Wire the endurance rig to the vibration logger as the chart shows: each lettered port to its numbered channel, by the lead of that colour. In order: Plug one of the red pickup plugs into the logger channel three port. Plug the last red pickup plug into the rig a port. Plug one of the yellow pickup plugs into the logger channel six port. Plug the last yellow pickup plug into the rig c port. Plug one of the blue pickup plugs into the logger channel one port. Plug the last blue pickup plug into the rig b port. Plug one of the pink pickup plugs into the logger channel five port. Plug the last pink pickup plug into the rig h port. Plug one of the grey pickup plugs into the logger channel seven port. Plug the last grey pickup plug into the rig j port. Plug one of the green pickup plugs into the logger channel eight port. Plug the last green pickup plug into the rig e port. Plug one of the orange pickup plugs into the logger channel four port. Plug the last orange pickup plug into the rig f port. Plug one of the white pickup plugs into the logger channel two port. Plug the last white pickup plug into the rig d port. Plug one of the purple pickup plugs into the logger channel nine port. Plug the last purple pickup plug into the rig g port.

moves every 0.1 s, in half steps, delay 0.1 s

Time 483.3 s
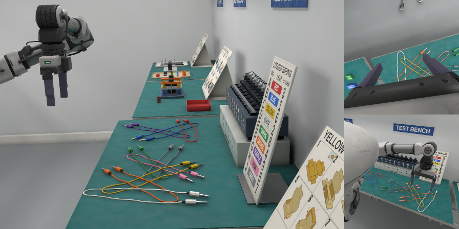C513 R419561577501600500508500600110e418521666

hold
B503502501
B510508502
B520516504
B531525505
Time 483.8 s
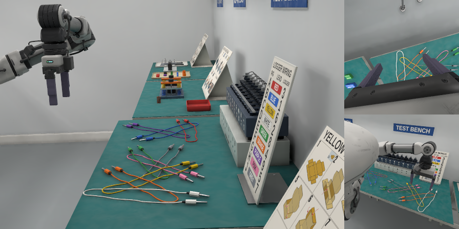C513 R420560578501600500507500600110e420521667

B539531507
B545536508
B549539510
B550540510
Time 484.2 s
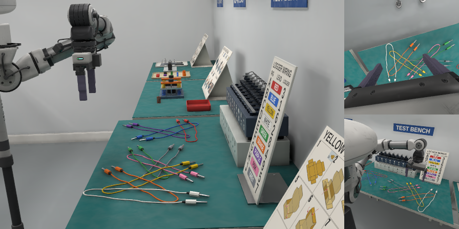C513 R437561592501600500505500600110e435521681

B549539509
B545536508
B539532507
B532525506
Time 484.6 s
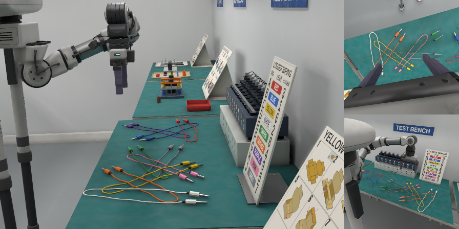C513 R463561614500600499503501600110e456521700

B523518505
B512510503
hold
hold
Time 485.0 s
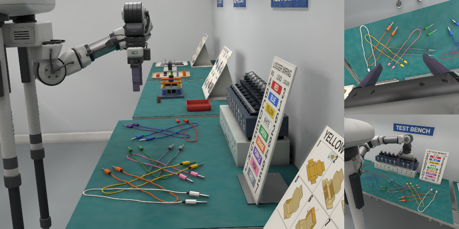C513 R472561622500600499501501600110e466521710

hold
hold
hold
hold
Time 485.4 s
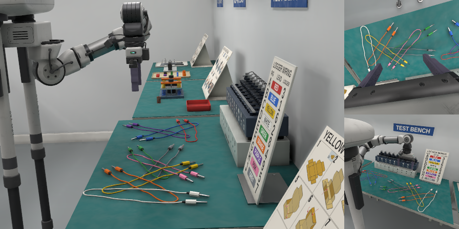C513 R472561622500600500501500600110e466521710

hold
R509508529502482501490
R520518562502464504475
R528524590499444507500
R530526600498430506463
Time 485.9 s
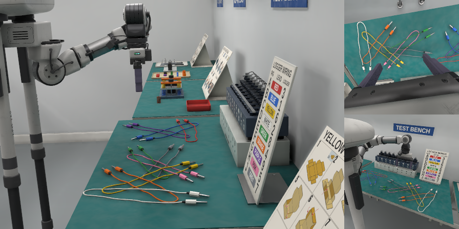C513 R474562628499600500489500599110e464522716

R529526599498420506500
R527526592496418507474
R526526586496418507500
R526524580495420506490
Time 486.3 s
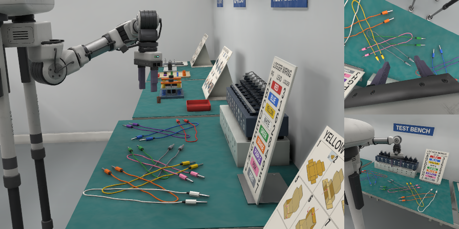C513 R479568648495600496439500579061e454524735

R524522576493420505500
R523522575492418503490
R522522572493418502500
R522522569493418502491
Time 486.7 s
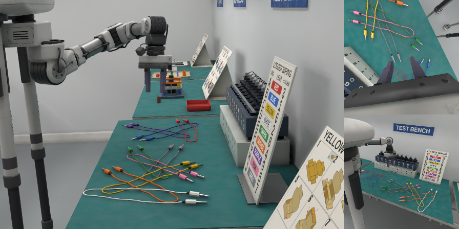C513 R485573665496599488405500531041e441526748

R522522566493418499500
R522522566491420498500
R522520566493420496500e437490530
R522520566493418496500e439486524
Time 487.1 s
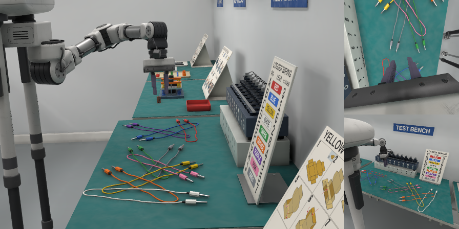C513 R489578679505598482404500473032e428526758

R522520566494418495500e442480519
R521522565494418495500e447484515
R521522565495418493500
R522522566497418492500e464488508
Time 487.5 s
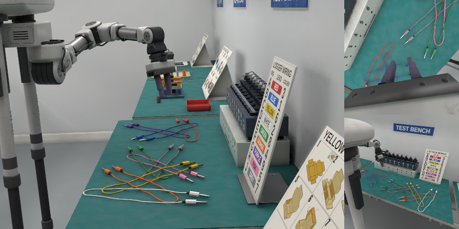C513 R494582693519597484436500424032e416523762

R522524566498418493500e477510512
R522524566499418492500e484510510
R522524569499418492500e492496501
R522524569502418491500e500490497
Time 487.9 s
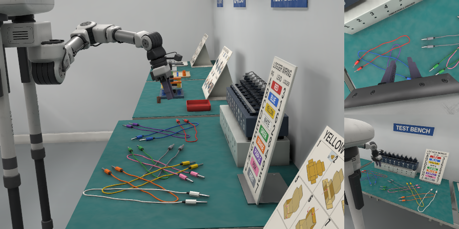C513 R498587707530595497489500401032e410523764

R522526569502418491500e510518503
R522528572504418493500e524524500
R523530575505418494500
R523530578508418494500
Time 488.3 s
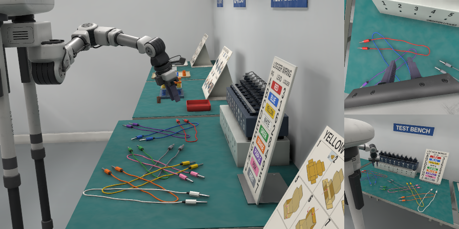C513 R503592722532593516547500412032e412525764

R524532579508418494500
R526536583510418495500
R527544589508418497500
R527548594510420498500
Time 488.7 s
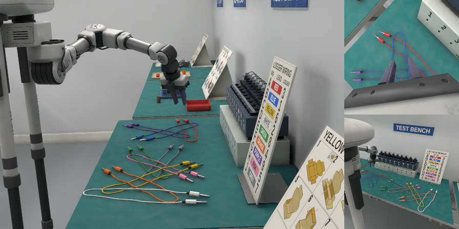C513 R508599739519591537588500453032e421527761

R527554592508428499500
R525558585508442499500
R519560564506466500500
R513554543
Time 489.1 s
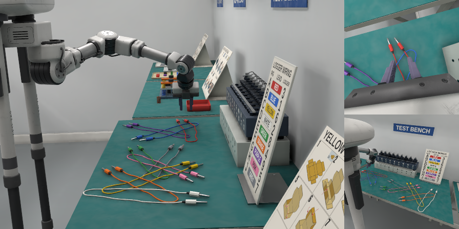C513 R513610758498589546600500503032e432535758

R509534521
hold
R500502500
hold
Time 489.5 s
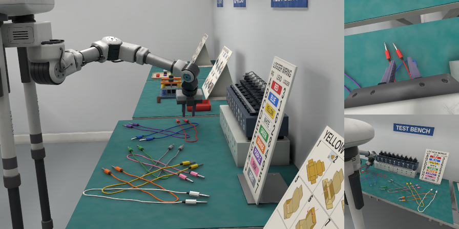C513 R515617764496588547600500508032e434540757

hold
hold
R501500498500500500503
hold
R497500510500498500500
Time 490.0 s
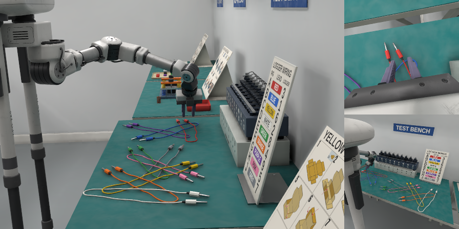C513 R515617764496588547600500508032e434540757

R490502531498496499500
R487512539498494499500
R488528532500494500500
R494538519
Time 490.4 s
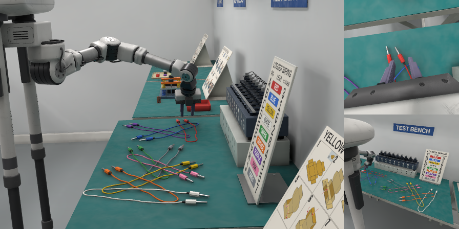C513 R514618768496588547600499510035e432541758

R498538509
R499528502
R498514499
hold
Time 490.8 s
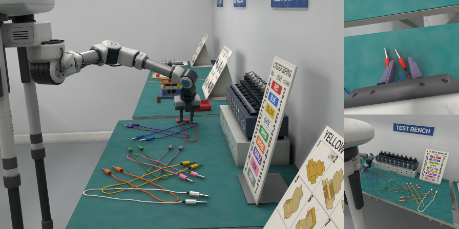C513 R513626771494588547599500512035e432545759

R500500500
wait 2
R500504500
R500508500
R500500500
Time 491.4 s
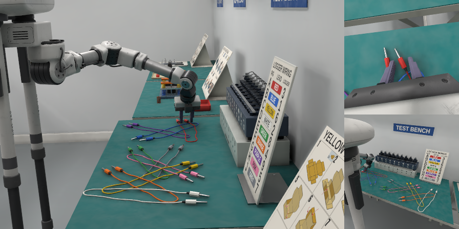C513 R513626771495588547599500512035e432545759

hold
hold
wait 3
R500498500
R500496500500500500465
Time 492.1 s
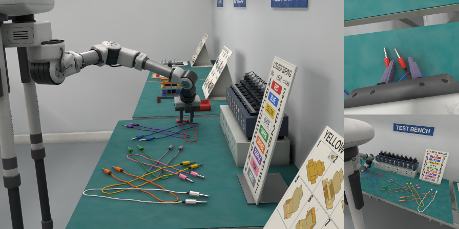C513 R513626771495588547599500512035e432545759

hold
hold
hold
hold
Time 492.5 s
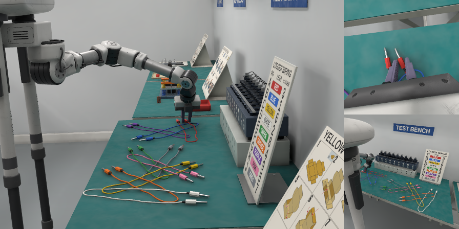C513 R513626771495588547599500512019e432545759

hold
hold
hold
R500474494
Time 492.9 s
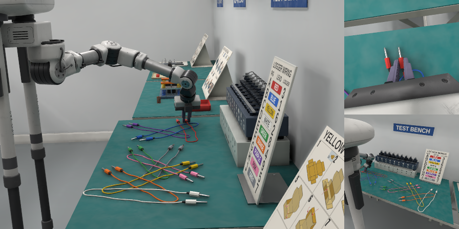C513 R513626771495588547599500512012e432545759

R497444485499506502500
R497424463499528502500
R497426439500554500500
R497440424500570500500
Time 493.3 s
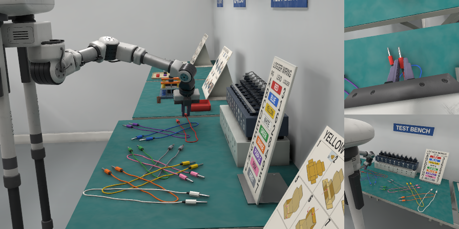C513 R512616768498588547600500504012e430538759

R498458419499576502500
R501474419497578500500
R504486419498580499500
R507494419498580499500
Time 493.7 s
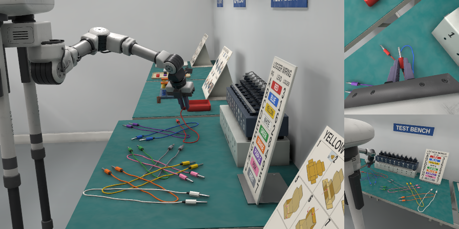C513 R512606751522588542588501452012e421529762

R509500418497580500500
R514510417497578500500
R519518416498578499500
R533528415498576499500
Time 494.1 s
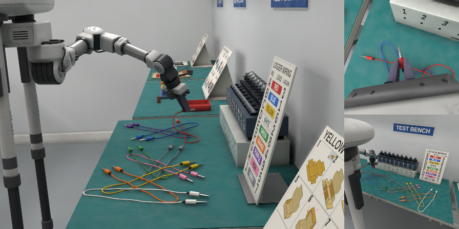C513 R514606734541588523548501412012e415530764

R546538418497570500500
R558542439497548500500
R565540461500524500500
R561530481500508500500
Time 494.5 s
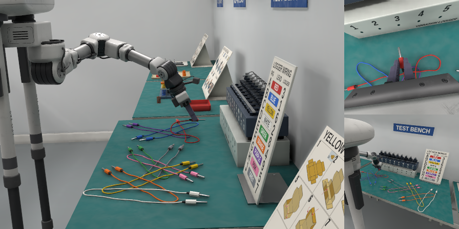C513 R523613718546589501502500400012e422537763

R549520492
R527510499
R510502501501500498500
hold
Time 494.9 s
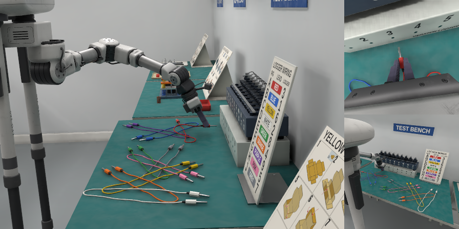C513 R533618715546589499498499400012e431542759

hold
hold
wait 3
R507498504
R513496509
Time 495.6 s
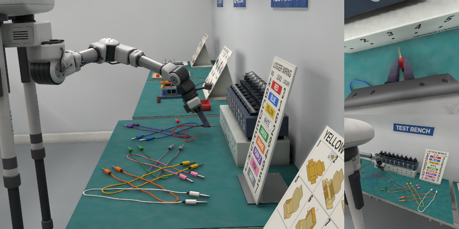C513 R533618716547588499498500400012e431542759

R516496509498498499500
R515498510
R516500506
R516500503501500498500
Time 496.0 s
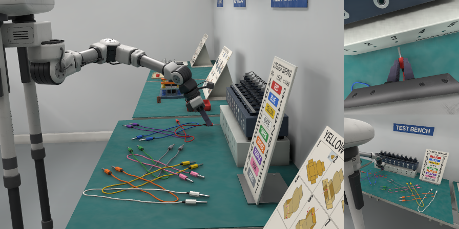C513 R536617717547588499499499400012e432542759

R516500500
R514500499
R513500500
R510500501
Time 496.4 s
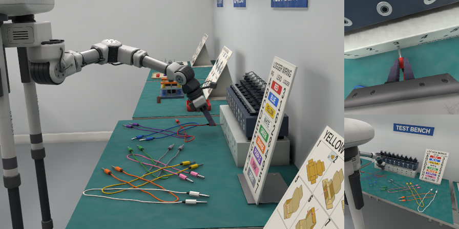C513 R539617718548588500499500400012e434543757

R506500500
hold
hold
hold
R510500501
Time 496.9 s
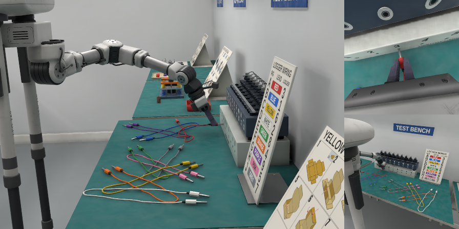C513 R541617718548588500499500400012e435543757

R520500498
R525500498
R530500499
R533500499
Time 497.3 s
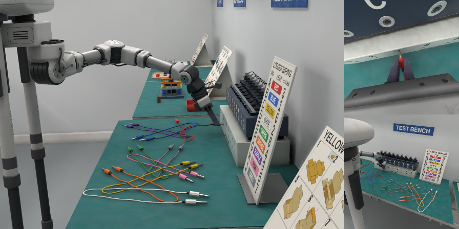C513 R544617718547588500499500400013e437544755

R533498499
R527500499
R514500499
R506500500
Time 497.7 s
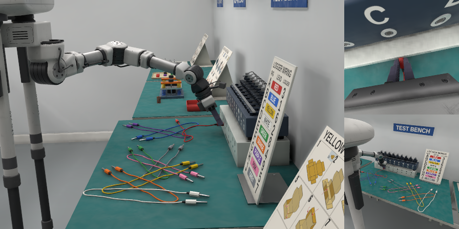C513 R547617718546589500499500400012e441545753

R498500499
hold
R498498499
hold
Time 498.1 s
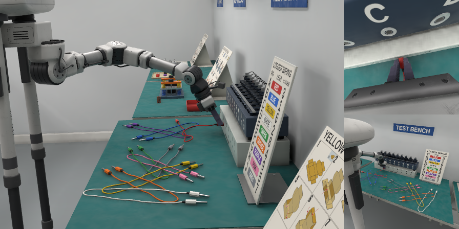C513 R547617718548588500499500400012e440545754

hold
R498498499500500500513
hold
hold
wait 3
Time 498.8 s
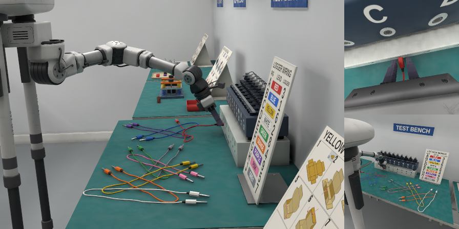C513 R547617717548588500499500400025e440545754

R489488501
R466464503
R444442513500486500500
R427432530500462500500
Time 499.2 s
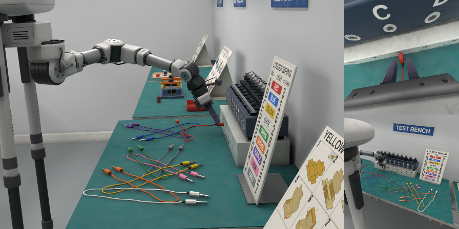C513 R544614718548588500499500400025e437542755

R422446551499440502500e450432515
R426468568500426503500
R435490576500420503500
R444502578502418501500
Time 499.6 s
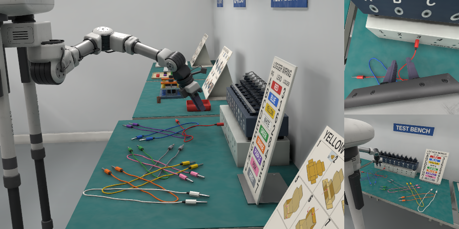C513 R527603729543588520543500410025e427530759

R449510578502416501500
R450514576502416501500
R452518577502416501500
R451524579502418501500
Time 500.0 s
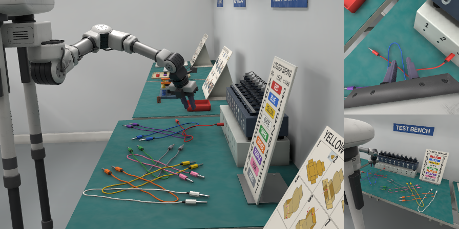C513 R516605745524588540586500449025e425527759

R451534579500422503500
R452544577500428503500
R460552565502444501500
R471556546500466500500
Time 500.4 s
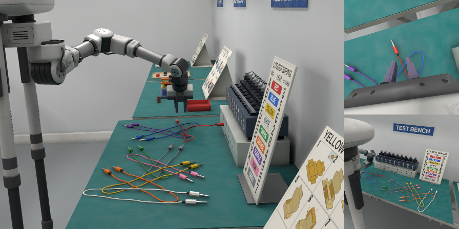C513 R507611759502589546600500496025e426531760

R483546525500484500500
R494524510
hold
R500498500
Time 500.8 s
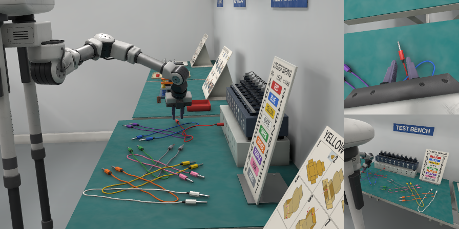C513 R503620766494588546599500512025e426537761

hold
hold
R500508518500496500500
R497516537500492500500
R497524534
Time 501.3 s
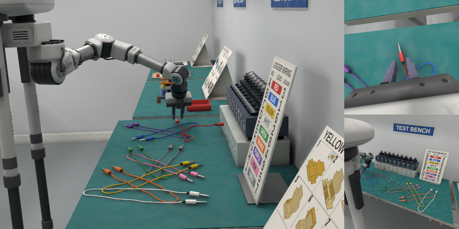C513 R503621769493588546599500514025e426537761

R499528520
R499520507
R500506503501500498500
hold
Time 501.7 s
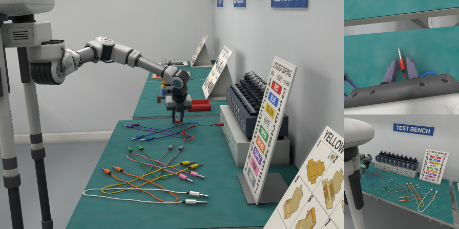C513 R503626772492588546599500516025e425540762

R500500500500500500475
hold
hold
hold
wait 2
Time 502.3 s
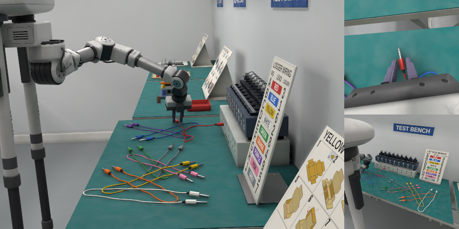C513 R503626773492588546599500516023e425540762

hold
hold
R501470498
R503440497500504500500
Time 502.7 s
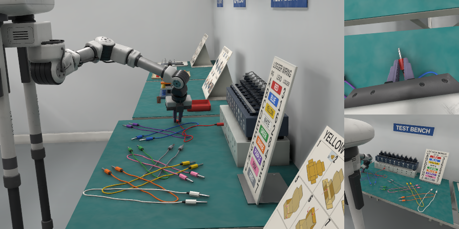C513 R502625772492588546599500516012e425540762

R508414494500528500500
R512406486500552500500
R520410480498570499500
R524422476497576500500
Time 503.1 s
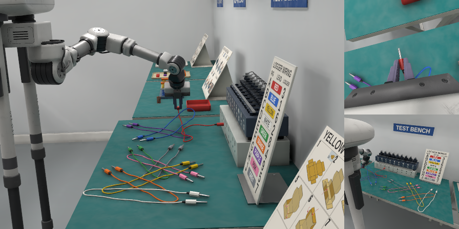C513 R505607770504588547600500491012e420530763

R529436469497578500500
R536446465498580499500
R541456461498580499500
R546466458498580499500
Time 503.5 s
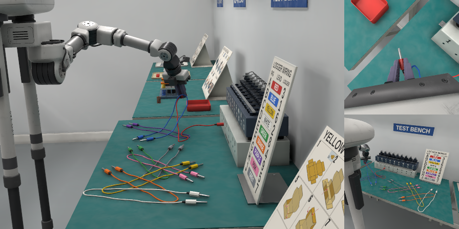C513 R511594763529589536578500438012e410523764

R555478455499580502500
R562490456499580502500
R575504456500578500500
R582514460498574499500
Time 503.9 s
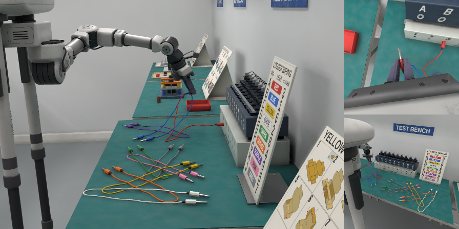C513 R523591754542589515532500405012e410527765

R584522469498554499500
R579526481500530500500
R567522489
R552516495
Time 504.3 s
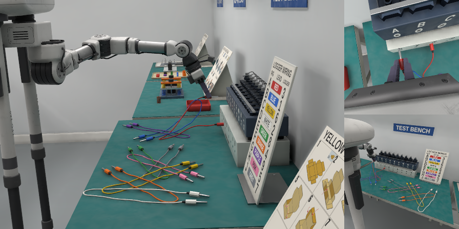C513 R538594749545589500501499400012e423537763

R530510499501500498500
hold
hold
hold
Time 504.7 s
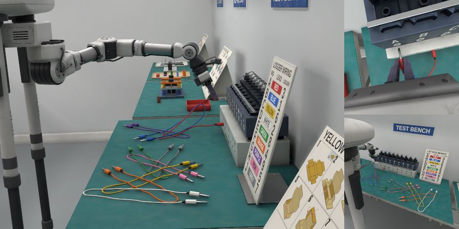C513 R545597748545589500499500400012e430540760

hold
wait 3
R506498502
R510496503498502499500
R514498502
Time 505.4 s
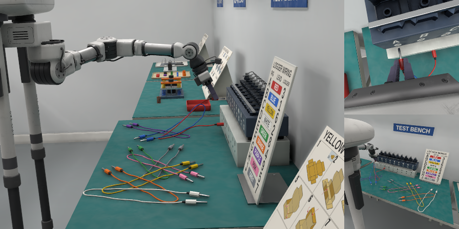C513 R546597749545589500500500400012e430540759

R518500500
R523500498
R525500498
R528500501
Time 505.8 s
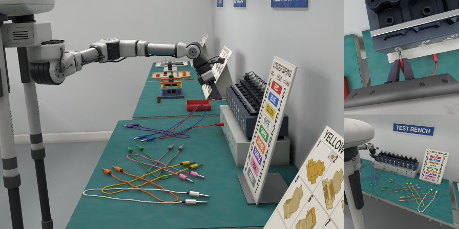C513 R550596749546589499499499400013e433541758

R533500499501500498500
R535498499
R533498499
R525498498
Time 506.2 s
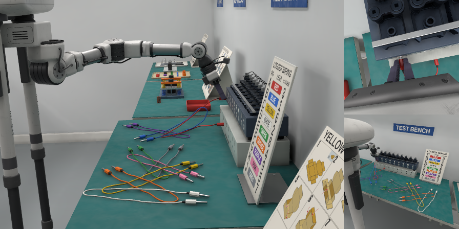C513 R555597749544590499499500400013e439542754

R514498499
R508498499
R500498500
hold
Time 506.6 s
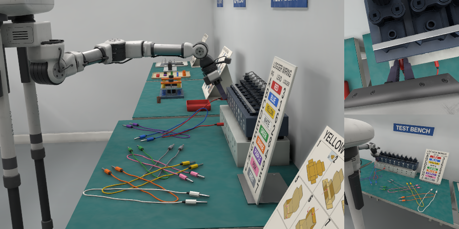C513 R555597749544590499499500400012e440542753

hold
R501498498500500500513
hold
hold
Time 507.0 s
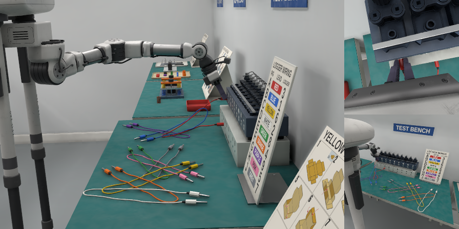C513 R555597749545589500499500400012e439542754

hold
R500498497
hold
R495498496
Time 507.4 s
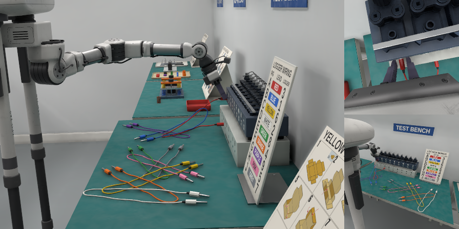C513 R555596749545589500499500400026e439542754

R477482483
R458466466500498500500
R444464433500492500500
R439472403500486500500
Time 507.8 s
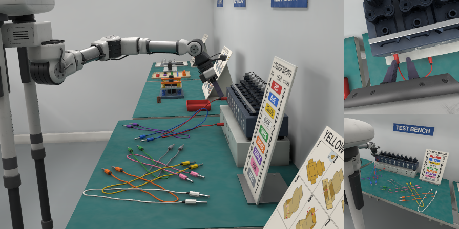C513 R550592744546589500500500400025e435538756

R440486385500482500500
R444494381500478500500
R450500378500476500500
R452504377500474500500
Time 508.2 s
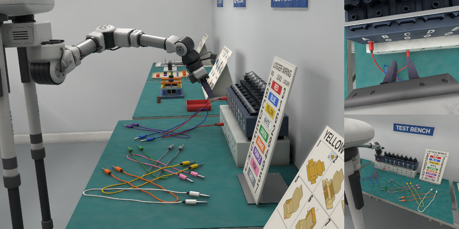C513 R538589720546589507514500401025e431528756

R455508377500470500500e544482464
R455510377499470502500e558508460
R457514376499468502500e567510450
R458516377500468500500e573502433
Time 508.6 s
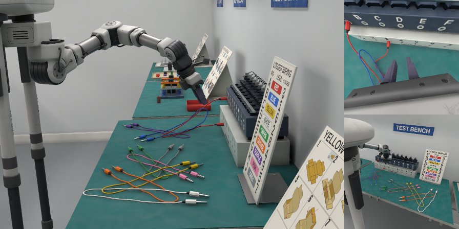C513 R528591694544589515534500406025e439524749

R459518375503468500500e578496419
R461522377502468501500e578498406
R462526378500468500500e575508401
R462528378500470500500
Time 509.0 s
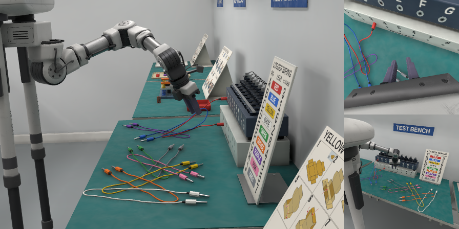C513 R520595668539589526555500416025e455524733

R462530378500470500500
R464534379500472500500
R465542381501476498500e547526377
R466548383500478500500e537526374
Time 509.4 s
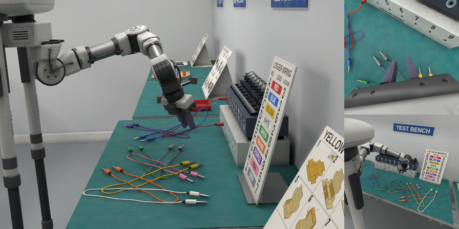C513 R513602642533588533571500430025e468528710

R468554393500482500500
R473560408500486500500
R481564433500492500500
R488558458
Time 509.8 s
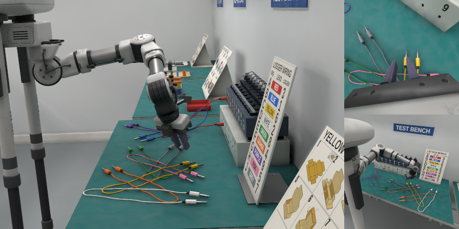C513 R507614621529588538579500439025e474535686

R494536482
R500512494
R500502500
hold
R502500501500504500500
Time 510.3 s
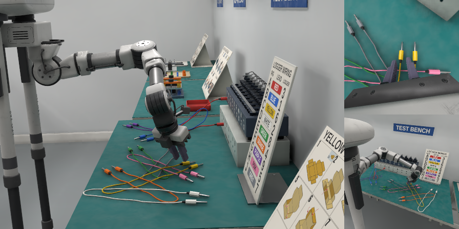C513 R506620617529588537579500439025e475541680

R509500511500520500500
R519502521500536500500
R519512524500538500500
R513522516499530502500
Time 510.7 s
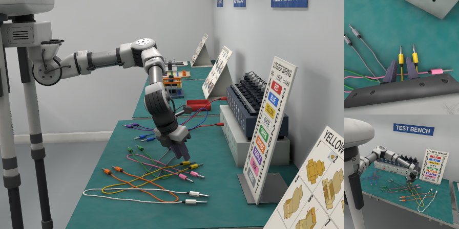C513 R508621620535588532568500427025e475539684

R505526507499516502500
R503522503500506500475
R500514500
hold
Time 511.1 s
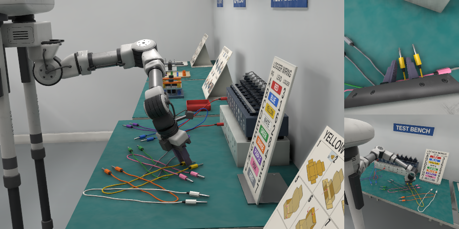C513 R509625622537588528560500420025e475540688

hold
hold
hold
R500494500
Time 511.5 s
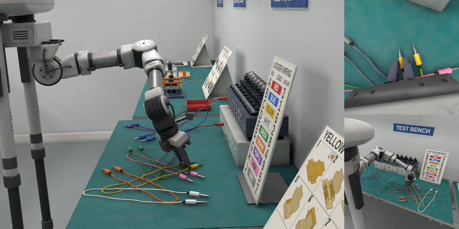C513 R509626622537588528560500420013e475541687

R500470506
R503444518500502500500
R504428548500514497500
R506424576501528496500
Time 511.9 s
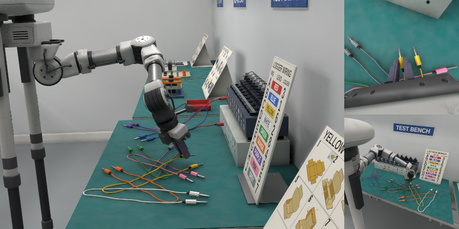C513 R509620623538588528559500420013e474537690

R511440601503538497500
R516460614503546497500
R523484620501550496500e430480646
R533500618501550493500e425516646
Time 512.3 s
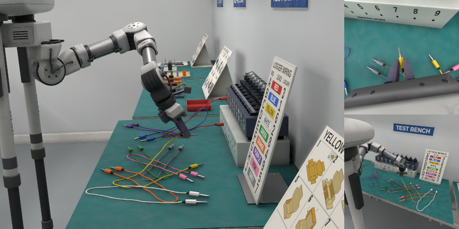C513 R512607646548586516532500405013e466525714

R548520610500544494500e429532623
R561534595500538494500
R570540568501526496500
R571538540500514497500
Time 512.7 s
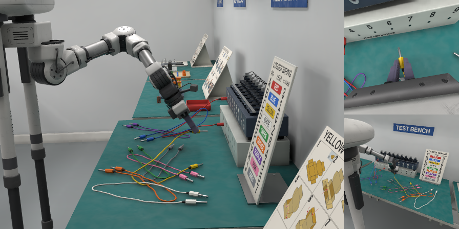C513 R522612668554584502503500400013e452529739

R567530518500506500500
R553518506
R530508499
R510502501
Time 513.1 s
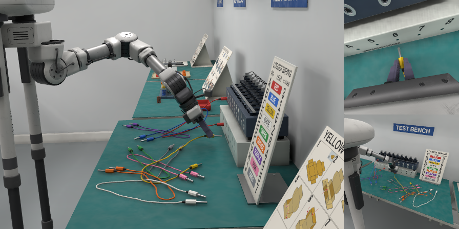C513 R535617671554584499499500400013e453535740

hold
hold
hold
R513502498
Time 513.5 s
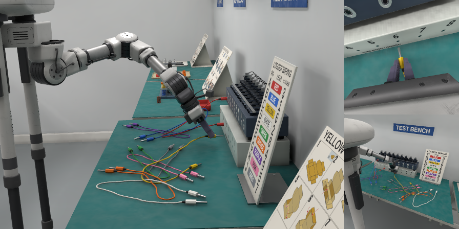C513 R535617671554584499499500400013e453536739

R525504495500500503500
R527504497
R523500498
R523498501
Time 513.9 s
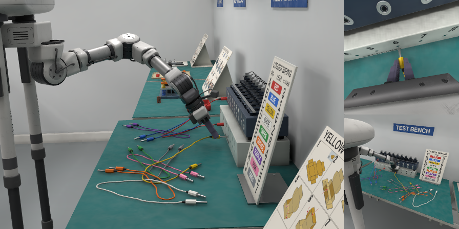C513 R540617671553585499499500400013e455537737

R525500498
R528502498e512502486
R531500498e513498482
R535500499e510506488
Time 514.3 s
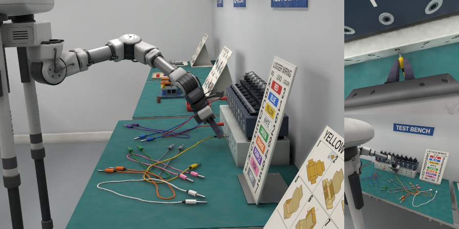C513 R544617671553585499499500400013e457537735

R535498499e514506480
R531498498e508508491
Re504504495
R505498497
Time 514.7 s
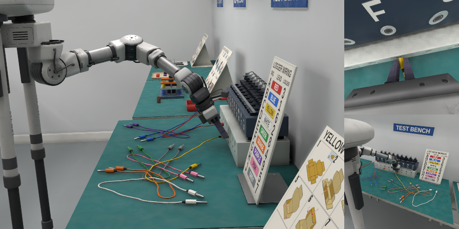C513 R548617671551586500499500400013e459538732

R498498499
R497498497
hold
hold
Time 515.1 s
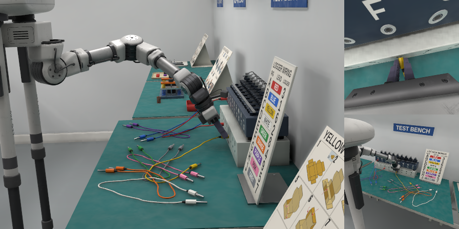C513 R548618671553585500499500400013e459538733

R500498500500500500500
hold
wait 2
R498498499500500500512
hold
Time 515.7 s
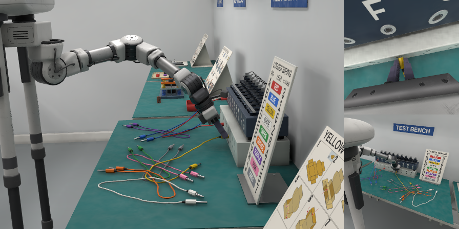C513 R548618671552585500499500400013e459538733

hold
R499500502
R493492499
R472466489498500499500
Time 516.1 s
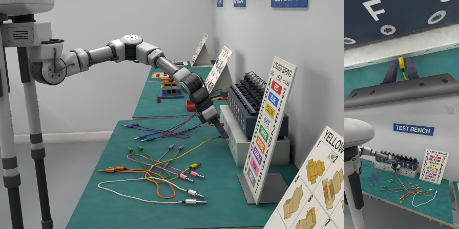C513 R547617671552585500499500400025e459538733

R451444471498494499500
R435438444500482500500
R430446416500468503500
R431464399502456504500
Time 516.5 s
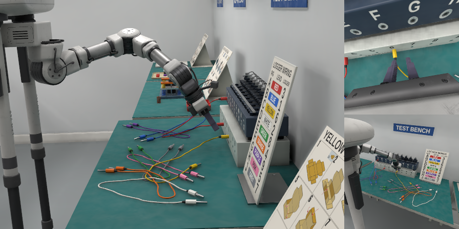C513 R537606663553585503507499400025e457531733

R436480390502448504500
R439494384500444506500e557494369
R443506382499442504500e552510360
R448520382499444504500
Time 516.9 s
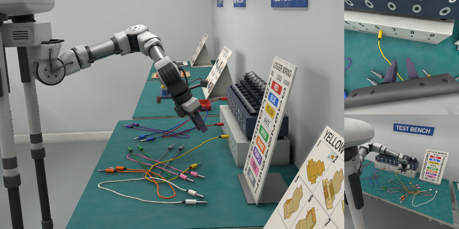C513 R524603639545587521543500410025e467528712

R453534386499448504500
R458548398500456503500
R467560419499468502500
R479566445499480502500
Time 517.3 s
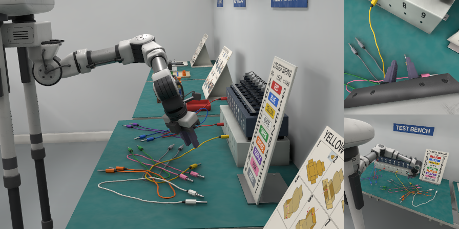C513 R514611617533588534572500430025e474535684

R491556471500490500500
R496532489
hold
hold
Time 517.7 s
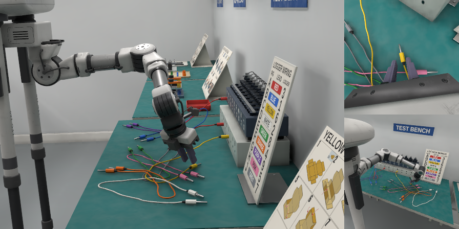C513 R512620611530588537576500436025e475543674

hold
R509510511499496502500
R517520520500492500500
R516526519500492500500
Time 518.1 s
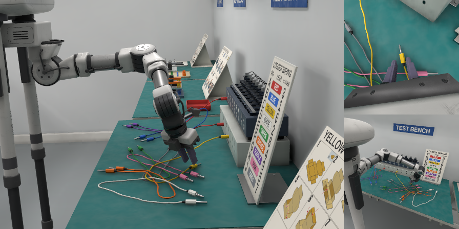C513 R513621612530588536577500436025e475543674

R508524507
R502516501
hold
hold
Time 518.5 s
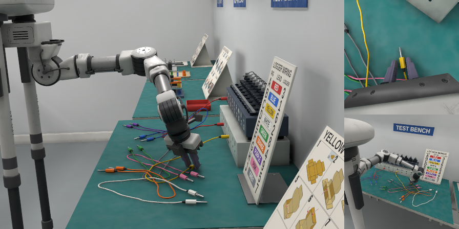C513 R515626614529588537579500439025e475546674

R500500500500500500475
hold
hold
hold
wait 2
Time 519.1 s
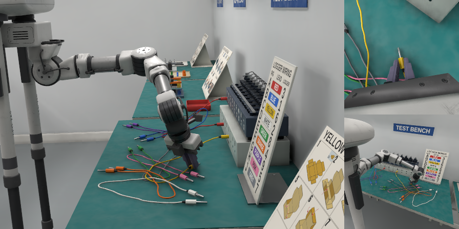C513 R515626614529588537579500439013e475546674

hold
hold
R500478503
R503456508
R506446518
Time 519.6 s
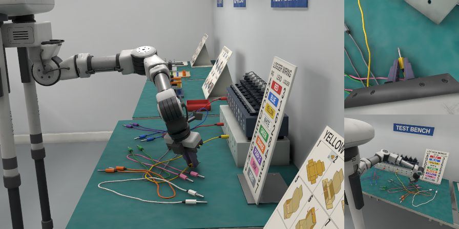C513 R515623614529588537579500439013e475546675

R506454526
R504474520
R503490508500500500500
hold
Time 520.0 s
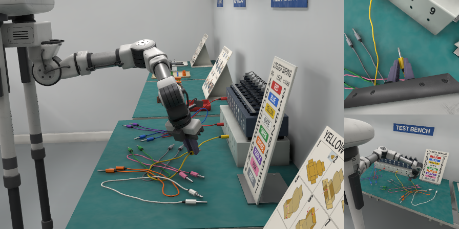C513 R516615618529588537579500439013e475540680

R500500500
hold
hold
hold
R500472506
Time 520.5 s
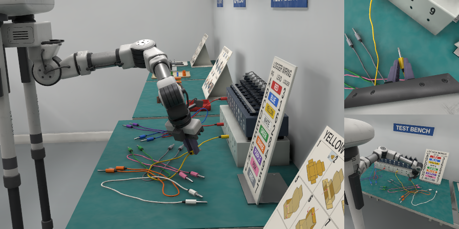C513 R516615618529588537579500439013e475540680

R501444517500502500500
R502422541500510500500
R499418565500518500500
R501426591500526500500
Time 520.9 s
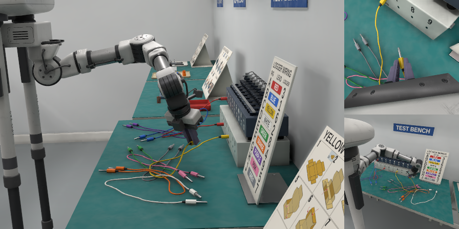C513 R516605622530588536577500436013e474534685

R501440606501530498500
R503454616501534498500
R505464617501536498500e447496639
R508474620501538498500e438514639
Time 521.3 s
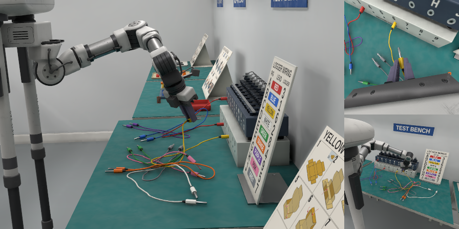C513 R516592643538588529562499421013e467522710

R509482621500538500500
R512486621501540498500
R515492621500540497500
R519498622500538497500
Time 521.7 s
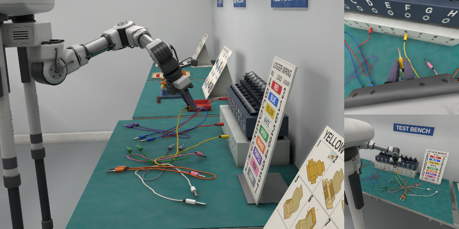C513 R518588669546587518537500407013e451524738

R522502622498536499500
R527508618501534498500
R536514615501530498500
R548520610501522498500
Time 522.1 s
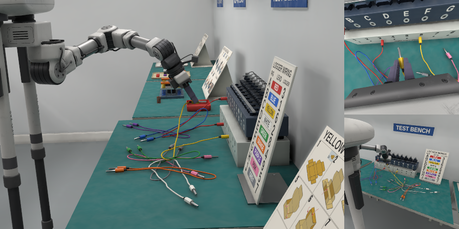C513 R522588694550586506512500401013e432529756

R557526599498514499500
R565530574500508500500
R567528547
R561522521
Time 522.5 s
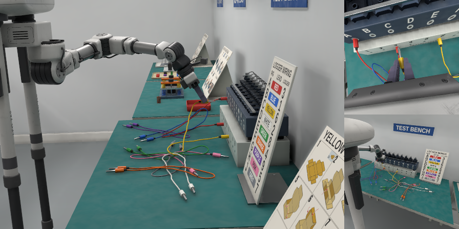C513 R534593715551586499500499400013e427537761

R550516506
R528508501
hold
R501500498
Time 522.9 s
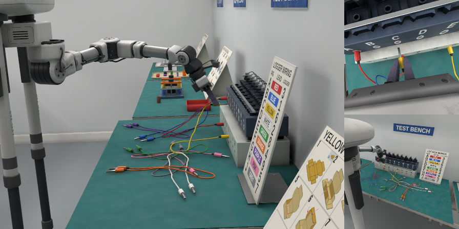C513 R544597718551586500500500400013e433540757

hold
R503500500
R508500499
R514500499
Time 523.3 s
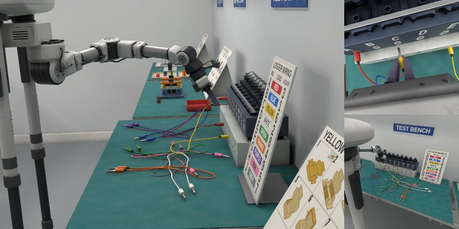C513 R544597718551586500500500400013e434540757

R518500497500502497500
R518500500
R521500500
R524500500
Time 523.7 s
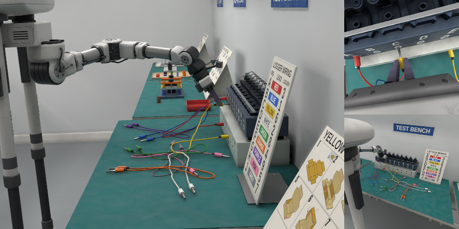C513 R547597717552585499499500400013e436541756

R530500499
R531500498
R534500497
R534500497
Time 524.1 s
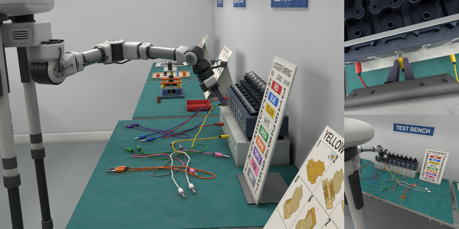C513 R552597718552586499499500400013e440542753

R530500496
R515500497500500497500
R505498497
R497498497
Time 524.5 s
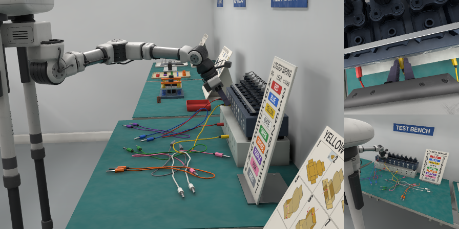C513 R555597718550586500500500400013e442542751

hold
hold
hold
R500500500500500500500
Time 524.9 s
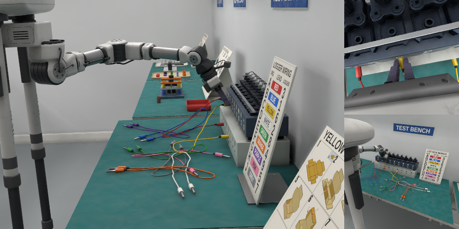C513 R555597718552586500500500400013e442542752

hold
hold
hold
hold
R500500500500500500512
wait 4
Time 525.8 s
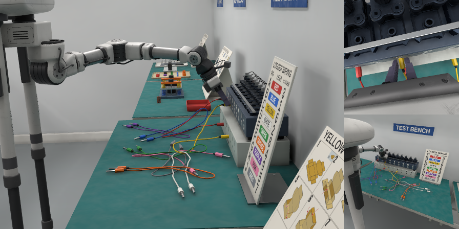C513 R555597718551586500500500400025e442542752

hold
R483488498
R452470498500502500500
R423462495500520500500
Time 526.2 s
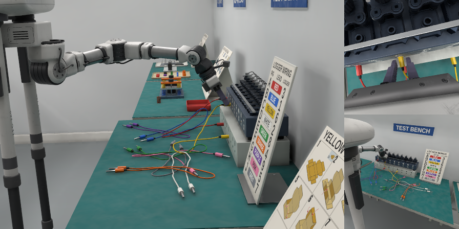C513 R554596718551586500500500400025e441542753

R401470489500550500500
R397488485499574502500
R404502483499584502500
R413512481499588502500
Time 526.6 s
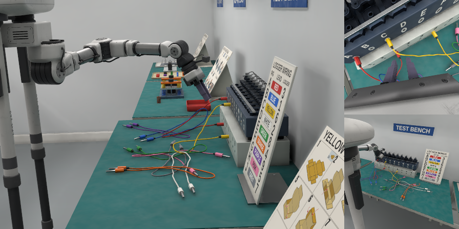C513 R533591715548586482463501407025e425541762

R419518481499588502500
R425520480500588503500
R428522483500588503500
R431522483500590500500
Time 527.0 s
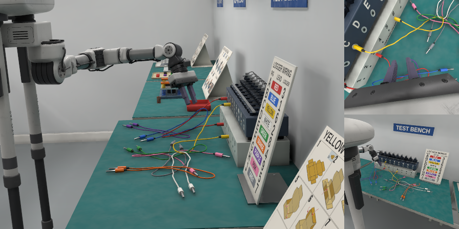C513 R516594711527587459416501446025e416551767

R432526484500590500500
R432528484502588501500
R431530485502588501500
R429532484502588501500
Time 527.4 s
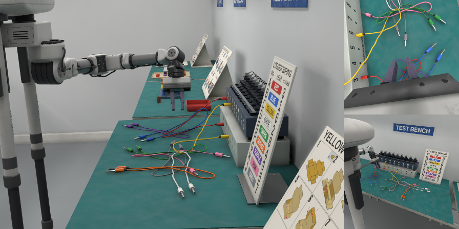C513 R504599709502587451400501498025e418557766

R426538484502588501500
R424546485500586500500
R424554485501582498500
R432562484501566498500
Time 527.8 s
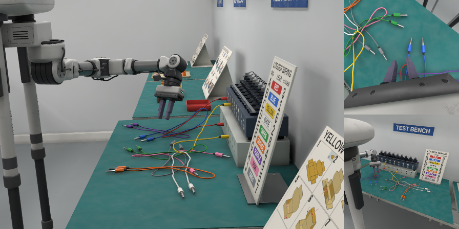C513 R487609705471588463422501563025e422561764

R451566490500542500500
R471552494502520501500
R489524498
R498504499500502500500
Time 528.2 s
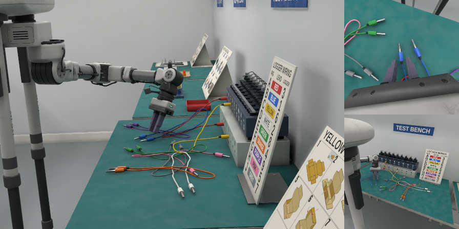C513 R478620703462588472441500581025e422567763

hold
R500500500
R494506495500502500500
R483516486500510500500
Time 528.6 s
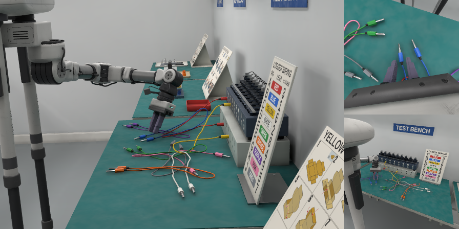C513 R477620703462588473442500582025e422567763

R480524483500512500500
R488528487
R494522495
R498512499
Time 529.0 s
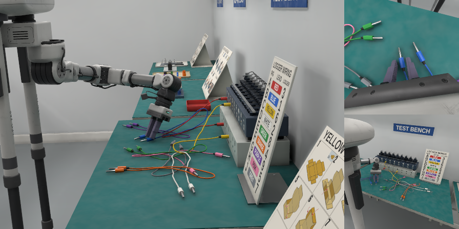C513 R474625700460588475447500585025e422569763

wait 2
R502500501500500500475
hold
R500500500
hold
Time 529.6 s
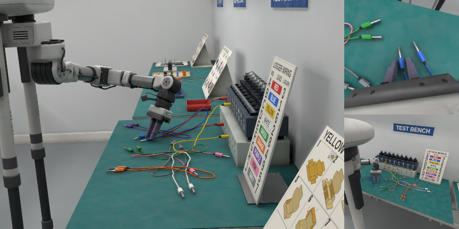C513 R474626700460588475447500585025e422570762

hold
hold
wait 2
R502472504
R505442512502494501500e501454508
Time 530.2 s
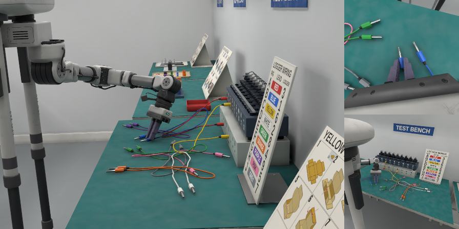C513 R474626700460588475447500585013e422570762

R513418527502468501500e476430522
R520412544500442500500e454434526
R527422558499426502500e434460528
R532438561499422502500e432472524
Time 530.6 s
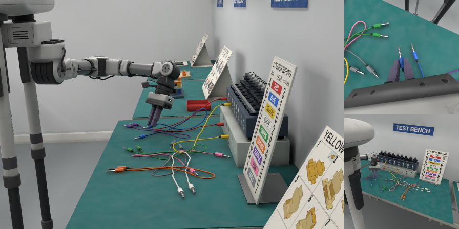C513 R476614704464589470435499576013e417558766

R533454563499420502500e433480519
R535464564500420500500e437490515
R536474563500418500500e440504512
R536480560500418500500
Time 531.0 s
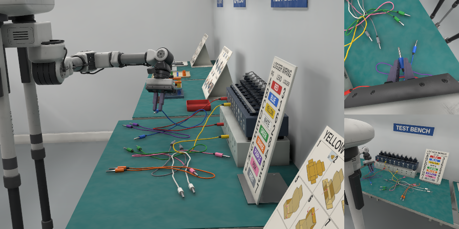C513 R484600719489588454402500522013e404554770

R539486559500420500500
R540490561501420498500
R544500559500418500500
R550506556500418500500
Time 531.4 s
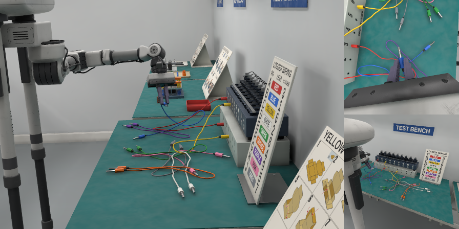C513 R491597732517588456407500464013e393553772

R555514553500420500500
R559522548501420498500
R567532539501418498500
R575542530501420498500
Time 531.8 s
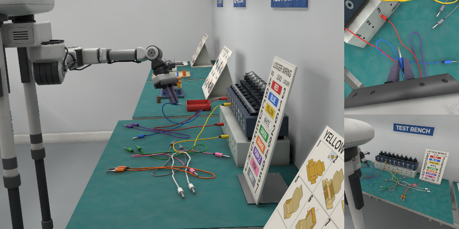C513 R503600743539588472442499418013e391549772

R587552522501424498500e574488490
R593558514503434500500
R591556507503458500500
R582548502
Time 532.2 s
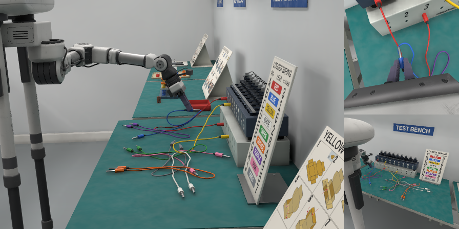C513 R517608748548587493487499401013e405546770

R569534499
R552522497
R531510498
hold
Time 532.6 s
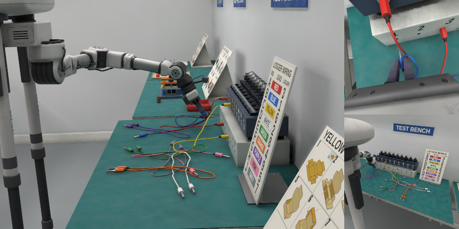C513 R534617749548588500499500400013e419550766

hold
hold
R504500501499500504500
R509500502499500510500
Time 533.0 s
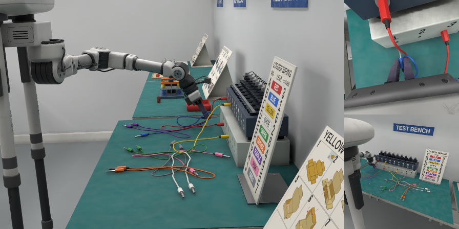C513 R536617749549587500499500400013e420551765

R511500502
R513500500500500506500
R513500500
R514500499
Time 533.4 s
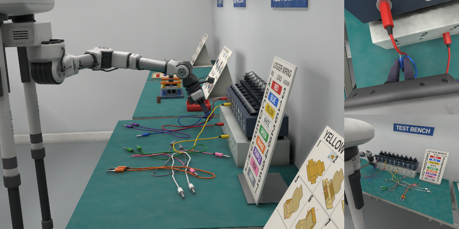C513 R538617749544590500499500400013e424550763

R513500500
R510500501
R506500500
hold
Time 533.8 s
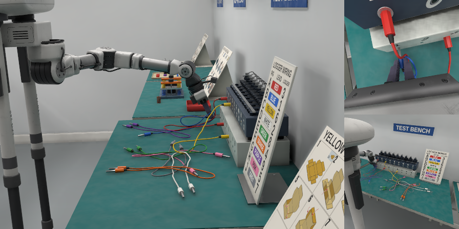C513 R540617749543590500499500400013e427551762

hold
hold
R510500501
R518502500
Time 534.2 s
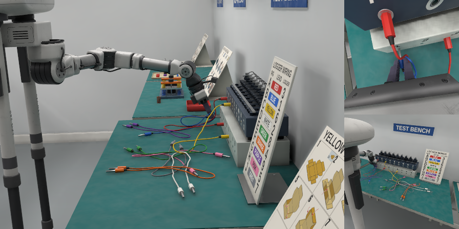C513 R541617749544590500499500400013e427551762

R527502499
R530500499
R533500499
R533500499
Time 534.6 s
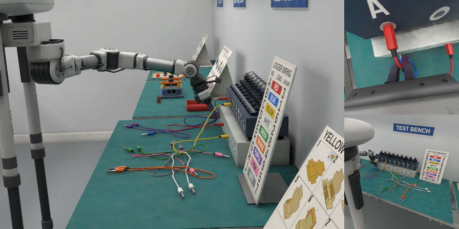C513 R545617749542591500499500400013e431551760

R527500499
hold
R506498500
R498498499
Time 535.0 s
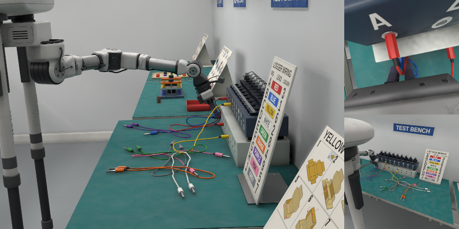C513 R547617749542591500499500400013e434552758

R497498500
hold
R498498499
hold
R498498499500500500512
hold
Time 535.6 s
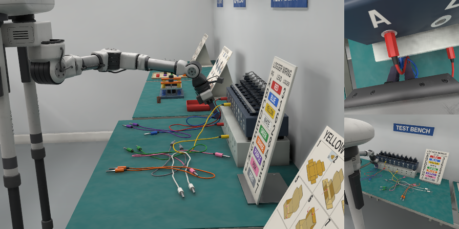C513 R547617749544590500499500400013e433552759

hold
hold
R497496500
R477478502
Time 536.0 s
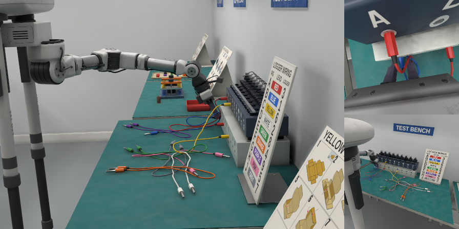C513 R547617749544590500499500400025e433552759

R453454502500506500500
R433432501498530499500
R426428500498558499500
R428436498498576499500
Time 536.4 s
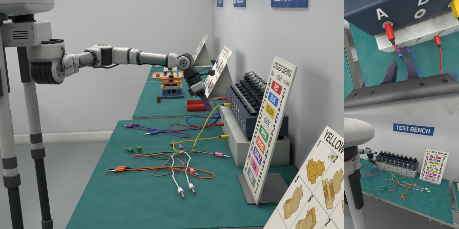C513 R538608749544590496491500400025e424547763

R433448492497582500500
R436464485497584500500
R438478481498584499500
R440494475498584499500
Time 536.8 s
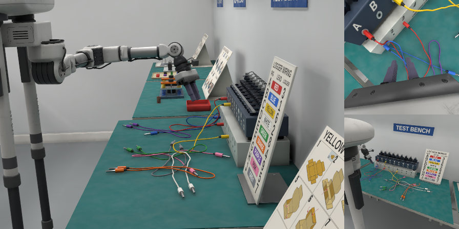C513 R522597747534590471434500425025e414548768

R441504470497584500500
R442512469497584500500
R444516470497586500500
R445520469497586500500
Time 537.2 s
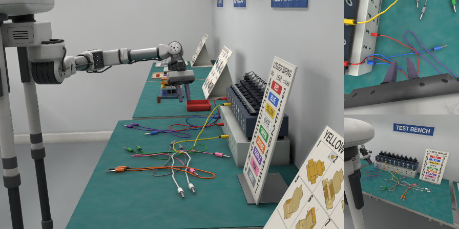C513 R510598741512589456403501475025e413553768

R447522470499584502500
R445524469499582502500
R445526469499582502500
R444530467499584502500e523492491
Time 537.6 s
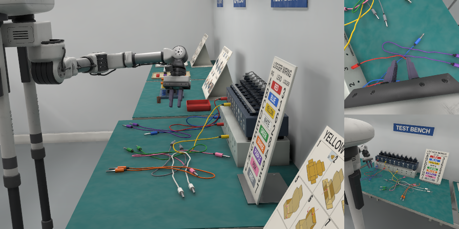C513 R501602736488589456404500527025e418556766

R442536466499584502500e521464494
R439544466499580502500e514466496
R441552468499574502500e512478495
R454558474499552502500e510484495
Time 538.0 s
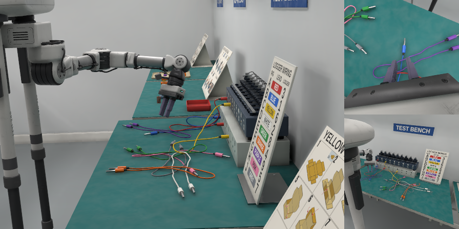C513 R487611728462588473441500581025e422552765

R469558484500530500500e504498498
R484538491
hold
R500502500500500500500
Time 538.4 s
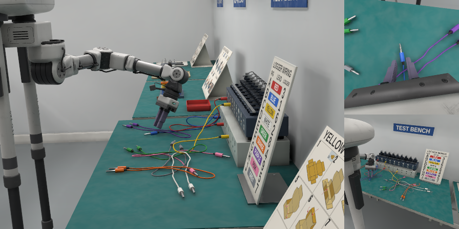C513 R481620724457588481459500591025e423551764

hold
hold
R487508494500504500500
R475518489500506500500
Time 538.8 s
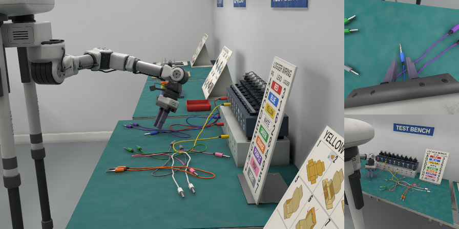C513 R481620724457588481459500591025e423551764

R479526490
R491524495500502500500
R497516497
hold
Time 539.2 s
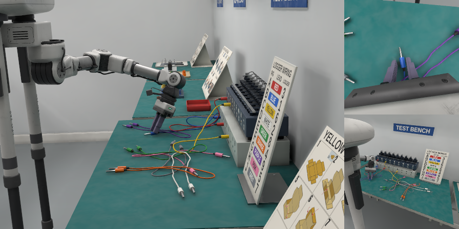C513 R478625723457588482462500592025e421553765

hold
R500500500500500500475
hold
hold
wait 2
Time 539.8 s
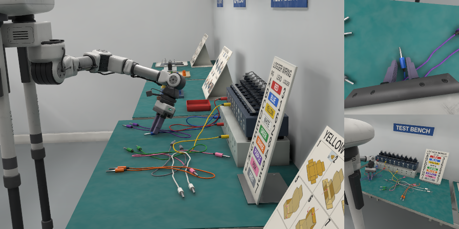C513 R477626723457588482462500592021e421553765

hold
hold
hold
R504478501
R509458502
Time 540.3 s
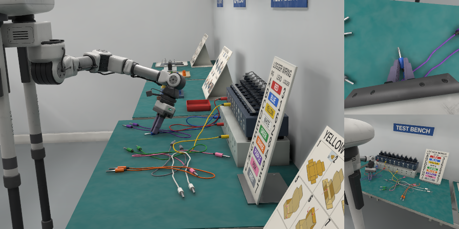C513 R477625723457588482462500592013e421553765

R519448503
R526454504
R521472503
hold
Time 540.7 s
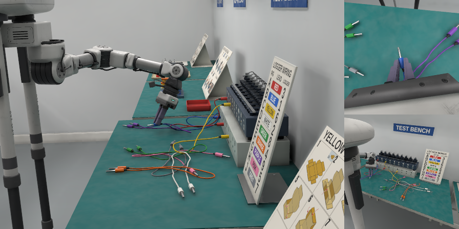C513 R482616723457588482462500592013e423549764

hold
hold
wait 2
R500494500
R503470500500496500500
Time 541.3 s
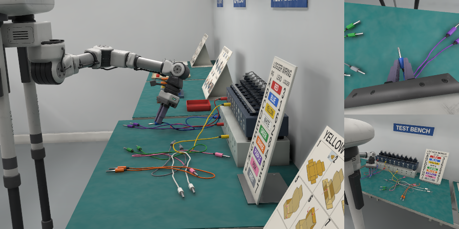C513 R482615723457588482462500592013e424549763

R506444502500490500500
R515428505500464500500
R523424507500436500500
R533432507500422500500
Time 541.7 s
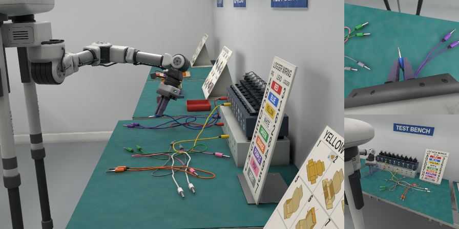C513 R483605723459588477452500587013e422544764

R538446508500420500500e465472510
R540458508500418500500e467470508
R543466508500418500500
R547474509500418500500
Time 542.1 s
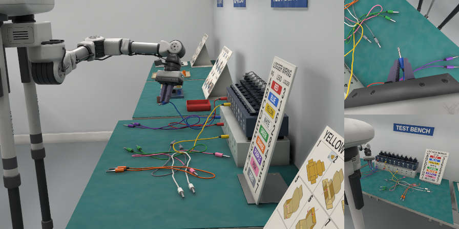C513 R490594725475589461415500553013e415538766

R549480510502418501500
R549484510503420500500
R549490510501420498500
R550494509500418500500e480460496
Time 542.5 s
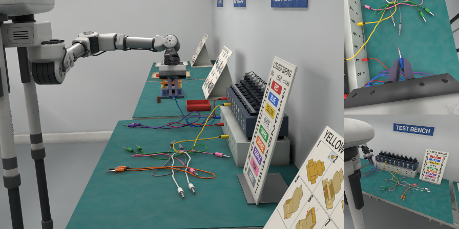C513 R501589727504589454401499490013e410533767

R552498510502418501500
R553500512502418501500
R555504510503418500500e506464487
R557508510503418500500e518482489
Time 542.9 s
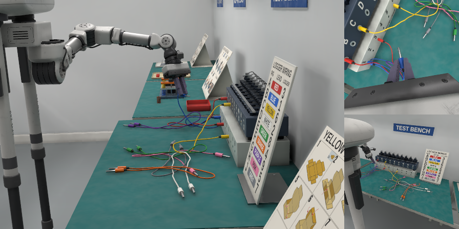C513 R512588730529589465423499436013e407524765

R560512510502420501500e532498490
R566518509502420501500e549506486
R574522509503422500500e567516481
R581526507503442500500e576530479
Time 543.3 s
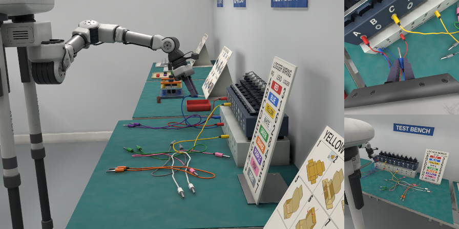C513 R524590732543589486471499404013e414522763

R581528507502466501500
R570526502502486501500
R555520500
R530510499
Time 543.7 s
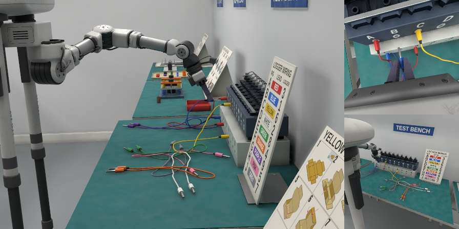C513 R539594733544590499499499400013e429528758

R510504501501500498500
hold
hold
hold
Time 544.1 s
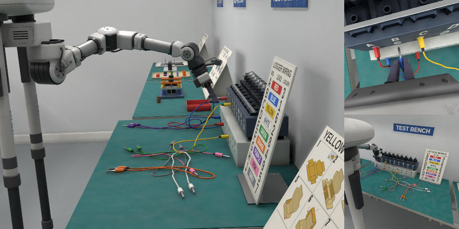C513 R544596733545589500500500400013e432530756

R507500501
R514500502
R518500500
R520500498500502500500
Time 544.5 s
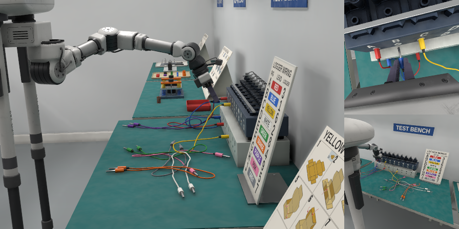C513 R545596733545589500500500400013e433530756

R523500501
R524500500
R527500499
R531500500
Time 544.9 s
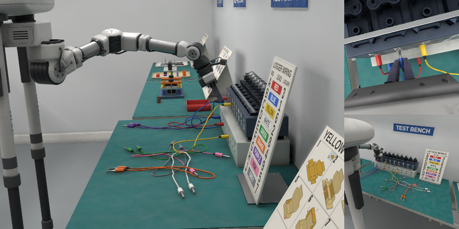C513 R550596733545589499499500400013e437532753

R534500500
R533500499
R525500498
hold
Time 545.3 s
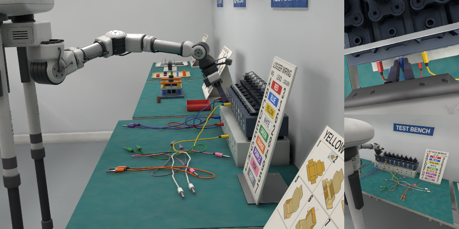C513 R554596733543590499499500400013e442534750

R504500498
R498500499
R496500499
hold
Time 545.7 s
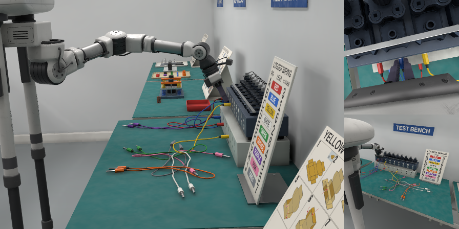C513 R555596733544590500499500400013e441534751

hold
hold
R500500500500500500500
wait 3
R500500500500500500512
hold
hold
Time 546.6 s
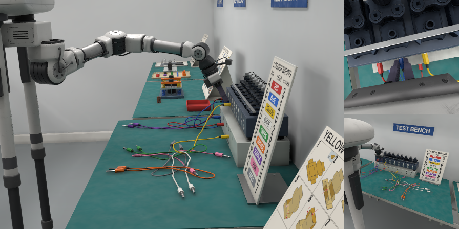C513 R555596733545589500499500400013e441534751

hold
hold
hold
R494496498
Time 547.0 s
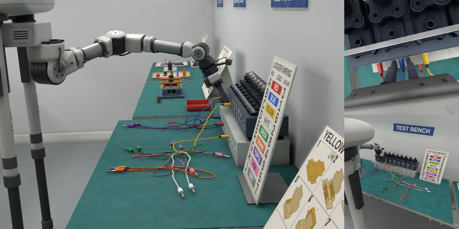C513 R555596733545589500499500400025e441534751

R474480491499500502500
R451460477
R438456444500506500500
R437464411500512500500
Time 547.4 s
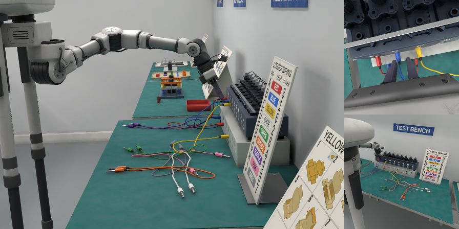C513 R550592731545589499499500400025e437530753

R449482388500516500500
R461498377500518500500
R472510370500522500500
R479518371500524500500
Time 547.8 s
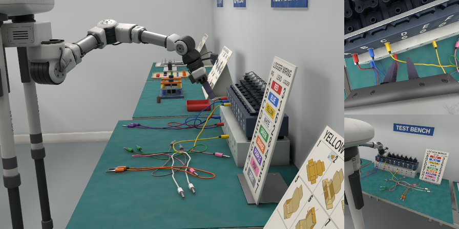C513 R539588710545589495489500401025e433522753

R483526372498524499500
R488534373498524499500
R490540373498524499500
R493546376500524500500
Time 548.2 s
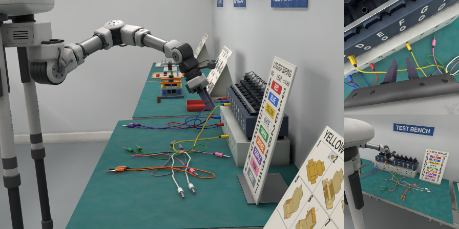C513 R536594679544589486470500405025e442523746

R495552380498524499500
R497560387498522499500
R499568399498518499500
R499572415500514500500
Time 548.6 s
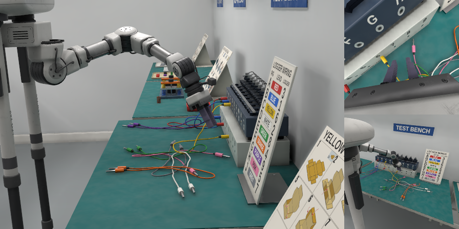C513 R535604658542588480456500410025e454529736

R500570442
R500562466
R500538484498500499500
hold
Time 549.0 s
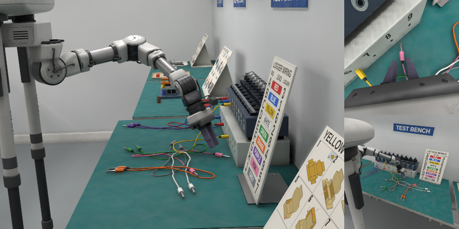C513 R535620644541589477451500413025e462538727

hold
hold
hold
hold
R514508493500514500500
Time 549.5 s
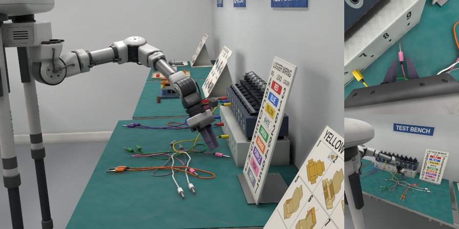C513 R535620643541588477451500413025e463539727

R527518487500524500500
R525526487500520500500
R511526494500508500475
R503516497
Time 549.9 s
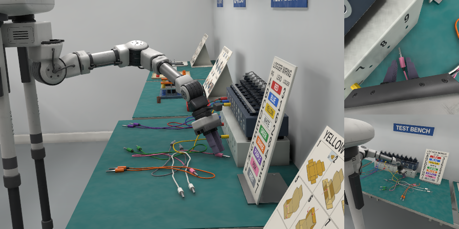C513 R539624641538588472441500420025e464543725

hold
hold
hold
hold
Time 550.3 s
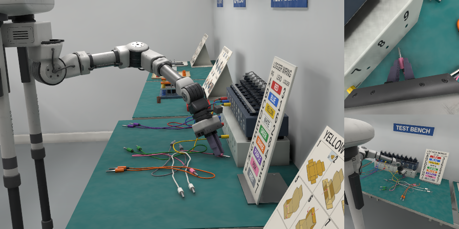C513 R539625641538588472441500419013e465545725

R499496502
R496474507
R488448516500498500500
R470428538500492500500
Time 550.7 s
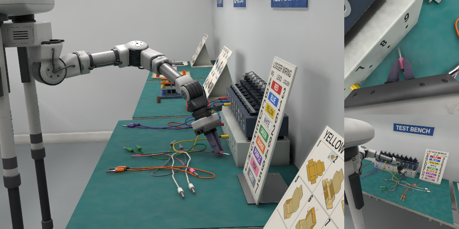C513 R539622642538588472441500419013e464544725

R454424560500484500500
R442432580500474500500e438430563
R434444589500466503500e431430559
R431460596500460503500e425450562
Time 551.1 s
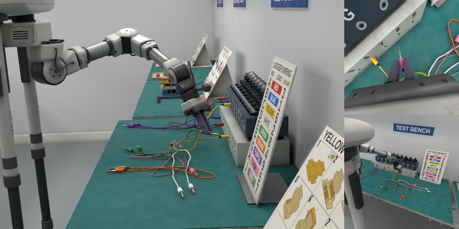C513 R531608653542588476450500413013e455531736

R432472600502458501500e424482567
R444490608502458501500e426498565
R466510608500460500500
R513540583500464500500
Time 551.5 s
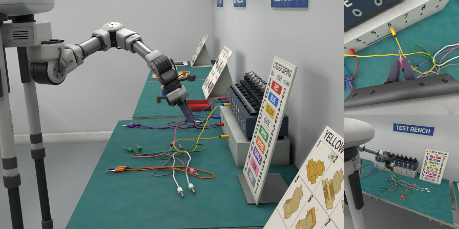C513 R516603677546588491480500402013e439525749

R556562551502470501500
R578562522502482501500
R577548508500492500500
R565530501
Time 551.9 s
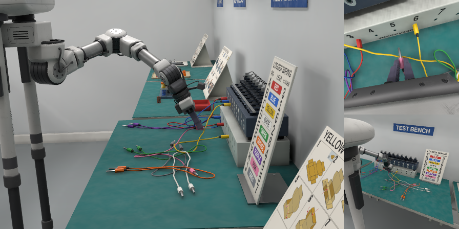C513 R527614686546589499498500400013e441532750

R552518500
R530510499
R511504499
hold
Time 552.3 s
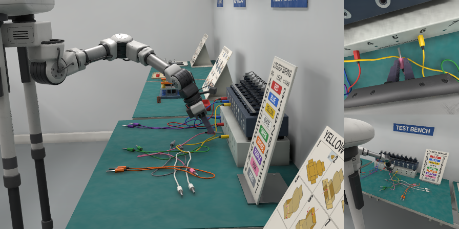C513 R536617687547588499499500400013e447537746

hold
hold
hold
R511498499501500498500
R520498498500498497500
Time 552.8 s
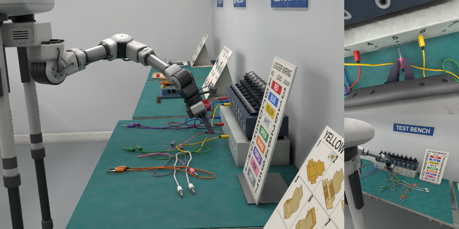C513 R536617687547588499499500400013e447537746

R523500498500498497500
R521500500
R524500500
R526500501
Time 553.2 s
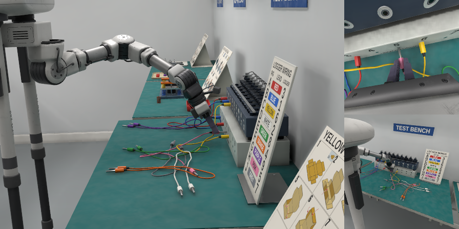C513 R540617686548588500500500400013e449538745

R528500501
R531500500
R535500499
R534498497
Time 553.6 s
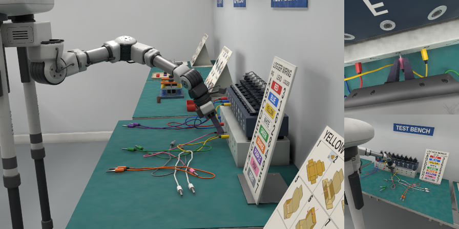C513 R545617687547588500500500400013e452539742

R528500498
hold
R504498498
R498498499
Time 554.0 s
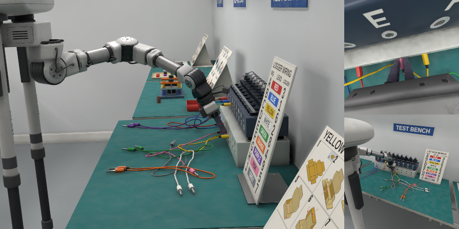C513 R548617687547588500500500400013e453540740

R496498499
hold
hold
R500500500
R500500500500500500500
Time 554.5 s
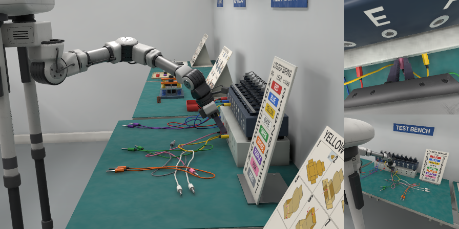C513 R548617687549587500500500400013e453540741

hold
hold
R500500500500500500512
hold
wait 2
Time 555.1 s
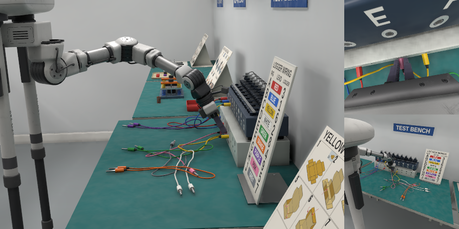C513 R548617687548587500500500400013e453540741

R497498500
R482478500
R460452500
R440426499500508500500
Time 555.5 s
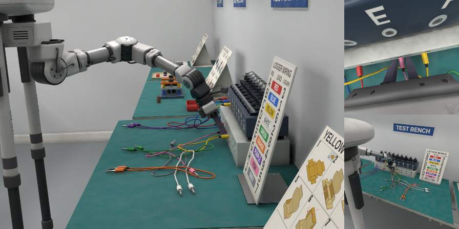C513 R546615686548587500500500400025e452539742

R428410498500518500500
R422406486499528502500
R422414465499536502500
R434444430500544503500
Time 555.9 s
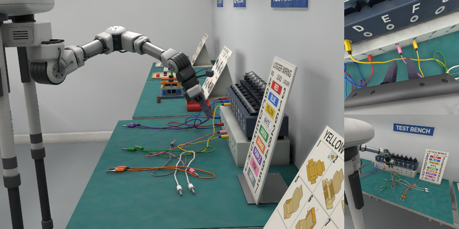C513 R532598685548587494489500401025e441528749

R451478397502548501500
R468504378499552502500
R476516374499552502500
R478524375499552502500
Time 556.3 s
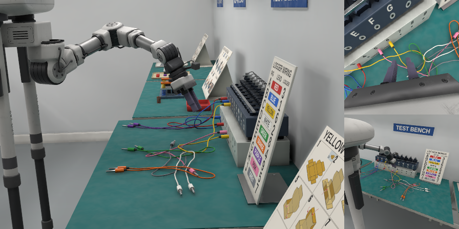C513 R522591670544588482461501408025e441525748

R478530375500554500500
R481534378500552500500
R482536379500550500500
R481542381499548502500
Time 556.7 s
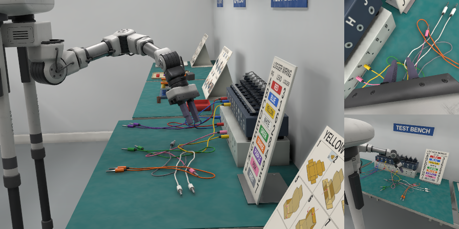C513 R517598640532588465426500433025e454533738

R481550384500544500500
R482556395500536500500
R484560408500528500500
R489564433500518500500
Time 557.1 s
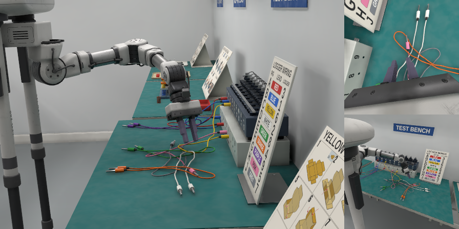C513 R514608616519588457409500459025e466542722

R494562458
R497542482498502499500
hold
R500502500
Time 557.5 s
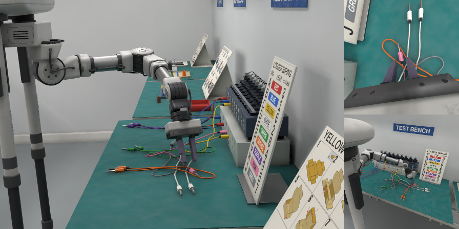C513 R512620606515588456406500467025e470550713

hold
R500500500500500500495
hold
hold
hold
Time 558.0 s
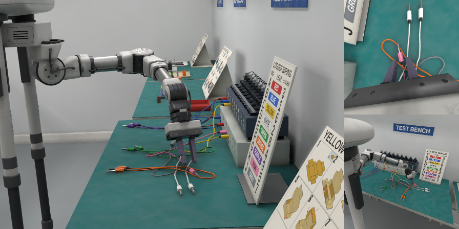C513 R512620606516588456406500467025e470550713

hold
hold
R500502500
R506508490
R512516476
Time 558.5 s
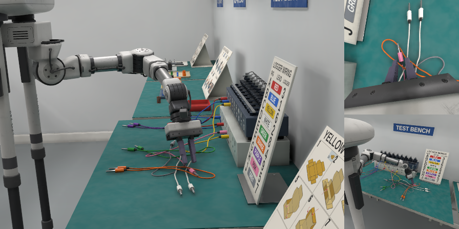C513 R512620606516588456406500467020e470550713

R511522475
R507524485500502500500
R504516495
hold
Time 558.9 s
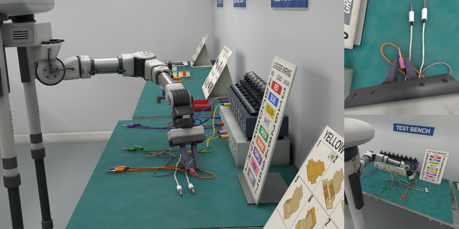C513 R514624602515588456405500468020e472553709

hold
R500500500500500500490
R500500500500500500490
R500500500500500500490
hold
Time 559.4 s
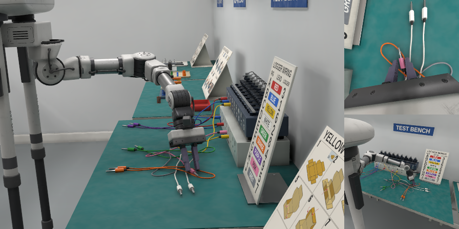C513 R514625602515588455405500468020e472553709

R500500500500500500493
R500500500500500500493
R500500500500500500493
hold
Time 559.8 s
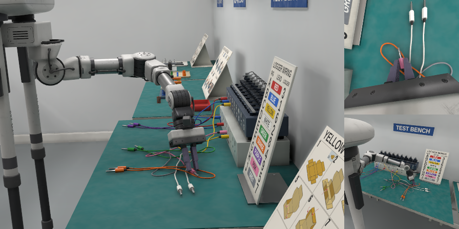C513 R514625602515588455405500468013e472553709

hold
hold
R500478503
R505458507
R513448516
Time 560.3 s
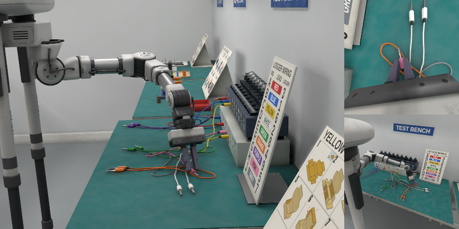C513 R514623602515588455405500468013e472553709

R516454521
R513472516
hold
hold
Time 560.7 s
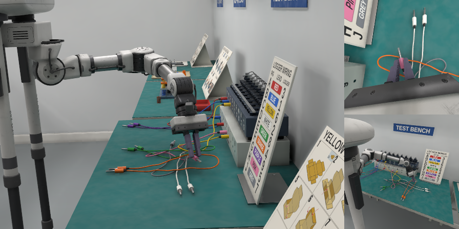C513 R517614605515588455405500468013e471548712

hold
hold
hold
hold
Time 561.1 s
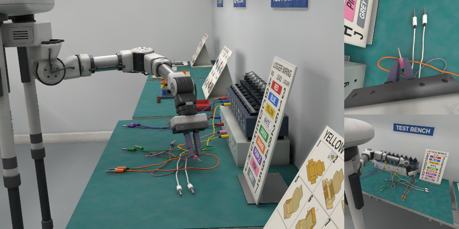C513 R517614605515588455405500468013e471548712

hold
R500498500
hold
hold
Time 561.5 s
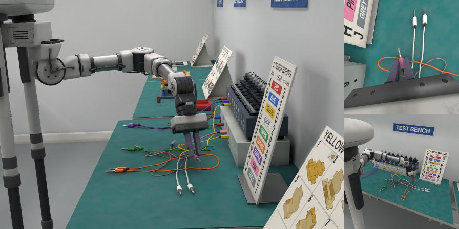C513 R517614605515588455405500468013e471548712

hold
hold
hold
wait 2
R502472504
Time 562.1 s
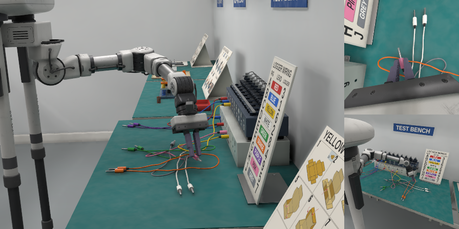C513 R517614605515588455405500468013e471548712

R502440510500494500500
R505416528502470501500
R508412549502444501500
R515424566502426501500
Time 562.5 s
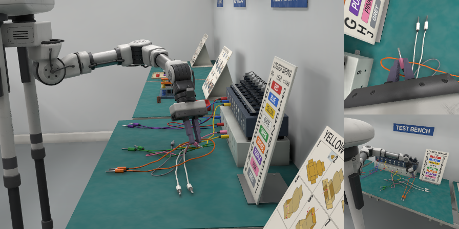C513 R518602609521588458411500455013e469541714

R517444572502420501500
R523464578502418501500
R530478579503418500500e485466508
R544496580503418500500e497498503
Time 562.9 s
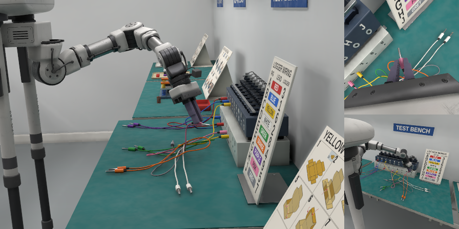C513 R522591625540589476449500414013e463525719

R560510575502422501500
R571522558500440500500
R575526535501462498500
R567526518
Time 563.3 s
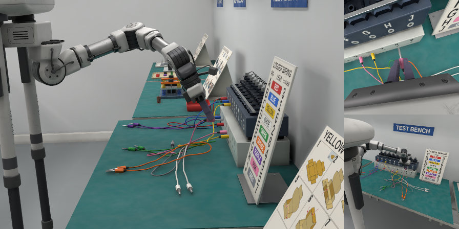C513 R532592638546589496493500400013e464525718

R554518507500496500500
R531510500500500500500
hold
hold
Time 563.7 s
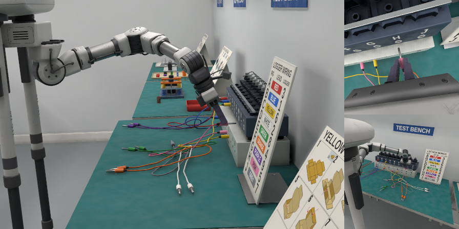C513 R544596640546589500500500400013e467529714

hold
R510498498500500497500
R520496496500500494500
R521498497500500494500
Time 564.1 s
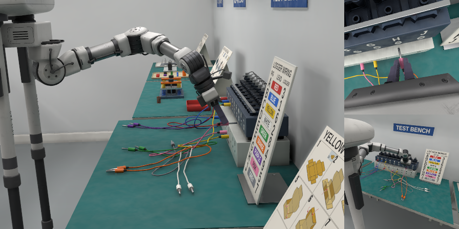C513 R545596640547588500500500400013e467530713

R517500499
R513500500
R510500498
R506500500
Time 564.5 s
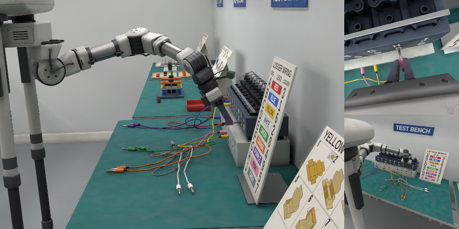C513 R548596639549587500500500400013e468530712

hold
hold
hold
R508500499
R520500498
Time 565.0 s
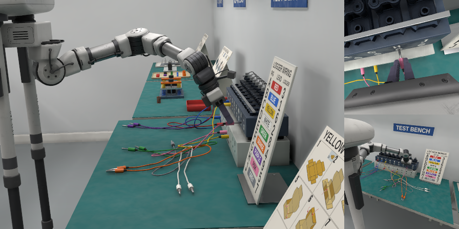C513 R549596639549587500500500400013e468531711

R527500499
R530500499
R535500499
R534500497
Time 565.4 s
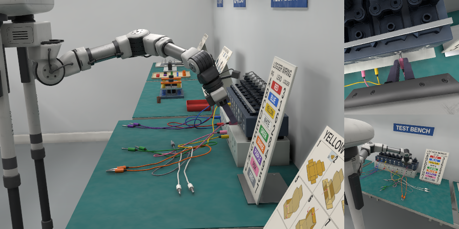C513 R552596640547588501500501400013e469532709

R531500498
R521500497
R508500497
R500500497
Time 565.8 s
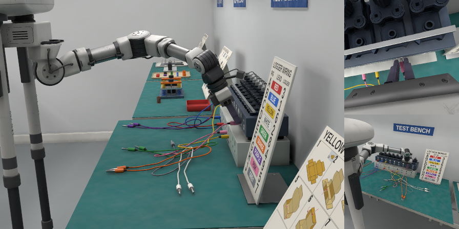C513 R555596640547588501500501400013e470533707

R497500497
hold
hold
R498500499500500500510
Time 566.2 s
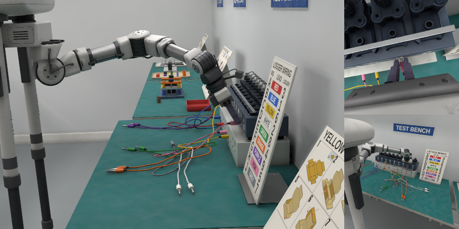C513 R555596640549587500500500400013e470532708

R500500500500500500507
R492502501
R483502501499500502494
R486502501500500500480
hold
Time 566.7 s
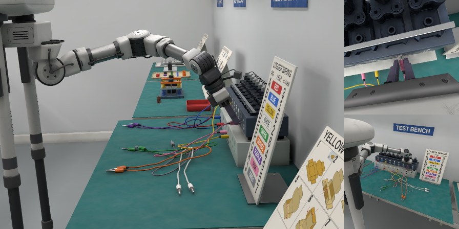C513 R553596640549587500500500400013e469532709

R497500500500500500500
hold
hold
R498500499499500502510
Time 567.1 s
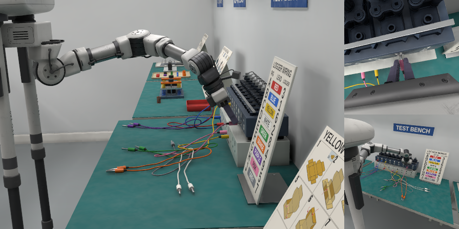C513 R553596640549587500500500400013e469532710

R498500499499500502506
hold
hold
hold
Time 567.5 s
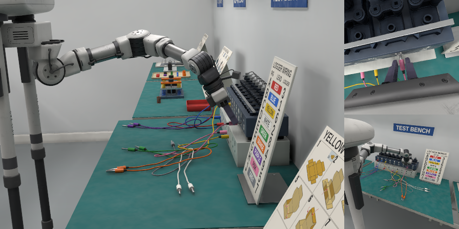C513 R553596640549587500500500400019e469532710

hold
R499500502
R494500500
R493500502501500498481
hold
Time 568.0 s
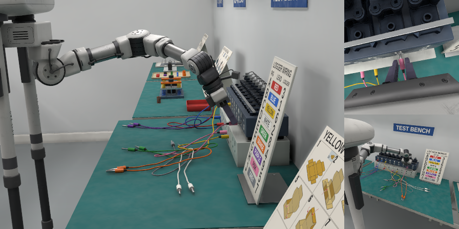C513 R552596640549587500500500400019e469532710

hold
hold
hold
hold
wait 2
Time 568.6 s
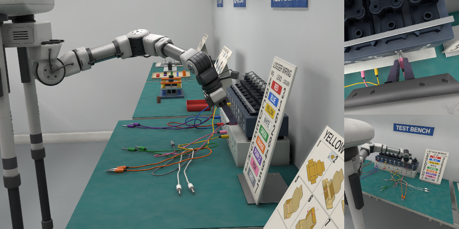C513 R552596640549587500500500400013e469532710

R511500499
R520500498
R530500499500500500500
R534502500
R531502500
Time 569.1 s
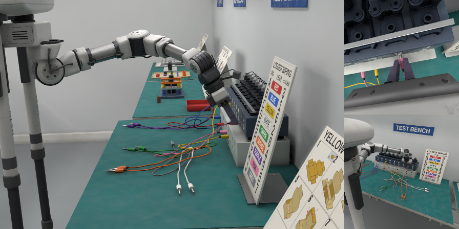C513 R552596640548588500500500400013e470533709

hold
R503500500
R497500500
R496500499
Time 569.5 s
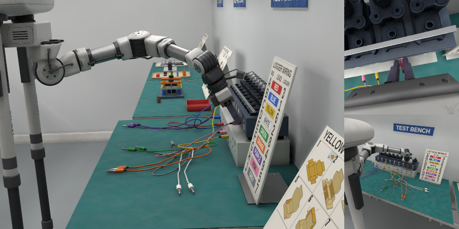C513 R555596640548588500500500400013e470533708

hold
hold
R500500500500500500500
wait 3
R498500499500500500510
R498500499500500500506
hold
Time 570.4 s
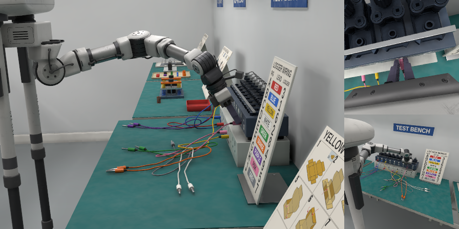C513 R555596640549587500500500400013e470533708

hold
hold
hold
R499500502
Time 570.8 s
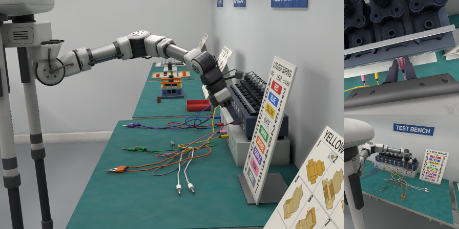C513 R555596639549587500500500400019e470533708

R494500500
R493500499499500502481
hold
hold
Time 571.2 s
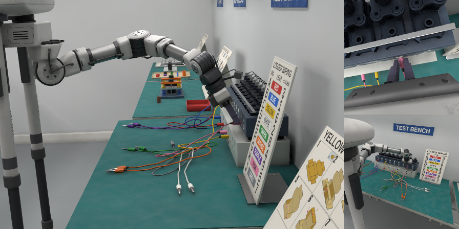C513 R555596640549587500500500400013e470533709

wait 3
R503500500
R508502499
R514502499
R517502499
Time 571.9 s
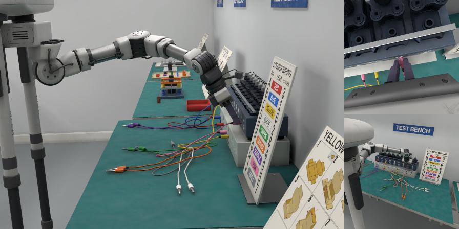C513 R555596640548588500500500400013e470533709

R516502500500500497500
hold
R506500500
R500500500
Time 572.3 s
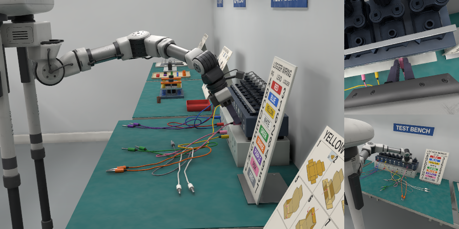C513 R555596640547588500500500400013e470533708

R497500500
hold
hold
R498500499500500500512
hold
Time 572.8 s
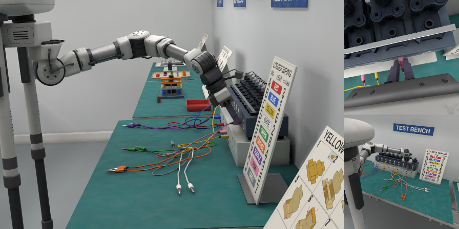C513 R555596640549587500500500400013e470533709

hold
hold
hold
hold
R496498502
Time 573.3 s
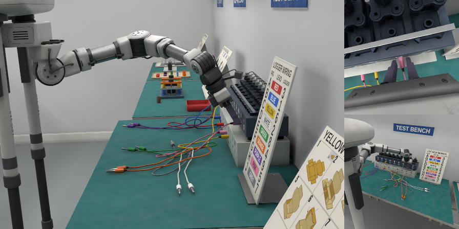C513 R555596639549587500500500400025e470533709

R474488506
R446478514500496500500
R424480527500476500500
R415490538502452501500
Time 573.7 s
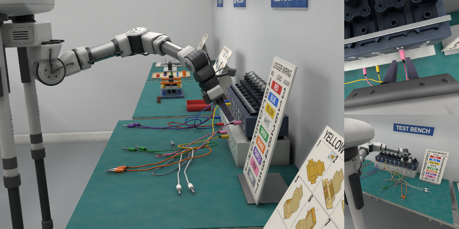C513 R547593641549587501503500400025e468530712

R421502540502434501500
R431508541502426501500
R441514539500422503500
R445516537500422503500
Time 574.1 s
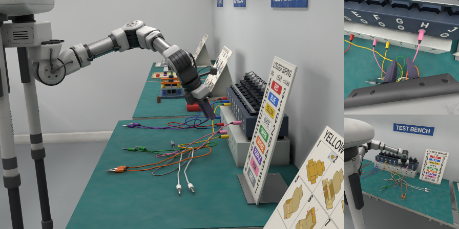C513 R533594648545587520541500409025e465524714

R449518535502422501500
R451520532502422501500
R453524533502420501500
R453526533502422501500
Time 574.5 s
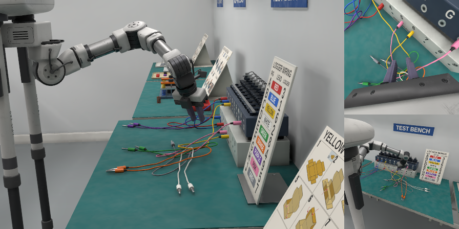C513 R521598657524588541587500450025e467524711

R456534533502422501500
R458542530500424500500
R466558524500426500500
R474570518499430502500e510534495
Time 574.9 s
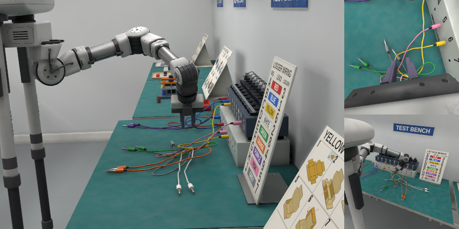C513 R512606663498588547600500504025e469529710

R485572508499448502500e510522485
R495560503500470500500e510518482
R497538500500488500500
R499516502500496500500
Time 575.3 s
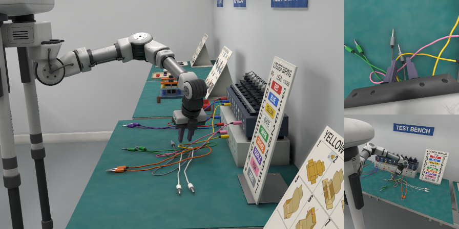C513 R509619665483588544593500536025e471535708

hold
hold
R501498498500500500494
hold
hold
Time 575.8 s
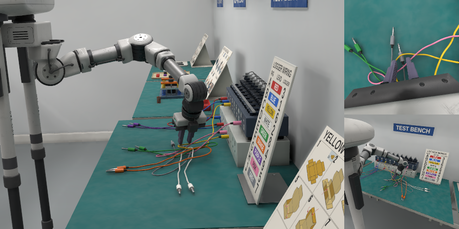C513 R509620665482588544593500537025e471536708

hold
hold
hold
R499498504
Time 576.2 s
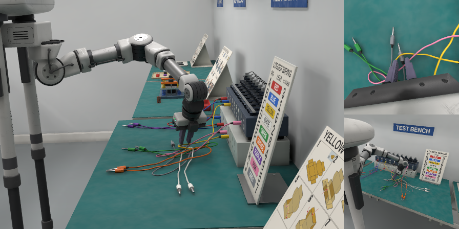C513 R509620665482588544593500537019e471536708

R490492521500498500500e491466508
R483486538500496500500e483444514
R480502548500494500500e483448514
R481526544500494500500e487464510
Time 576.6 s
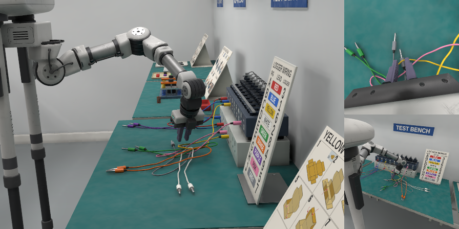C513 R507618670482588543592500538019e469530709

R489540528e497486497
R497536510500498500503e503500490
R501522493e507504482
R504508483
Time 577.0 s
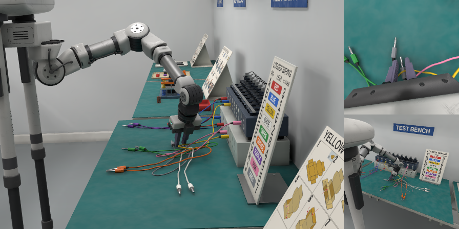C513 R505626675481588543591500541020e468526709

R508502478
R511500478
R510500479
R507500482
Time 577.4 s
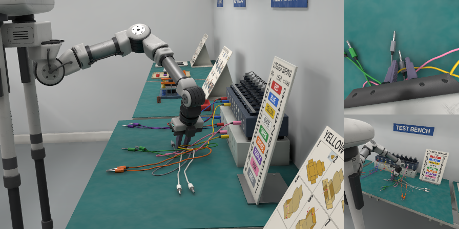C513 R507626671481588543591500541022e469527705

R505500488
hold
hold
hold
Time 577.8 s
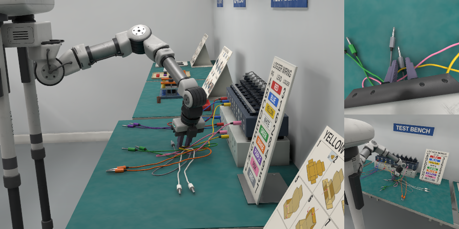C513 R507626669481588543591500541022e470528703

hold
R500500500500500500478
hold
hold
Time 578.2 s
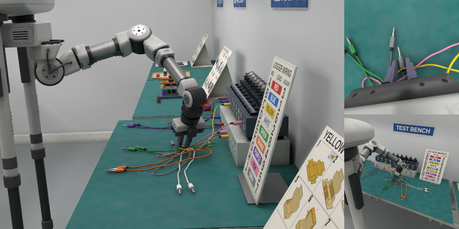C513 R507626669481588543591500541022e470528703

hold
hold
hold
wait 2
R503478500
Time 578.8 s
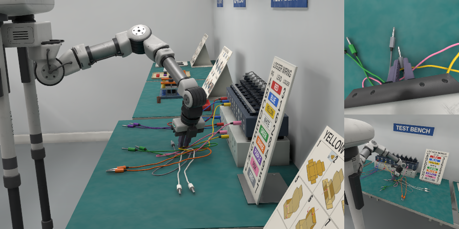C513 R507626669481588543591500541013e470528703

R508456497
R516448490
R523454488
R519472490
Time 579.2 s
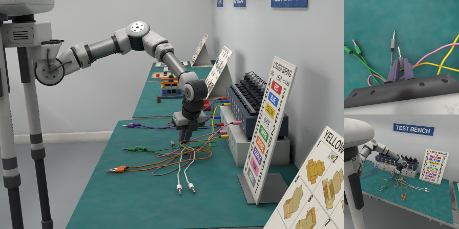C513 R509619668481588543591500541013e469525703

hold
hold
hold
hold
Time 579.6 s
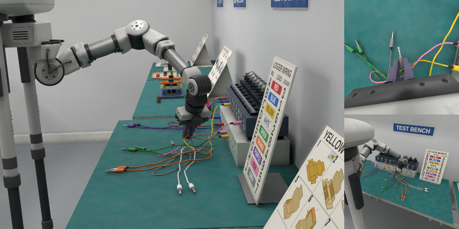C513 R511615667481588543591500541013e469524702

hold
hold
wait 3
R500470497
R498440496500506500500
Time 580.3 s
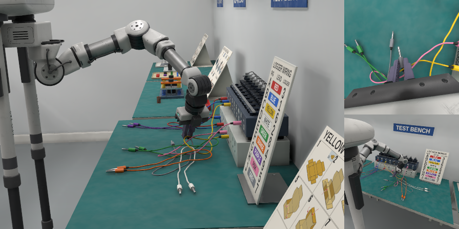C513 R511615667481588543591500541013e469524702

R495428488500528500500e485470514
R491438477500554500500e487478515
R495464466500572500500e494496516
R501486462500580500500e501516517
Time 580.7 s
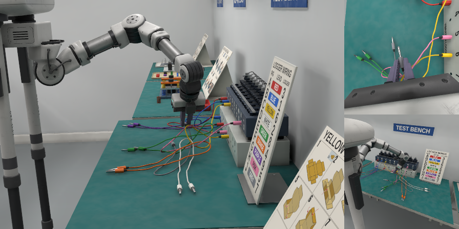C513 R510603664490588546598500522013e467518704

R513508469500582500500e505528522
R523520480500582500500e501524527
R527524487500584500500e498534543
R528526489498584499500e491528550
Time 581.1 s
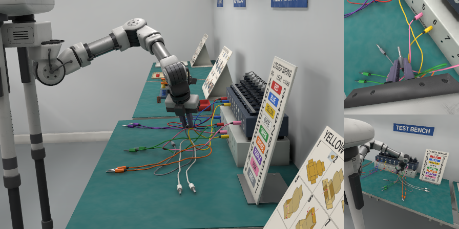C513 R513604658520588544590500457013e467522708

R531526492498582499500
R531524495498582499500
R534526495500584500500
R538528496498584499500
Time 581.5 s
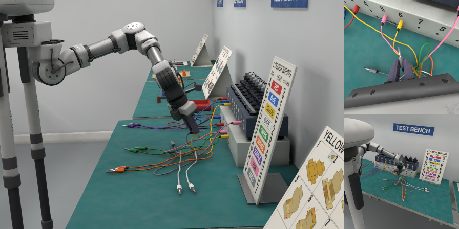C513 R520609656542587524550500413013e464526718

R545532497498576499500
R552532497498564499500
R557528499500538500500
R551520499499514502500
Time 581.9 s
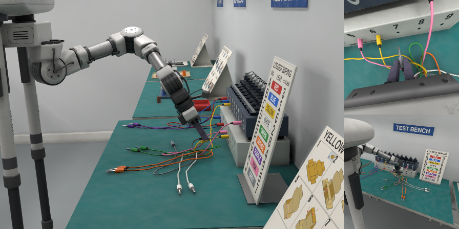C513 R530615655549587501501500400013e461530727

R530510499
hold
R502500501
hold
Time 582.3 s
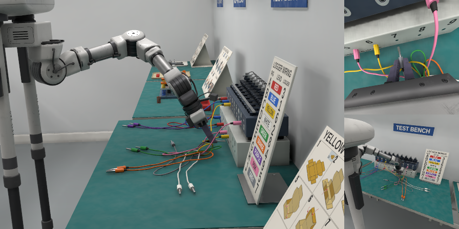C513 R535617655549587499499500400013e462533726

R503500500
R511500499
R521500500500500503500
R524500500
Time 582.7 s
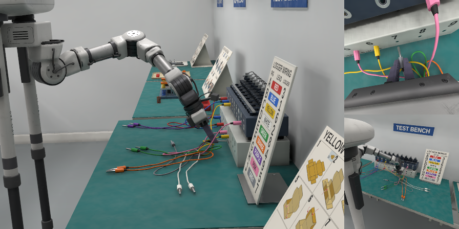C513 R537617655548587499499500400013e462533726

R518500500
R513500500
R510500501
hold
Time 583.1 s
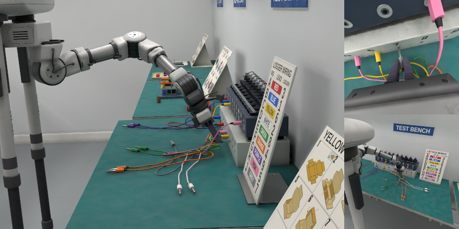C513 R540617655547588499499500400013e463535724

R503500500
hold
hold
R510500501
R520500498
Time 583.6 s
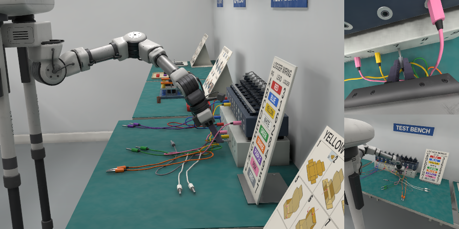C513 R541617655547588499499500400013e464535724

R527500499
R530500499
R538500499
R535498499
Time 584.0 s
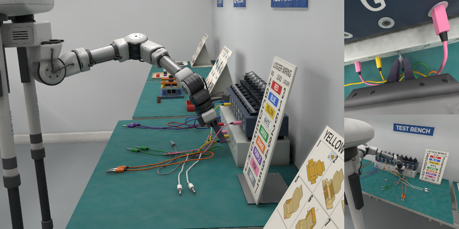C513 R545617655546589500499500400013e465536722

R530498499
R517498499
R506498500
R498498499e498488499
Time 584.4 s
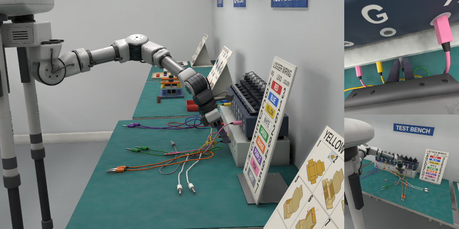C513 R547617655546589500499500400013e466537721

Re498488499
hold
R498496499
hold
R500500500500500500500
hold
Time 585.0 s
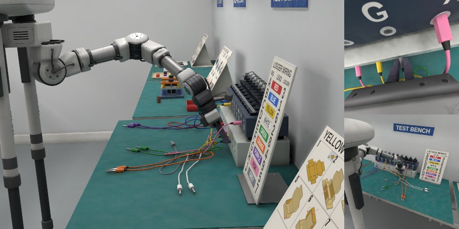C513 R547618655547588500499500400013e466536721

hold
hold
R500500500500500500512
hold
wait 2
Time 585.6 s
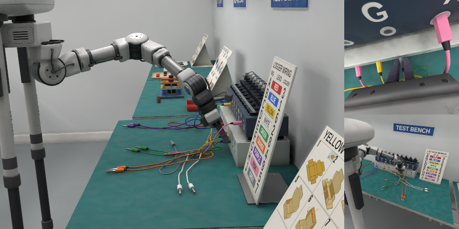C513 R547618655547588500499500400013e466536721

hold
hold
R497498500
R479478500
R457452500
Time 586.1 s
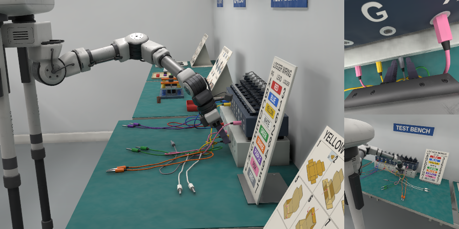C513 R547618655547588500499500400025e466536721

R435428502500482500500
R421418503500458500500e478440507
R417422508502436501500e489460498
R419434515502424501500e501492493
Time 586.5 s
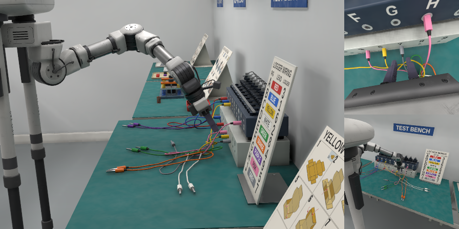C513 R537607656547588503508500400025e461525724

R423460529502418501500e507506492
R425488541502416501500
R429508549502414501500
R432522552502414501500
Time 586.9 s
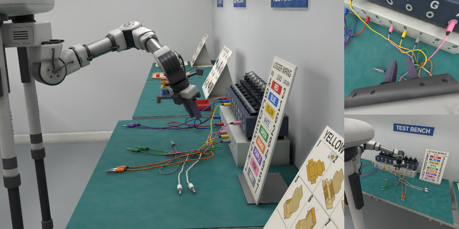C513 R518595661537588529564499423025e461524723

R434534552502416501500
R436544553502416501500e502512504
R444560547502420501500e503520505
R456576536502426501500
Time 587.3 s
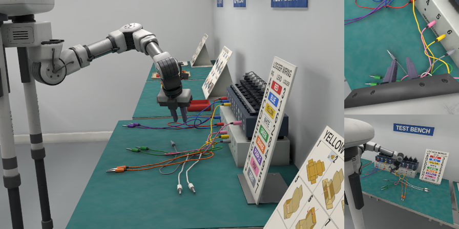C513 R505602671513589545596499473025e461526724

R472582521502446501500
R487576510502470501500
R496550502500488500500
R500520500500496500500
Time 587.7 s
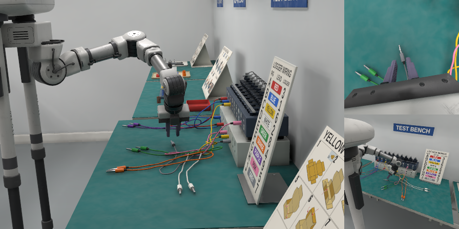C513 R498618677494588547599500512025e464535724

hold
hold
R498510514500496500500
R496520526500492500500
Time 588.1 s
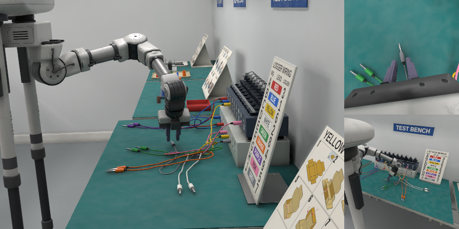C513 R498620677493588547599500514025e464536724

R498524524
R498524511
hold
R500506500
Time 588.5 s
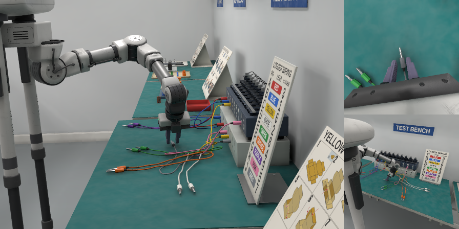C513 R498625681492588547598500518025e463538726

hold
R500500500500500500475
hold
hold
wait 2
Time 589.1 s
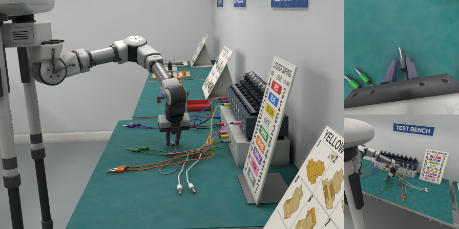C513 R498626681492588547598500518023e463539726

hold
hold
hold
R498472499
R498442496500504500500
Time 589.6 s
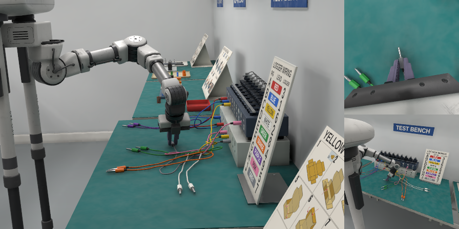C513 R498625681492588547598500518013e463539726

R499412486500520500500
R501398477500540500500
R508394460500560500500
R516402445500570500500
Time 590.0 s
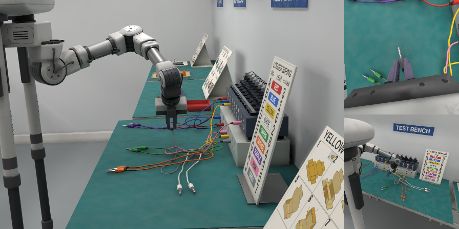C513 R498609678499588547600500503013e461528727

R526418430502576501500
R532434422500578500500
R538452416500578500500e508492478
R542466412498578499500e519526484
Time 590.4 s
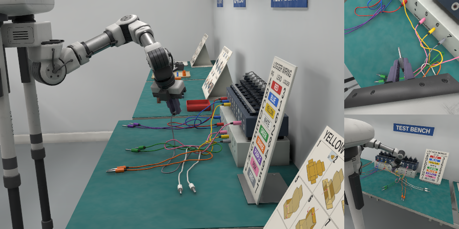C513 R503590662526588540584500446013e459518722

R550480408498580499500e523538485
R555492408498580499500
R562502406500578497500
R571512408500574497500
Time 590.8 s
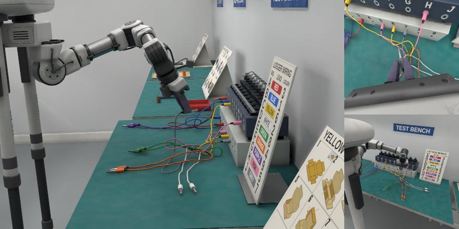C513 R514586643544588520541500409013e463523718

R580524416498562499500
R587532430497548500500
R586534450498528499500
R580532468498512499500
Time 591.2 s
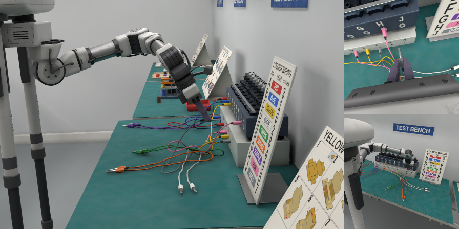C513 R531591627548588501501500400013e468530711

R567526484
R554520496
R531510500
hold
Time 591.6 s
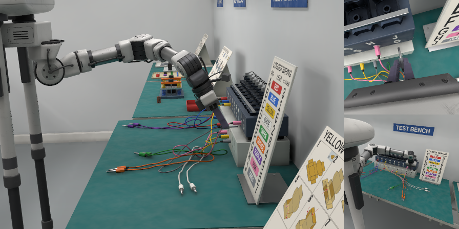C513 R543595624549587499498500400013e472536703

hold
hold
R507500501500498503500
R516500500500498506500
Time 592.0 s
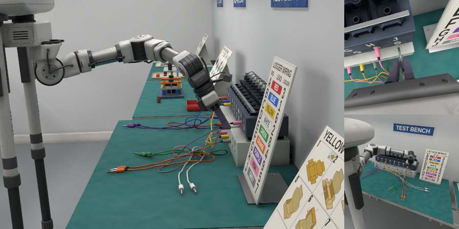C513 R544596624549587499499500400013e472536703

R520500498500498506500
R520500498
R521500500
R526500501
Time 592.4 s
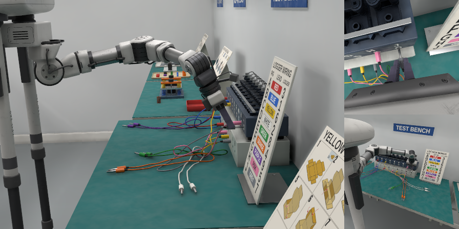C513 R548596624546589500500500400013e473537700

R530500499
R531500498
R535500499
R535498499
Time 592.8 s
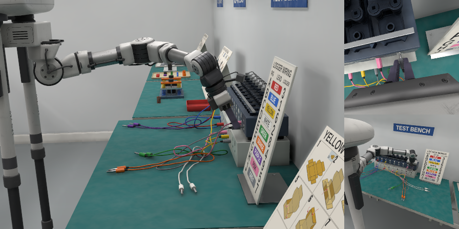C513 R552596624545589500500500400013e474539697

hold
hold
R504498498
R496498499
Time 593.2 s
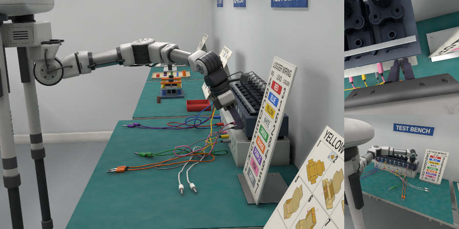C513 R555596624545589500500501400013e474539695

R494498498
hold
hold
R503498497
R510498498
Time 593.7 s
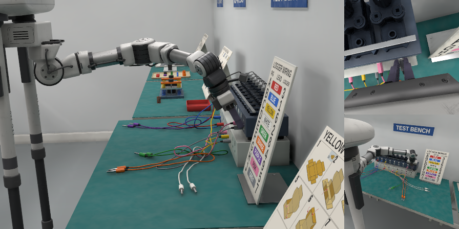C513 R555596624547588500500500400013e474539696

R515498497
R521500497
R521500497
hold
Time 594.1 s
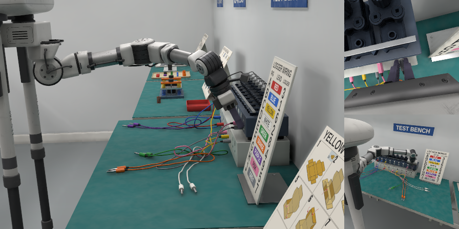C513 R555596624544590501500501400013e474539694

R513500498
R507500498
R504500498
hold
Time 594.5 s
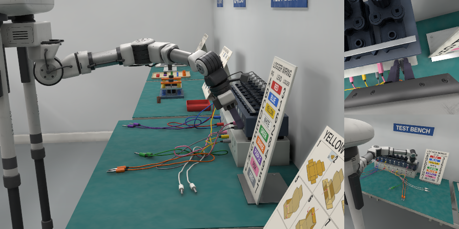C513 R555596624545589500500501400013e474539695

hold
R504500498
R502500501500500497510
R502500501500500497506
hold
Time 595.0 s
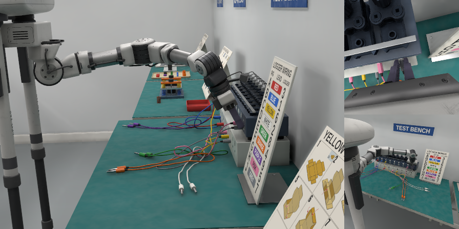C513 R555596624546589500500500400013e474539695

hold
hold
hold
R500502497
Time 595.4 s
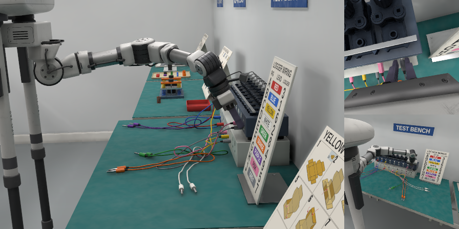C513 R555596625546589500500500400018e474539696

R493504499
R487506500
R489504501
hold
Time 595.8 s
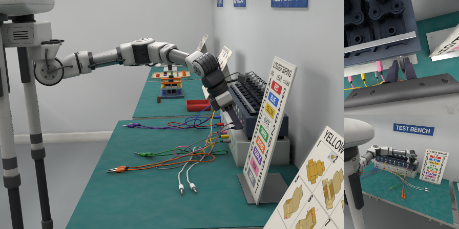C513 R554597624547588500500500400019e474539697

R500502500
R500502500499500502481
hold
R500500500500500500500
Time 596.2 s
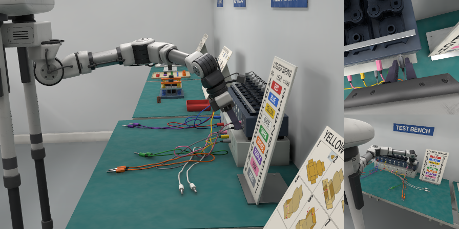C513 R553597624546589500500500400019e474539697

R500500500
hold
hold
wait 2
R507500501
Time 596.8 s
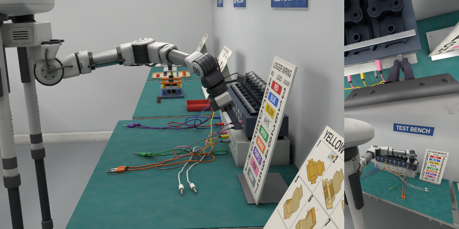C513 R553597624546589500500500400013e474539697

R513500500
R518500500
R521500500
R518500500
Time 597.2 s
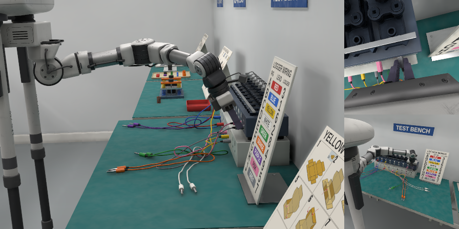C513 R554597624545589500500500400013e474539696

R516500500
R508500499
R502500501
R500500500
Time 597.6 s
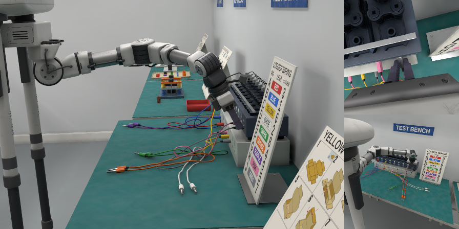C513 R554597624545589500500500400013e474539695

hold
hold
R500500500501500498512
hold
hold
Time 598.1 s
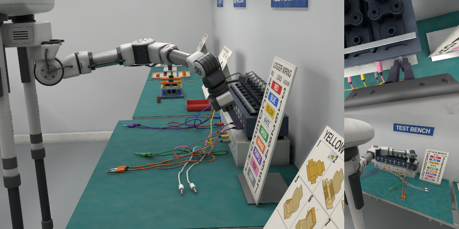C513 R554597624546589500499500400013e474539696

R500498500498498499500
hold
R500500500500500500500
hold
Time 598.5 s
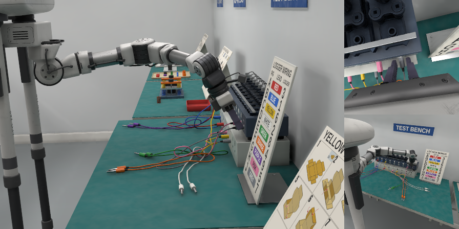C513 R554597624547588500500500400025e474539696

R483490501
R456470502
R434462506500520500500
R421468509500552500500
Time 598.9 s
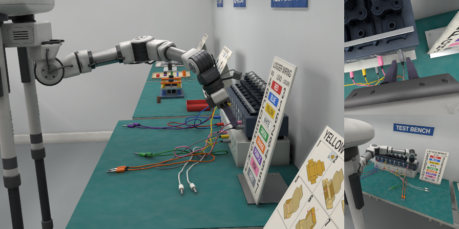C513 R549593624547588499499500400025e473537699

R422482514499574502500
R429494515499582502500
R436504513499584502500
R441508513499584502500
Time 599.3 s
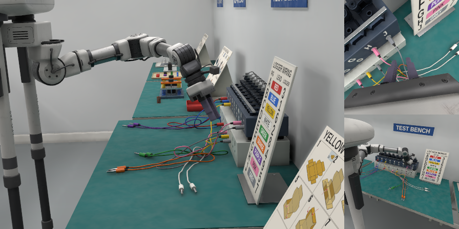C513 R533590627541589477450501414025e467535717

R446508514499584502500
R447508515499584502500
R450512515497584500500
R453512515497582500500
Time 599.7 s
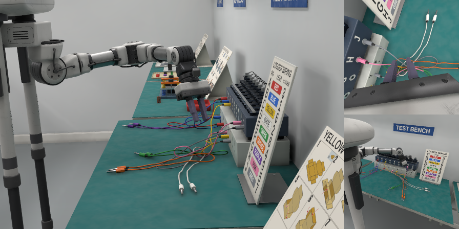C513 R522592630520589459410501457025e462543729

R454514513499582502500
R454512513499582502500
R454514513499584502500
R456514515500582500500
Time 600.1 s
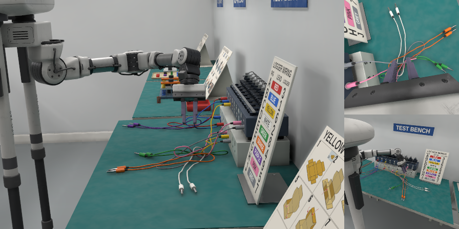C513 R512595633493588454401500515025e461552731

R456516515500582500500
R456516515500582500500
R457516516500582500500
R457518516500582500500
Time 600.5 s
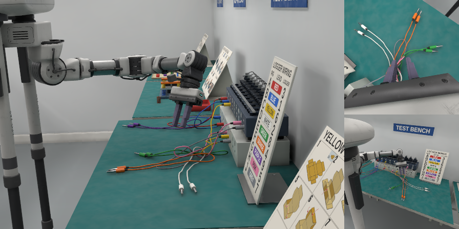C513 R504597636471588463421501562025e464557726

R457518516500582500500
R456520518502582501500e516480469
R456522518502582501500e516454472
R453522518500582500500e513440472
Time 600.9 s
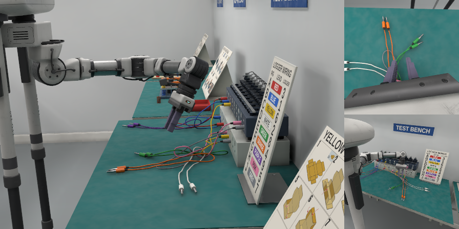C513 R494602640455588489477500597025e467556720

R452524519500582500500e511450472
R452528519500582500500e507450477
R448538521499582502500e507468477
R448542521499580502500
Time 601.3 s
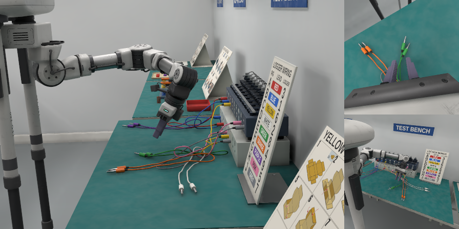C513 R484608644456589517535500594025e470546714

R452554519500564500500
R464558514500540500500
R478544507500520500500
R490522502
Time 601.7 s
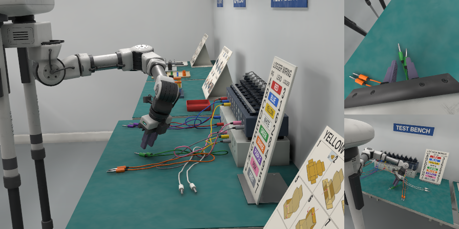C513 R475619647466588532569500572025e470547712

hold
hold
R501498498500500500491
hold
R500500500
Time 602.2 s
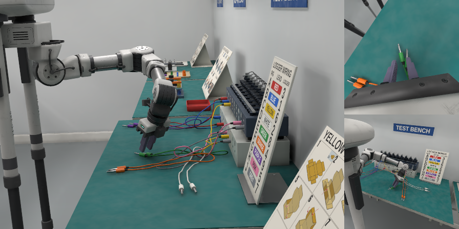C513 R474620647467588533570500571025e471548712

hold
hold
hold
hold
R492494509500498500500
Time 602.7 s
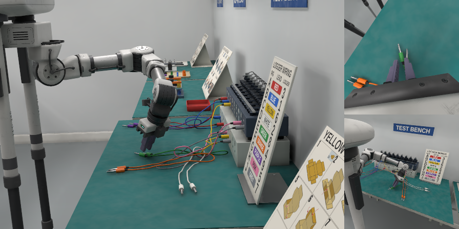C513 R474620647467588533570500571016e471548712

R478486523500494500500
R467496532500492500500
R465520531500494500500
R473536522500496500500
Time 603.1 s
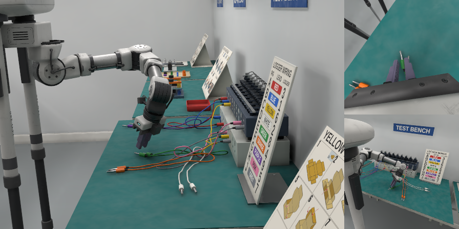C513 R469620652466588532567500574016e469547717

R488538511500498500536
R497526503
R500512500
hold
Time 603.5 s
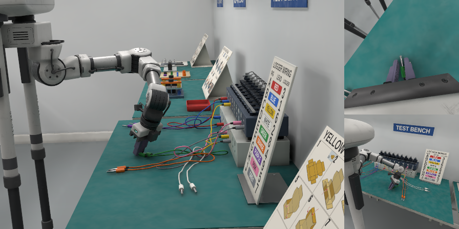C513 R467626654465588531566500575017e467550720

hold
hold
hold
R502504501500500500470
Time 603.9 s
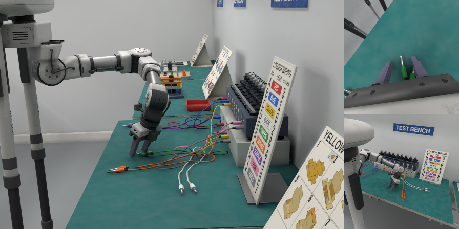C513 R466626654465588531566500575051e467550720

hold
hold
R501502498
hold
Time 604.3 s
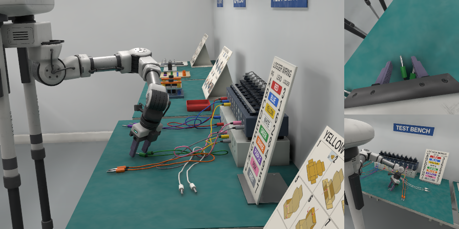C513 R467626654465588532566499575052e468550720

hold
hold
hold
R501500498
R511500491
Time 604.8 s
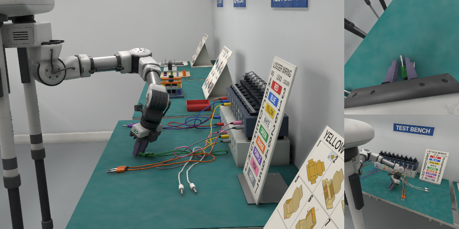C513 R467626654465588531566500575021e468550720

R520500483
R523500480
R520500483
R512500489
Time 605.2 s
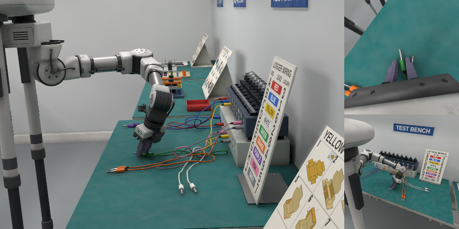C513 R470626650465588531567500575021e469551716

hold
hold
hold
hold
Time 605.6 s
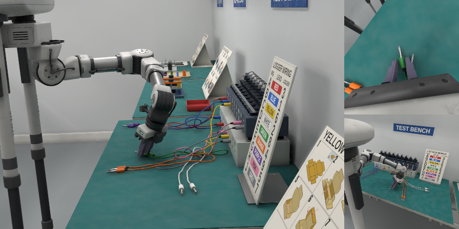C513 R471626650465588531566500575021e470551715

hold
hold
hold
hold
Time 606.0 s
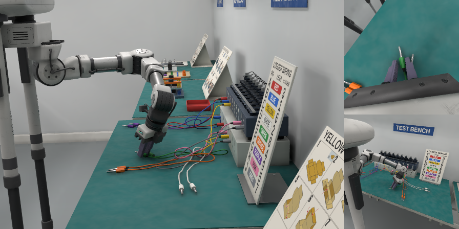C513 R471626650465588531566500575021e470551715

R500502500499500502479
hold
R502502501500500500500
hold
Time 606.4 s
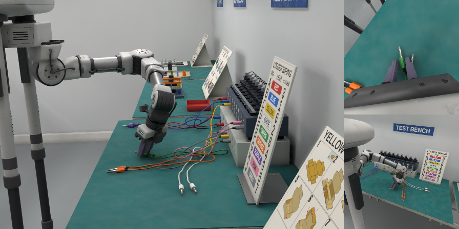C513 R471626650465588531566500575021e470551715

hold
hold
hold
hold
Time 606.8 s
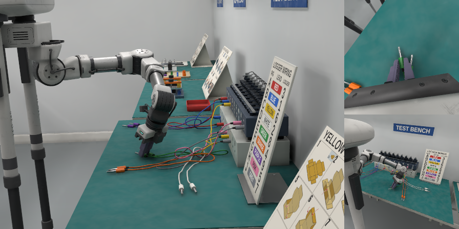C513 R472626650465588531566500575013e470551715

hold
R504470498500496500500
R507440498500486500500
R514428496500458500500
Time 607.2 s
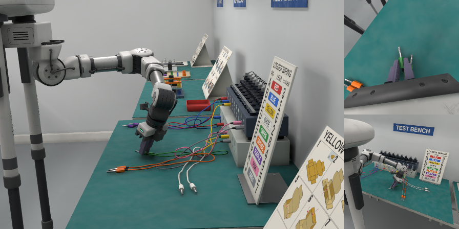C513 R472622649464588530565500576013e469550715

R521434494500432500500
R528444492500418500500
R529452491500416500500
R530460489500414500500e476480540
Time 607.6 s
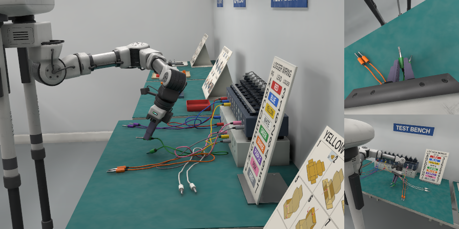C513 R476610648456589514529500596013e466544722

R533468489500414500500
R536474489500414500500
R536478489500416500500
R536482489500416500500
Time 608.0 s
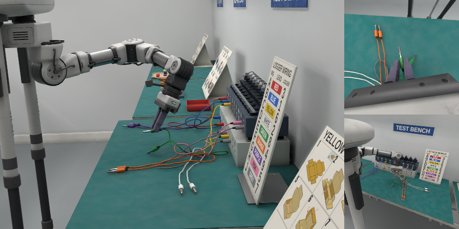C513 R484603646457589482461500592013e461541730

R538486490500414500500e467474538
R540488490500414500500
R540492490500414500500
R539496491500414500500
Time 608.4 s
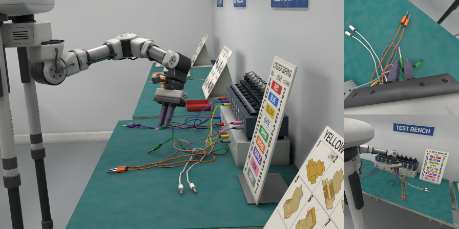C513 R491600644472589463419500559013e454536738

R539498491500416500500
R542502491501416498500
R542506494501414498500e487452494
R542508494501414498500e495480496
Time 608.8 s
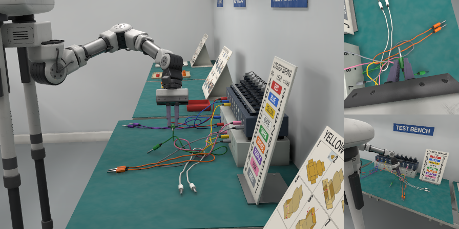C513 R499599642499589454400500501013e449526741

R542512494500414500500e507488485
R542516494500414500500e516476469
R541518495502414501500e526504472
R544522495500414500500e537526466
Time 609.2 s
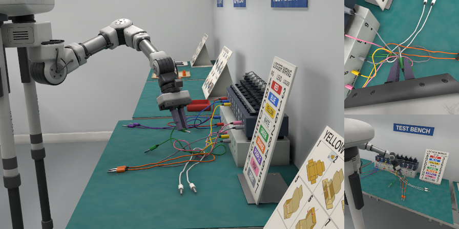C513 R509602641529589464422500437013e450522738

R548528499501412498500e545522451
R551532499503412500500
R554536499503416500500
R564542499501438498500
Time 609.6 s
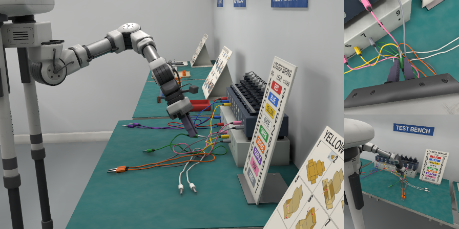C513 R518607641543589484466500406013e459526728

R571546500500462500500
R567536502500482500500
R554522499
R531510500
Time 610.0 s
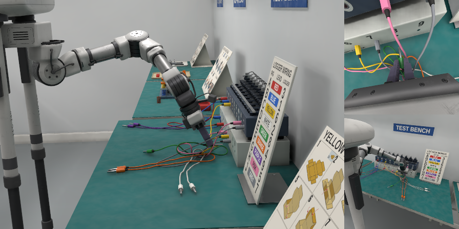C513 R533616640546589499498500400013e467533717

hold
R502500501
hold
hold
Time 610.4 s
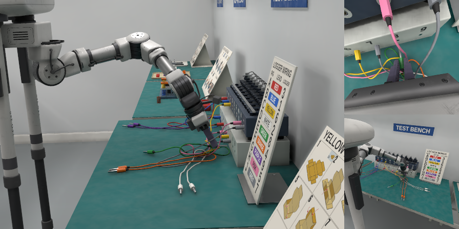C513 R535617640546589499497500400013e468535716

hold
R513500498500498500500
R525500495
R525500495500498500500
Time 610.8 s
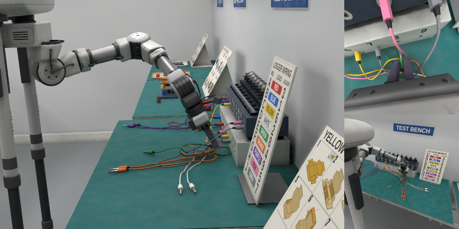C513 R537617640546589499498500400013e468535715

R518500497
R513500500
R510500501
R507500501
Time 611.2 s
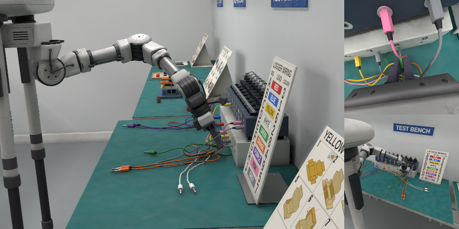C513 R540617640546589499499500400013e469536713

hold
hold
hold
R511498499
R520500498
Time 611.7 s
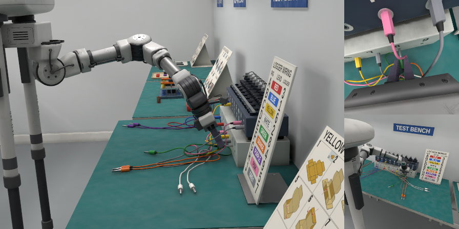C513 R541617640546589499499500400013e469537713

R527500499
R531500500
R534500500
R534498500
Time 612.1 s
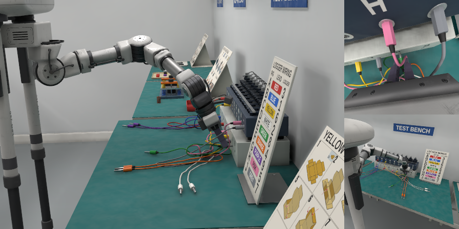C513 R544617640545589499499500400013e470538711

R531498500
hold
R506498500
R497498500
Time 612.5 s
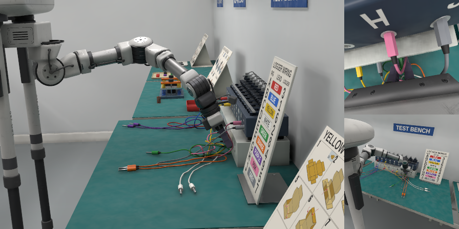C513 R548617640544590499499500400013e471539709

hold
hold
hold
hold
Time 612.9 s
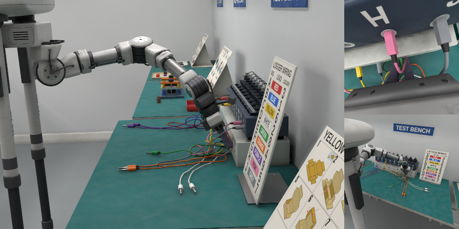C513 R548617640546589499498500400013e470539710

hold
hold
hold
R497498500500500500512
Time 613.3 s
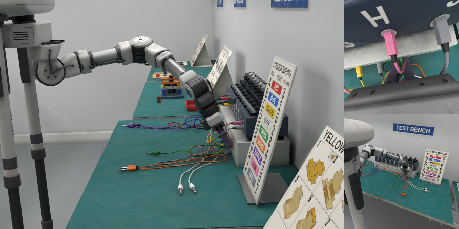C513 R548617640546589499498500400013e470539710

hold
hold
hold
R500500500
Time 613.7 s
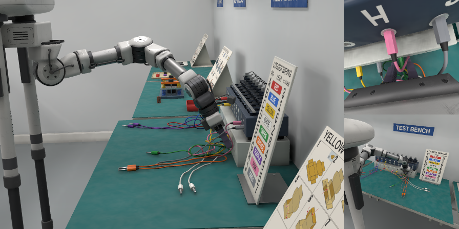C513 R547617640546589499498500400025e470539710

R486484501
R463458500
R446440501500520500500
R442438500500550500500e463454561
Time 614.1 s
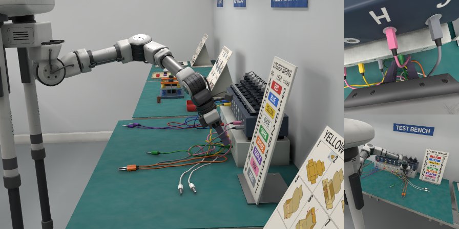C513 R544613640546589499498500400025e469535712

R445448503500574500500
R449456501499584502500
R453464502499586502500
R456470502497588500500
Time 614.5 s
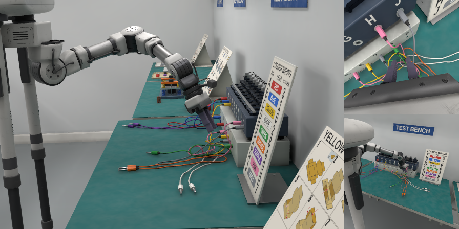C513 R532602640541589479455500411025e461529726

R458478503497588500500
R456484505497588500500
R455490506499588502500
R457494508499586502500
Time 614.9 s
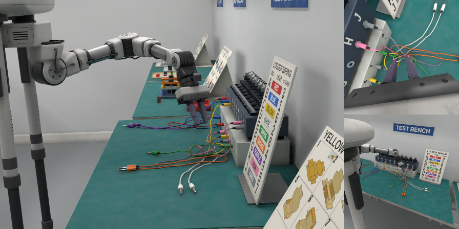C513 R523597641522589459411500454025e456537736

R457498508497586500500
R457502508497586500500
R457506510500586500500
R457510510500586500500
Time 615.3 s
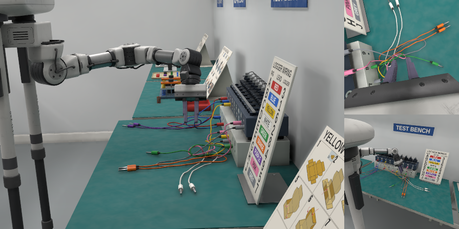C513 R514596642494588453401500514025e457547736

R458512512500586500500
R461514511500586500500
R461516511500586500500
R461520511500586500500
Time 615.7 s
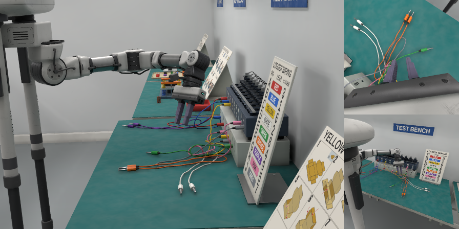C513 R505598645468588466428501569025e462551730

R460522513500586500500
R461522514500586500500e521488463
R460526513502586501500e517462462
R460530513502584501500e514446465
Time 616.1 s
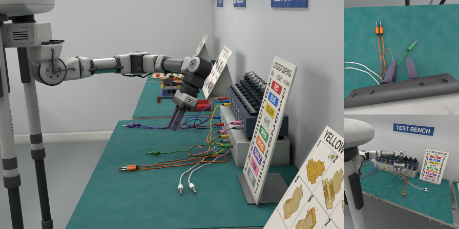C513 R498602647455588487474501597025e466552722

R461538514500584500500e513448464
R464544514500584500500e512468468
R467558511500572500500
R475562508499550502500
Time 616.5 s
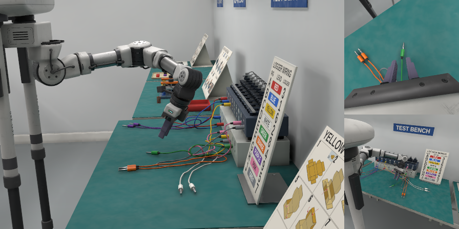C513 R488611650458588520542500591025e469543715

R485550505499528502500
R493524502
hold
hold
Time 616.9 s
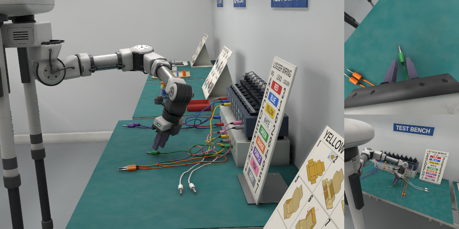C513 R485620651463588529563500578025e470547713

R489510506490498487500
R477522512483498477500
R480526511486498483500
R490524505
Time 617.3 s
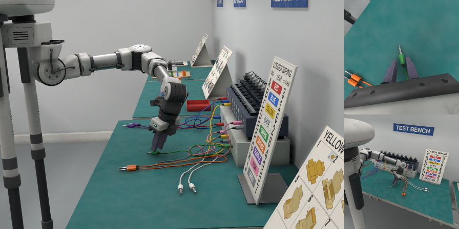C513 R483623652470592524562500578025e468547719

R497516500500500500500
R498506499
hold
R500500500500500500475
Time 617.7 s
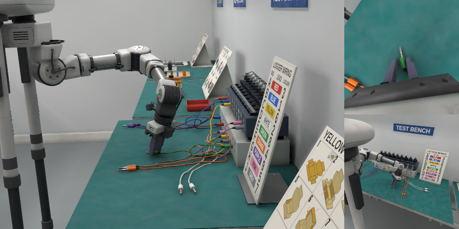C513 R481626653473594522562500578025e467548721

hold
hold
hold
hold
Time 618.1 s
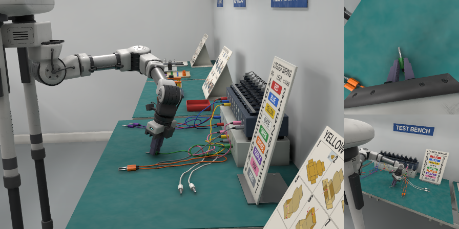C513 R481626653473594522562500578013e467548721

hold
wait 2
R502472501
R503442503500492500500
R508424507500466500500
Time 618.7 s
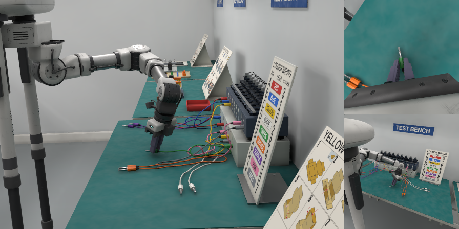C513 R482622653473594522562500579013e467547722

R509424511500438503500
R514430515502422504500
R515438516502420504500
R518448516502420504500e469468539
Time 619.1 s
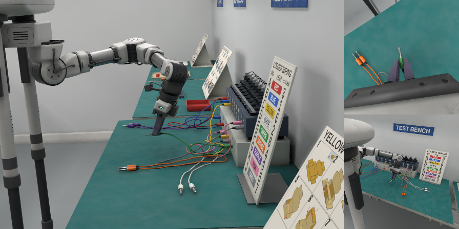C513 R484607655465593508521500598013e462540728

R520454517500420503500e466470539
R523460520500420503500
R523462520497420503500
R527466521497420503500
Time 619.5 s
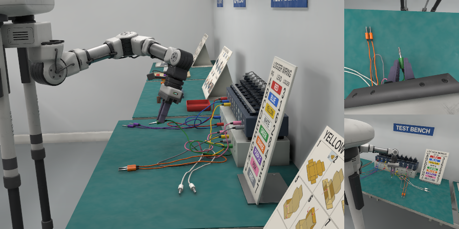C513 R487599659464593489471500596013e455534737

R527470523499420502500
R529476525499420502500
R530478523499422502500e452468535
R533480523499422502500
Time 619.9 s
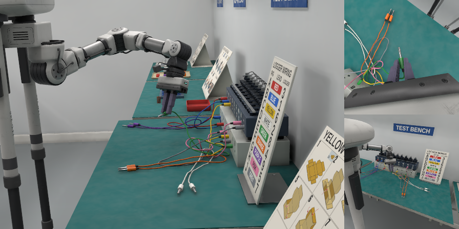C513 R494592664477592467419500558013e446530746

R533484526499420502500
R535488527497420500500
R538490527497420500500e456482523
R538492527497420500500e463492521
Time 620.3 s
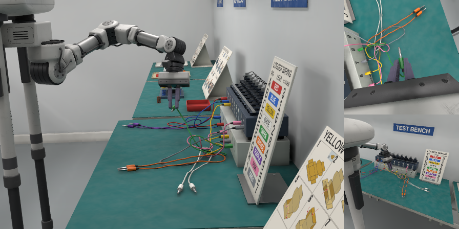C513 R501588669498591458400500505013e436523751

R538494527497420500500e470502519
R540496527498420499500e476502516
R542500528498418499500e487506510
R545502528498418499500e494494500
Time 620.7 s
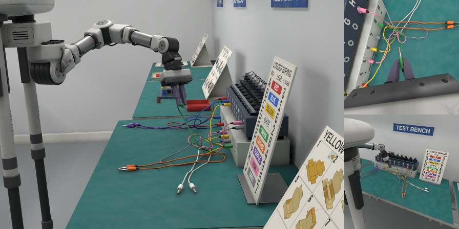C513 R509587675522590462414500449013e429523755

R546504529500420497500e508498494
R550508527500420497500e519504490
R555512528500418497500e533502481
R565518529500418497500e548510472
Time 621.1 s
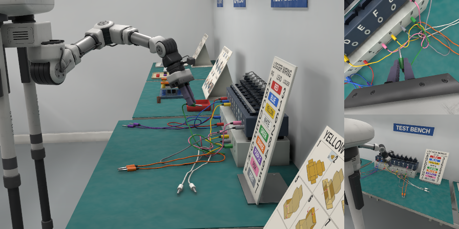C513 R519588681541589480456500410013e430523755

R572522527500424497500e560518464
R580528521501452498500e557520464
R579530515501480498500
R569526509
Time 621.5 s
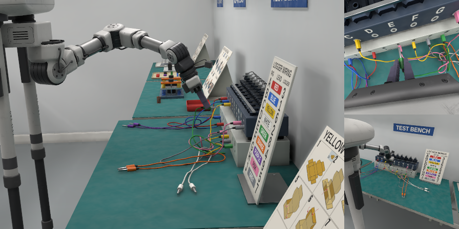C513 R535593686547588499497500400013e441526748

R553518503500500500500
R528510501
R510502501
hold
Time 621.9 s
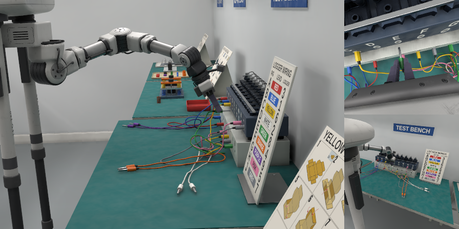C513 R544596687547588499498500400013e448530744

hold
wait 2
R508502499
R517502499500502503500
R521502500
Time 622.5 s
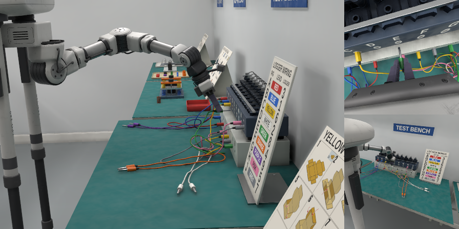C513 R544596687547588499498500400013e448531744

R521500500
R521500500
R524500500
R528500501
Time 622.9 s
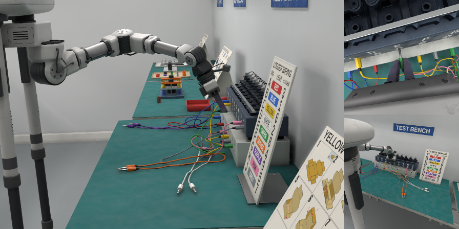C513 R549596687546589499497500400013e451532741

R531500500
R536500502
R536498502
hold
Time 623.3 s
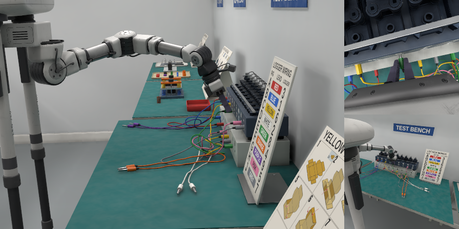C513 R553597687544590499497500400013e454534738

hold
R504498501
R497498503
R496498502
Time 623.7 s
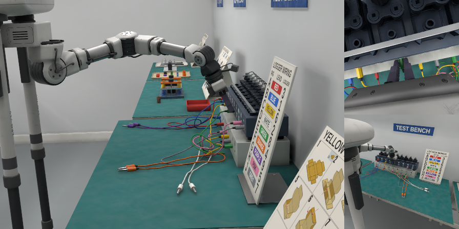C513 R555597687544590499497500400013e455534737

hold
hold
R500498500
hold
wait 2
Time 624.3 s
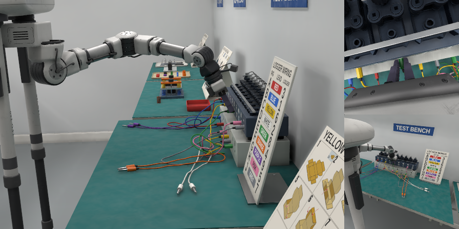C513 R555597687546589499497500400013e454534737

R499498502500500500512
hold
hold
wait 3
R490494499
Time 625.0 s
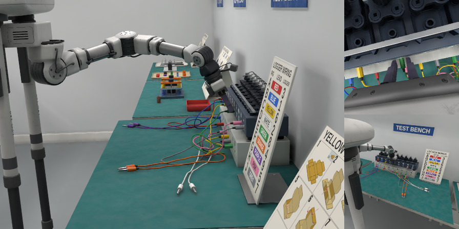C513 R555596687546589499497500400025e454534738

R464472498
R438456492500510500500
R414454474500532500500
R402470455500556500500
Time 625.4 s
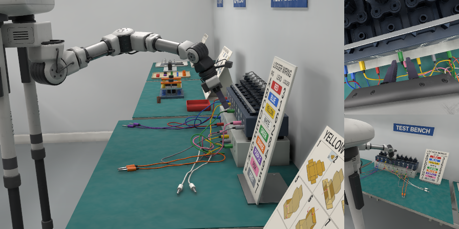C513 R548591686546589498495500400025e450530741

R399488440498572499500
R404502431497580500500
R412510430499582502500
R420514434499584502500
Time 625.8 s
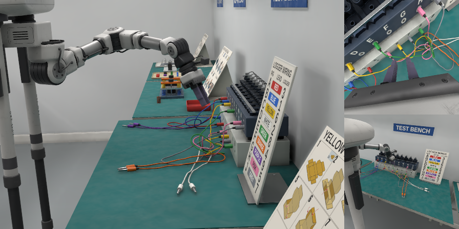C513 R528588675541589477450501413025e440531751

R426516436499584502500
R429516439497584500500
R430520440497584500500
R432520441499582502500
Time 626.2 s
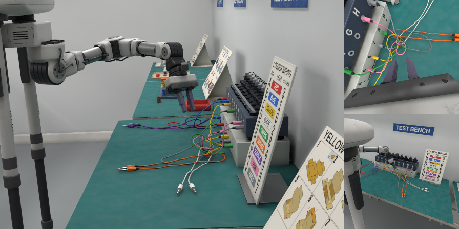C513 R512591662521589459410501456025e440540753

R433522443499582502500
R433522443499582502500
R433524443500582500500
R433526443500582500500
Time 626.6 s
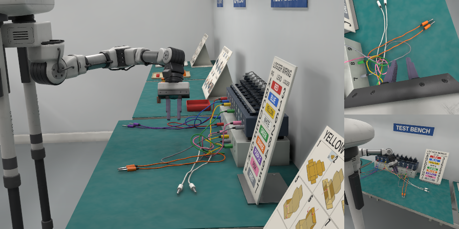C513 R498596649494588454401500514025e447549748

R432532441499582502500
R426536439499582502500
R423542436500582500500
R423546434500576500500
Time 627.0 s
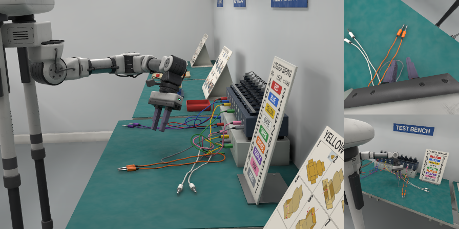C513 R484602637469588465426500567025e458555735

R428554436500566500500
R438560447500550500500
R456560462500528500500
R474550478499510502500
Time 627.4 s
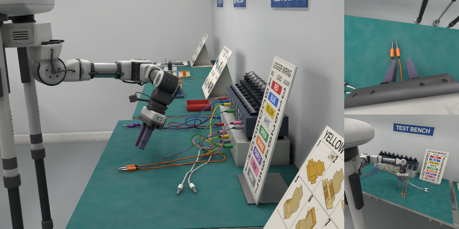C513 R469614624456588484465500594025e467561719

R489528491
R497510497500500500500
R500500500
hold
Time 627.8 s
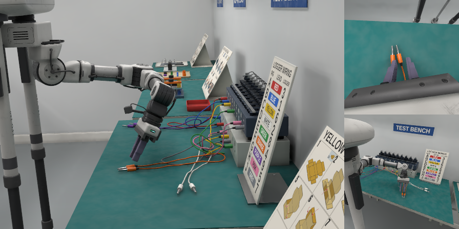C513 R466620621455588486470500595025e468565715

hold
R500498500498500499493
hold
R500500500500500500500
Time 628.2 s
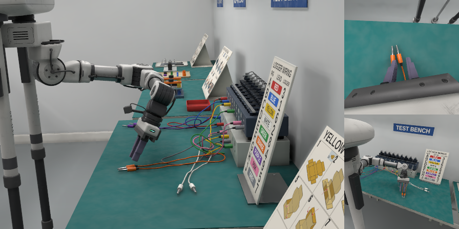C513 R465620621455588486470500595025e468565716

hold
hold
hold
R503500500
R511494499500498500500
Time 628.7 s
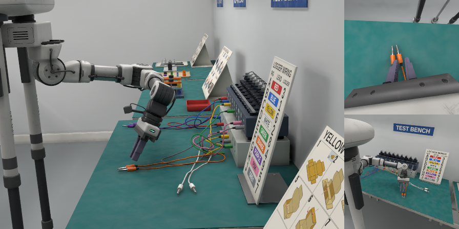C513 R466620621455588486470500595018e468565716

R521488500500496500500
R523504501500496500500
R517530502500496500500
R508540499
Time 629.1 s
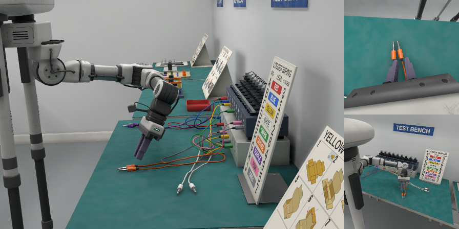C513 R469620621456588485468500595018e468564715

R503532500500498500528
R500518500
hold
hold
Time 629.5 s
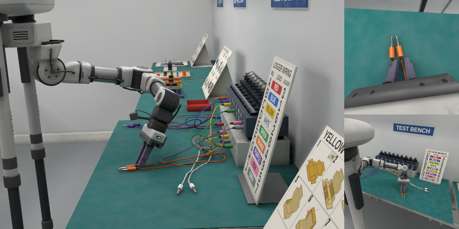C513 R470626621456588484467500594024e468568715

R500500500
hold
R500500500500500500474
hold
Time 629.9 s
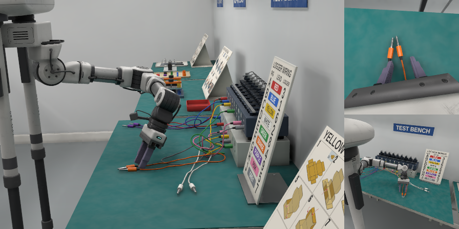C513 R470626621456588484467500594046e468568715

hold
hold
hold
hold
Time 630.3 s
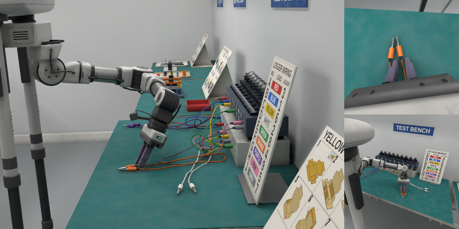C513 R470626621456588484467500594020e468568715

hold
R493500496
R482500493
R474500491
R474500491
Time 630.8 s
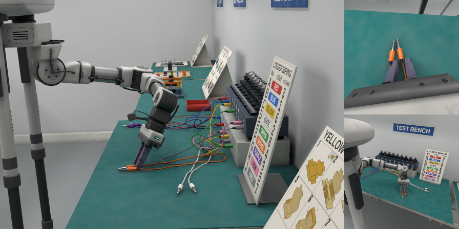C513 R468626620456588484467500594020e468568715

R475500492
R477500493
R484500494
hold
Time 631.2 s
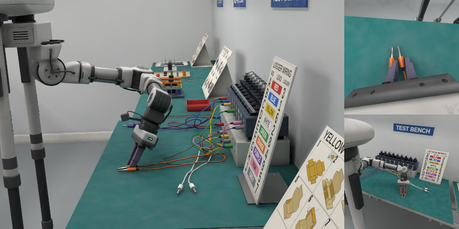C513 R463626618456588484467500594020e468568715

hold
hold
hold
R500500500500500500480
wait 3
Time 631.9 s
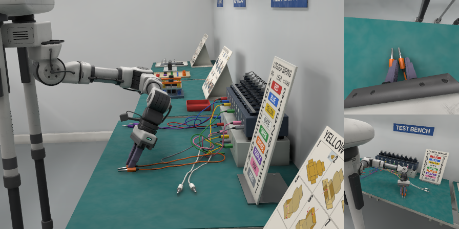C513 R462626618456588484467500594020e468568715

hold
hold
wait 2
R499470504500498500500
R500438513500492500500
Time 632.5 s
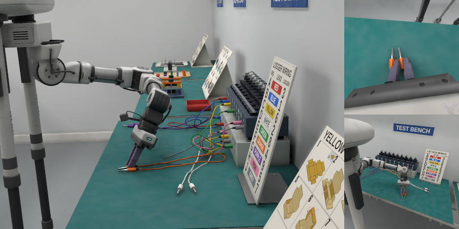C513 R462626618456588484467500594013e468568715

R507412535500472500500
R517406557500450500500
R526412577500432500500
R532426588500422500500
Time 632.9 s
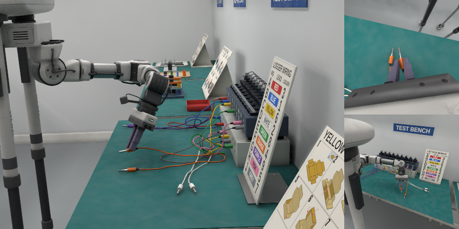C513 R464610625460589476449500586013e464560726

R538446594500416500500
R541460593499416502500
R541470590500416503500
R542476589502416501500
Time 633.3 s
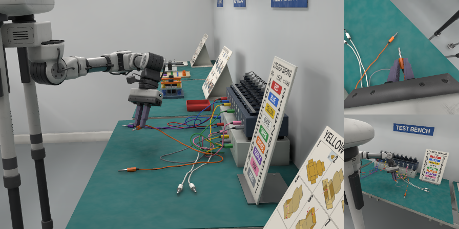C513 R471598644480588457410501543012e445553750

R544484587500416500500
R545490586500416500500
R546494587500416500500
R549498587502414501500e430470527
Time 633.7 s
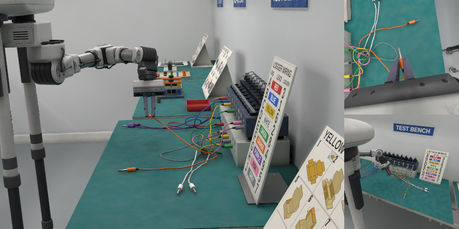C513 R480594663508588453401500484012e424547763

R552502587502414501500e442466519
R558508586503414500500e460462510
R563518586501416498500
R572526585500416500500
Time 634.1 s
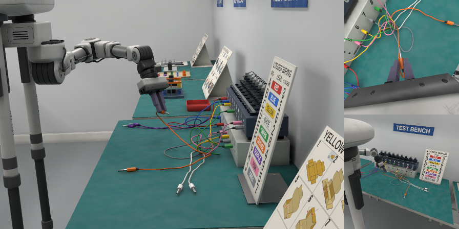C513 R491594681533588467429500429012e412540767

R585538579500418500500
R595550568502424501500
R601560548503440500500
R606564530501458498500
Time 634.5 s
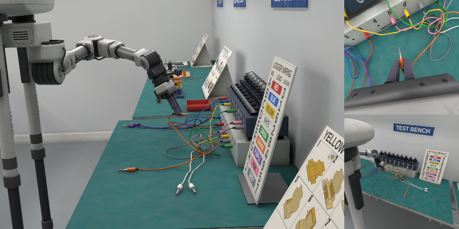C513 R508602698546588490479499402013e417538765

R600562515501478498500
R590552506500492500500
R572536499
R555524497
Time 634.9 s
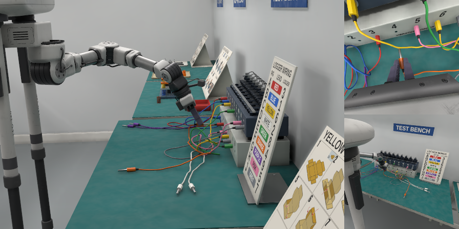C513 R528613702547588499499500400013e432546759

R532512496
hold
hold
hold
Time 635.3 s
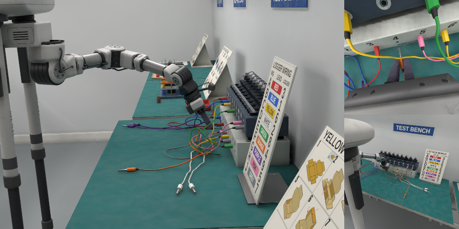C513 R536617702547588499499500400013e438549755

hold
hold
R503500500
R511502502500502503500
R520502501500502506500
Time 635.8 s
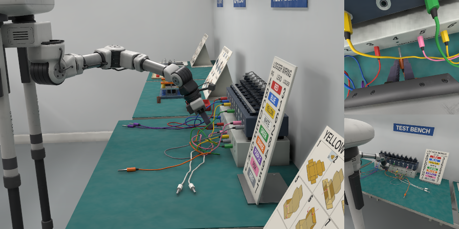C513 R536617702547588499499500400013e438549755

R521502503
R517500502
R513500500
R510500498
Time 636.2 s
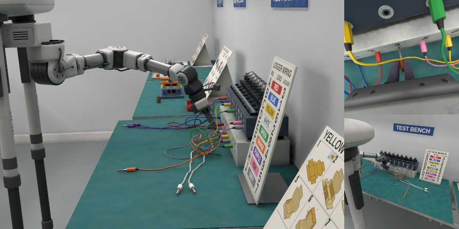C513 R540617703545589499498500400013e441549753

hold
hold
hold
R510500501
R520500501
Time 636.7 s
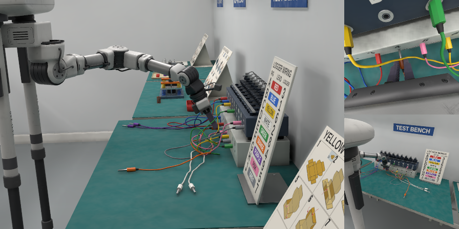C513 R541617702545589499498500400012e442549753

R527500499
R530500499
R534500500501500498500
R534500500
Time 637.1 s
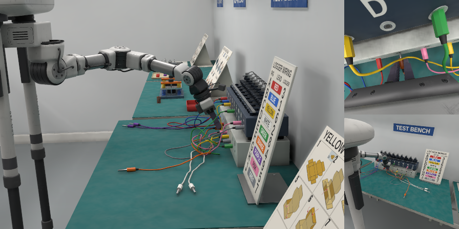C513 R545617702544590499498500400013e445550750

R527500499
R513500500
R504498501
R499498502
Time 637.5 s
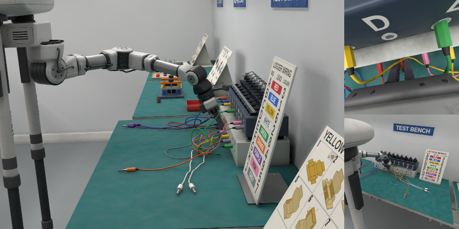C513 R548617702543590499498500400012e447550748

R497498500
hold
hold
R497498500500500500513
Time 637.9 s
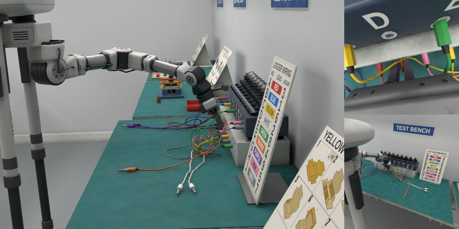C513 R548617702545589499498500400012e446550749

hold
hold
hold
R500500500
hold
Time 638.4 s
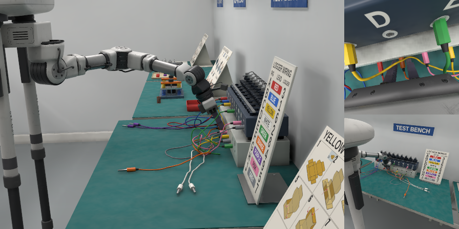C513 R547617703545589499498500400025e445550749

R487488500
R463464500
R439438500500512500500
R421420503500530500500
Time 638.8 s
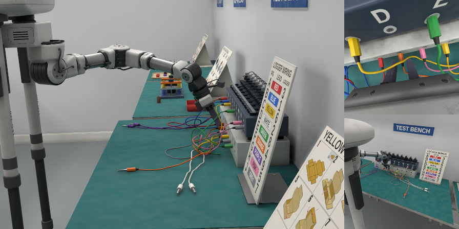C513 R544614702545589499498500400025e443548751

R411412500500550500500
R406410496499564502500
R405420482499574502500
R406434462497582500500
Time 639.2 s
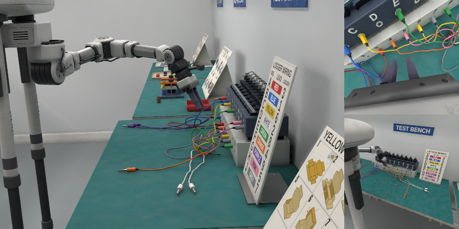C513 R524594702542589483461501408025e427540761

R413458439498586499500
R423482421498586499500
R435502410499586502500
R443512406499586502500
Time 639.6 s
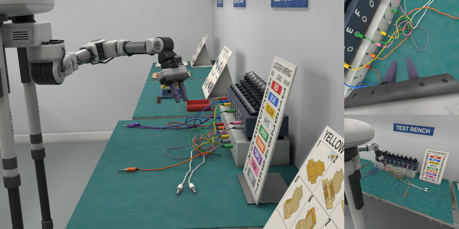C513 R507587688526589462416501446025e420542765

R446518406499586502500
R448520408499584502500
R451522410499584502500
R452524411499584502500
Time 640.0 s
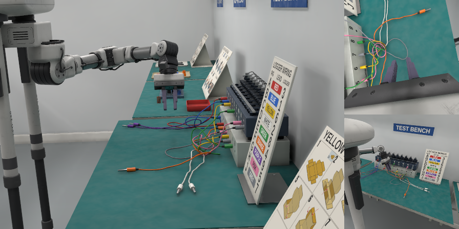C513 R497590671502589455400501497025e431549759

R451528410499584502500
R450530407499584502500
R450534405499584502500
R447536402499582502500
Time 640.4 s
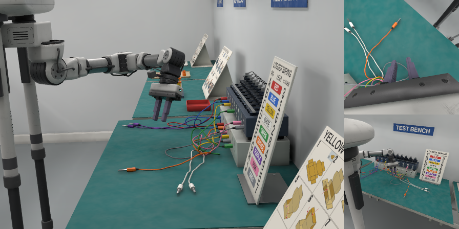C513 R486597650472589464421500561025e449555746

R447542399498580499500
R448548398498576499500
R450552402500566500500
R453558410500554500500
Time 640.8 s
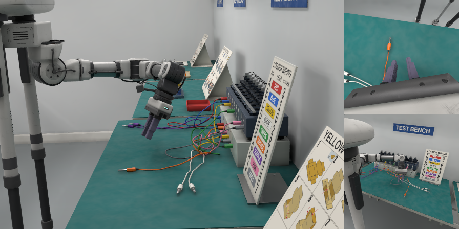C513 R476605631457589481460500592025e465559724

R462560428500538500500
R474562451500518500500
R487548473
R496524489
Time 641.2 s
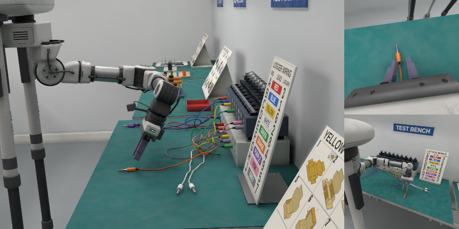C513 R468619615453588495489499599025e472565705

hold
hold
hold
R485510495500504500500
R475520492499508502500
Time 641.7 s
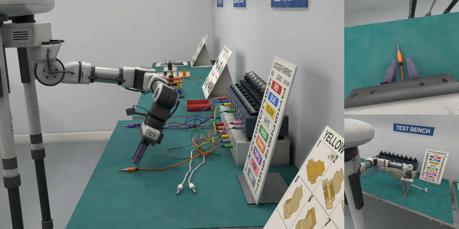C513 R468620614454588495488500599025e472566704

R478526492
R491524498500502500500
R497516500
hold
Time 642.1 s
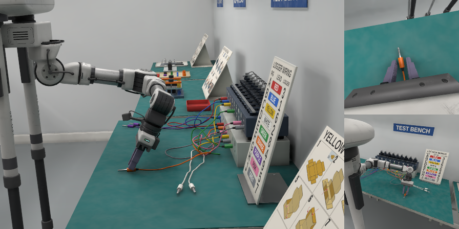C513 R464625613453588496492500600025e472569702

hold
R500500500500500500475
hold
hold
hold
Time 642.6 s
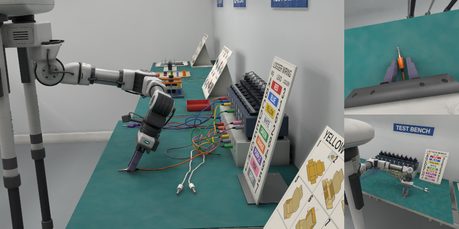C513 R464626613453588496492500600020e472569702

hold
hold
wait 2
R502472501500498500500
R506442505500492500500
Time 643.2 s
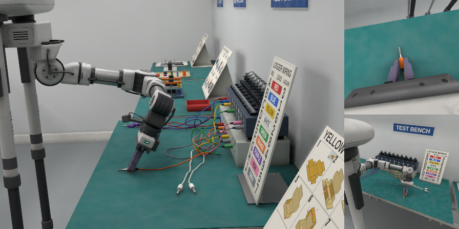C513 R464626613453588496492500600013e472569702

R514414515500470500500
R523404525500444500500
R533410536500428500500
R537422543500422500500
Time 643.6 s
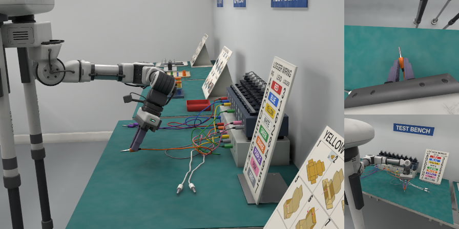C513 R467608616456588483465500594013e471562710

R542438544500422500500
R545450546500422500500
R546460548499420502500
R548466549500420500500
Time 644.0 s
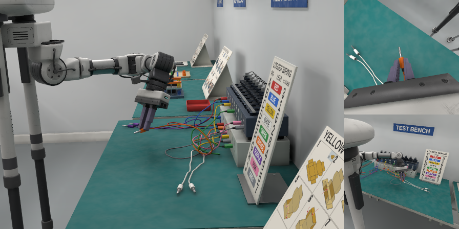C513 R476595626472588462420500560013e462555729

R549472547500420500500
R549476547500422500500
R550482549500422500500
R552486550500420500500
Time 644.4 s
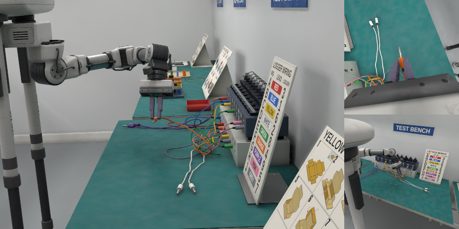C513 R486590636497588453400500506013e451548744

R553488548500420500500e462458528
R555490550500420500500e469460521
R558496550500420500500
R559498551500420500500
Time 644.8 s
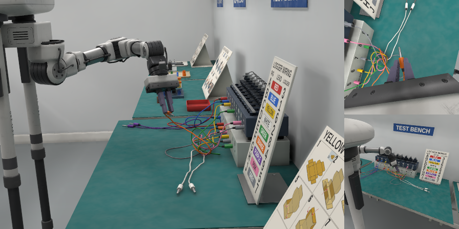C513 R496587645520588457410500457013e443540750

R562500553502420501500
R567504555502420501500
R575510557500420500500
R582514558501422498500
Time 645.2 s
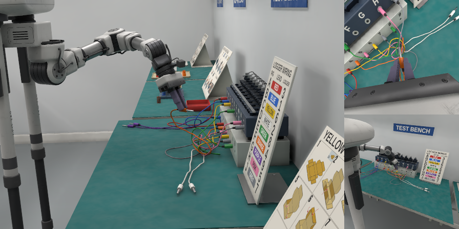C513 R509587657540588475448499415013e442531749

R592520555501432498500
R599524548500448500500
R595528537500470500500
R585528523
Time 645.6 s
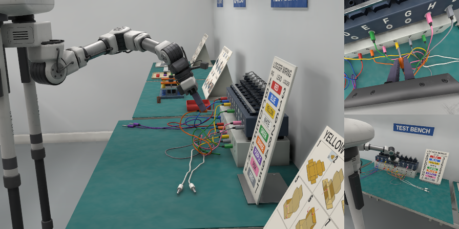C513 R530592669547588497496499400013e448529743

R569524512
R553518503
R530510499
hold
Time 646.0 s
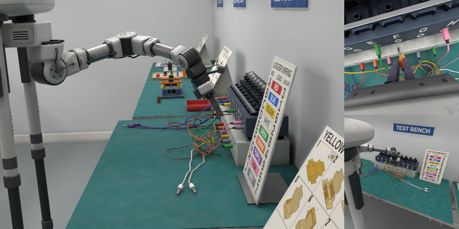C513 R543596672547588499498499400013e454534738

hold
hold
R503500497500498500500
R507500495501496498500
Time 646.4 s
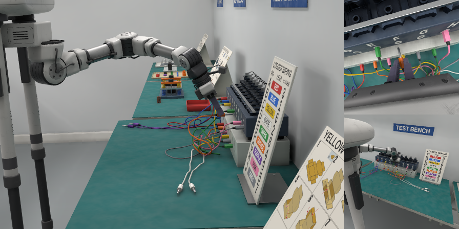C513 R544596671547588499498500400013e455535737

R510500495
R510500498500498497500
R513500498
R517500499
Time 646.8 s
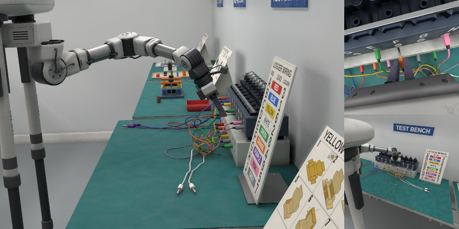C513 R546596671549587500500500400013e456535736

R523500498
R524502500
R527500499
R530500499
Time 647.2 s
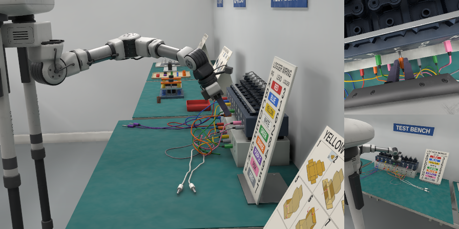C513 R550596671549587500500500400013e458536734

R535500499
R534500497
R528498498
hold
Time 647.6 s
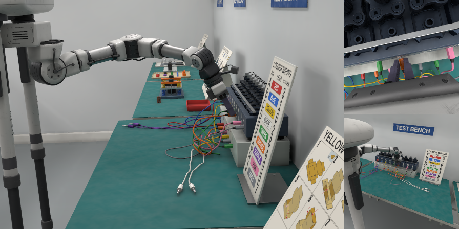C513 R554596671547588501500500400013e460537730

R503498497
R494498498
R493498496
hold
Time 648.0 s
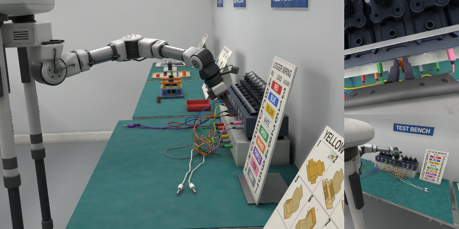C513 R555596671549587500500500400013e460537731

hold
R500498497
R505500497
R511500496
R515500497
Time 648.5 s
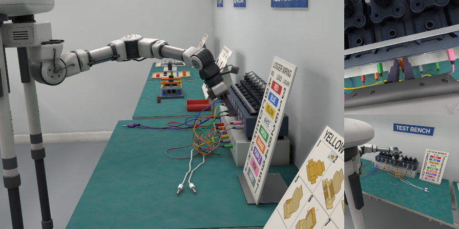C513 R555596671549587500500500400013e460537730

R515500497
hold
R507500498
R500500497
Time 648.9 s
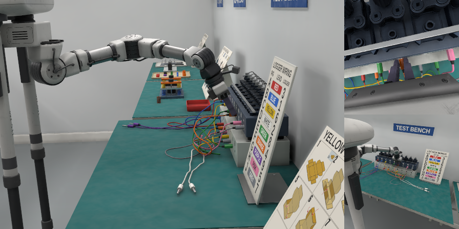C513 R555596671547588500500500400013e461537730

R498500496
hold
hold
R500500497500502500512
hold
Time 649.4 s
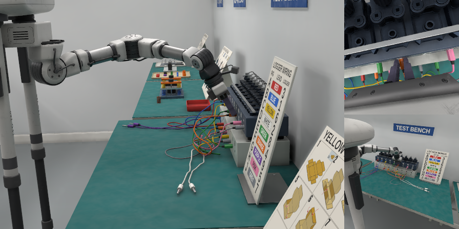C513 R555596671549587500500500400013e460537730

hold
hold
hold
hold
R488488492
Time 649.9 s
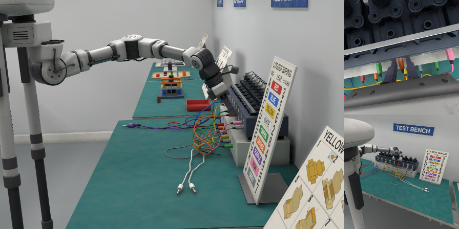C513 R555596670549587500500500400025e460537730

R469470481
R449460459500506500500
R438464428500518500500
R436476403500530500500
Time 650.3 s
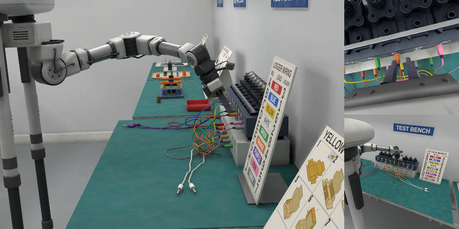C513 R549591666549587499498500400025e459534731

R439488390499540502500
R443496388500546503500
R447502386502550501500
R449508385500554500500
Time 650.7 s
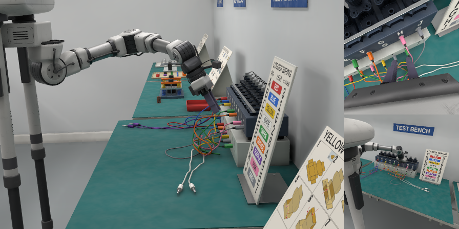C513 R537588644546587486472500404025e461532728

R453514383499556502500
R454518384499558502500
R454520384499558502500
R456526386499556502500
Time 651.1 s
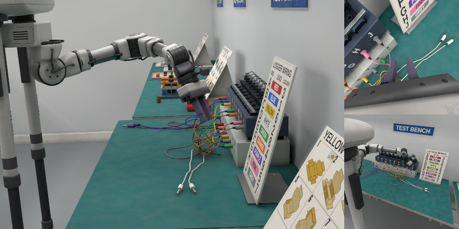C513 R527591620537588470437500423025e466536719

R459530385500556500500
R460538387500552500500
R460546390500548500500
R464554401500542500500
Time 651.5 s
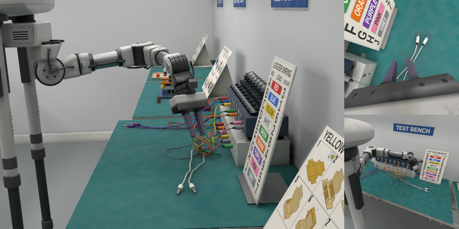C513 R519596599524588459414500450025e473543704

R469560413500534500500
R476564432500524500500
R485564456
R493550478
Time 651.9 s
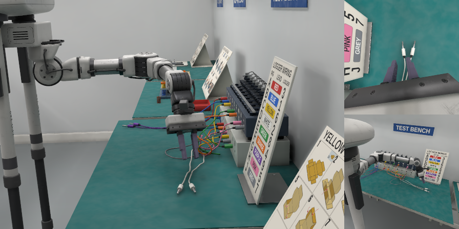C513 R512609577511589455403500477025e476552689

R497524492
R500504500499500502500
R502498501
R502500501500500500500
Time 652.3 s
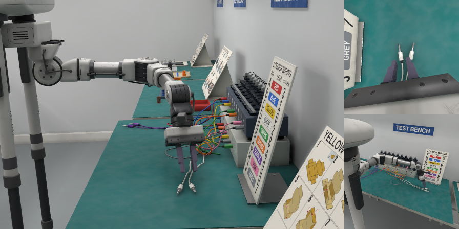C513 R511616574510588454402500479025e476556686

R502506491500502500500
R505514478500506500500
R508526472500508500500
R508536478
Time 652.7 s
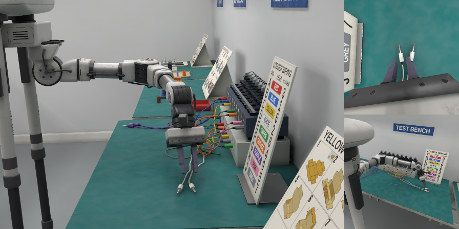C513 R511617573509588454402500481025e476557684

R505538488500504500500
R501532496
R500522500498500499475
R500512500
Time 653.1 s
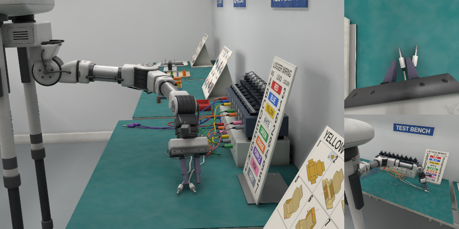C513 R513624569507588454401499484025e475561679

hold
hold
hold
hold
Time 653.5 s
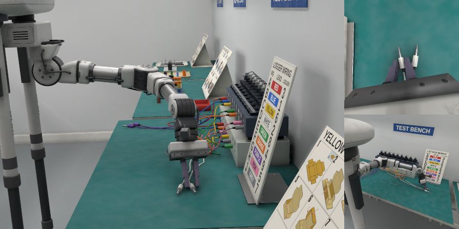C513 R513626569508588453401500483014e475562680

hold
hold
R499484507
R498460517
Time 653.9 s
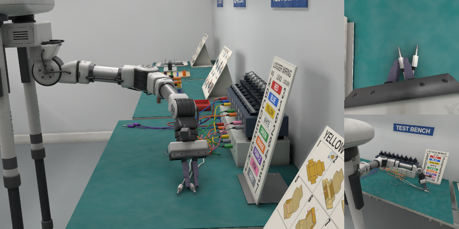C513 R513626569508588453401500483013e475562680

R496438541500494500500
R493430573502488501500
R492434598502480501500
R490444613502476501500
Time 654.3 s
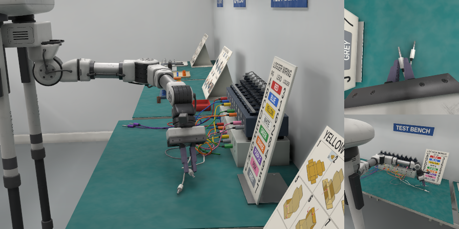C513 R512615578510588454402500479013e476555689

R488456621502474501500
R490462626502470501500
R488468627502468501500
R488472627502466501500
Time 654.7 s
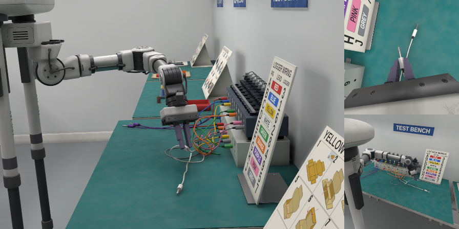C513 R509605602518588457408500461013e470547713

R490476628502464501500
R490480628502462501500
R491482630502460501500
R491486630502460501500e424484585
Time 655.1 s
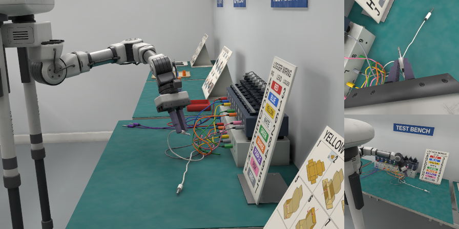C513 R507599629528589463421500439013e458540734

R491488630502460501500
R491490630502460501500
R494490630502460501500
R494492630502460501500
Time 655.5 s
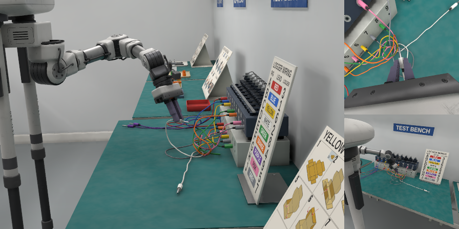C513 R505597656537589473441500419013e441537751

R497496629502462501500
R497500629502464501500
R500502629502466501500
R504504630502466501500
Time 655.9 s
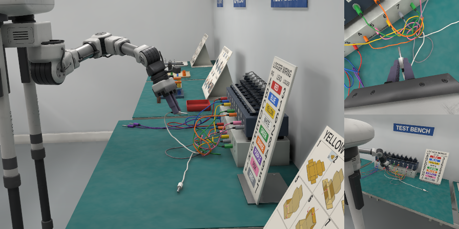C513 R504596683542589485466500406013e423535762

R510510630502470501500
R515518626500472500500
R526526623500476500500
R540536616502478501500
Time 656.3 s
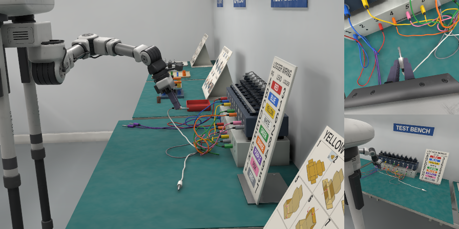C513 R505598710544590494488500401013e408536768

R560548596502484501500
R579560571
R587562543
R587556519
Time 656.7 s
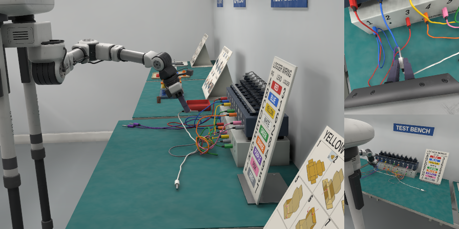C513 R517607731544590499499500400013e410543768

R577540505
R564526499
R544514498
R521506497
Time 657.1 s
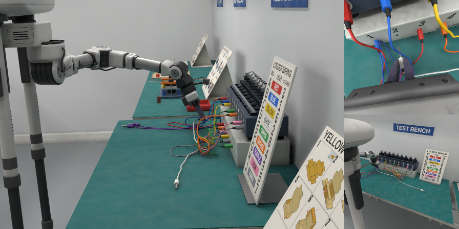C513 R531616734543590500499500400013e423550764

hold
hold
hold
hold
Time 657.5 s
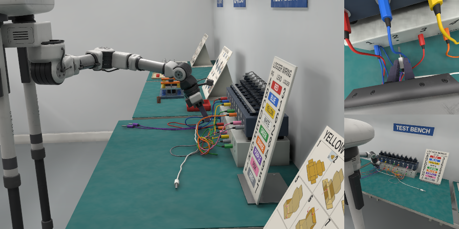C513 R535617734544590500499500400013e425551763

hold
R511500499498502499500
R523502501500502497500
R526502501
R518500500
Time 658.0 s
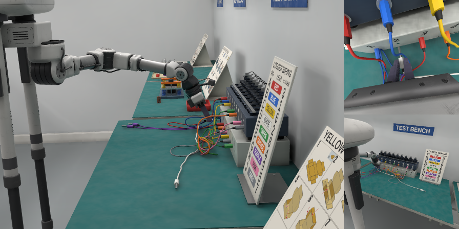C513 R538617734545589499498500400013e427551762

R513498500
R510500501
hold
R503500500
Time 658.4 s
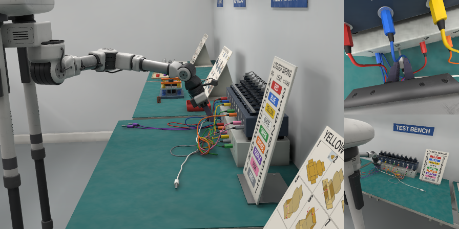C513 R541617734545589499498500400013e429552761

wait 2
R503500500
R510500501
R518500500
R524500500
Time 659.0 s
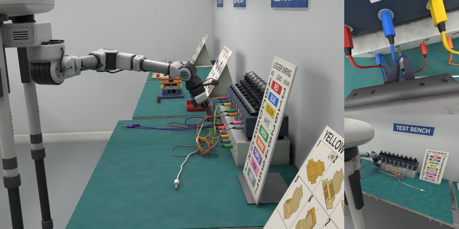C513 R542617734545589499498500400013e430552760

R530500499
R534500500
R534498500
R528498501
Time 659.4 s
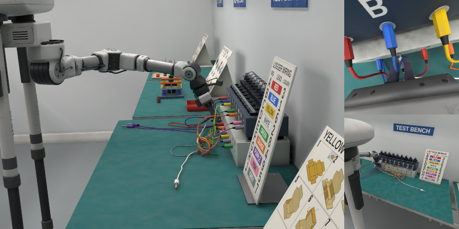C513 R545617734543590499498500400013e434552758

hold
R504498501
R499498502
R497498500
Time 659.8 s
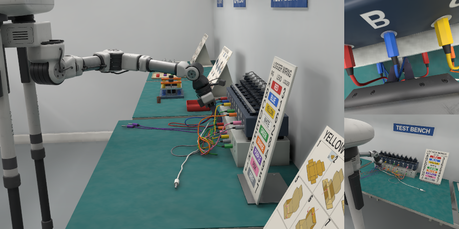C513 R547617734544590499498500400013e436553757

hold
hold
R497498500500500500512
hold
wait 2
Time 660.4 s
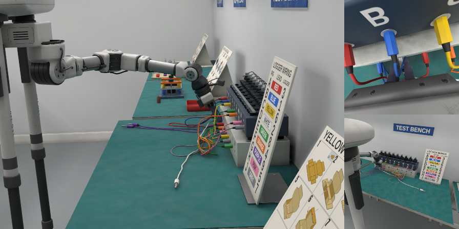C513 R547617734545589499498500400013e435553757

hold
hold
R490488499
R470462501
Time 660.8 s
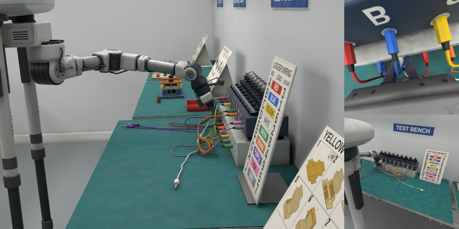C513 R547617734545589499498500400025e434553758

R451432502498504499500
R435410502498512499500
R425404489500522500500
R424408469500526500500
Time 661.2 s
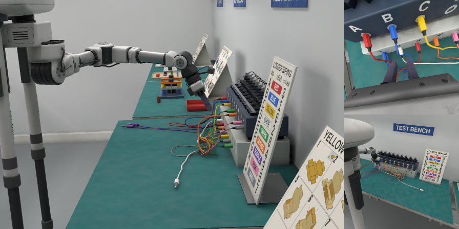C513 R536602734546589496493500400025e425546763

R432426439499530502500
R446454406499534502500
R458480383499536502500
R469496373500538500500
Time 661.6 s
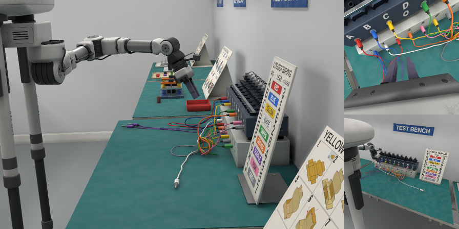C513 R523589719544589487471500404025e416538766

R473504372500540500500
R476508371500542500500
R478510373497544500500
R478512373497544500500
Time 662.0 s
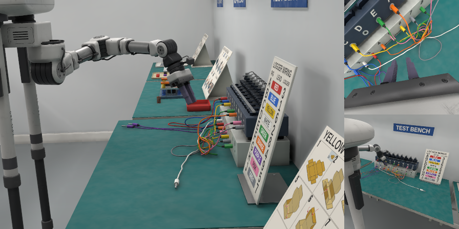C513 R517590692538589475445501417025e423538763

R479514374498544499500
R479516374500544500500
R479518374500544500500
R478518375499544502500
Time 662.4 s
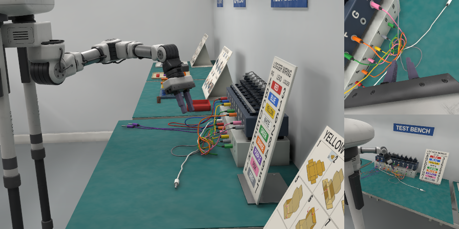C513 R514593669530589465424500435025e436542756

R479520377497544500500
R481520375498542499500
R481522375498540499500
R479524377500540500500
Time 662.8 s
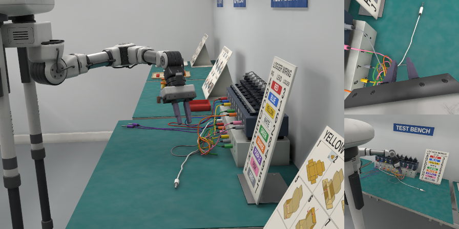C513 R510597642517589457407500462025e451546743

R479528377500538500500
R479528377498536499500
R479532377497532500500
R481538378497528500500
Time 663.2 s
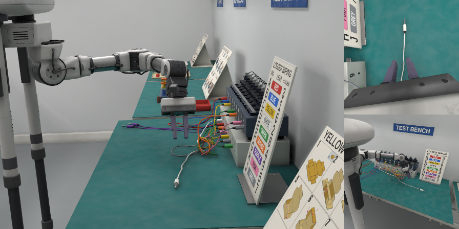C513 R505603613504588453400500492025e465550725

R483544385500524500500
R484548396500520500500
R487552417498512499500
R490556444
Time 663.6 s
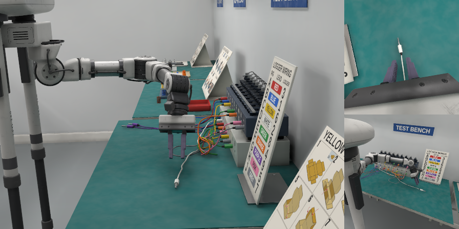C513 R501613590495588454400499509025e473556703

R495544469
R499522489
R501504498
R502498501500500500500
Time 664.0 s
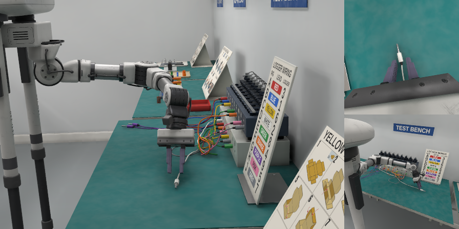C513 R501620584495588453400500510025e474560696

hold
R500500500
R501506490
R502516476500496500500
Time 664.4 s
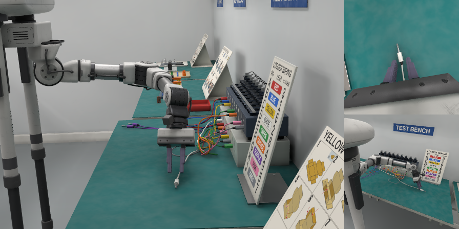C513 R501620584495588453400500510025e474560696

R502524473
R503526484
R501522496500498500475
hold
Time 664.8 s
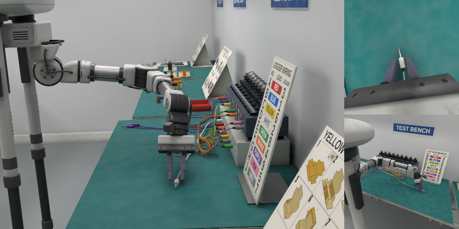C513 R501624579496588453400500508025e475562692

hold
hold
hold
hold
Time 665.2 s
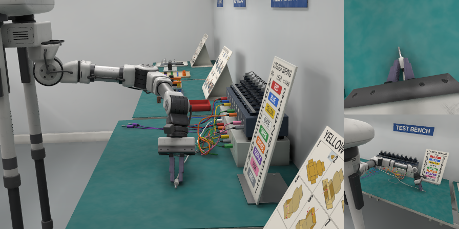C513 R501626580496588453400500507013e475563692

R502484501
R500456506
R503428521500492500500
R506410542500480500500
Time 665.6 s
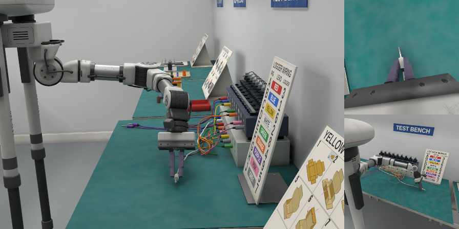C513 R501620581497588453400500507013e475561692

R509406566500468500500e490444570
R512414587502462501500
R513428601502456501500
R517440609503452500500
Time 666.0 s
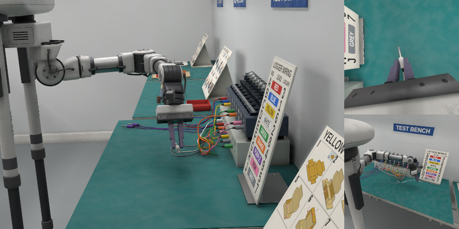C513 R503601595508588454401500483013e473550706

R517452615503448500500
R519460619502446501500
R520468620502444501500
R523476620502442501500
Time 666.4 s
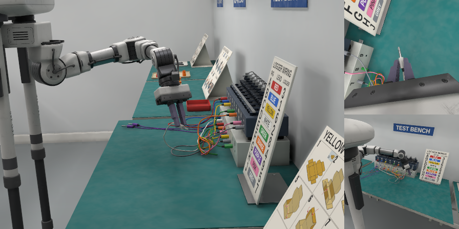C513 R507591620524589460415500448013e464539725

R525482622502442501500
R526486623502442501500
R528488624502444501500
R529494623502444501500e450484546
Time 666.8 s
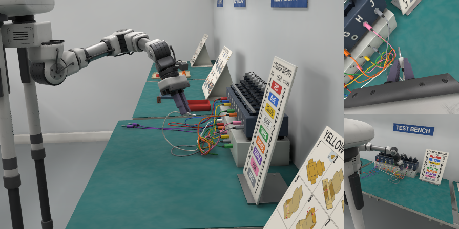C513 R512588646537589474444499417013e451531740

R532498622502448501500e452492543
R535502622502450501500
R540506622503454500500
R546512618503460500500
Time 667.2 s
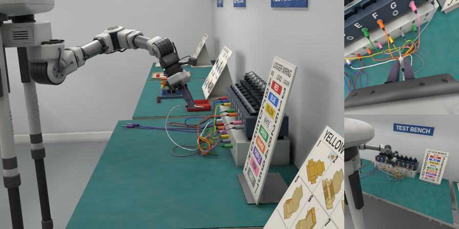C513 R518587671544589490478499402013e441529749

R553518614500470500500
R561522607500480500500
R566526589500490500500
R572528564
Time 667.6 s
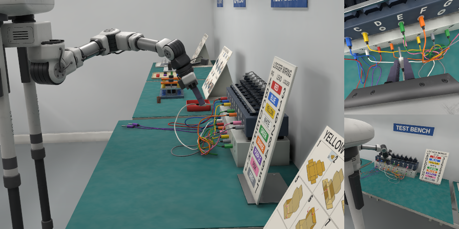C513 R530591695544590499498500400013e436531754

R568528537
R558522515
R540512503
R520504498
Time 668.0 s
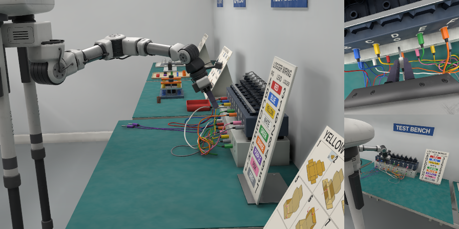C513 R543596702544590499498500400013e441537752

hold
hold
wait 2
R500500497
hold
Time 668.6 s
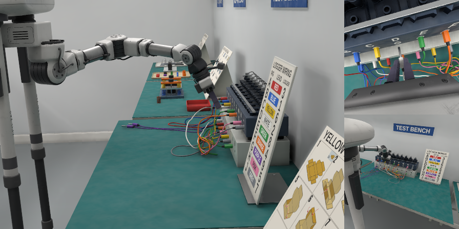C513 R544596702545589499498500400013e442537751

R501500498
hold
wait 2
R506498502500500497500
R510498503501502496500
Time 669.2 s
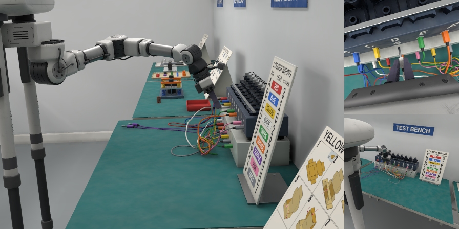C513 R544596702545589499498500400013e442537751

R513498503
R514500502
R513500500
R510500501
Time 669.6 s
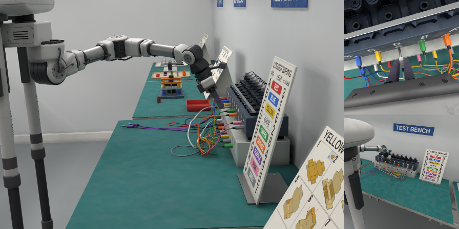C513 R547596702546589499497500400013e443538750

R506500500
hold
hold
hold
R510500501498500499500
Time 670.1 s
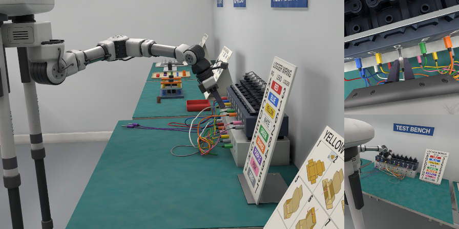C513 R548596702546589499497500400013e444538749

R518500500
R525500498
R530500499
R534498500
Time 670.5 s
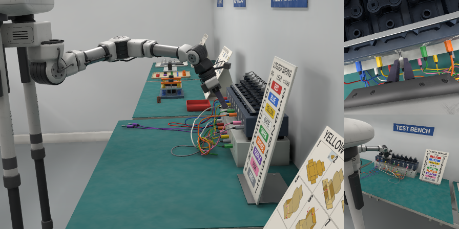C513 R551596702546589499497500400013e446539748

R534498500
R528498501
hold
R503498500
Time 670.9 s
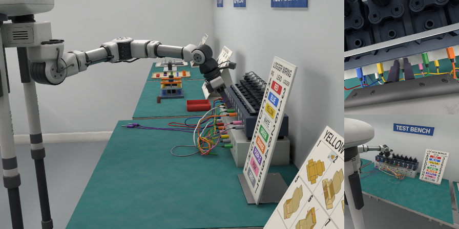C513 R555596702545589498497500400013e449540745

R496498502
R494498500
hold
hold
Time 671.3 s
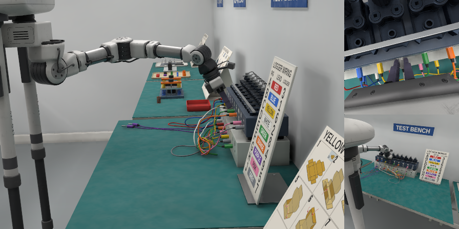C513 R555596702547588498497500400013e448540746

R500498500500500500500
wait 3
R497498500500500500512
hold
hold
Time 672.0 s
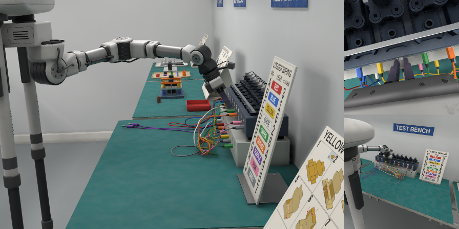C513 R555596702547588498497500400013e448540746

hold
R500500500
hold
R489496504
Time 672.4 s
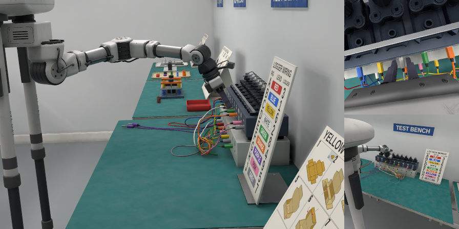C513 R555596702547588498497500400025e448540746

R460482510502498501500
R428472522502490501500
R403474536500470500500
R390484548500448500500
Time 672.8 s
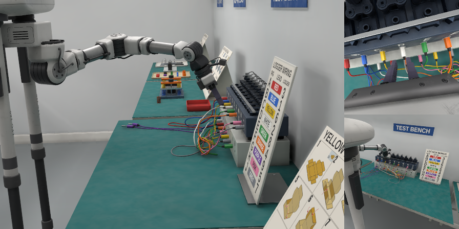C513 R545592705547588501503500400025e443536750

R385496554500430500500
R388504554500422503500
R395508555500418503500
R401510554502416501500
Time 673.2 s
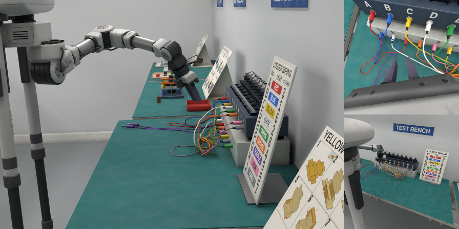C513 R521591716541588523550500413025e429527757

R405514553502414501500
R409514551502414501500
R411516548502414501500
R411520548502416501500
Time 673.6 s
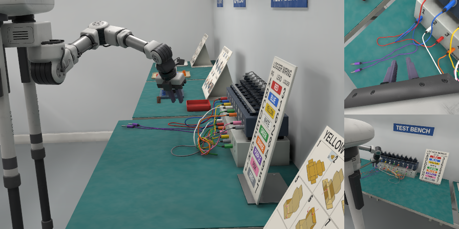C513 R504594725524588540587499450025e423523759

R411522548500416503500
R410524549499416502500
R409528551502414501500
R405534553502416501500
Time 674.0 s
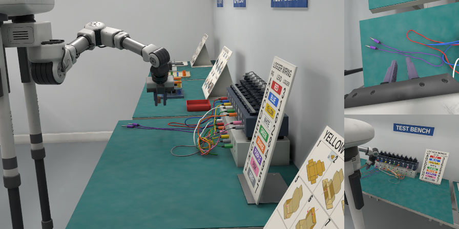C513 R483599736493589546599499516025e419524761

R403542554502418501500
R403550554499424502500
R412556551499436502500
R426560540500452500500
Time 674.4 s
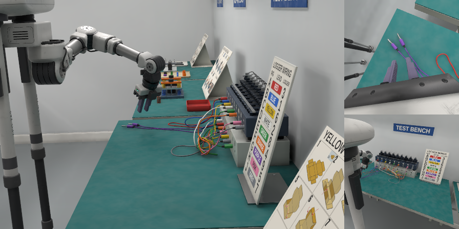C513 R463608748469589535575500566025e407528766

R450562528502472501500
R471552515
R489530506500498500500
hold
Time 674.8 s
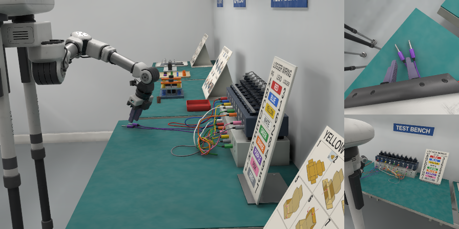C513 R454620753463588529562500579025e399534769

R500500500
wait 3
R502500501
R500500503
hold
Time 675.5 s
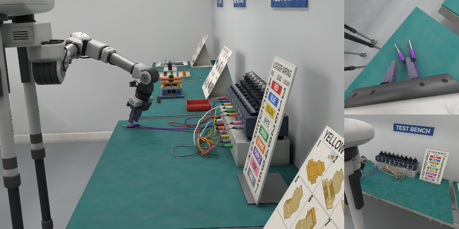C513 R454620753463588529562500579025e399535770

hold
hold
R500500500500500500505
hold
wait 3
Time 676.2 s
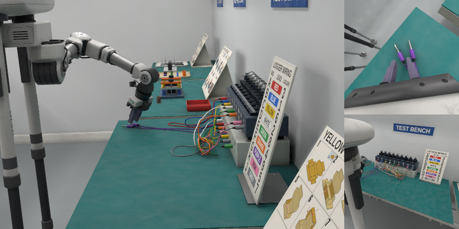C513 R453620753463588529562500579027e399535770

hold
R495504503
R484512513e480510504
R476522519
R481528513
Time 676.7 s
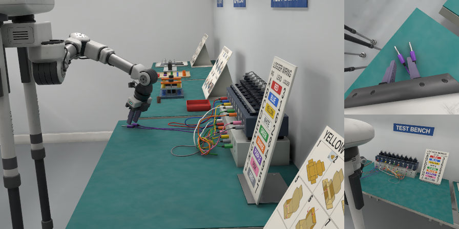C513 R451622755463588529562500579030e397535770

R492524506
R499514502
R500504500
hold
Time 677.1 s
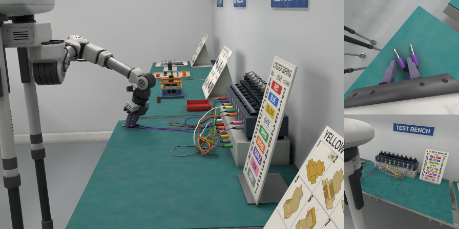C513 R450626756463588529562500579030e395538770

R500500500500500500470
hold
hold
hold
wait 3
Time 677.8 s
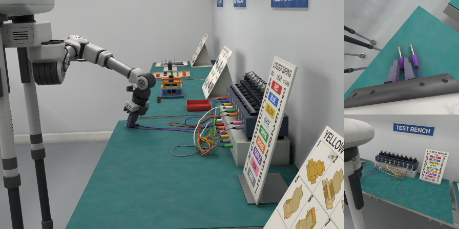C513 R450626756463588529562500579013e395538770

hold
hold
hold
R502472491
R505442475500506500500
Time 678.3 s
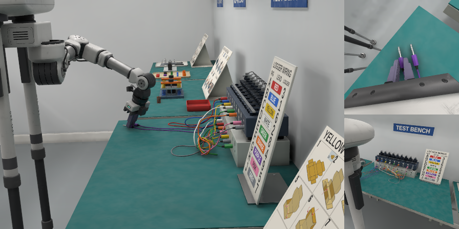C513 R450626756463588529562500579012e395538770

R512422447500518500500
R519420419500532500500
R526426399500544500500
R529438390499552502500e565470479
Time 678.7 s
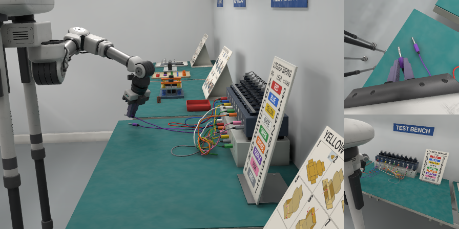C513 R452612746468589533571499570012e398529768

R528448384499556502500e577478474
R531456381499560502500e587480469
R532464380500566500500e594484462
R533468378498568499500e594482452
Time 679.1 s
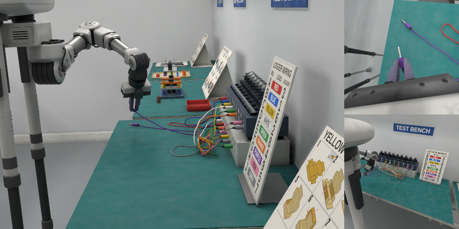C513 R459599719485588544595500531012e413523763

R535472377497570500500e594486446
R536474378499572502500e593490440
R539478378499574502500e590496435
R542482378497574500500
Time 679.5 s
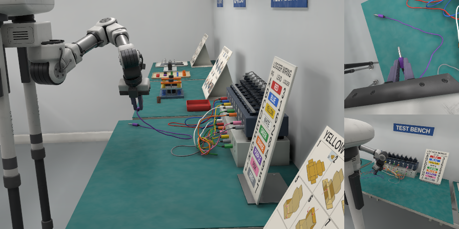C513 R467593693509589546598501480012e434520752

R543488376497574500500
R545492377498574499500
R549496379498572499500
R553500380497570500500
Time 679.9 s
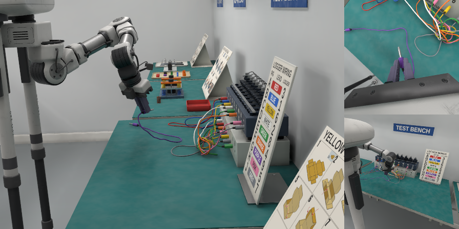C513 R476591667531589534574501432012e450520736

R560506381497568500500
R566514386497564500500
R577526395497560500500
R586538405497556500500
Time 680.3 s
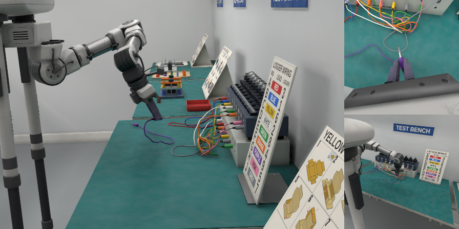C513 R489592642542589516534501406012e461523723

R598550423497548500500
R605558440498540499500
R612566459498526499500
R613568476498512499500
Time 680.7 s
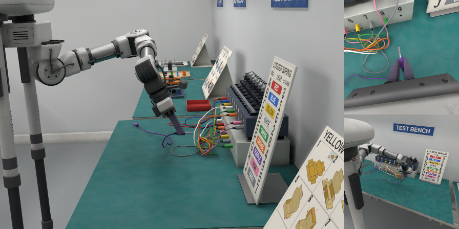C513 R509603627545589502502501400012e468532714

R605564488
R593554496498500499500
R575538501
R560524504
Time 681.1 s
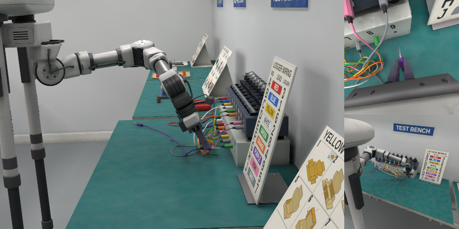C513 R529614624545589500498500400012e472542707

R536512507
R515506505
hold
hold
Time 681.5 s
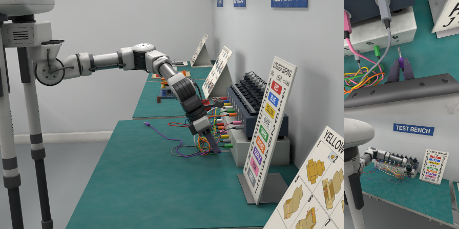C513 R536617624545589499499500400012e473545704

hold
R510498501500500503500
R521498500
R523498498
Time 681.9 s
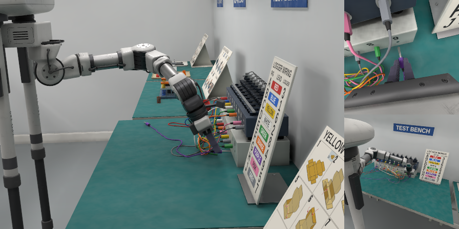C513 R537616624544590500499500400012e473545704

R517500499
R513500500
R510500501
R506500500
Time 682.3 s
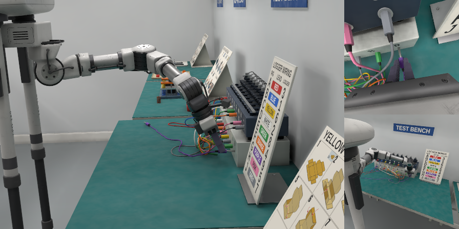C513 R540616624544590500499500400012e473546702

hold
hold
hold
R510498501
R521498500
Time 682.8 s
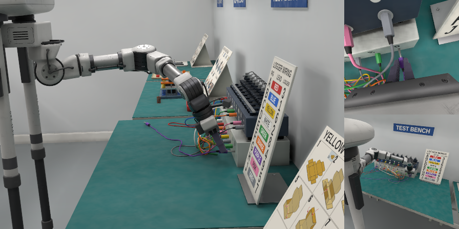C513 R541616624544590499499500400012e473546702

R527500499
R531500500
R537498500
R537496500
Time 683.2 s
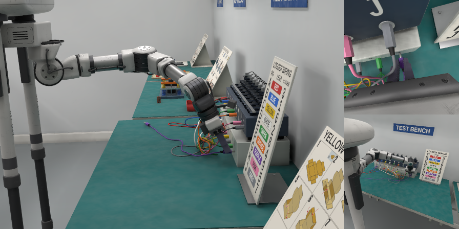C513 R545617624543590500499500400013e474547700

hold
hold
R506496500
R497496500
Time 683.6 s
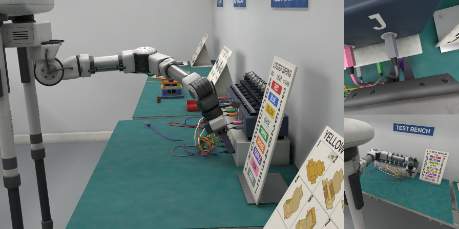C513 R548617624542591500499500400012e474548698

hold
hold
R497496500500500500513
hold
hold
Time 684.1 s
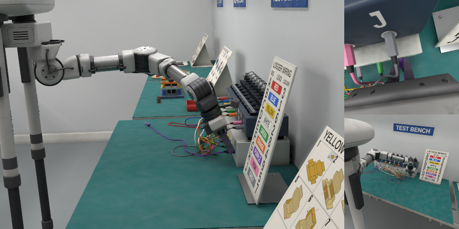C513 R548617624544590499499500400012e474547699

hold
hold
hold
R497498500
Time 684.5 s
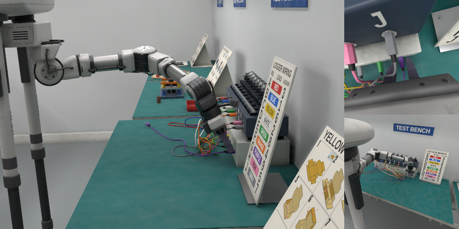C513 R547616624544590499499500400025e474547699

R479474500
R456446502500498500500
R435422505500488500500
R421412509502476501500
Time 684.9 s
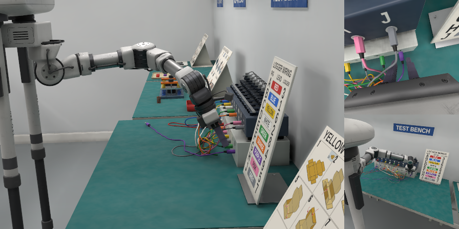C513 R541609624544590500500500400025e473543702

R414416529502468501500
R416430555500464500500
R426456586500458500500
R434480607502454501500
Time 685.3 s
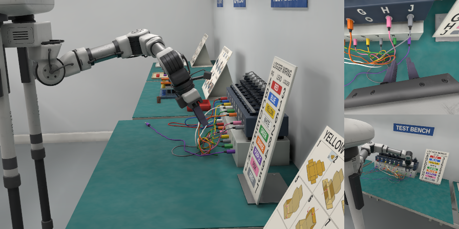C513 R524593632544589510523499403025e469531709

R441498618502450501500
R447506620503448500500
R448510622502446501500
R450512623502444501500
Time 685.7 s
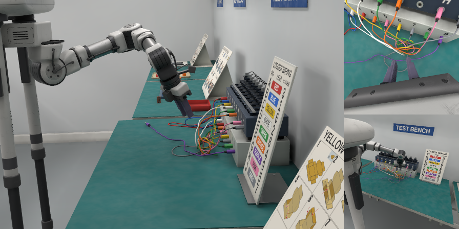C513 R512593656538589525555500417025e461526724

R453514623502442501500
R451516621503442500500
R451518621503442500500
R451520621502442501500
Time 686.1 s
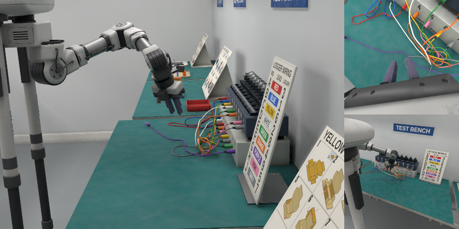C513 R503595678527589537581500441025e452525737

R452520620502442501500
R452522620502444501500
R452522620502446501500
R454524618502448501500
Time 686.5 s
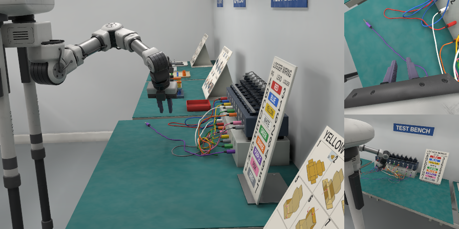C513 R491600707507589545599500484025e439525750

R454526618503452500500
R455530617503456500500
R455532617502458501500
R455536614500462500500
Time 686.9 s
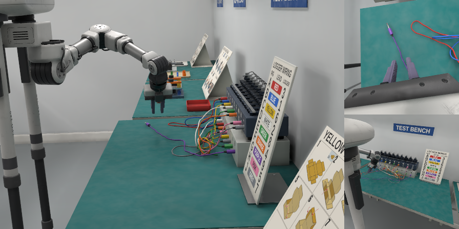C513 R481606731492588546598500518025e424527760

R457542608500470500500
R462546594502478501500
R474550570502488501500
R484550547
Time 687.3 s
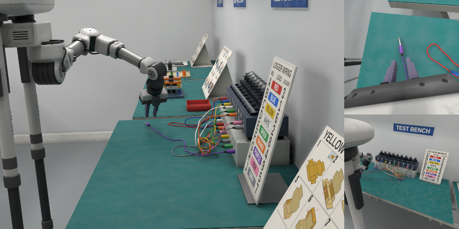C513 R473615753482588543593501538025e410531766

R490532523
hold
R500500500
hold
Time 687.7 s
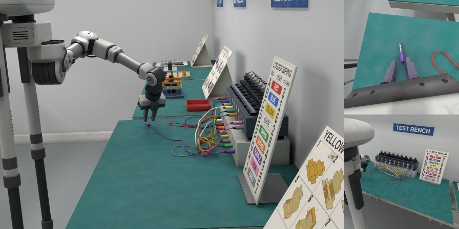C513 R471620757482588543592501538025e407534768

R499502502
R494510513500504500500
R488518524500508497500
R490524521
R494526510500502500500
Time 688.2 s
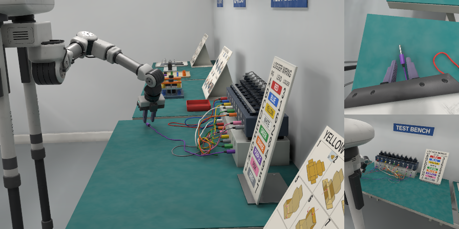C513 R470622760483588544593500535025e405534768

R499518502
hold
hold
R500500500500502500475
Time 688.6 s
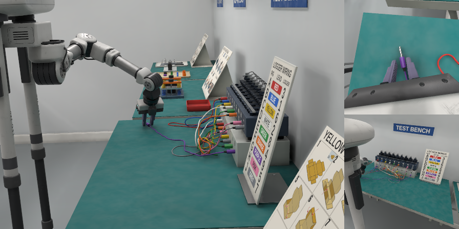C513 R469626761484588544594500535025e404536769

hold
R500500500500500500500
hold
hold
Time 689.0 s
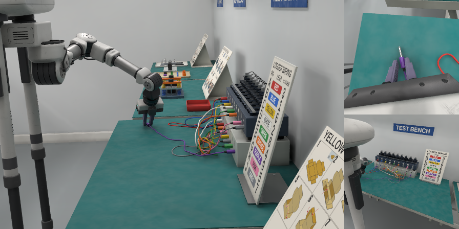C513 R469626761484588544594500534019e404536769

hold
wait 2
R503472497
R505440491500504500500
R511414475500518500500
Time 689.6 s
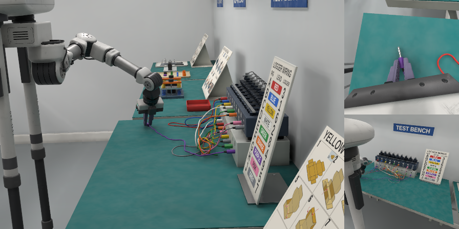C513 R469624761484588544594500534013e404535769

R519404456500530500500
R530408434500542500500
R538420416497550500500e513480490
R542434405497556500500e520506498
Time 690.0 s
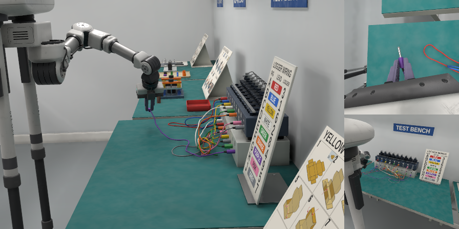C513 R473605752493588547599500515013e403523766

R545446402497558500500e536506492
R550456398500562500500
R552464394500566500500
R554472391497568500500
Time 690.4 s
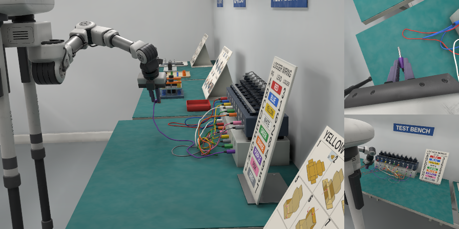C513 R483593732512589544596500473013e410523764

R556478392497568500500
R558484392497568500500
R558488392497568500500
R561492392497566500500
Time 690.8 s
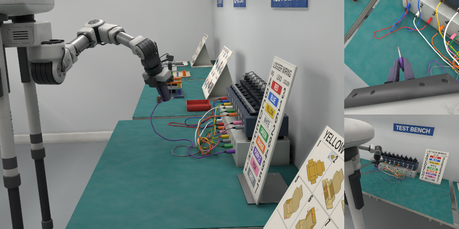C513 R495588709531589533572501431013e421522759

R563496393497564500500
R566502393499560502500
R570506394500556500500
R573510397498552499500
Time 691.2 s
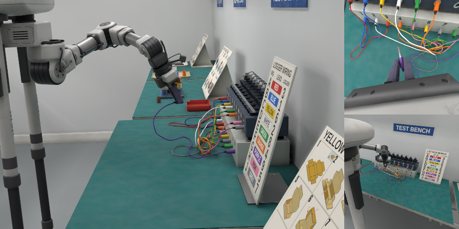C513 R508587686541590515533501406013e435525753

R576514402497544500500
R583522410497530500500
R587526420500518500500
R585528438
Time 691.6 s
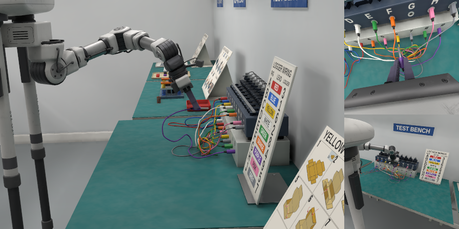C513 R524590665543590501502500400013e451530741

R581528458
R568524479
R553518493
R530510502
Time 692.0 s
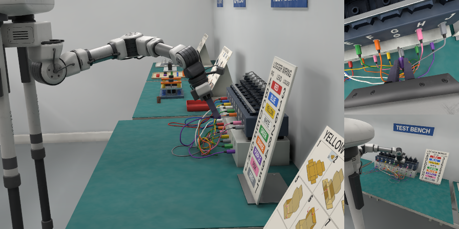C513 R539594656543590500498501400013e462535728

hold
hold
R500500503
hold
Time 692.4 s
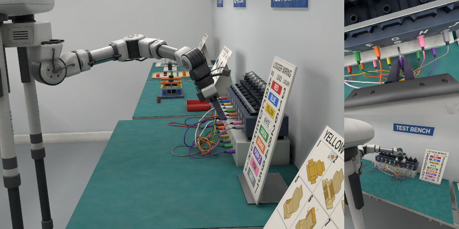C513 R544596655544590500499500400013e463537726

hold
R508500499500500497500
R514500499498500496500
R520500498
R520500498
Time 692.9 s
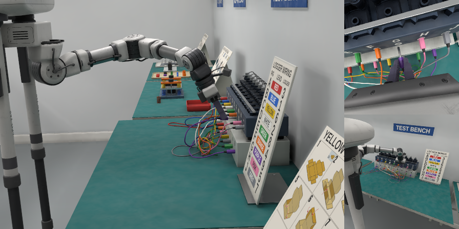C513 R545596656545589500499500400013e463537726

R521500500
R524500500501500498500
R528500501
R533500499
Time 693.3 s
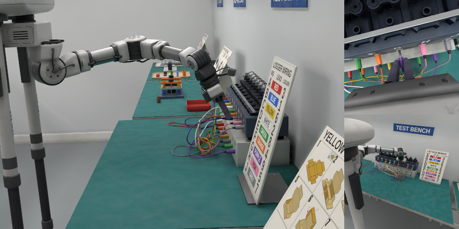C513 R550596655545589499499500400013e465538723

R537498500
R534496500
R530496499
R518498500
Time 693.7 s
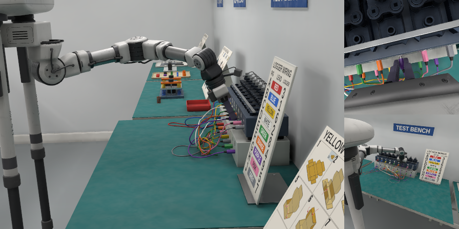C513 R554596655543590500499500400013e466539720

R503498500
R494498500
hold
hold
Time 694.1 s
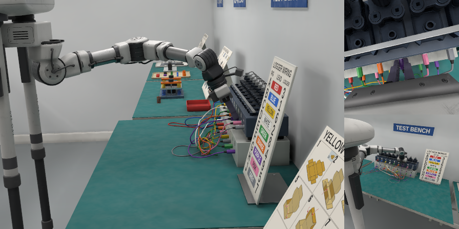C513 R555596655545589500499500400013e466539720

R500498500500500500500
hold
hold
hold
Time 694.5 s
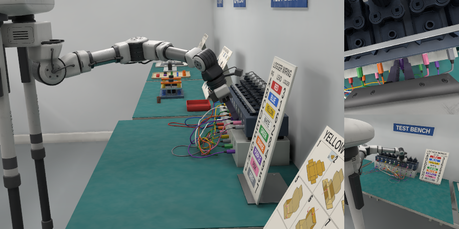C513 R555596655546589500499500400013e466539720

R497498500500500500512
hold
hold
hold
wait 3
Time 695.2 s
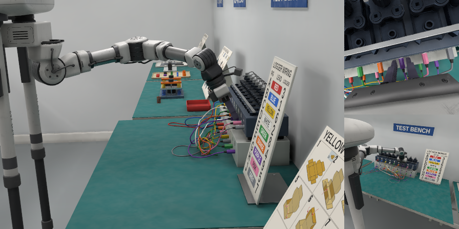C513 R555596655546589500499500400025e466539721

R473488501
R439470503
R414452524500496500500
R404442544500490497500
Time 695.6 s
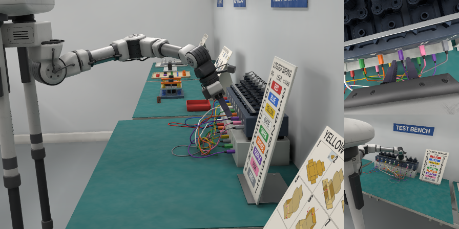C513 R549593655546589499499500400025e464536724

R404440568501484496500
R410442583501480496500
R420446590501478496500
R429450586500478494500
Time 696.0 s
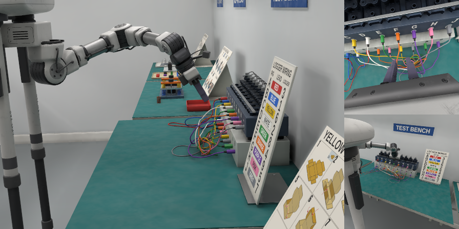C513 R528580670549587505511500401025e450526739

R438458576500484497500
R449466562501488498500
R470478538
R488490516
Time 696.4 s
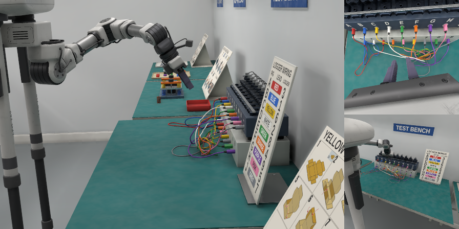C513 R516572685551586511521500402025e435520751

hold
hold
hold
hold
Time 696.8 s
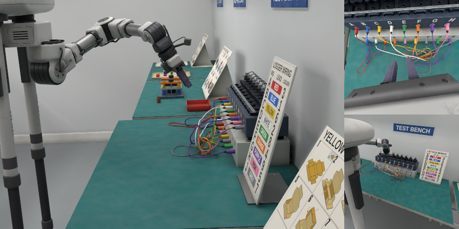C513 R515571685550586511522500402025e433520752

hold
hold
hold
hold
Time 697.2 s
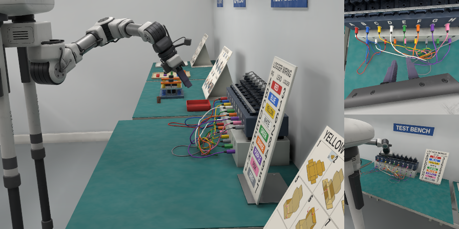C513 R515571685550586511522500402025e433520752

done
